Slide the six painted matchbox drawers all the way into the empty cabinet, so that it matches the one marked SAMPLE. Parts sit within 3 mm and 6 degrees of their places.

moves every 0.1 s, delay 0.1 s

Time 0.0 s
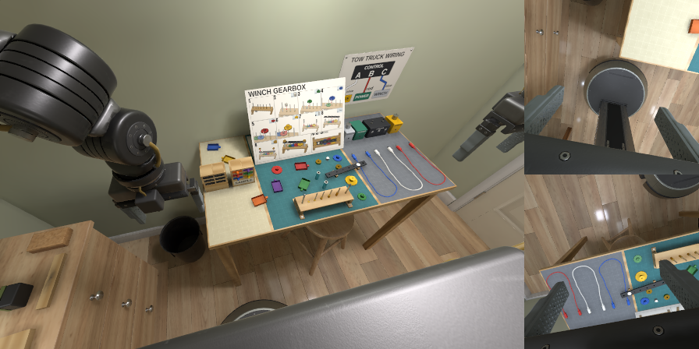C551 R621581329500600500402500478110e636496271 L452597302500600500598500522110e393510298

hold
B499500506
B496500521
R499499500 L499500499 B494500539
R497499500 B492500549
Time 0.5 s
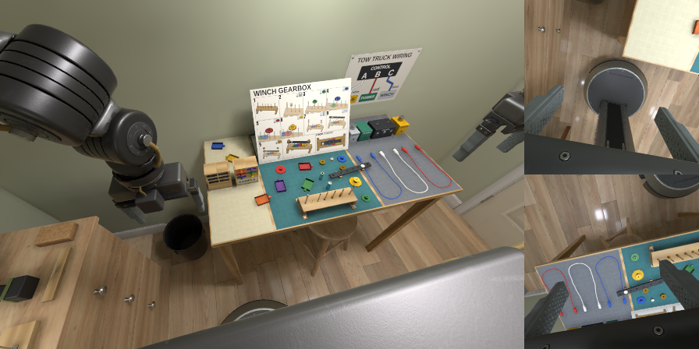C551 R621581329500600500402500478110e636496271 L452597302500600500598500522110e393510297

L497500499 B493500546
B495500533
R502500500 B498500514
R504501500 L503500501
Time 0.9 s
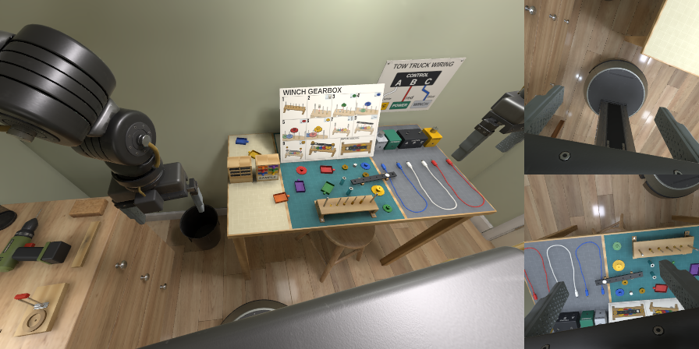C551 R621580330500600500402500478110e638496271 L452598302500600500598500522110e395510299

hold
hold
hold
R498499499
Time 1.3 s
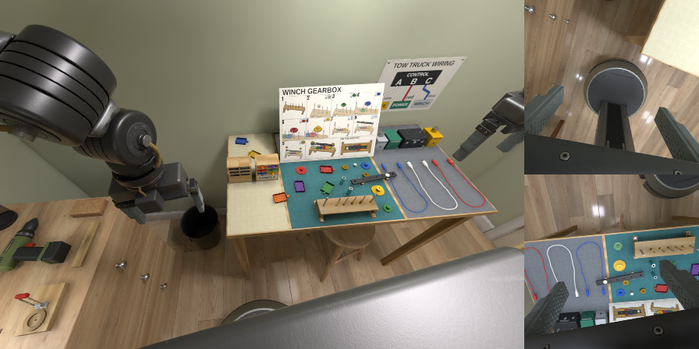C551 R621581329500600500402500478110e636496271 L452597302500600500598500522110e393510298

hold
hold
R500502500500500500460
R494509500501498502460
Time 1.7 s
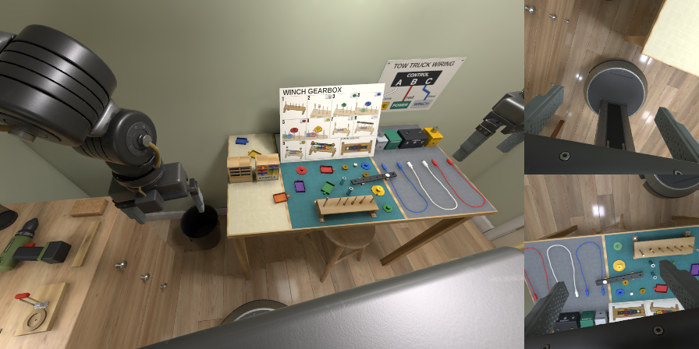C551 R621581329500600500402500478110e636496271 L452598302500600500598500522110e393510298

R486520501503495505460
R476535502506490508500
R469548502509487511460
R465556502510486512460
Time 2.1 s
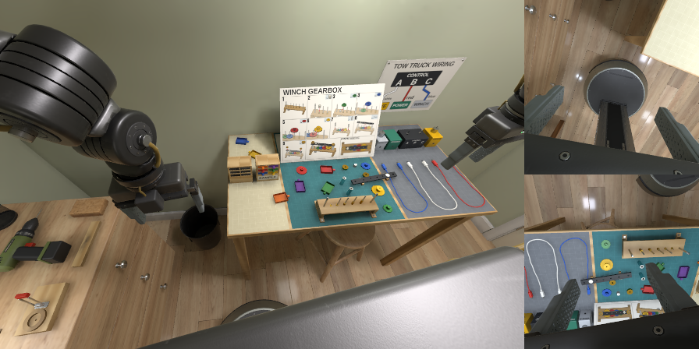C551 R614591330492600505405494469073e642503271 L452598302500600500598500522110e394510298

R463556503511486512460
R465550503511487511473
R470540503509490508500
R476527506504495504500
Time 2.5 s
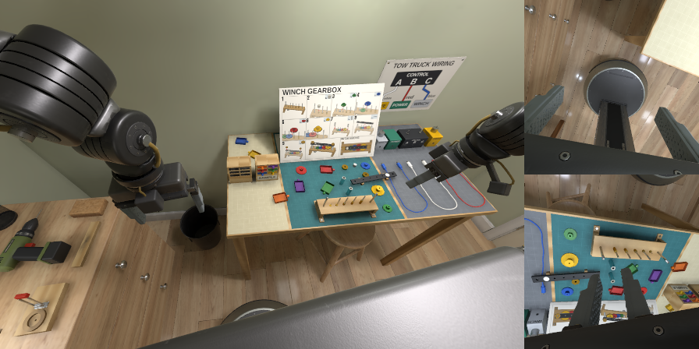C551 R600613331474595516415485450024e650525271 L452597302500600500598500522110e393510298

R479517510499501500500
R482513514497504499500e497590530
R484512513497505499500e490584530
R486509511498503498500e487545528
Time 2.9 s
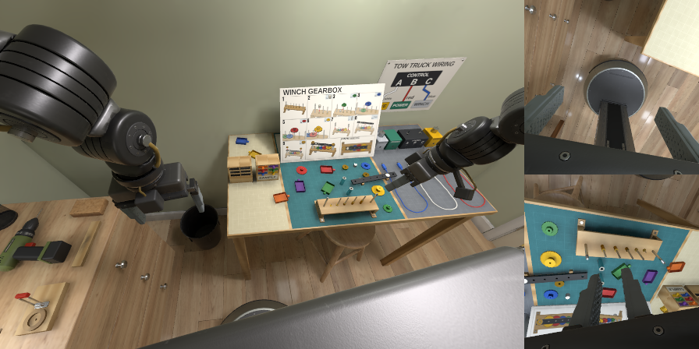C551 R592620336473595516415484451024e652549279 L452597302500600500598500522110e393510298

R487507509498503497500e489515524
R487506508498503498500e490502522
R487507508497503498500e491501520
R489508509497503498500e491501519
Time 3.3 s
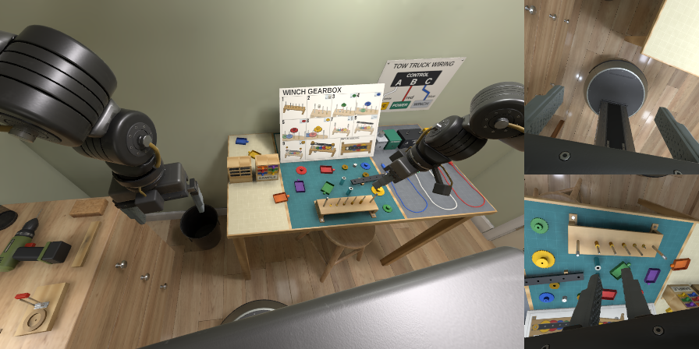C551 R586624339476596514412485455024e647561289 L452598302500600500598500522110e394510298

R489508509498503499500e489502520
R488508509498503499500e489502519
R476514517496505497500e478504535
R462522527494508495500e461506554
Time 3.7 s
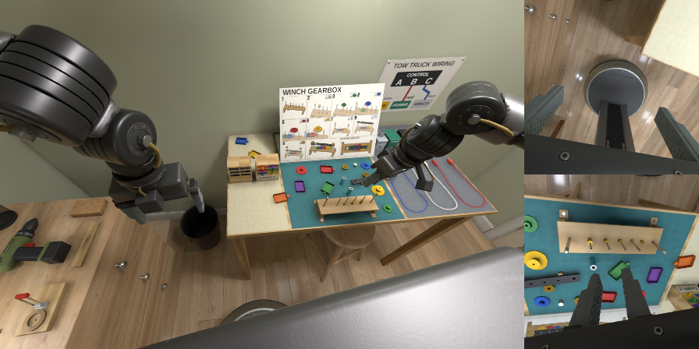C551 R581627343478597512410485459024e643562297 L452598302500600500598500522110e393510298

R452528534493510494500e448505563
R451531535492511494500e442500560
R452532535493511493500e437492556
R453531533494511493500e432489550
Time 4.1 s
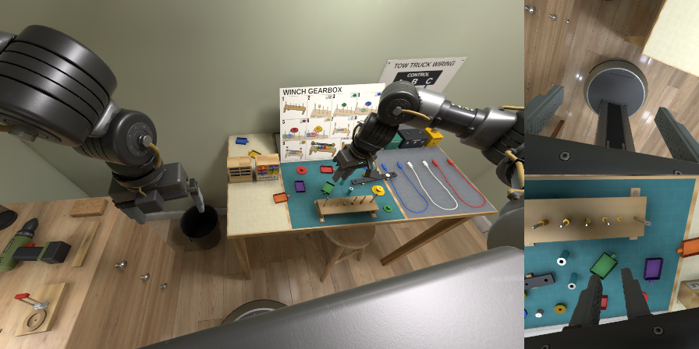C551 R563639357487599503404488474024e624563320 L452598302500600500598500522110e394510297

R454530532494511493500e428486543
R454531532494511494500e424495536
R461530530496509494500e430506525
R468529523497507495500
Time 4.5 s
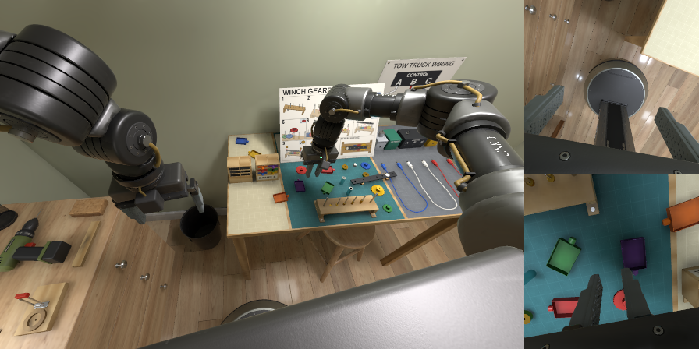C551 R545651371497600496401496489024e595559339 L452597302500600500598500522110e394510298

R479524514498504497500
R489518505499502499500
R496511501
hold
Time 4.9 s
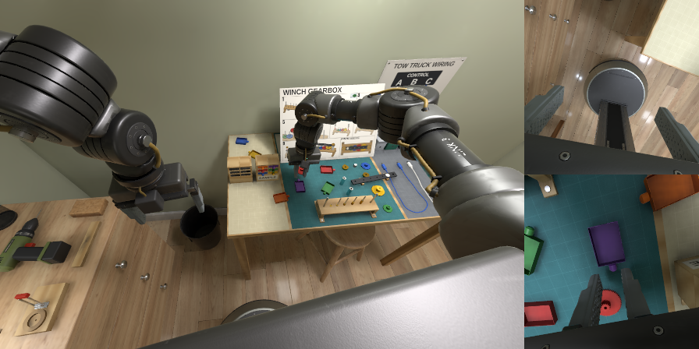C551 R537660376501600493400501494024e577565343 L452598302500600500598500522110e394510298

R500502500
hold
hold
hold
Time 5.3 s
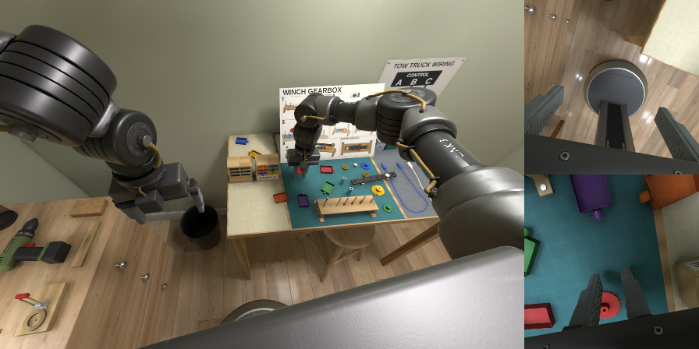C551 R537661376501600493400500494024e576566343 L452598302500600500598500522110e394510298

hold
hold
R500493498500495501500
R500487497500487501500
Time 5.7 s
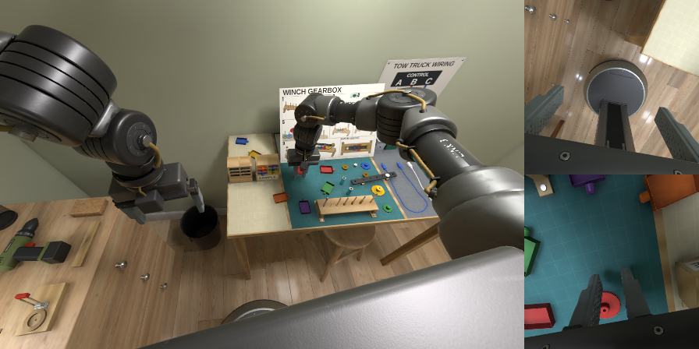C551 R537661376501600493400500494024e576566343 L452598302500600500598500522110e393510298

R500485496500474502500
R500488493500463502497
R501491491501454503500e508485501
R501494491501451503500e507484500
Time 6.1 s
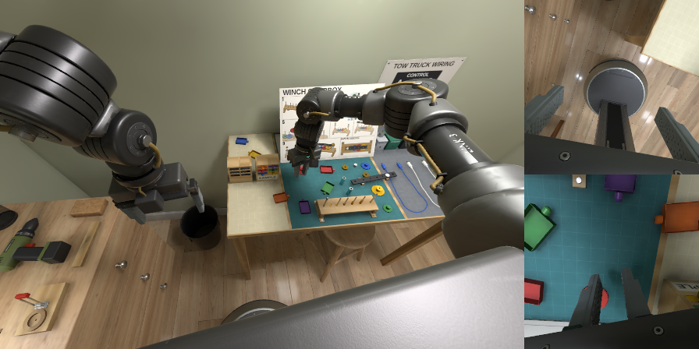C551 R537655374500600494411498455024e579561343 L452598302500600500598500522110e393510298

R501495491500449503500e504484500
R500496490500449503500
R501498490500448503500
R501498490501449503500
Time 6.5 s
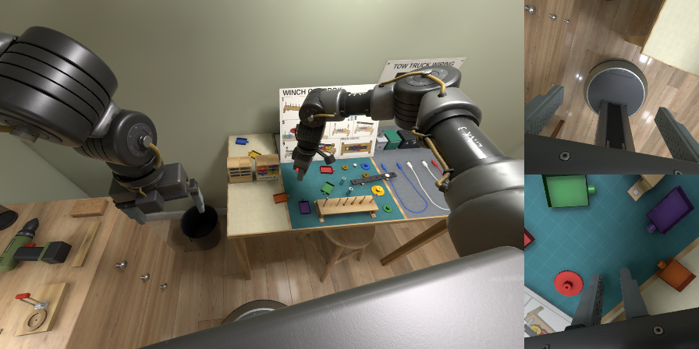C551 R537654370500600495463495407021e581555343 L452598302500600500598500522110e393510298

R501498490501448502500
R501498490501448502500e500485500
R501499490501448502500
R500498490501448502500
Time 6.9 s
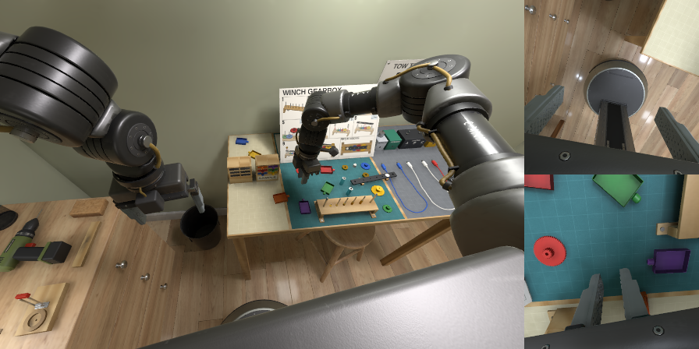C551 R538653366500600496534496406021e582551343 L452598302500600500598500522110e393510298

R500499490500448502500
R501500490500448502500
R501500490501448502500e505497499
R501500490501449501500e504499499
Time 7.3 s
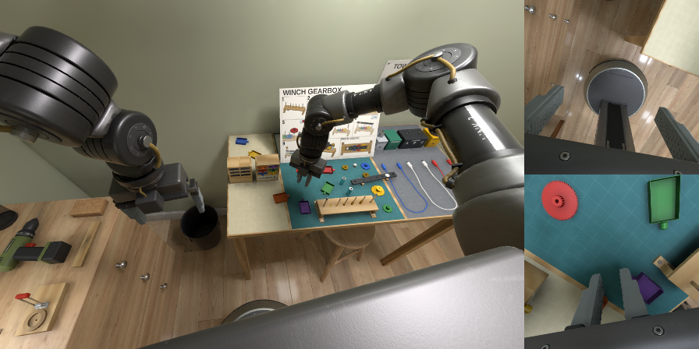C551 R538653362500600497589499454021e582547343 L452598302500600500598500522110e393510298

R501501490501449501500e505501499
R500501490501448501500e503502499
R500501490501448501500e506503499
R501503490500448501500e505505499
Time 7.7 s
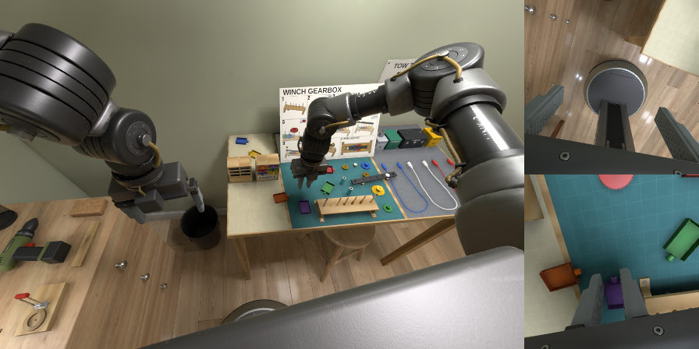C551 R538653358500600498597500524021e584546343 L452597302500600500598500522110e393510298

R501503491500447501500e507507499
R501503491501448501500e505505499 Le499500500
R501505490501449501500
R500507490501451500500e502508500
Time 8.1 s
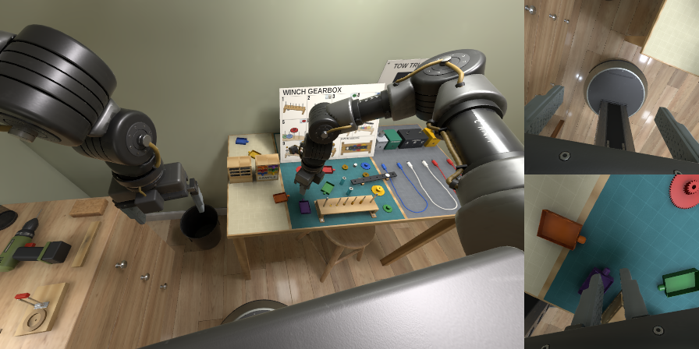C551 R539654354500600499556501583021e586548342 L452598302500600500598500522110e393510298

R500509493501457500500e501510499
R500511494500464500500
R500511496500476500500
R500511497500486500500
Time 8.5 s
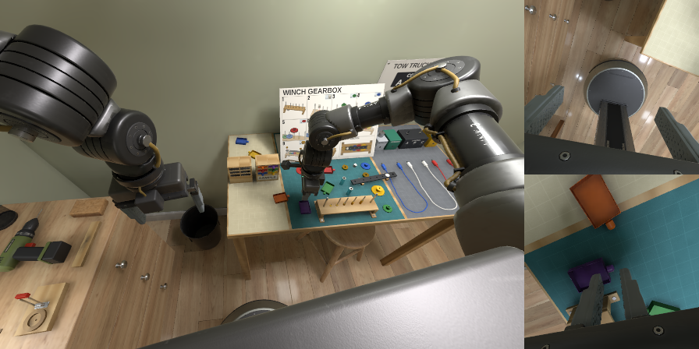C551 R538658351500600500503500600021e587551342 L452598302500600500598500522110e393510298

R501507499500494500500
hold
hold
hold
R500505500
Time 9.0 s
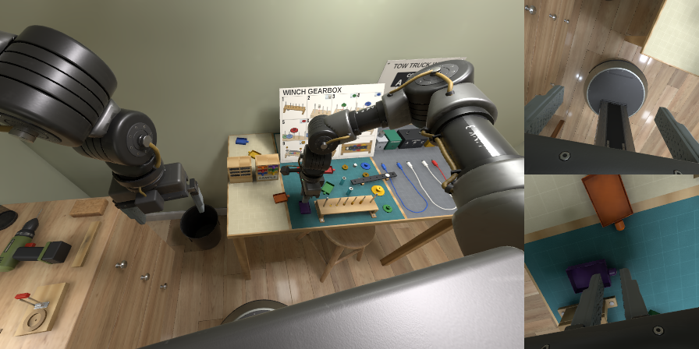C551 R539661351500600500494500600021e586553342 L452598302500600500598500522110e393510298

R499510500
R499512500
R500510500e501511499
R500506500e504512498
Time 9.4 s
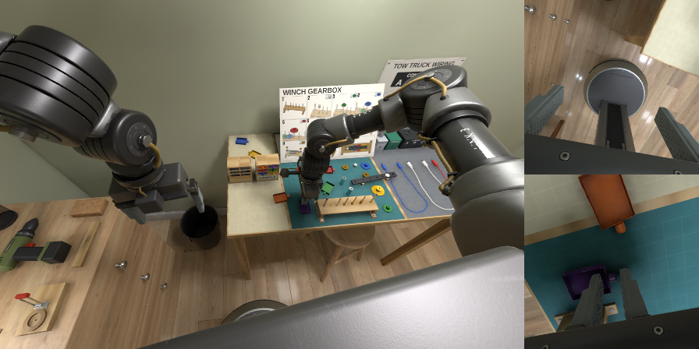C551 R539664351500600500495500600021e585555342 L452598302500600500598500522110e393510298

R501504500e505509498
Re502505499
hold
hold
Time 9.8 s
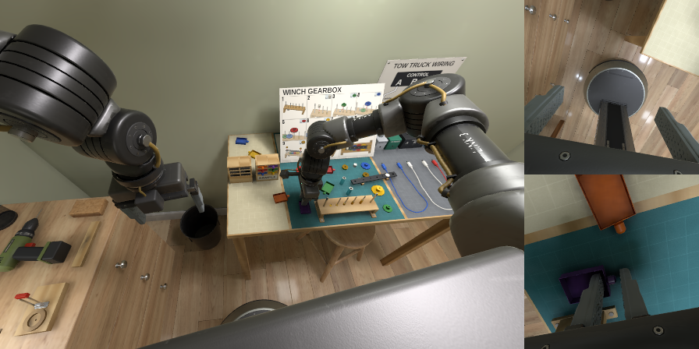C551 R539666351500600500495500600021e586559342 L452598302500600500598500522110e393510298

R499500499500500500479
hold
hold
hold
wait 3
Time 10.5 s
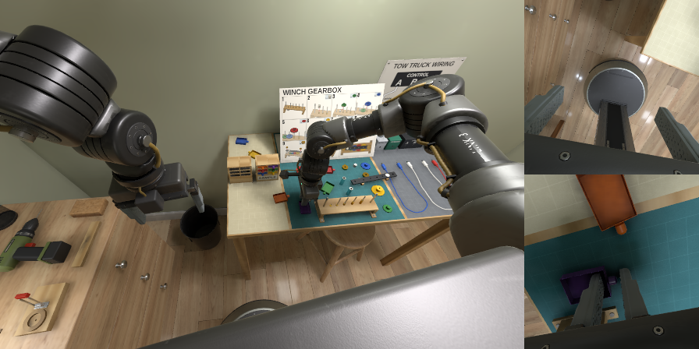C551 R539666351500600500495500600021e586559342 L452598302500600500598500522110e393510298

hold
hold
hold
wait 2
R499490500501503500500
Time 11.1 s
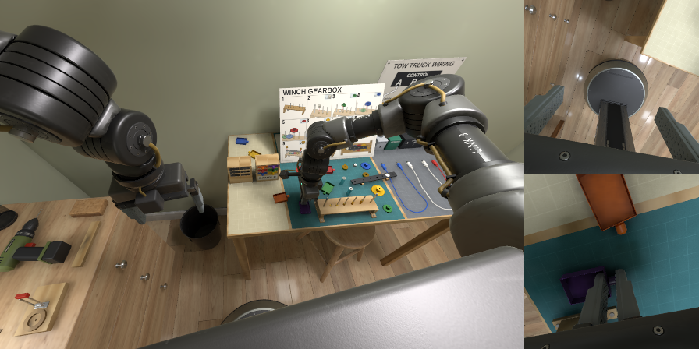C551 R539666351500600500495500600011e586559342 L452598302500600500598500522110e393510298

R496479501501508501500
R488471502501522501500
R481469502502536501500
R474473502503546501500
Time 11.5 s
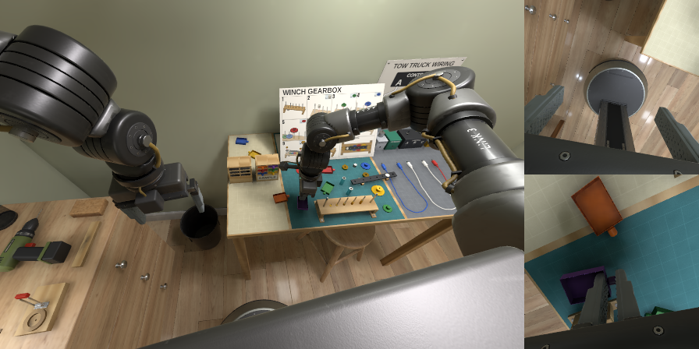C551 R535657352499600502516499599011e587555342 L452598302500600500598500522110e393510298

R471479504503551502500
R469486504502553503500e477499505
R468491504502553504500e473501505
R466494504503554505500
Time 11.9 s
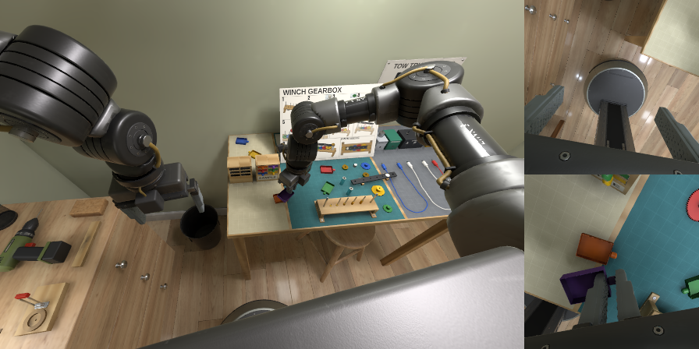C551 R524649353498600506576497565011e580553343 L452598302500600500598500522110e393510298

R466496503503555506500
R466497503503554506500e469502503
R466498504502554507500e467499502
R466497504502553507500e468498501
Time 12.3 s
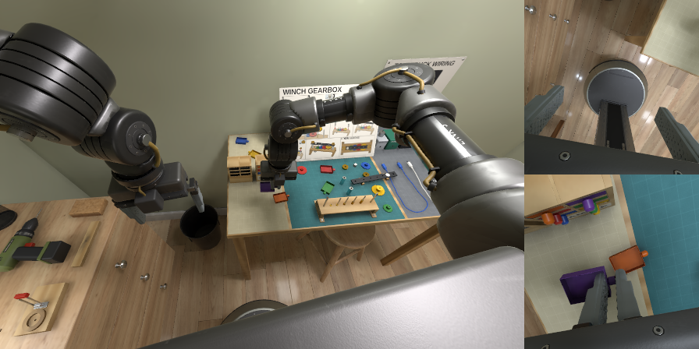C551 R510647355497599512600503494011e569555345 L452597302500600500598500522110e393509298

R466497504502553508500e469496500
R466497503502554509500e470500499
R467496503502553510500e471498498
R471497503502547509500e471498497
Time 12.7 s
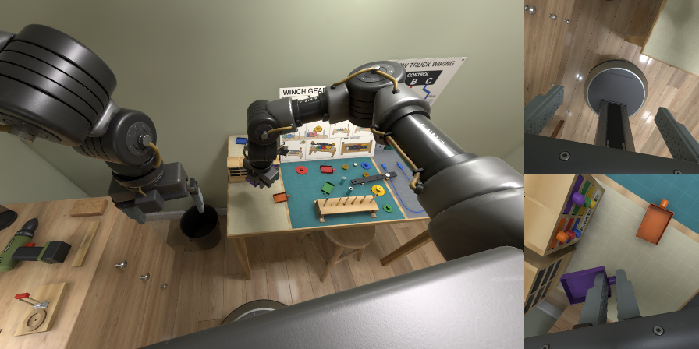C551 R496646356496599517568515428011e556554345 L452597302500600500598500522110e394510298

R475498504501539508500e477501497
R482500505501529506500
R489502505501518504500
R495502503500509502500
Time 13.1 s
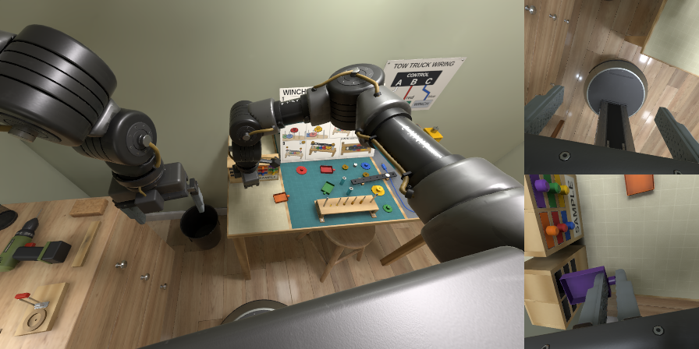C551 R488646358496598520526520406011e546555344 L452598302500600500598500522110e394510298

R498501501500503501500
hold
hold
R501501502
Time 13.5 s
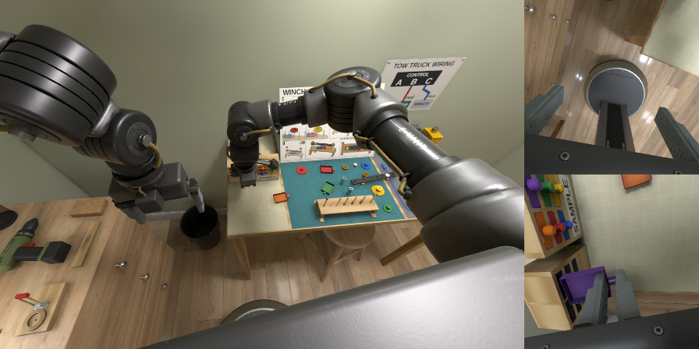C551 R486647359496598521518521404011e545556344 L452598302500600500598500522110e393510298

R502502504
R502503504
R502503504
R501501504499500500500
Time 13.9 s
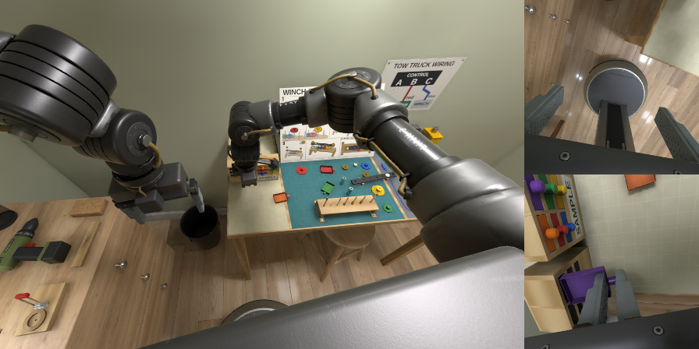C551 R487647360496598521518521404011e545557344 L452598302500600500598500522110e393510298

R501499503498500500500
R499497503495502499500
R497495503492505499500
hold
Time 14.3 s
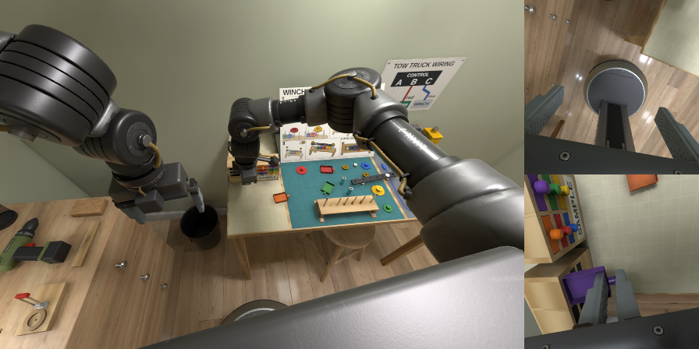C551 R487647361496598517518518403011e545557344 L452598302500600500598500522110e393510298

hold
R500499500500500500500
hold
hold
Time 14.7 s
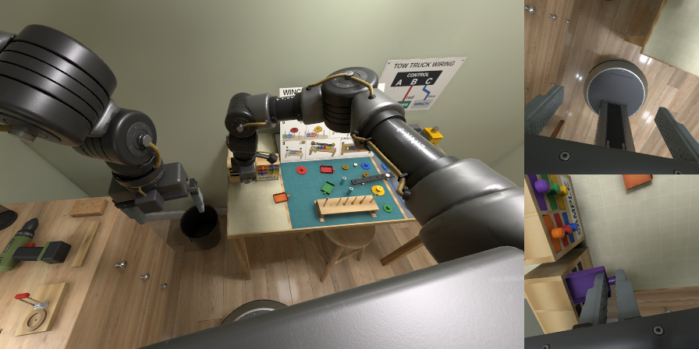C551 R486646362498599512514512402011e543556343 L452598302500600500598500522110e393510298

R498498504496503499500
R497496508492505499500e485493498
R497496511491505499500e482489497
R497497512493503499500
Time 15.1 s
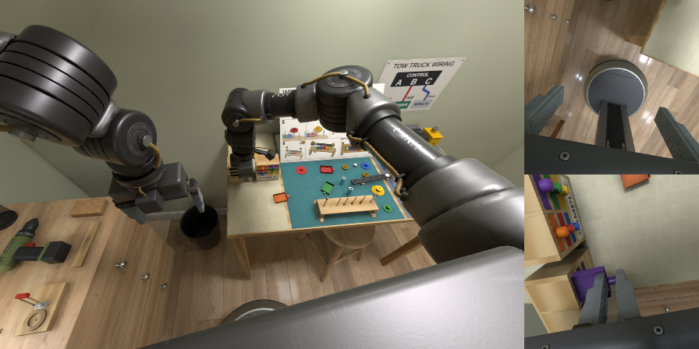C551 R485646364499600505510505401011e540555343 L452598302500600500598500522110e393510298

R498498511
R499498510499500500510
R500499506500500500506
hold
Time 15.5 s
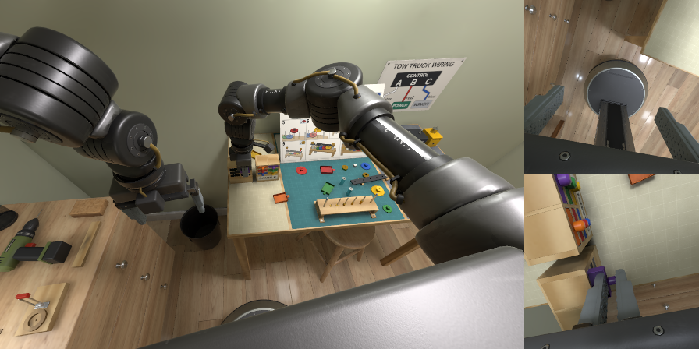C551 R485645368500600500508500400014e535554342 L452598302500600500598500522110e394510298

hold
hold
R500494500
R500487499500499500500e502488501
R500486498501493500500e502483501
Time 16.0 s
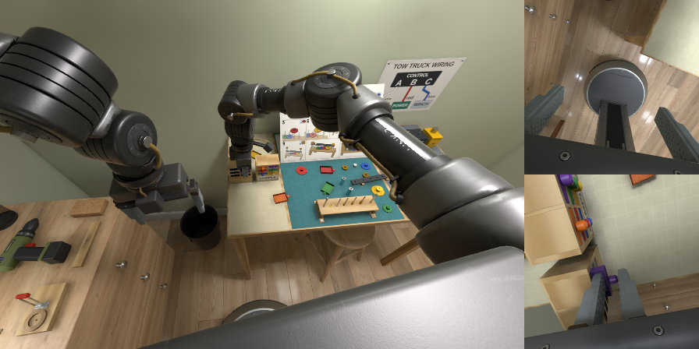C551 R485644368500600500508500400017e535553342 L452598302500600500598500522110e394510298

R500491496501485500500e502486501
R500496495501472500500e502490500
R499501494502460500500e502493500
R499501494502451499500e499488499
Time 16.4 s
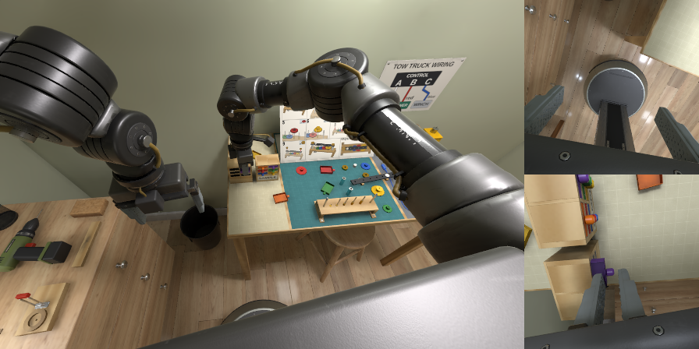C551 R484640367500600501529501404017e536547342 L452598302500600500598500522110e393510298

R499500493502447499500
R499502492503446498500
R500503493503446498500
R501505497502452498500
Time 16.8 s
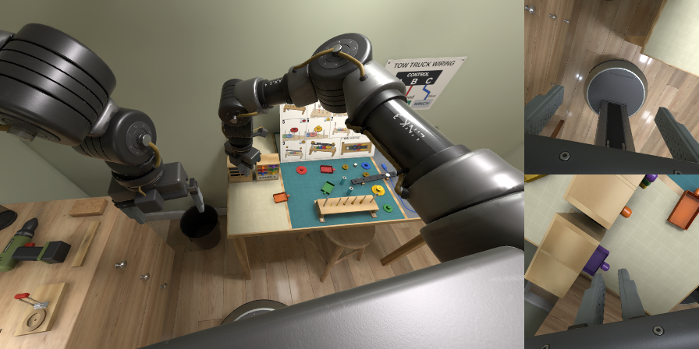C551 R484640365499600504580503439017e535542341 L452597302500600500598500522110e393510298

R502508501502460498500
R502509505502472498500
R501509507501483499500
R500506510
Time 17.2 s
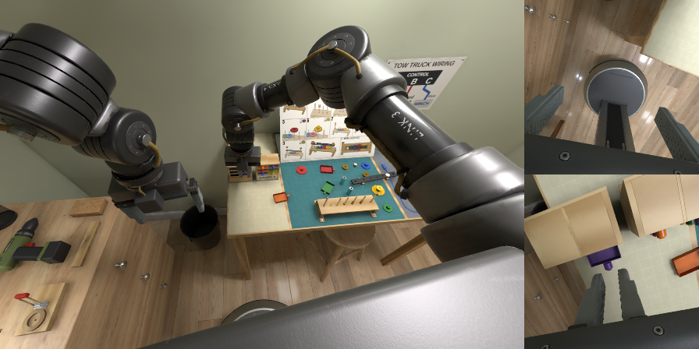C551 R485643364499600507600501502017e534540341 L452597302500600500598500522110e393510298

R499502511500498500500e500509501
R499500512e500509501
R500500512e500508501
R500500509
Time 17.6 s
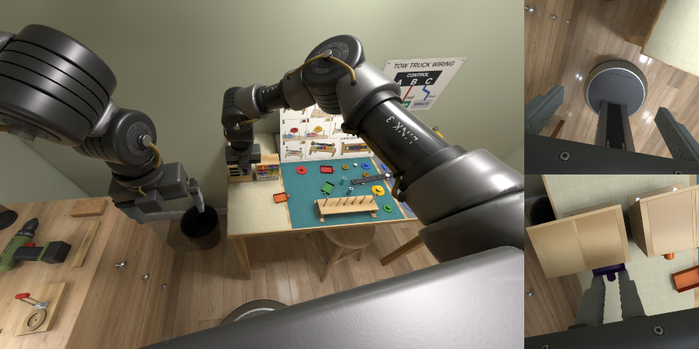C551 R484645369499600507600500509017e533544341 L452598302500600500598500522110e393510298

R499500505
R499500502
hold
hold
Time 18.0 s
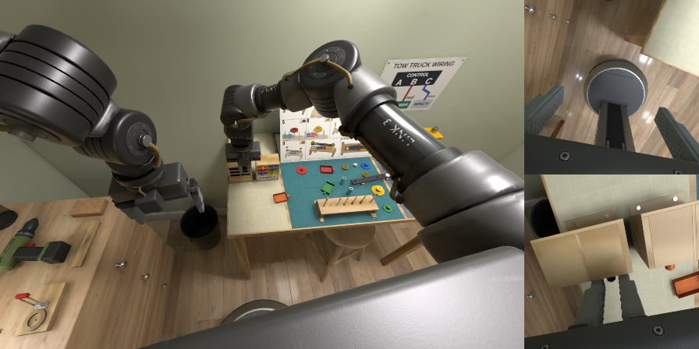C551 R484645371499600507600500509017e532545341 L452598302500600500598500522110e393510298

hold
R501499493
R502499485501500500507
R507500479500498500500
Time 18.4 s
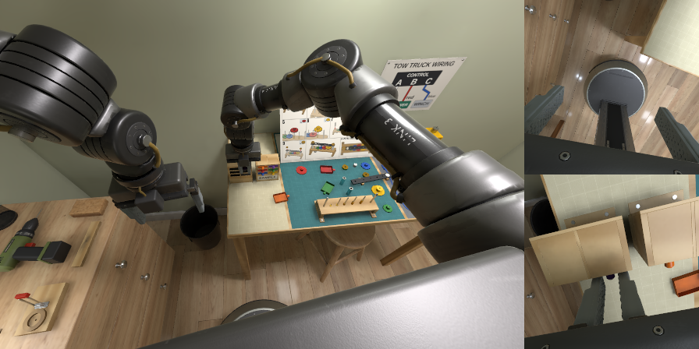C551 R484645369499600507600500509017e533545341 L452598302500600500598500522110e394510298

R514501480500496500500
R526502485499491500500
R538503492499486500500
R552505501499481500500
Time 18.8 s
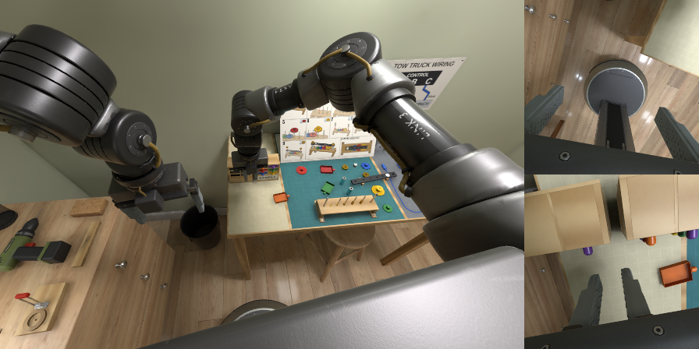C551 R492646363499600507598500517024e540543343 L452598302500600500598500522110e394510298

R561506508499476500500e555497506
R565506515499474500500e559502503
R566506520500472500500e560508500
R565505523500471500500e560511496
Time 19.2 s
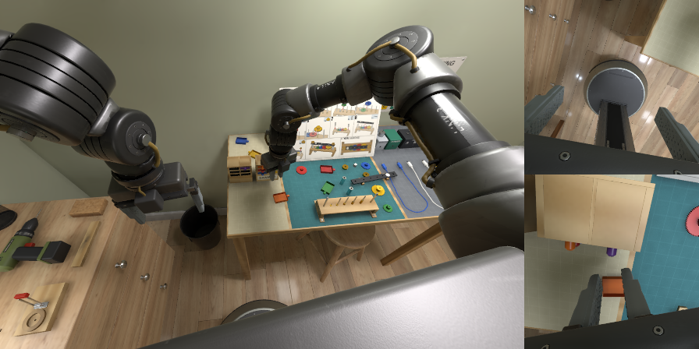C551 R516647366497600505587500549024e561541345 L452597302500600500598500522110e393509298

R565504525500470499500e553510494
R565505524500471499500e549511491
R564503524500471500500e545508490
R565507522500470500500e538510489
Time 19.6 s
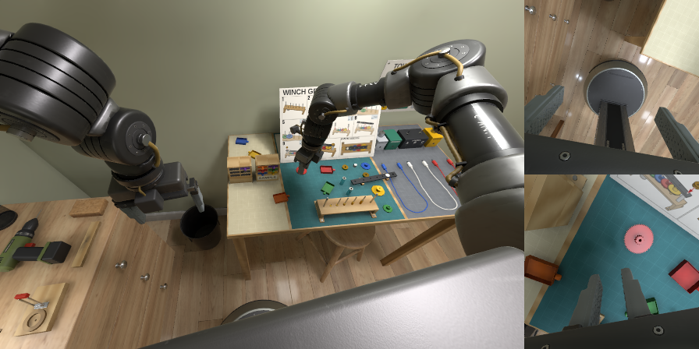C551 R542649376495600504561500579024e584544343 L452597302500600500598500522110e393509298

R563505523500470501500e532507491
R558510519500473500500e523512492
R549511517501476501500e518515494
R538515513501481500500e509516496
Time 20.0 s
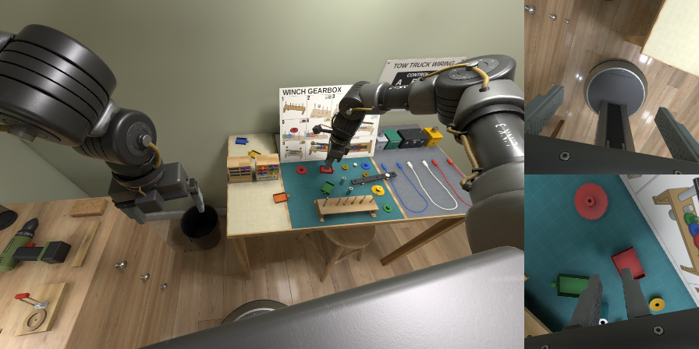C551 R567653384493600501525501597024e597549338 L452597302500600500598500522110e393510298

R527517510501486500500
R516516506501492500500
R507512503500496500500
R502507501
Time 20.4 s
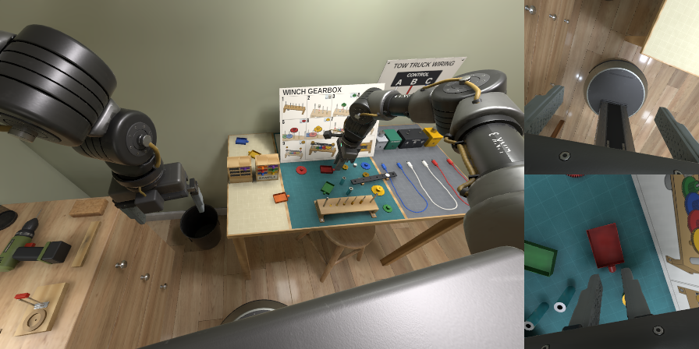C551 R577659388492600501508500600024e599555337 L452598302500600500598500522110e393510298

hold
hold
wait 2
R500505499
R499510499
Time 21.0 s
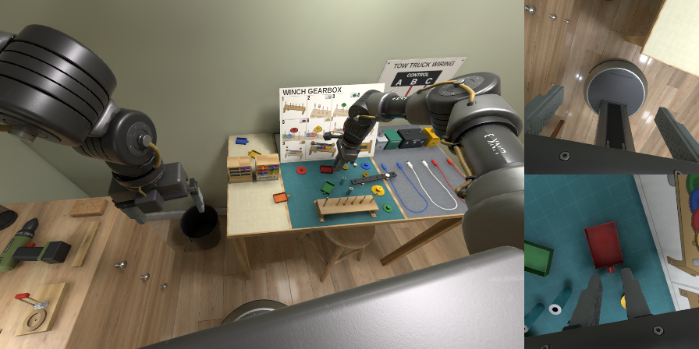C551 R577661388493600500508500600024e598557338 L452598302500600500598500522110e393510298

R499512499
R500509501
R500506500
R500504500
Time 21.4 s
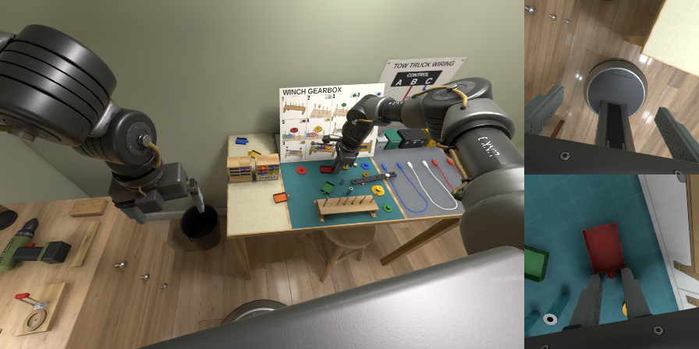C551 R577665388493600500508500600024e597559338 L452598302500600500598500522110e393510298

hold
R500500500
hold
R500499500501500500476
hold
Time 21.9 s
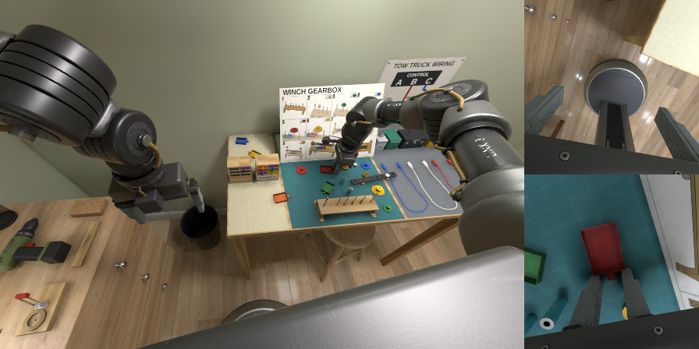C551 R577666388493600500508500600024e596560338 L452598302500600500598500522110e393510298

hold
hold
hold
hold
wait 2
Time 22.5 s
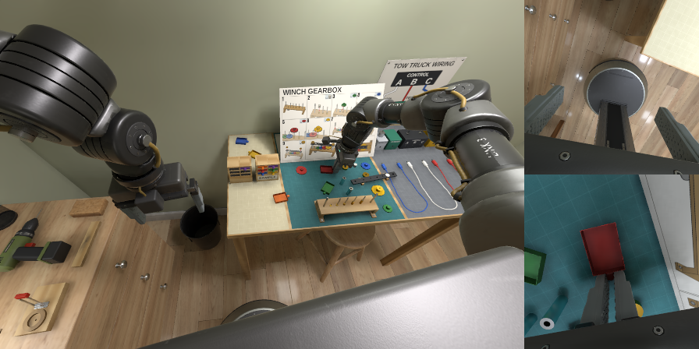C551 R577666388493600501508499600009e597560338 L452598302500600500598500522110e393510298

R498491498
R494482496500501500500
R483472489500504500500
R470468479500507500500
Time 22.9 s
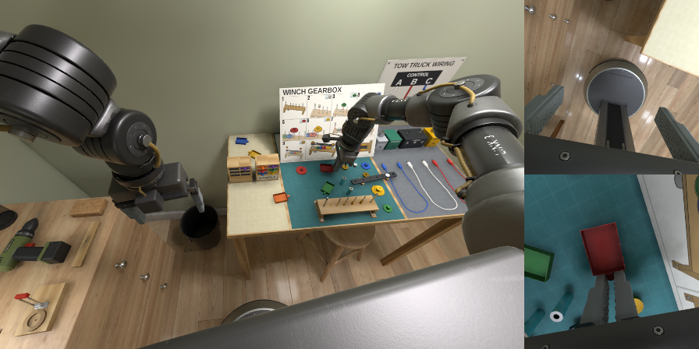C551 R576661387493600501509499600009e599557337 L452598302500600500598500522110e393510298

R457470471501510500500
R449476465501512500500
R445484464502515500500
R443489464502516501500
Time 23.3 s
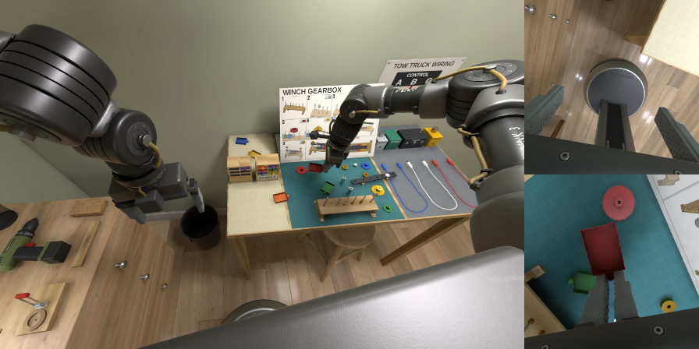C551 R561651377493600504521497598009e602550336 L452597302500600500598500522110e393510298

R441494464502517501500e474500511
R440497466502518502500e464502514
R439499469502518502500
R437500471502518502500
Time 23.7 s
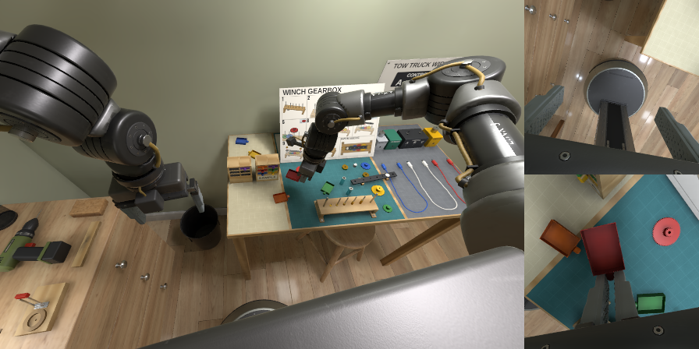C551 R534648361494599510546494589009e593550340 L452598302500600500598500522110e393510298

R435501475502518502500
R435501479502519502500
R434501483503522503500
R434500488504525504500e433505500
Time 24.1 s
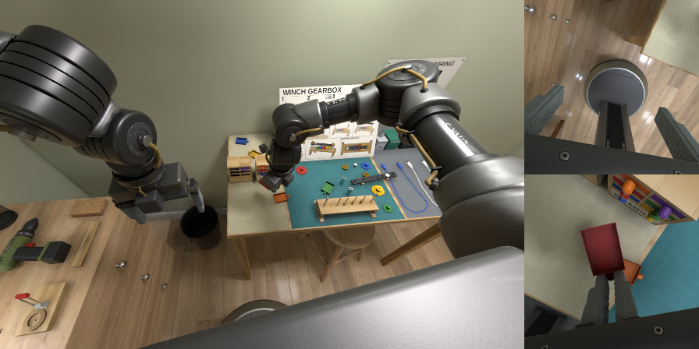C551 R508648352494599514568494573009e570554345 L452598302500600500598500522110e393510298

R436500493505530506500e434506495
R443501500506534506500e437500491
R454504508505531507500e450500490
R466507515504525506500
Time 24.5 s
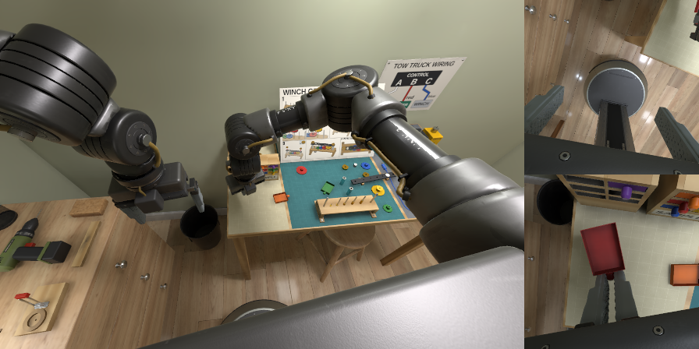C551 R486648350495597522590495543009e544556344 L452597302500600500598500522110e394510298

R481508516503515504500
R492507513502507503500
R499504508501502501500
hold
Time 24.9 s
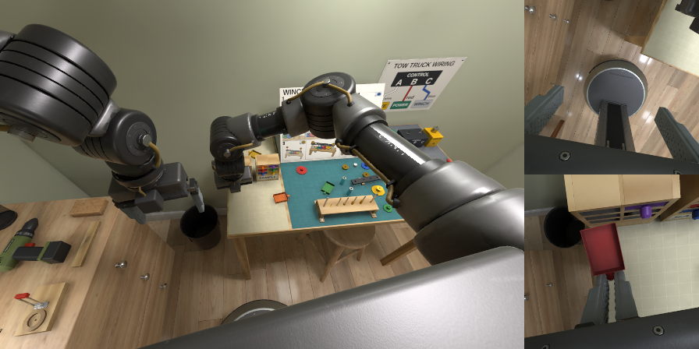C551 R476651356495596528598499520009e534558341 L452597302500600500598500522110e394510298

R500500500500500500500
hold
hold
R502501502
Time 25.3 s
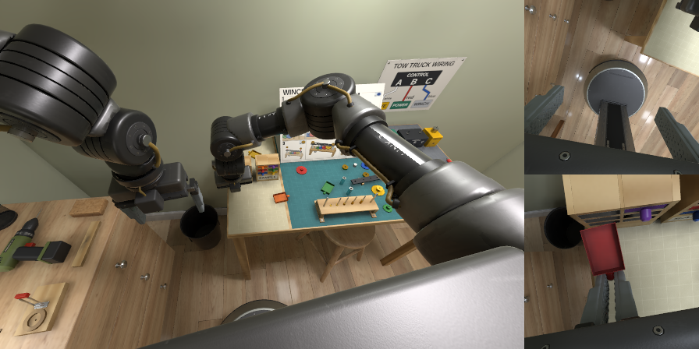C551 R476651356495596528598499520009e534558341 L452597302500600500598500522110e394510298

R503502503
R503503504
R502503504
R501501504499500500500
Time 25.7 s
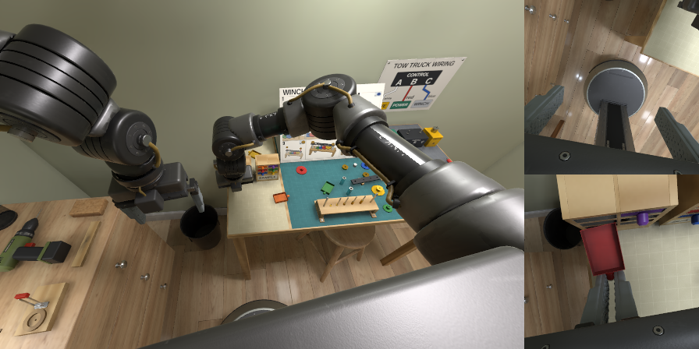C551 R477652358495596528598499520009e534559341 L452597302500600500598500522110e393510298

R501499503497501500500
R499496504494503499500
R497495503493504499500
R497496502495504499500
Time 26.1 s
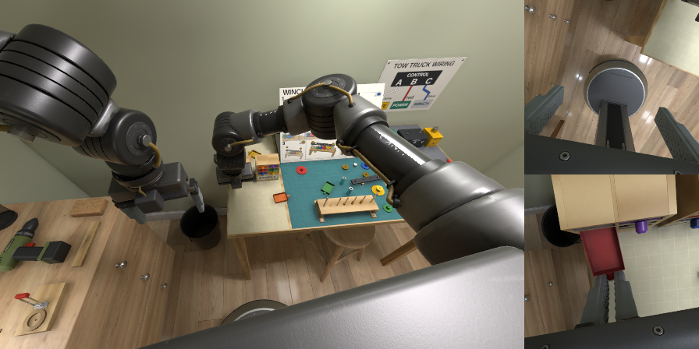C551 R477652359496597522598500517009e534559341 L452597302500600500598500522110e393510298

hold
hold
hold
R499497504496502499500
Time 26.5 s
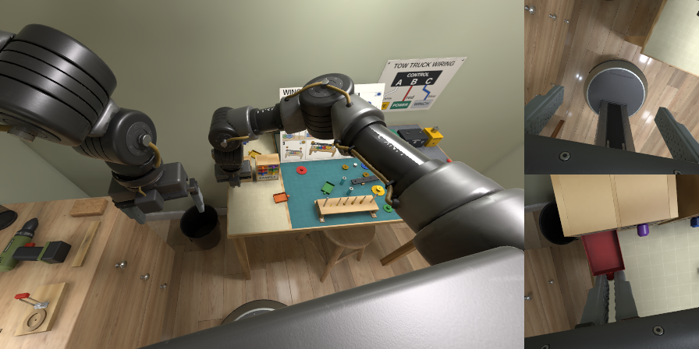C551 R476651359497598519599500515009e533558341 L452597302500600500598500522110e394510298

R497495508492504499500
R496495511491504499500
R496497513493503499500
R498498513496502499500
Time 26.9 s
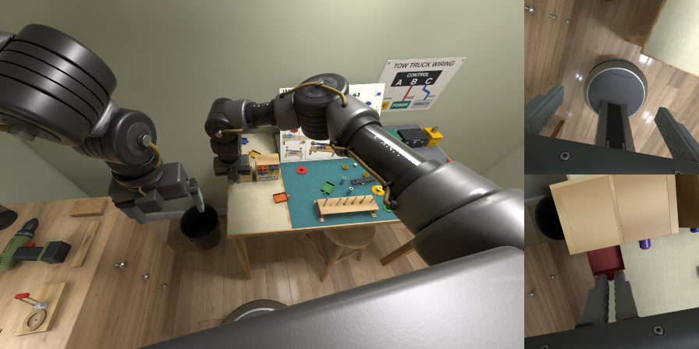C551 R475650363499600510599500510009e530558340 L452597302500600500598500522110e394510298

R499499511498501500510
R499500509500500500508
R500500508
R499501508
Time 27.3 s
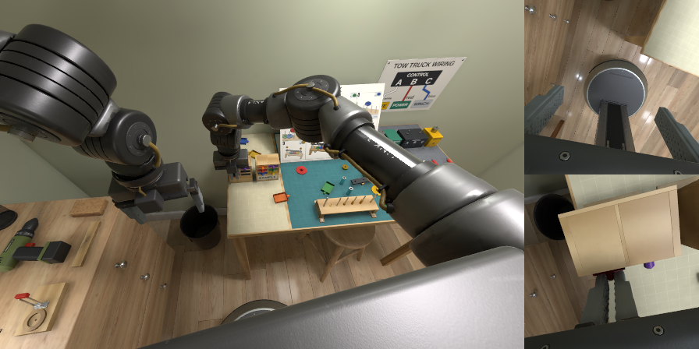C551 R474649367500600507600500509009e526558338 L452597302500600500598500522110e393510298

R499501509500501501500
R499501507
R500500504
R500500502
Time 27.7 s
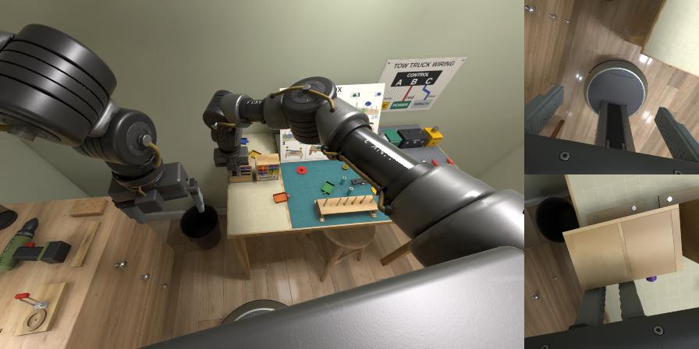C551 R474650370499600507600500508017e524558337 L452597302500600500598500522110e394510298

hold
hold
hold
R501500493
R503500485500500500507
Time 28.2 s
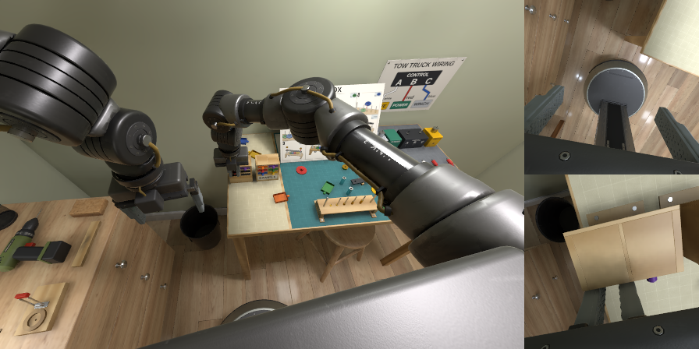C551 R474650370499600507600500508017e524559337 L452597302500600500598500522110e393510298

R507499480500501500500
R513499480500503500500
R525500484499506501500
R538501490498509501500
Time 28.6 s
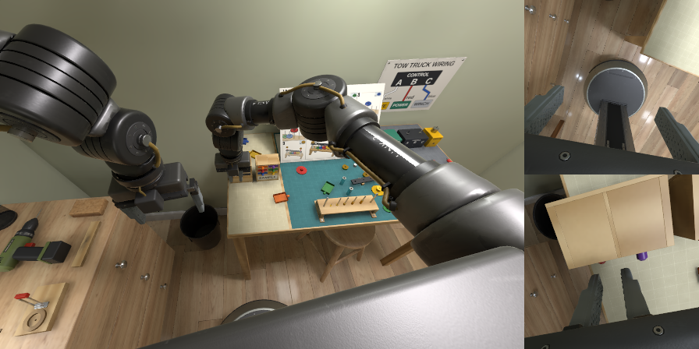C551 R477649364499600507600500507024e530558340 L452597302500600500598500522110e393510298

R552501496497512501500
R563501498496515501500
R568500498496516502500e568492507
R571500497496517501500e568489502
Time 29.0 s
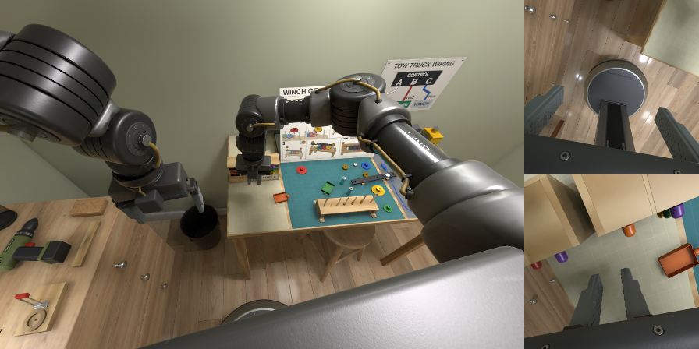C551 R496650361499600504600502491024e552559344 L452597302500600500598500522110e393510298

R571500496496518501500e567492497
R570501496496518501500
R571502497496518501500
R569506497496517500500
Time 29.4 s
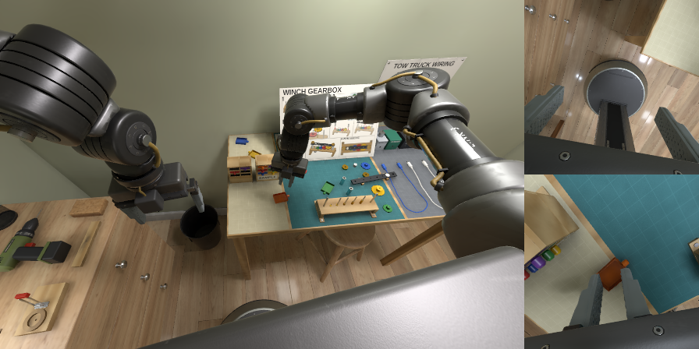C551 R525650359497600500594503466024e580556343 L452598302500600500598500522110e393510298

R563509497496515500500
R554512497497513500500
R542515498498510500500
R531518499498507499500
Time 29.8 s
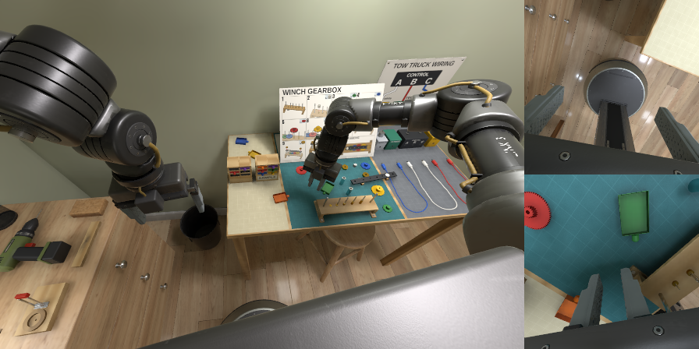C551 R550653358496600496584501446024e602559336 L452598302500600500598500522110e393510298

R517516500499504499500
R508513500
R502508499500501500500
hold
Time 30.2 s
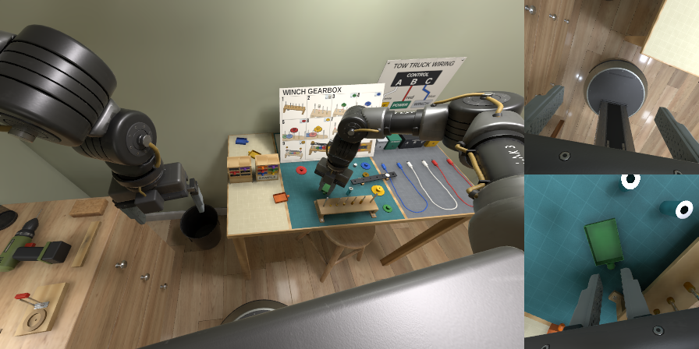C551 R559660357496600495580500441024e607562333 L452598302500600500598500522110e393510298

R500500500
hold
hold
R500505500
R500510500
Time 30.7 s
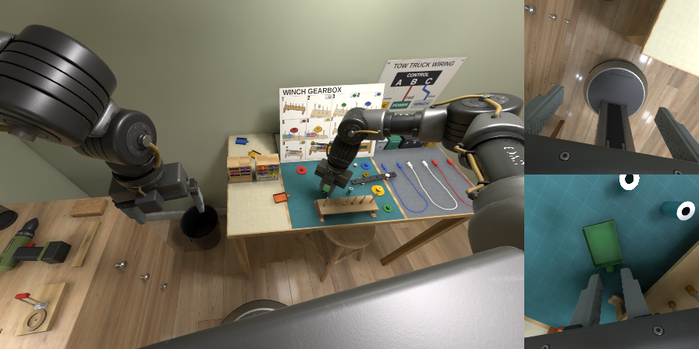C551 R559661358496600494580500440024e607563333 L452598302500600500598500522110e393510298

R500511500
R500509500
R500506500
R500504500
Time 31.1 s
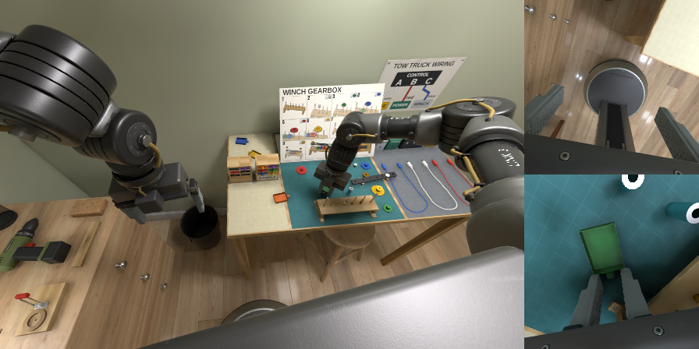C551 R559665358496600494580500440024e606565333 L452598302500600500598500522110e393510298

hold
hold
hold
R500500499500500500476
hold
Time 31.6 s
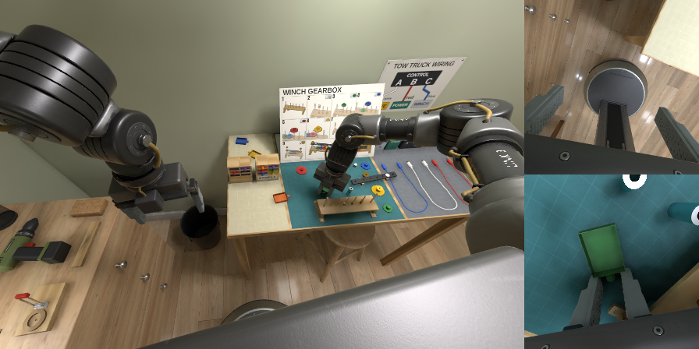C551 R559666358496600494580500440024e606566333 L452598302500600500598500522110e393510298

hold
hold
hold
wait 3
R497491500500499500500
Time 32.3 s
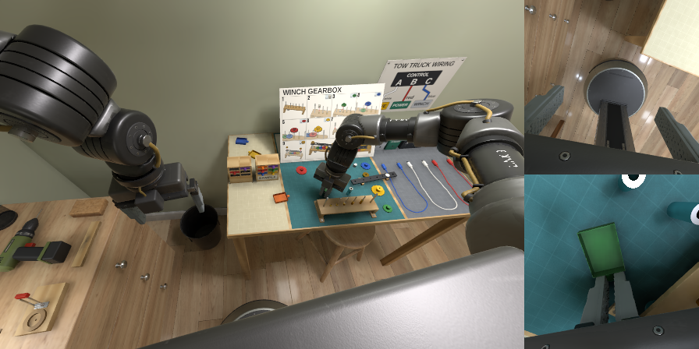C551 R559666357496600494580500440009e606566333 L452598302500600500598500522110e393510298

R492481501501497500500
R478470501502493500500
R464467501503489500500
R450471498504485500500
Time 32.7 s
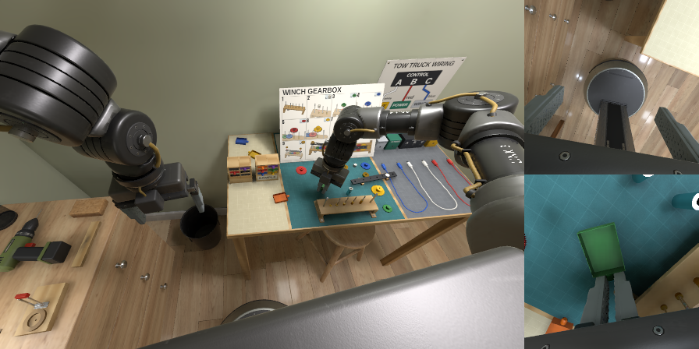C551 R555659358496600496583501444009e605562334 L452598302500600500598500522110e393510298

R440478495505482500500
R436488490505481500500
R434496487505480500500e445497516
R435500486505480499500
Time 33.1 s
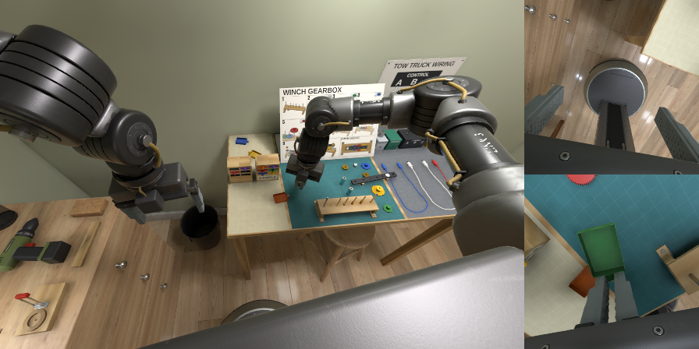C551 R530650355496600502595504468009e590558341 L452598302500600500598500522110e394510298

R434501487506479499500
R434502492506479498500
R436502498506479498500
R445502505505482498500
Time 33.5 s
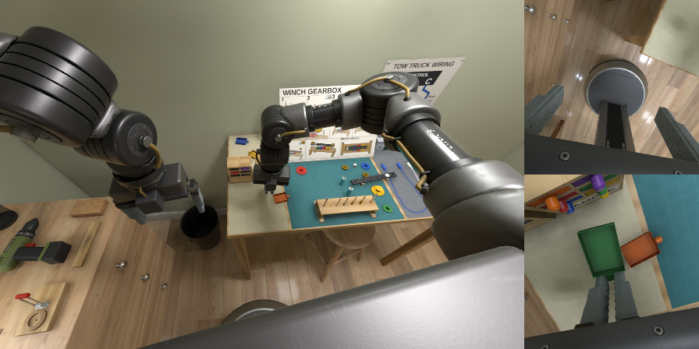C551 R503651352497600509600503498009e564559345 L452598302500600500598500522110e394510298

R456502510505485499500
R472502513503490499500
R485502512502494500500
R494501508
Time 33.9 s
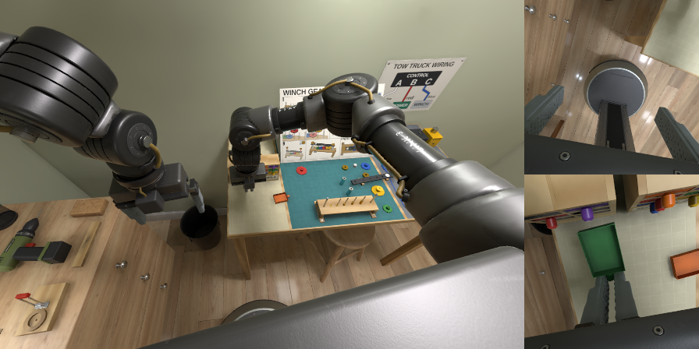C551 R487652356498599513599500517009e545559344 L452598302500600500598500522110e394510298

hold
hold
hold
R501501502
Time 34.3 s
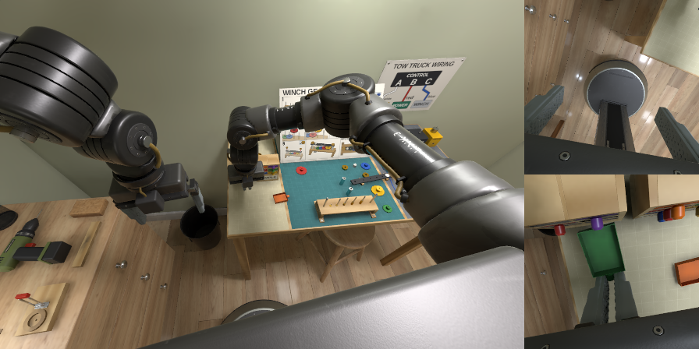C551 R486652357497599514598501518009e543559343 L452598302500600500598500522110e393510298

R502503504
R503503505
R503503504
R502501503499500499500
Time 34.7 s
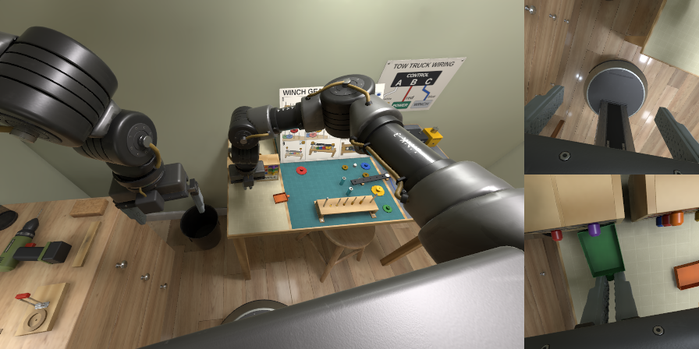C551 R487653358497599514598501518009e544560343 L452598302500600500598500522110e393510298

R500499503498500499500
R498496503495502499500
R497495503493504499500
R497496502494504499500
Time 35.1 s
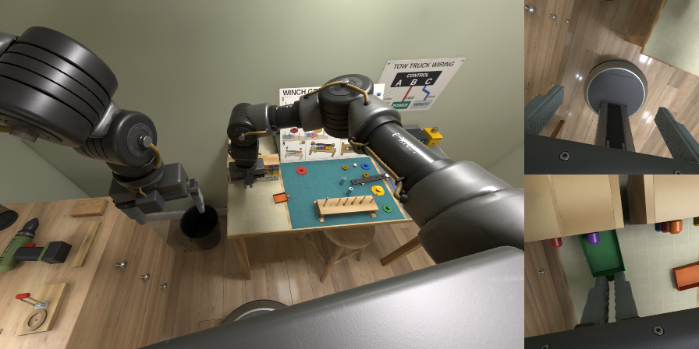C551 R487652360498600509599500516009e543560343 L452598302500600500598500522110e394510298

hold
hold
hold
R499498504496502499500
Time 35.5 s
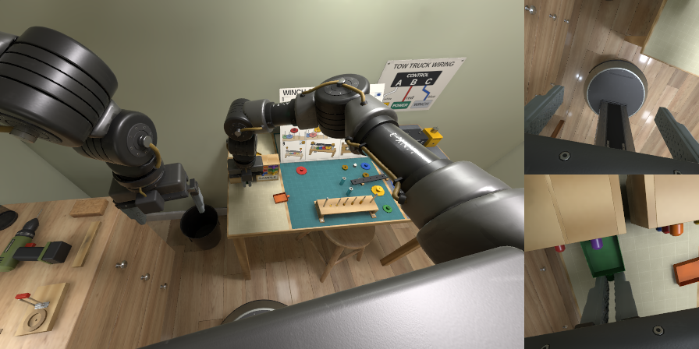C551 R486652360499600505599500514009e541559343 L452598302500600500598500522110e394510298

R498496508492504499500e484493498
R497495511491505499500e481490496
R497496512493503499500e481493495
R497497511
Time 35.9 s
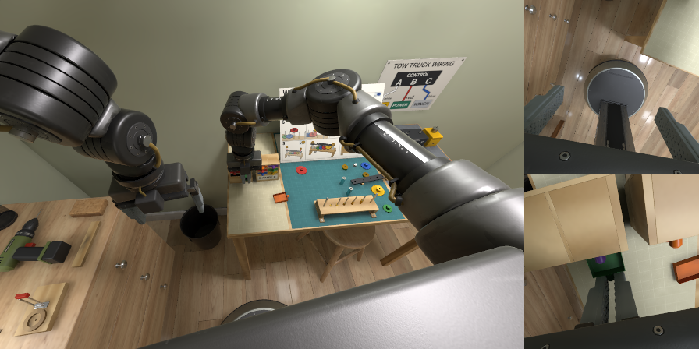C551 R485650363500600495600500509009e536557342 L452598302500600500598500522110e394510298

R499499510499501500510
R500499506500500500508
hold
hold
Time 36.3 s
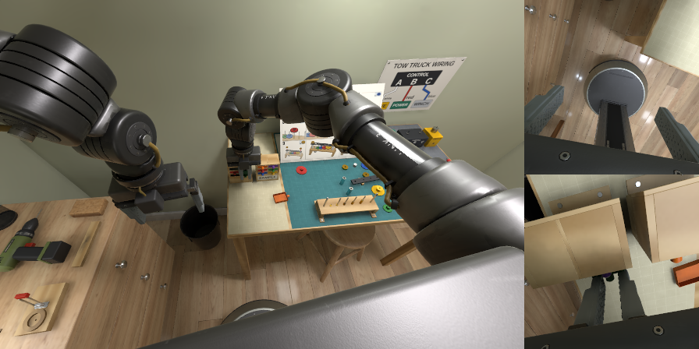C551 R485649367501600493600500508017e531556340 L452597302500600500598500522110e393510298

R500501500502500500500
R500501500508500501500
R500501500513499501500
R500500503511499501500
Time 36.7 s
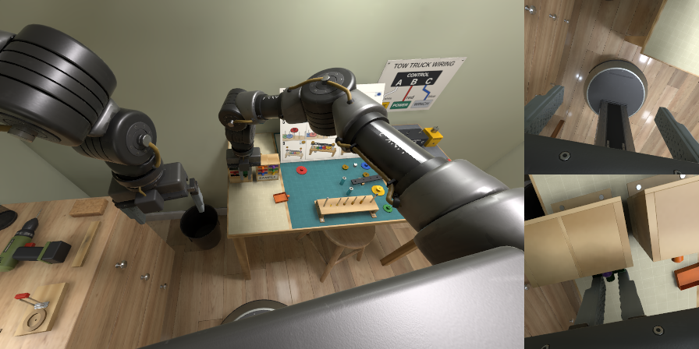C551 R485650367500600497600500508017e533556341 L452598302500600500598500522110e394510298

R499499507
R499500510
R498500510
R499500507
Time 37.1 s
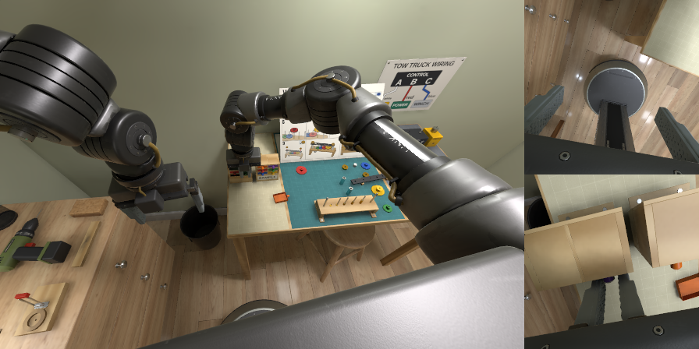C551 R484650370500600507600500509017e535555342 L452597302500600500598500522110e393510298

R500500504
R500500502
R500500501
hold
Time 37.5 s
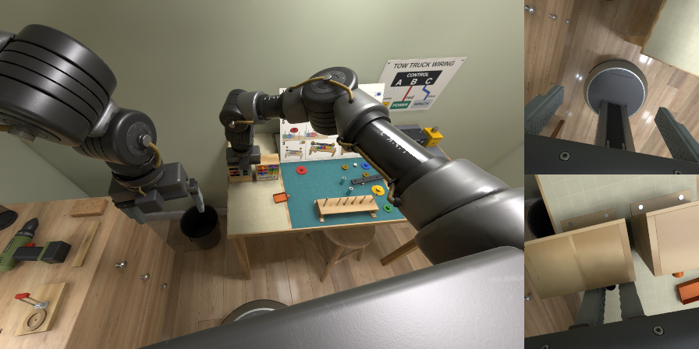C551 R484650371500600507600500509017e534556341 L452597302500600500598500522110e393510298

hold
R501500493
R502500485500499500507
R506500477500495500500
R512500476500489500500
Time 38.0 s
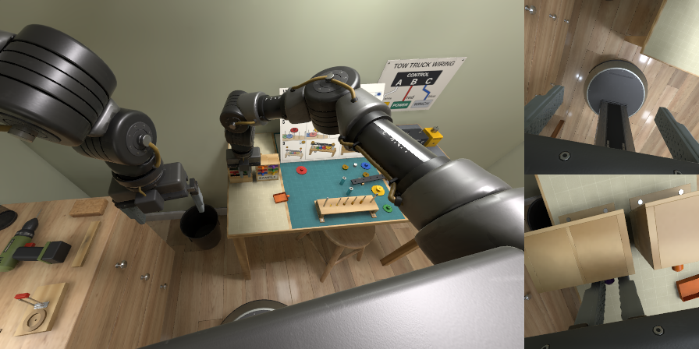C551 R485650368500600507600500509017e536555342 L452598302500600500598500522110e394510298

R522501481499478500500
R531501488498466499500
R538502492498456499500
R542502493498451499500e538485505
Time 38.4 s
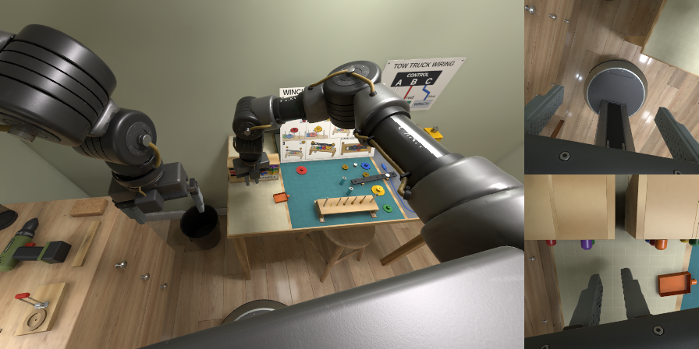C551 R492650361498600506593499537024e546553344 L452597302500600500598500522110e394510298

R543503493499450500500e539484503
R544502494499449501500
R543505495499449501500
R541509496500450501500
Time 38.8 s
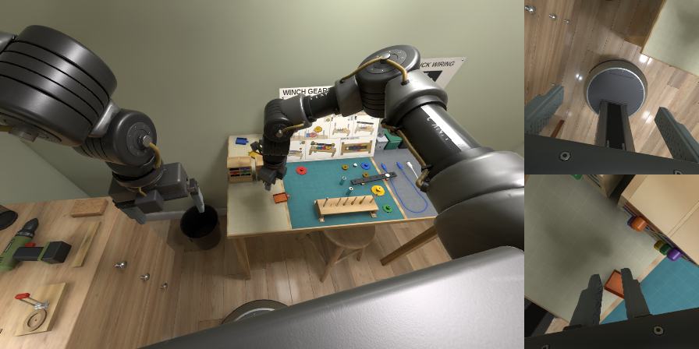C551 R509651358496600503547500588024e562548345 L452598302500600500598500522110e393510298

R534514497500457501500e531506498
R528518497500465501500e528518497
R518518498500477501500e521521497
R509515499500487501500e511517498
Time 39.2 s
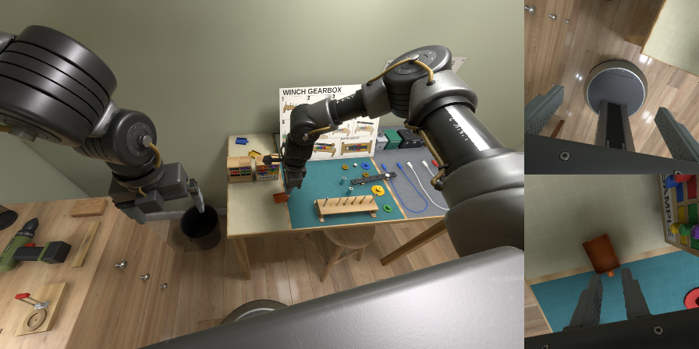C551 R524657356494600499488500599024e575550344 L452598302500600500598500522110e393510298

R503510499
R501503500
hold
hold
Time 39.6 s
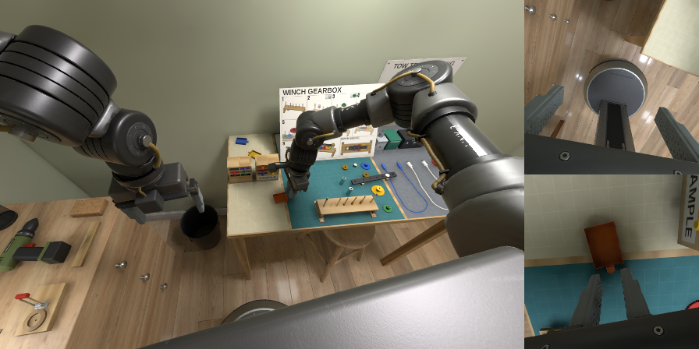C551 R526661356493600498476500597024e578554344 L452598302500600500598500522110e393510298

hold
R499505500
R499510499
R499512499
R500509500
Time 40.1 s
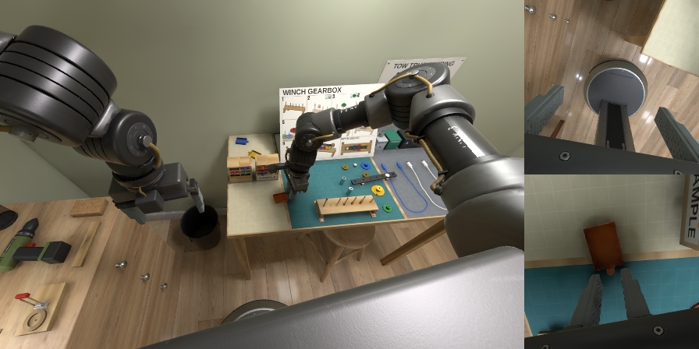C551 R526663356493600498476500597024e578555344 L452598302500600500598500522110e393510298

R500506500
R500504500
hold
hold
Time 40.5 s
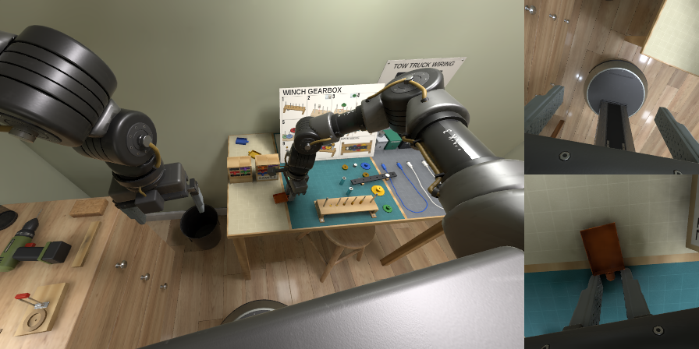C551 R526666356493600498477500597024e577558344 L452598302500600500598500522110e393510298

hold
R500499500500499500476
hold
hold
hold
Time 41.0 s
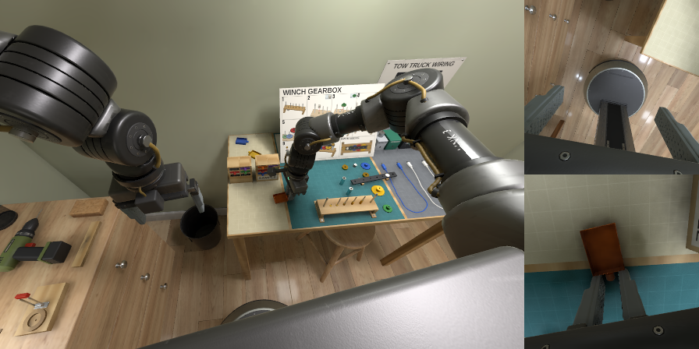C551 R526666356493600498476500597011e577558344 L452598302500600500598500522110e393510298

hold
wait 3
R498490499500503500500
R493479498501506500500
R481468496502516500500
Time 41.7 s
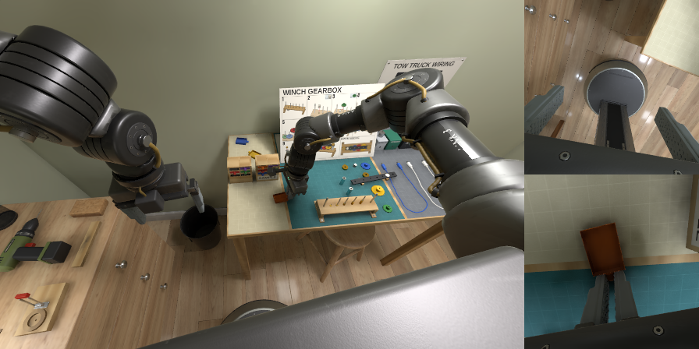C551 R526665356493600498477500597009e577557344 L452598302500600500598500522110e393510298

R467463493503527500500
R455467491504538500500
R448476490505544501500
R445486490505547503500e450500501 Le500501500
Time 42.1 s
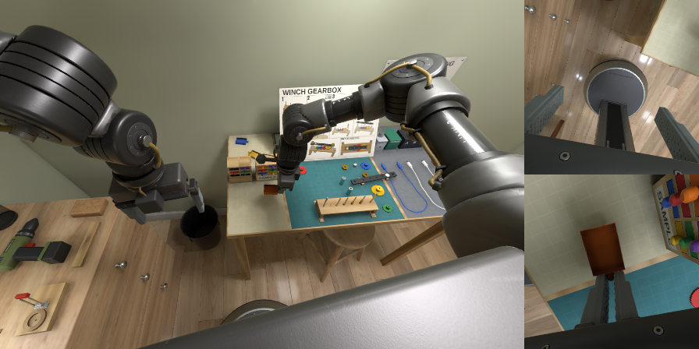C551 R514651354493600505512496599009e570551345 L452598302500600500598500522110e393510298

R443492491506548505500e447504499
R445495495506549507500e448508496
R448495498506548509500e451510493
R457497505506544509500e459511492
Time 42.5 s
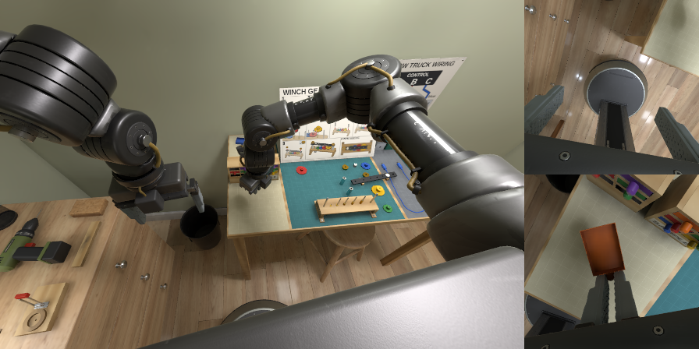C551 R492647351494598517571492570009e550552345 L452597302500600500598500522110e393510298

R467499511505537508500e467509492
R478502514503527506500
R488503512502515504500
R495502508501507503500
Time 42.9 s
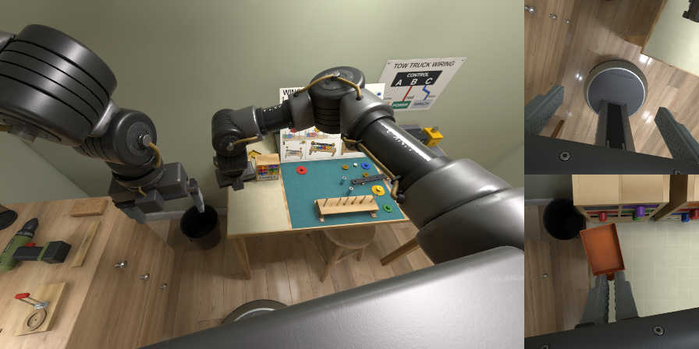C551 R477646354495597526597498525009e536556342 L452597302500600500598500522110e394510298

R499501503501502501500
hold
hold
hold
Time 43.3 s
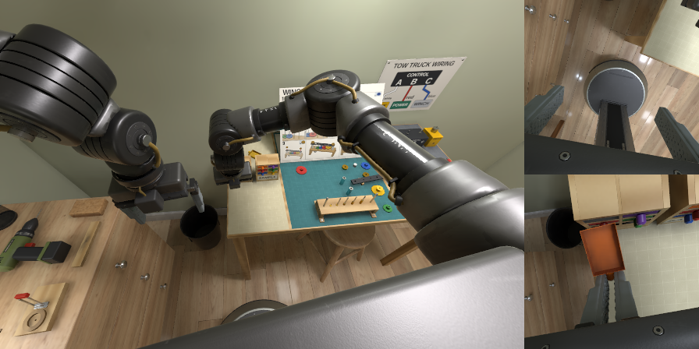C551 R476647356495596527598500519009e535557341 L452597302500600500598500522110e393510298

R501501502
R502502504
R503503505500500501500
R502503504
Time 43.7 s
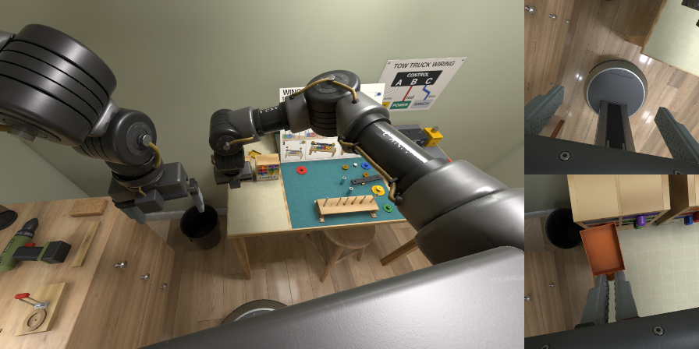C551 R476647357495596527598500519009e535557341 L452597302500600500598500522110e393510298

R501501503499500500500
R500499503498501499500
R498496503495503499500
R497495503493504499500
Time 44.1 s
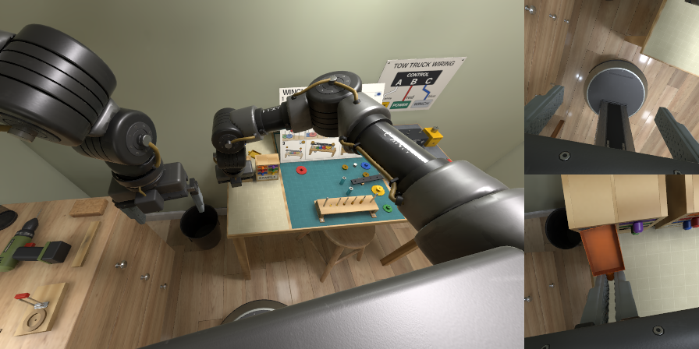C551 R477648359495596526598500519009e536557342 L452597302500600500598500522110e393510298

R497496502494503499500
hold
hold
hold
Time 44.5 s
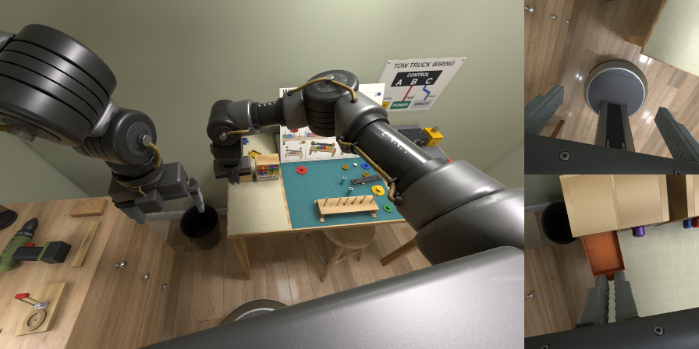C551 R476646359497598519599500515009e534557341 L452597302500600500598500522110e393510298

R499497503496502500500
R497495508492505499500
R496495512491505499500
R496497513493503499500e485495495
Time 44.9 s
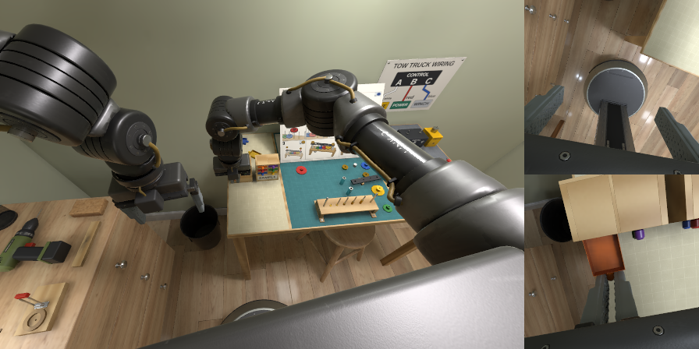C551 R475646361498599514599500512009e532556341 L452597302500600500598500522110e393510298

R498498513e489493496
R499499511499501500510e492493497
R500500509500500500508
R500500508
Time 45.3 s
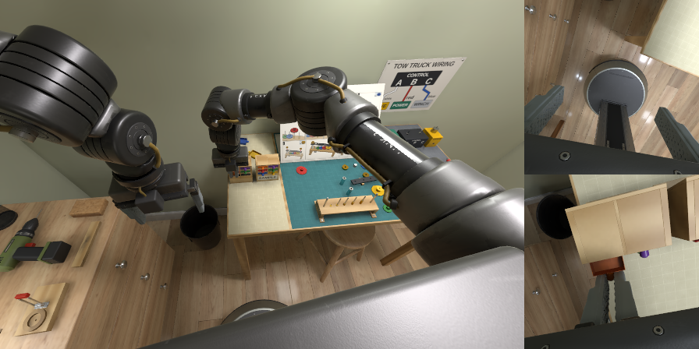C551 R474645366499600507600500509011e527554339 L452598302500600500598500522110e394510298

R499500509
R499501508
R499501506
R500501504
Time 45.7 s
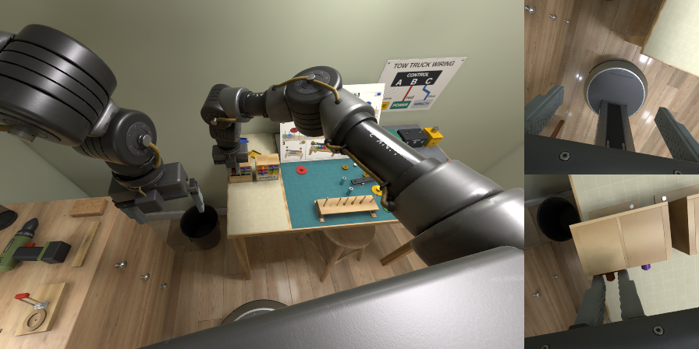C551 R474645369499600507600500509017e525554338 L452597302500600500598500522110e393510298

R500500502
hold
R500499501500500500500
hold
R500500501
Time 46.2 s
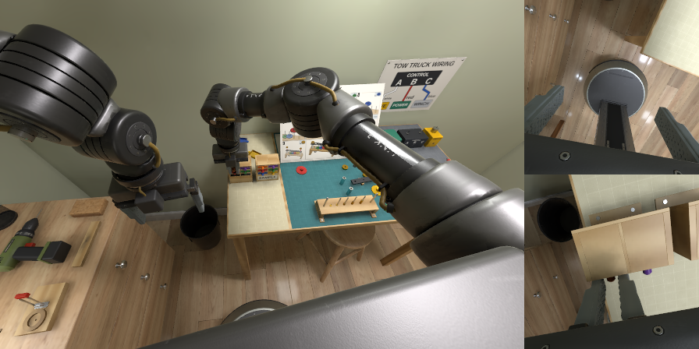C551 R474645370499600507600500509017e524554338 L452597302500600500598500522110e393510298

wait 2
R501500493
R502500484
R501500476
R499499473
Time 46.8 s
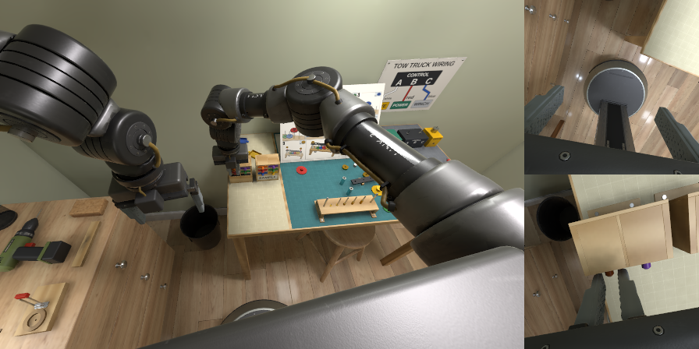C551 R474645369499600507600500509017e526554339 L452598302500600500598500522110e394510298

R491500474e496496499
R483500477e486493494
R478500481e479496492
R478500484e480499491
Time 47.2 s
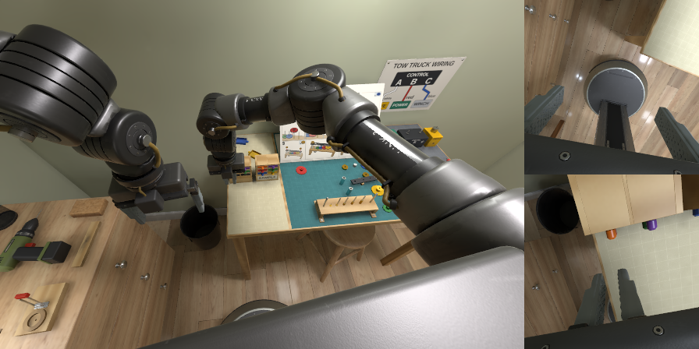C551 R471645357499600508600500509017e525553338 L452598302500600500598500522110e393510298

R486500490
hold
hold
hold
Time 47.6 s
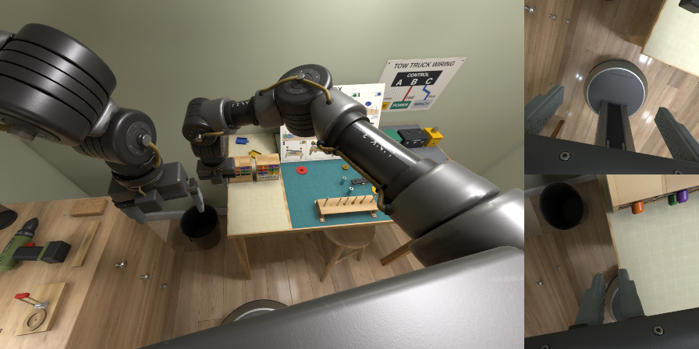C551 R465645353500600507600500509017e520552336 L452597302500600500598500522110e394510298

hold
B501500503
B503500513
B505500528
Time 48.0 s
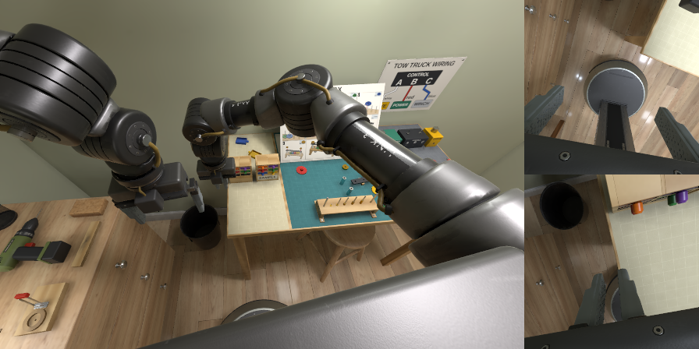C551 R465645353499600507600500509017e520552336 L452597302500600500598500522110e393510298

B507500542
R497500499 L497500499 B510500553
B512501562
B513501568
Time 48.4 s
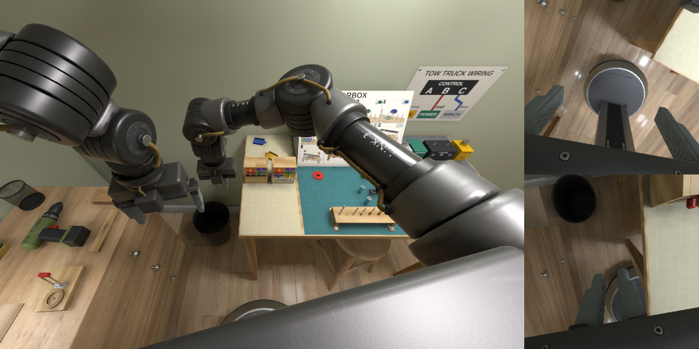C551 R465645353499600507600500509017e520552336 L451597302500600500598500522110e393510298

B514501572
B514501572
B513501569
B512501562
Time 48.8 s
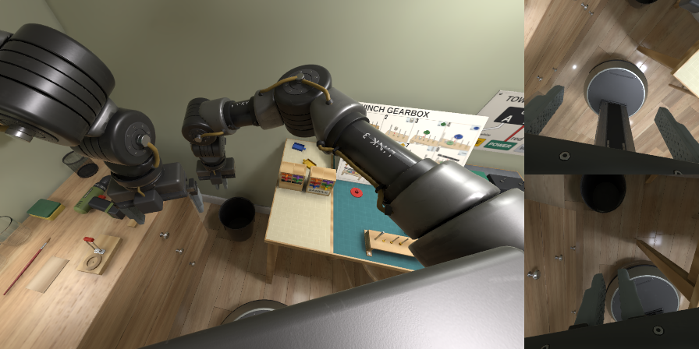C551 R465645353499600507600500509017e520552336 L451597302500600500598500522110e393510297

B511501555
B509500543
B506500531
R502500500 L502500500 B503500517
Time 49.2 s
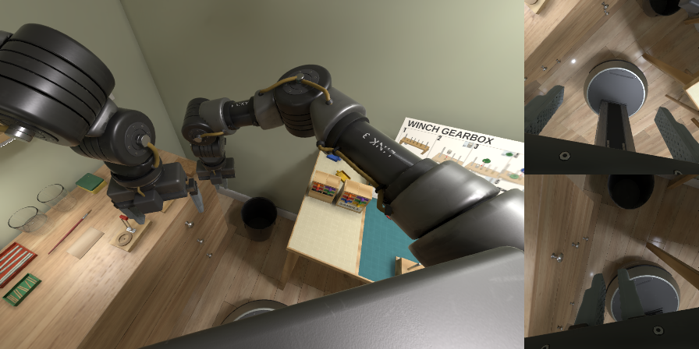C551 R465645353500600507600500509017e519552336 L452597302500600500598500522110e392510296

hold
R502499500 L502500500
hold
R501500500
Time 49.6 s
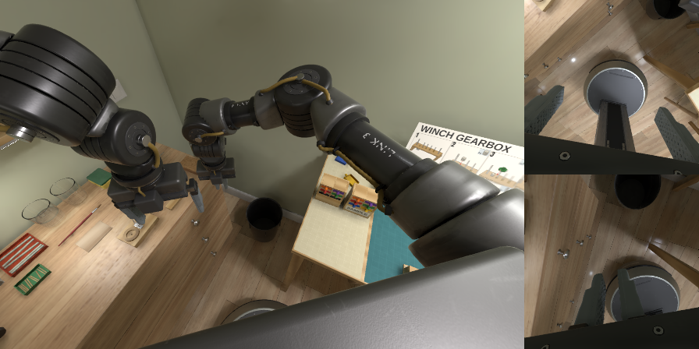C551 R465645353499600507600500509017e520552336 L452597302500600500598500522110e393510298

hold
hold
hold
hold
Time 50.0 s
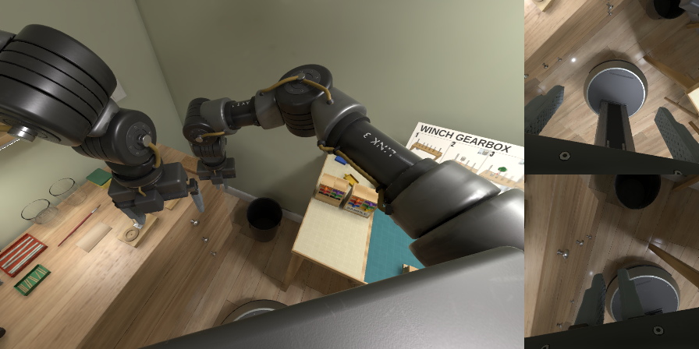C551 R465645353499600507600500509017e520552336 L452598302500600500598500522110e394510298

R508500502500505500507
R517500505500512501500
R531501510500521502500
R543501514500529503500e543497516
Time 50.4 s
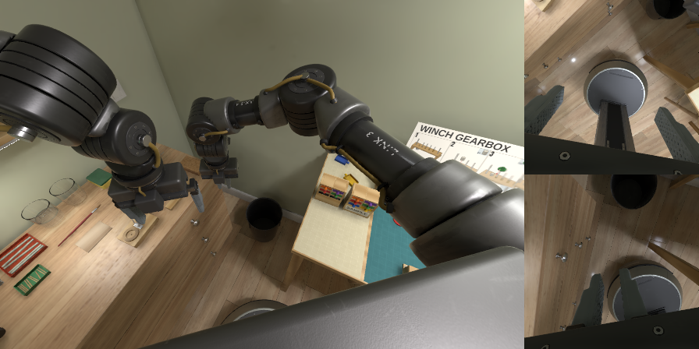C551 R468645354500600507600500502024e524553338 L452597302500600500598500522110e394510298

R554501517499536503500e552497516
R558500518499540503500e556501514
R561502517499542503500e559505511
R560502518499541503500
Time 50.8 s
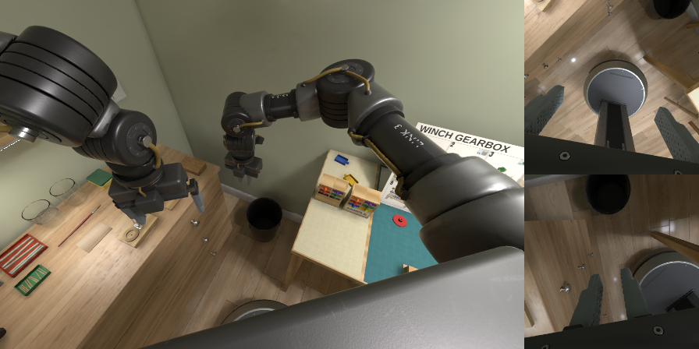C551 R488646360499600507590504456024e543553344 L452598302500600500598500522110e393510298

R560501518499541503500
R560502518499541503500
R561502517499541503500
R561502518499541503500
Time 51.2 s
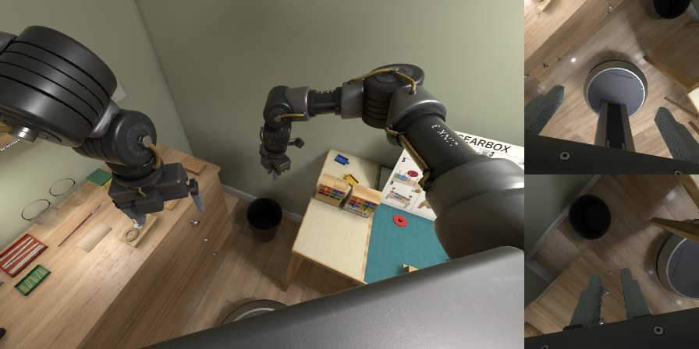C551 R513646367499600507550507414024e567556345 L452598302500600500598500522110e393510298

R561502517499541503500
R561503517499541503500e546503489
R561503516499540503500
R562504515499540503500
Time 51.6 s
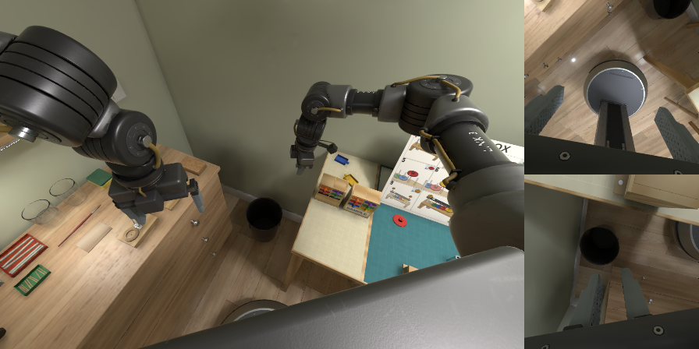C551 R537647374498600507494507400024e588558341 L452598302500600500598500522110e393510298

R561506513499539503500
R562508511499539503500
R562510509499538503500
R559514507499535502500
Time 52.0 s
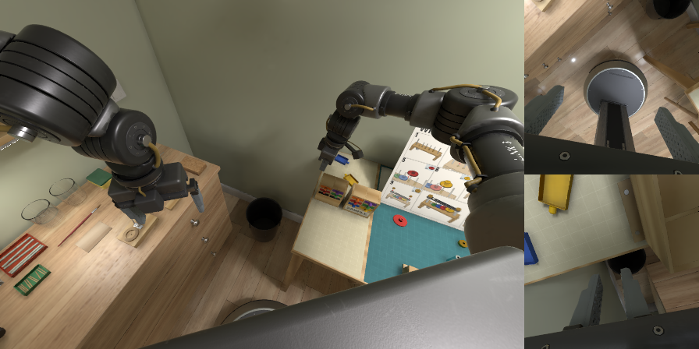C551 R560649379497600506447504415024e604560334 L452597302500600500598500522110e393510298

R551518505499530502500e521507486
R539521504499523501500
R523519502500513501500
R509515501500506500500
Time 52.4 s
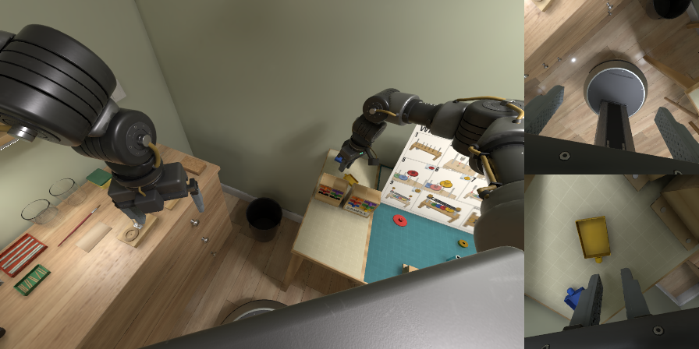C551 R584656382497600506413500451024e613564329 L452597302500600500598500522110e393510298

R502507500
R500502500
hold
R500500500
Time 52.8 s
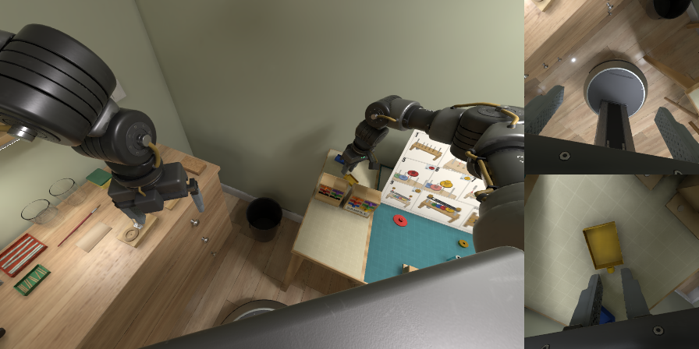C551 R586660382497600506410500456024e613566328 L452597302500600500598500522110e393510298

hold
R499503500
R499508501
R499511502
R500510501
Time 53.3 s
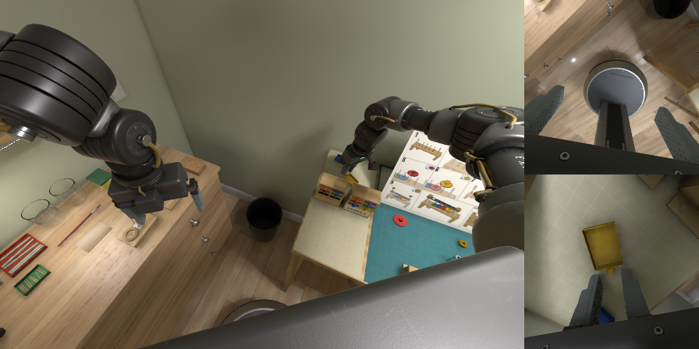C551 R586662382497600506410500456024e612567329 L452597302500600500598500522110e393510298

R500508500
R500505500
hold
hold
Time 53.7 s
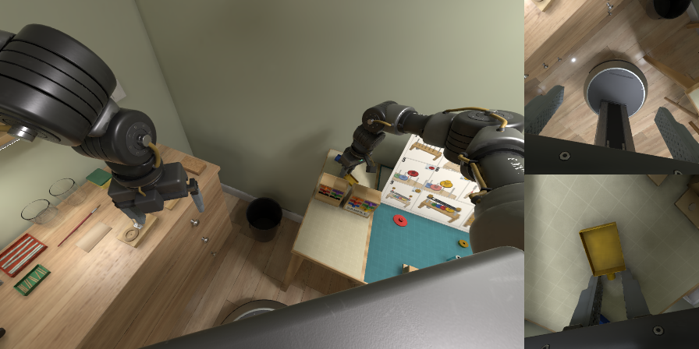C551 R586665383497600506410500456024e611569329 L452597302500600500598500522110e393510298

R500500500501500500476
R500500500
hold
hold
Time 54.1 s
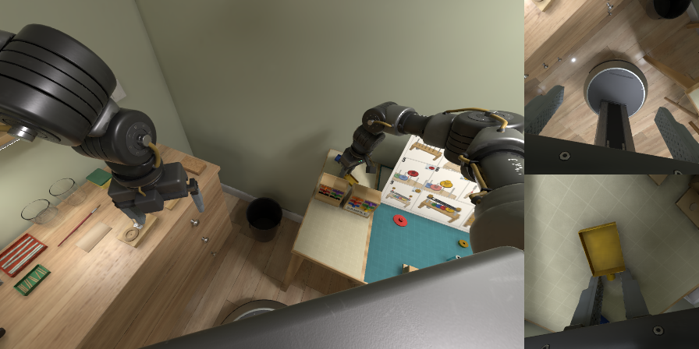C551 R586666383497600507410500456015e611569329 L452597302500600500598500522110e393510298

hold
hold
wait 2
R499490498500498500500
R497479495500494498500
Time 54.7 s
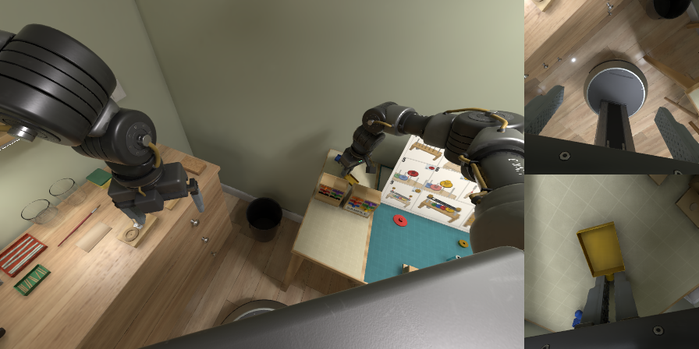C551 R586666383497600507410500456009e611569329 L452597302500600500598500522110e393510298

R493466488502485495500
R489458480503476491500
R484453474503468488500e509468498
R481453469502462485500e499456505
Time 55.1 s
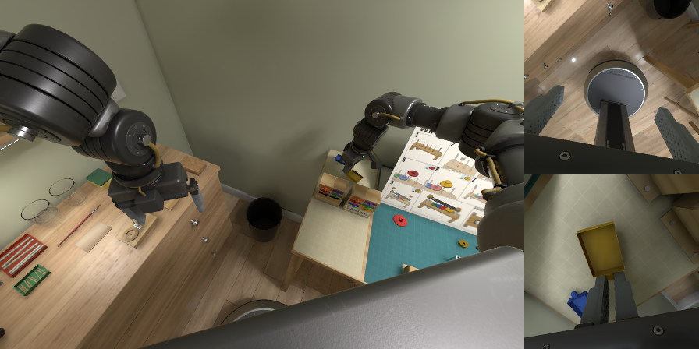C551 R584654378502600509421507440009e616562327 L452597302500600500598500522110e393510298

R479459464501460483500e488449510 Le501500500
R477465459499460482500e477448514
R476477454497461482500e461455519
R475489451496461481500e447462523
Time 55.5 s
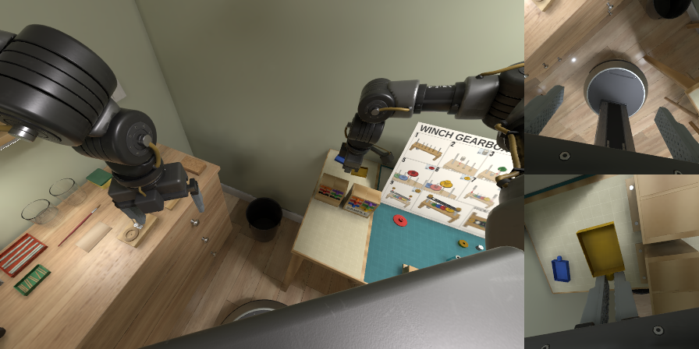C551 R575637364517597518467522408009e613544330 L452598302500600500598500522110e393510298

R474502449495461480500e427473528
R475510451493463479500e411486529
R479517457493467480500e406502524
R484521466493473483500e417518515
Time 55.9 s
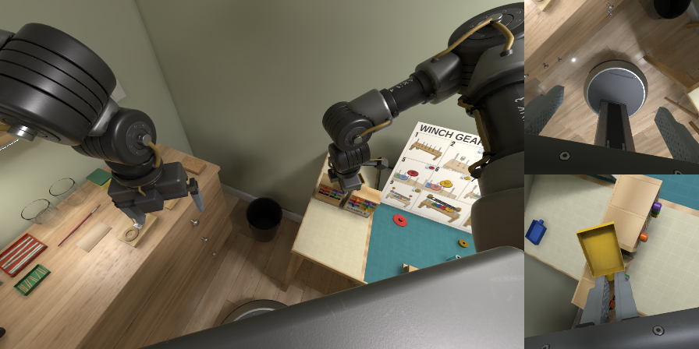C551 R566635347529593524517520403009e586532341 L452597302500600500598500522110e393510298

R490521477494480488500e438519507
R495517485496487492500e453514502
R499510493498493496500e474506500
Re492502500
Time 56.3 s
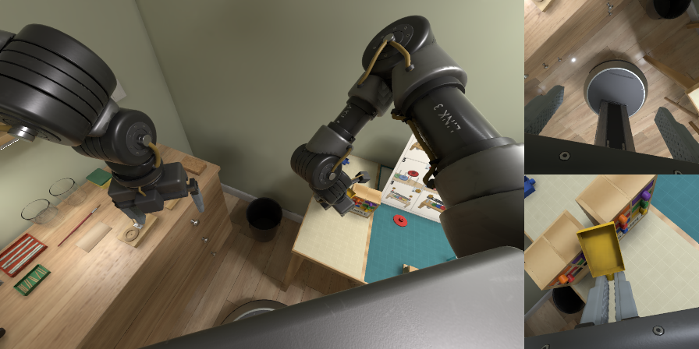C551 R560643334540587529554503416009e559538345 L452597302500600500598500522110e394510298

hold
hold
R495501499497496501500
R489502498494492503500
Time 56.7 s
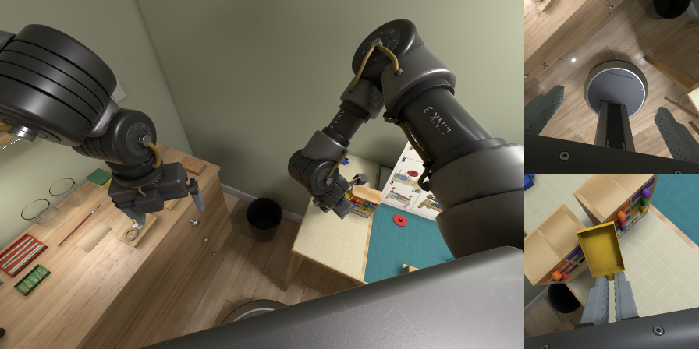C551 R560644334540587529556502417009e557539345 L452597302500600500598500522110e393510298

R483503496492487505500
R482504494490484506500
R487507493489483507500
R493511493490482508500e547514499
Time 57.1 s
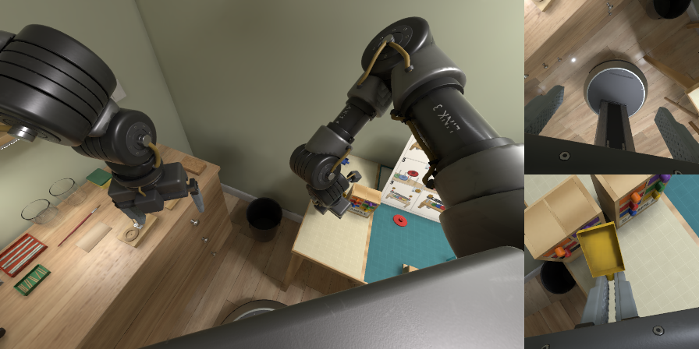C551 R554646332531592525569497427009e562538345 L452597302500600500598500522110e393510298

R501516493491481509500e562526495
R507519494491479509500e575534488
R511519496492480509500e576532480
R511514500494484507500e564526479
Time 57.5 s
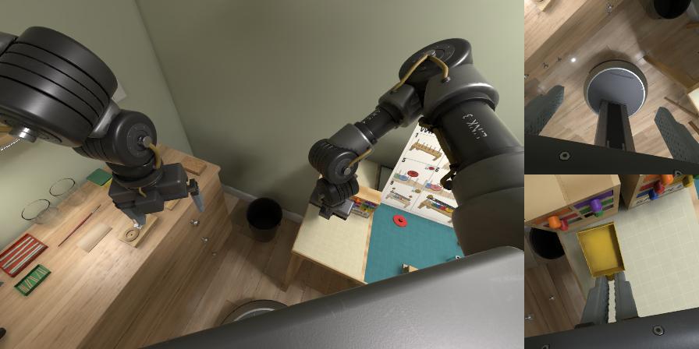C551 R553652330515597518586496449009e585547342 L452598302500600500598500522110e393510298

R510509503496489505500e545517480
R507505506498494503500
R505504506
R504504504
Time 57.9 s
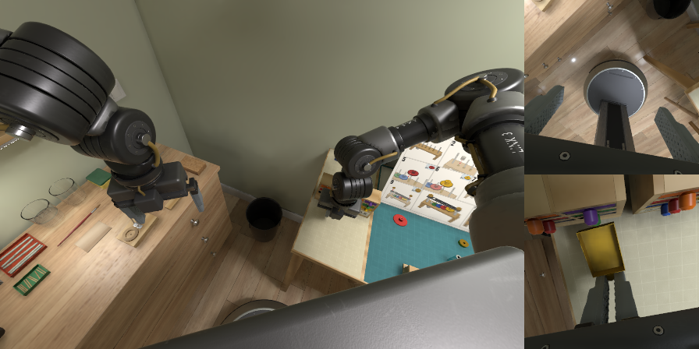C551 R557655331504599513593501464009e604554335 L452597302500600500598500522110e393509298

R504503502
R504503502
R503501502
R502499503498500501500
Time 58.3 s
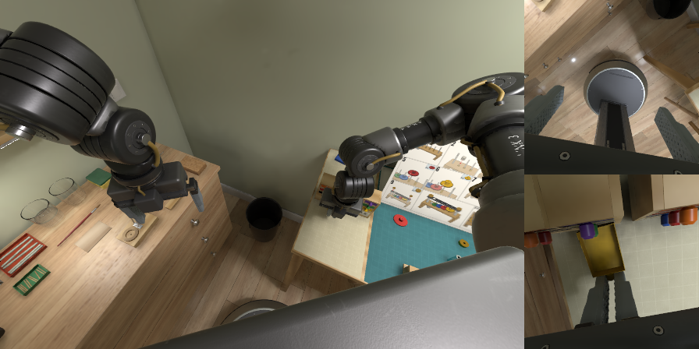C551 R559657332504599513593501464009e607555334 L452597302500600500598500522110e393509297

R500496504495502502500
R499495505493504503500
R499496503494504502500
hold
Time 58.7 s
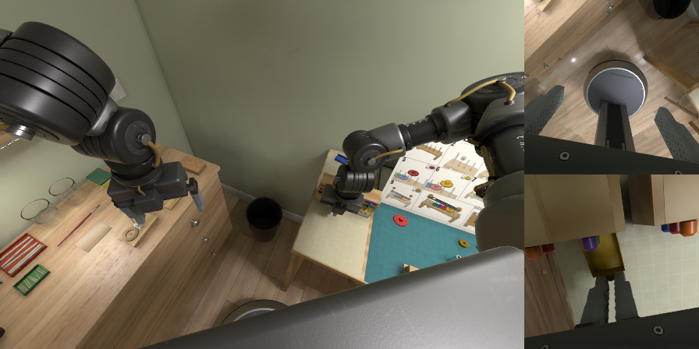C551 R559656333502600507592501462009e609553332 L452597302500600500598500522110e393509298

hold
hold
R500497504496502502500
R501495508493504503500
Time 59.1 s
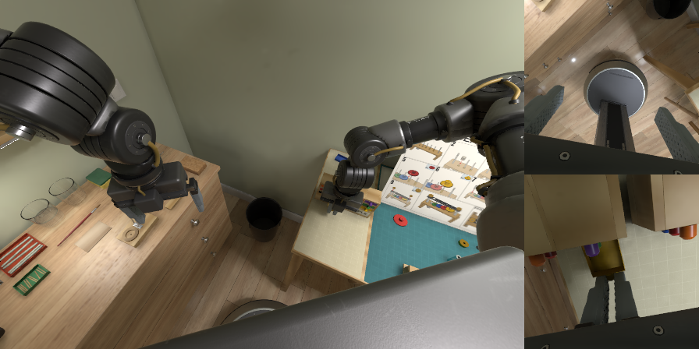C551 R559655334501600505592501460009e610553332 L452597302500600500598500522110e393509298

R503495511492505503500
R504497511494503503500
R504498511496502502500
R504499509498501501510
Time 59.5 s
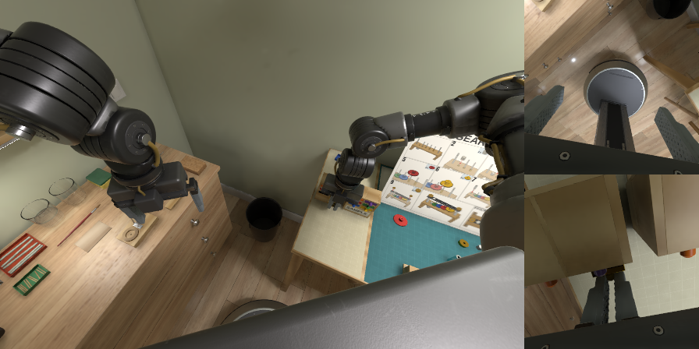C551 R560654338497600495589501455009e612551330 L452597302500600500598500522110e393509297

R502500505500500500508
R501500502
hold
hold
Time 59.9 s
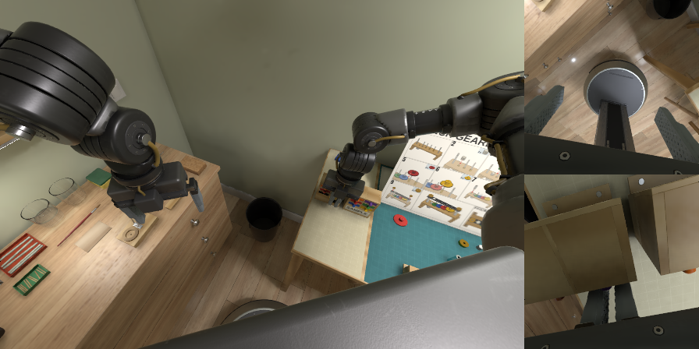C551 R561654340496600494589501455009e613551330 L452597302500600500598500522110e393509298

hold
hold
hold
R500500500501500499500
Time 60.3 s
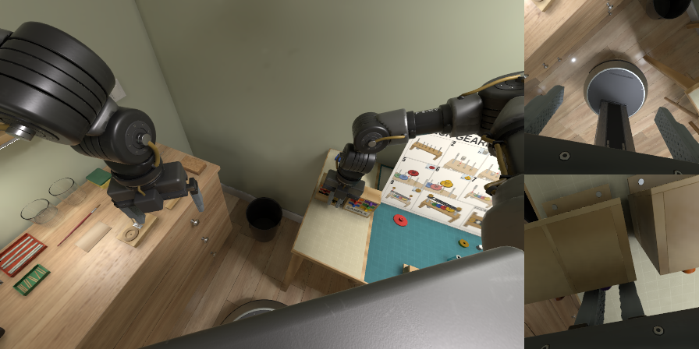C551 R561654340496600494589501455017e613551330 L452597302500600500598500522110e393509298

R500500500507499496500
R500500500512498494500
R501500503510498495500
R503500507
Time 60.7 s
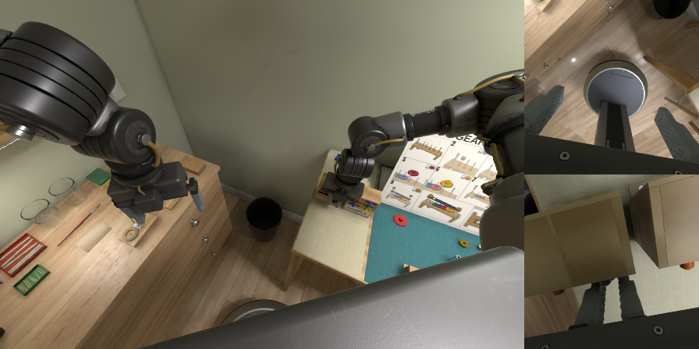C551 R561654340502600504590501456017e611551331 L452597302500600500598500522110e393509297

R504501509
R505500509
R504500507
R502500504
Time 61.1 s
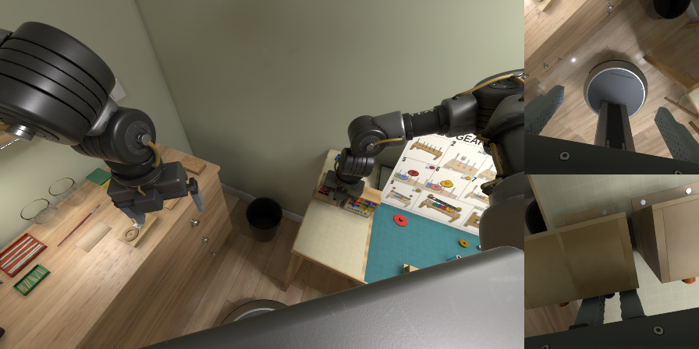C551 R563654344503600506590500457017e611551331 L452597302500600500598500522110e393509297

R500500502
hold
hold
R497500494
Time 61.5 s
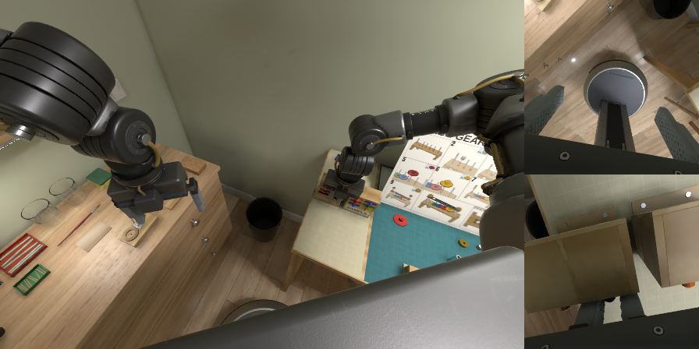C551 R563654344503600506590500457017e612551331 L452597302500600500598500522110e393510298

R493499487
R491493481500499499500e493495505
R492485481500497499500e494489503 Le500499501
R497471489501492500500e501480499
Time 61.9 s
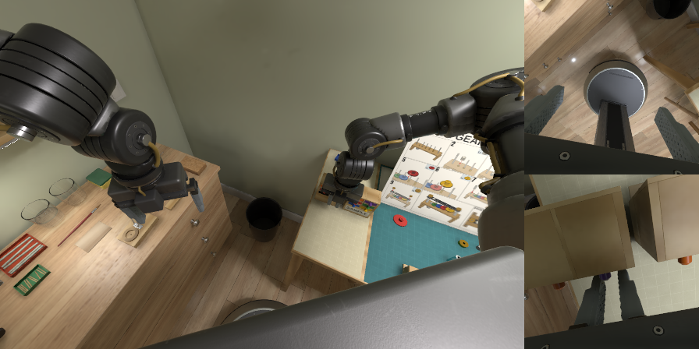C551 R561653339503600506591500458017e610551332 L452598302500600500598500522110e393510298

R504461500500488499500e511473493
R512459515500484499500e516471488
R519467528500481499500e519477485
R525480543500477498500e517486487
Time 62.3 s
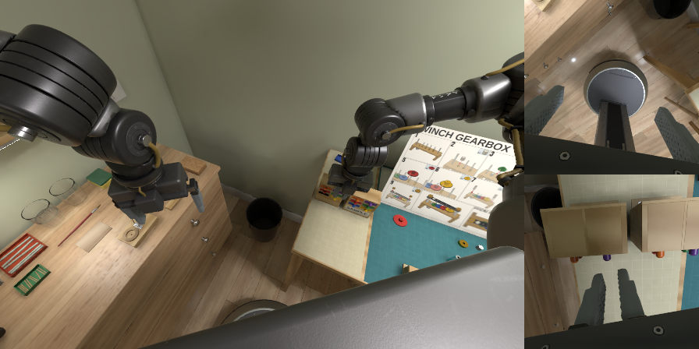C551 R563638341503600508597499475017e613541330 L452597302500600500598500522110e393510298

R530492555501474498500e511494491
R532505559501470497500
R533515558501466497500e501513501
R531524555502464496500e495520506
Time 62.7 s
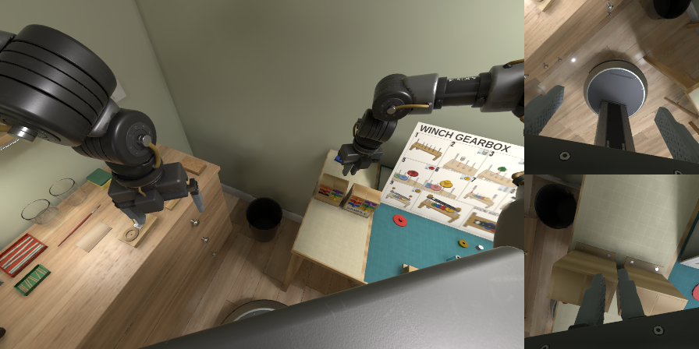C551 R575636362503600509599496513017e618538326 L452597302500600500598500522110e393510298

R531529553502463496500
R530533552502464496500
R528532551502467496500
R524531545502473496500e477527514
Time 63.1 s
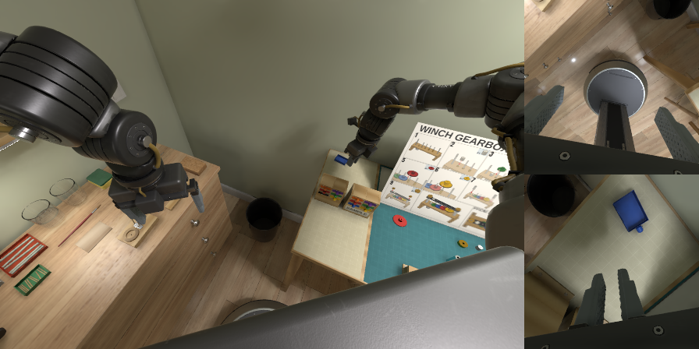C551 R588648384502599511580492559017e614546329 L452598302500600500598500522110e393510298

R518529535502480497500e478528512 Le500501500
R512525522502487498500
R506517511
R502512503501498500500
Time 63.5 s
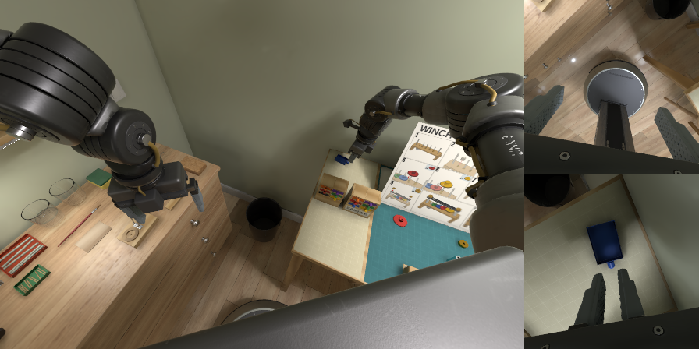C551 R595658396502599514563488577017e605555335 L452598302500600500598500522110e393510297

hold
hold
hold
hold
R499505500
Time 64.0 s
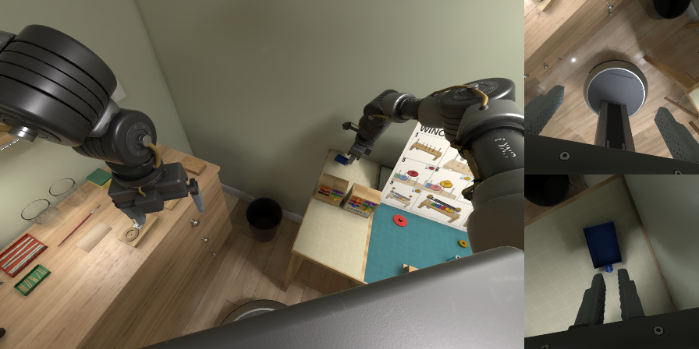C551 R595660397502599514562488578017e604558335 L452598302500600500598500522110e393510298

R499511501500500499500
R499512500
R500510500
R501506500
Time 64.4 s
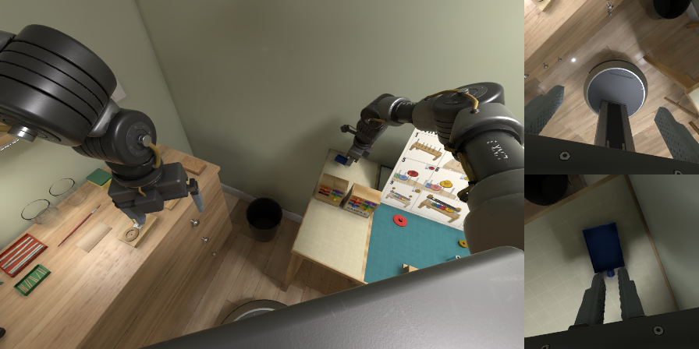C551 R595664397503599514562487578017e602560336 L452598302500600500598500522110e393510298

R500504500
hold
hold
hold
R500500500500500500483
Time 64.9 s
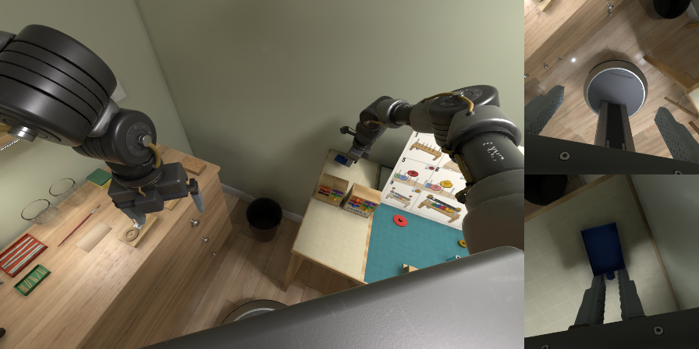C551 R595665397503599514562487578017e601562336 L452598302500600500598500522110e393510298

hold
hold
hold
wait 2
R499493498
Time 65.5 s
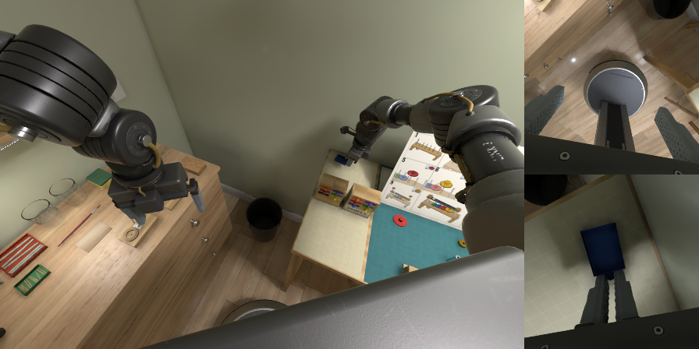C551 R595665397503599514562487578009e601562336 L452598302500600500598500522110e393510298

R498486497500501500500
R494479493500503500500
R490476488500505500500
R484472480500507500500
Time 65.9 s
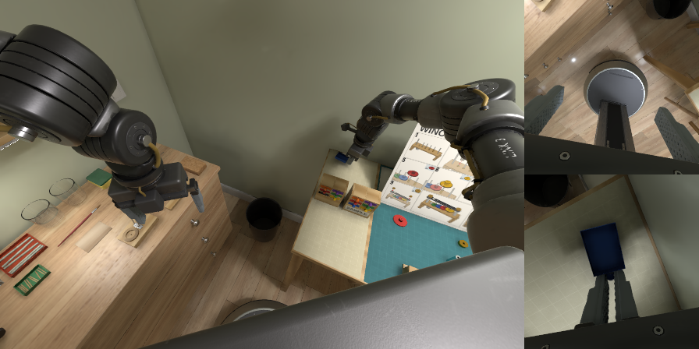C551 R594661396503599514563487576009e604558335 L452598302500600500598500522110e393510298

R479470474500509500500
R473468468501511500500
R468468462501513500500
R464468456501516501500
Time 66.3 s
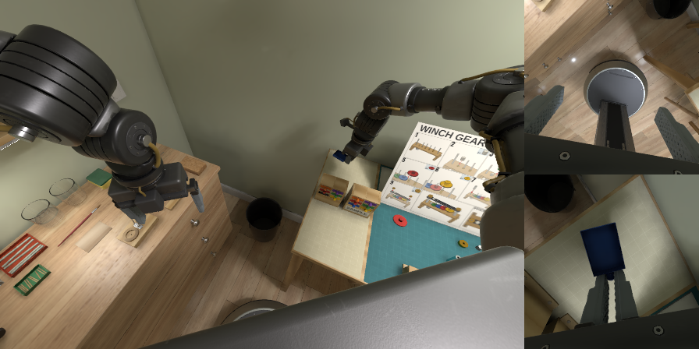C551 R584647384505599516573486566009e611549331 L452598302500600500598500522110e393510298

R462471453501517500500
R461475451502518500500
R459480450502519500500e481483510
R458487449502519501500e470481515
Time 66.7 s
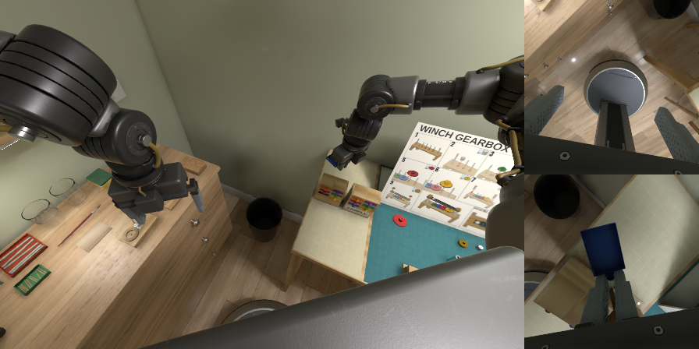C551 R568636366508598518587484546009e613544330 L452597302500600500598500522110e393510298

R458494449502518500500e457478520
R460501451502517500500e449485522
R464506456502517500500e446494521
R470513461502517501500e445498518
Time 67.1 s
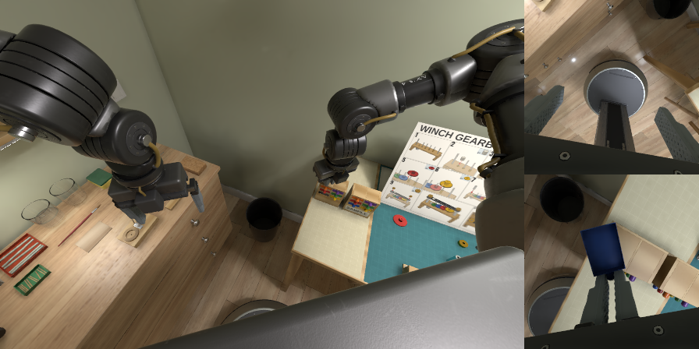C551 R552634346512597519596483523009e598536337 L452598302500600500598500522110e393510298

R476518467502517501500e445503514
R484521473503518501500e453511511
R491524478504520501500
R498526484504520501500
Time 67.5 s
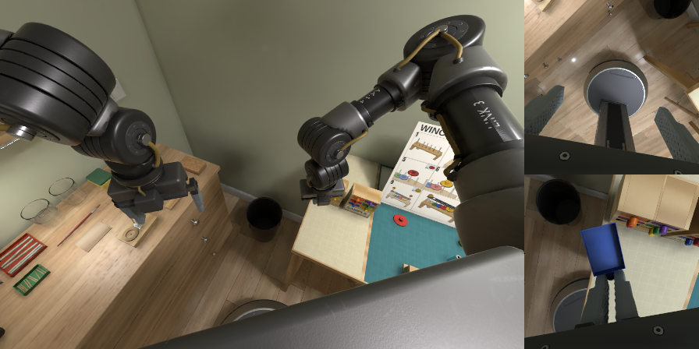C551 R544641334516597520599484498009e577537343 L452597302500600500598500522110e394510298

R503527490504520501500
R507525497504517501500
R509521503504514501500
R510516509503510501500
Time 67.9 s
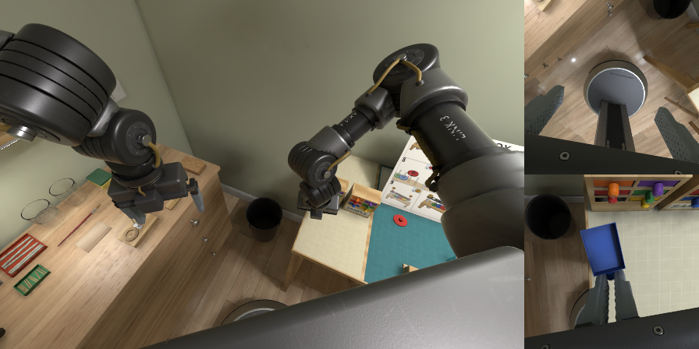C551 R545651330520596520595486472009e569548345 L452597302500600500598500522110e393510298

R509511512502506500500
R507506512501503500500
R505503509501501500500
R503501505
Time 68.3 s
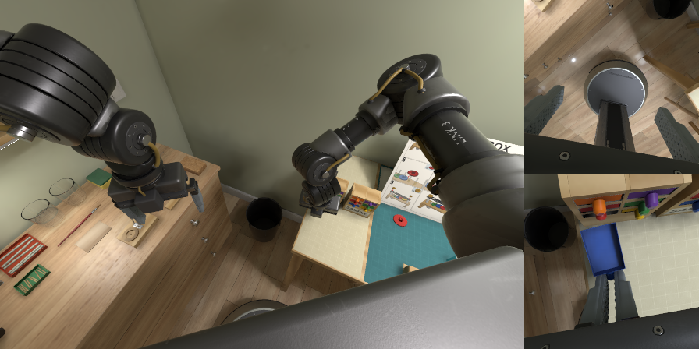C551 R548655335522595521592487464009e573552345 L452597302500600500598500522110e393510298

hold
hold
hold
R502501500
R503502501
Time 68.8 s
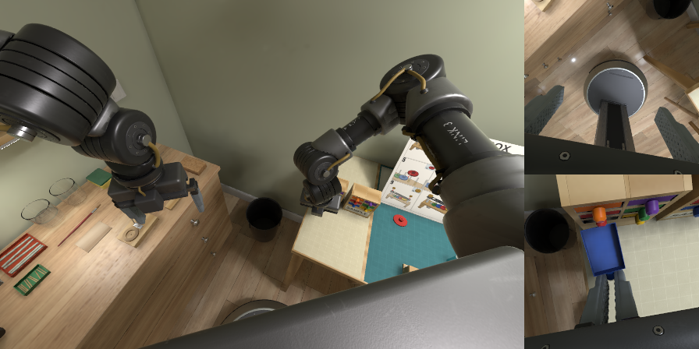C551 R549656336521595522592487464009e574552345 L452597302500600500598500522110e393510298

R504503502
R504503503
R503501503499500501500
R502499503498500501500
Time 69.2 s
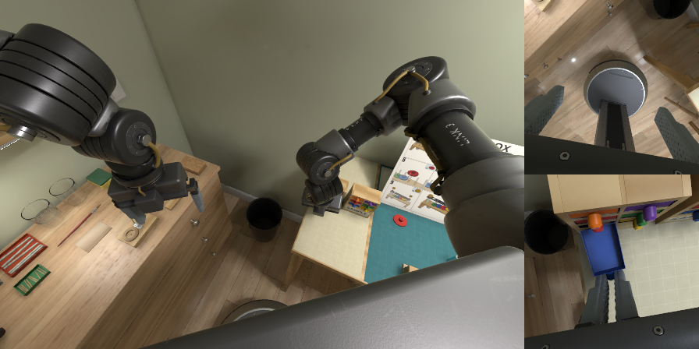C551 R550657337521595521592487464009e576553344 L452597302500600500598500522110e393510298

R500496504495502502500
R499495504493504503500
R498496503495504502500
R499498501498502501500
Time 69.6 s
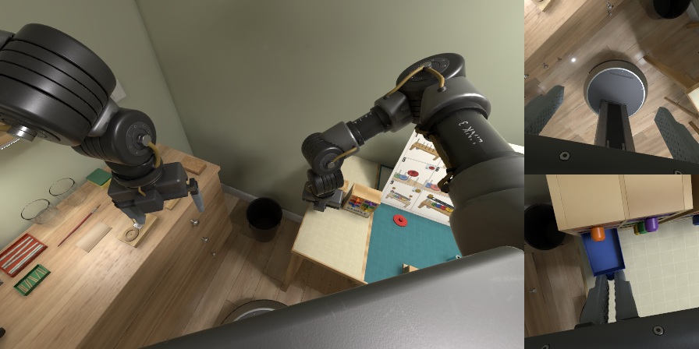C551 R550655338519597514591488461009e581551343 L452597302500600500598500522110e393510298

hold
hold
R501497504496502502500
R502495508492504503500
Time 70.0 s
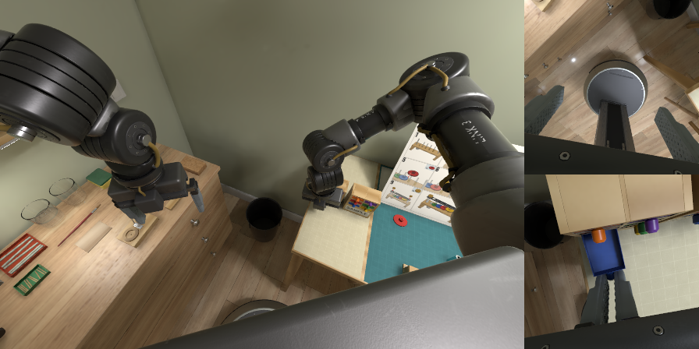C551 R550655338519597513591488461009e583550343 L452597302500600500598500522110e393510298

R503495511492505503500
R503497511494504503500e510493497
R503498510496502502500e506494498
R503499509498500501510e504496499
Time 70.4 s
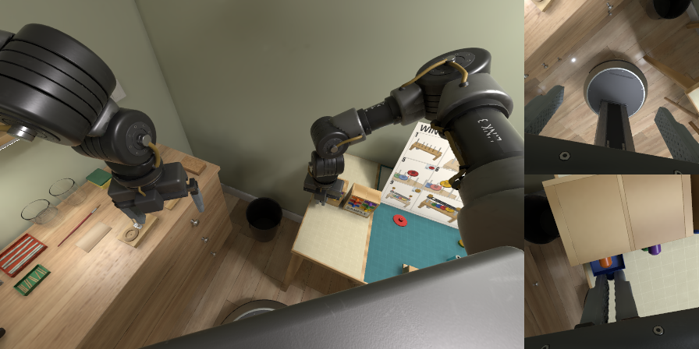C551 R551654342515599502589487457009e588548341 L452597302500600500598500522110e393510298

R503500507500500500508e503499499
R504501507501500501500e506502498
R504502507503500506500e525509492
R503500508505500511500e540512485
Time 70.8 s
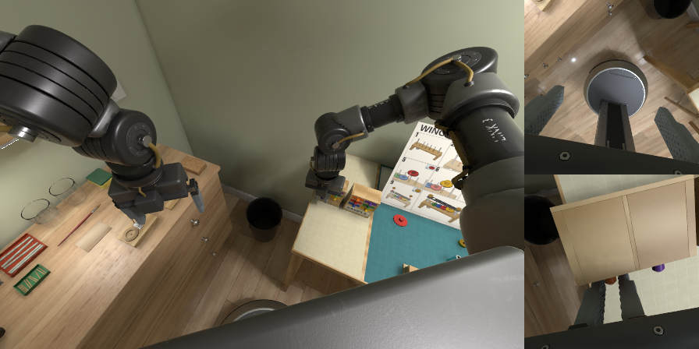C551 R553654346513599501589488457017e590547341 L452597302500600500598500522110e393510298

R505502506504500509500
R504501505502500505500
R501500504
R500500503
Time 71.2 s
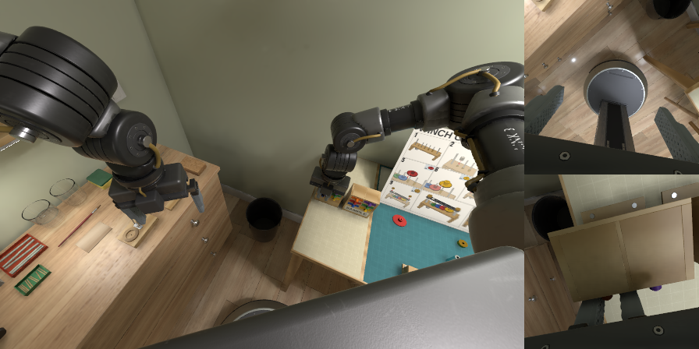C551 R554655348503600506590500457017e601551337 L451598302500600500598500522110e393510298

hold
R501500501
hold
hold
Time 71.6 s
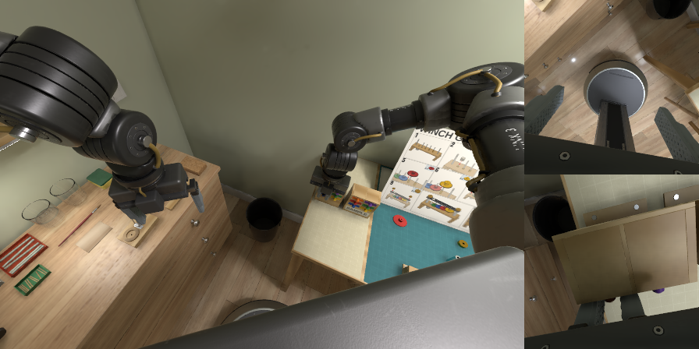C551 R554655349503600506590500457017e602551336 L452598302500600500598500522110e393510298

hold
R497499493
R494499486
R492495480
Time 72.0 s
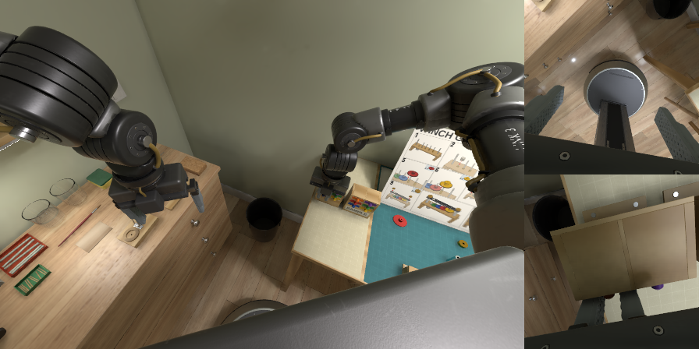C551 R553655347503600506590500457017e602551336 L452598302500600500598500522110e393510298

R493488480501500500540
R498474488500500500540
R506463498500500500540
R515460511500500499531
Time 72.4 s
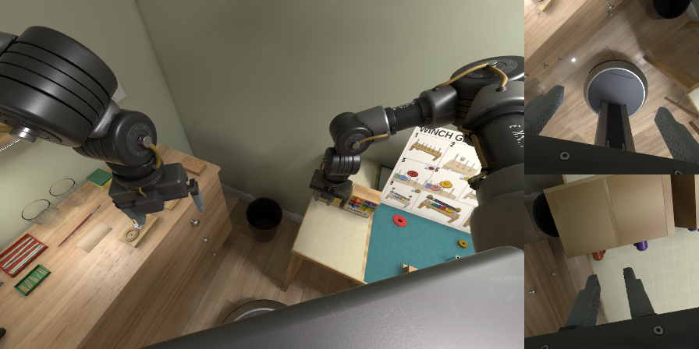C551 R551650341503600506590500457029e601549337 L452598302500600500598500522110e393510298

R523465521
R530477535e524482485
R535489545e520490487
R536501548
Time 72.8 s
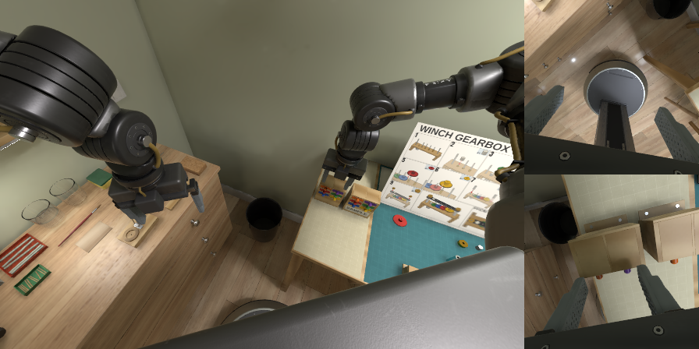C551 R562635351503600506590500457060e610539332 L452597302500600500598500522110e393510298

R533508544500500500500
R526512533
R518511522
R509507511
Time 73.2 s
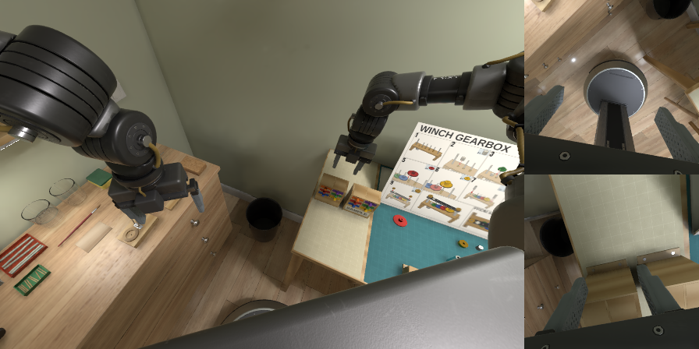C551 R574638367503600506590500457060e613540329 L452598302500600500598500522110e393510298

hold
hold
hold
R500500500
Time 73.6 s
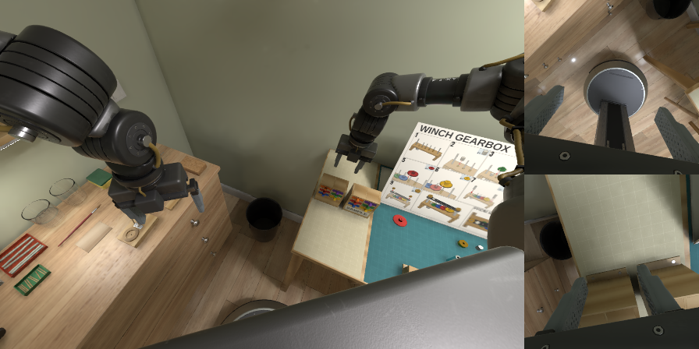C551 R575639369503600506590500457060e614541329 L452598302500600500598500522110e393510298

hold
hold
hold
hold
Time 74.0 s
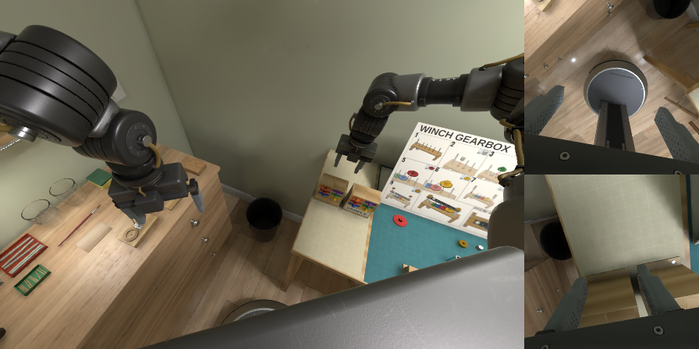C551 R575639369503600506590500457060e613541329 L452598302500600500598500522110e393510298

hold
hold
hold
hold
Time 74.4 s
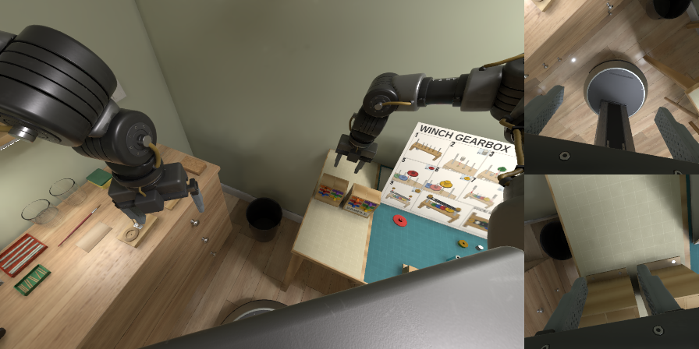C551 R575639369503600506590500457060e614541329 L452598302500600500598500522110e393510298

done
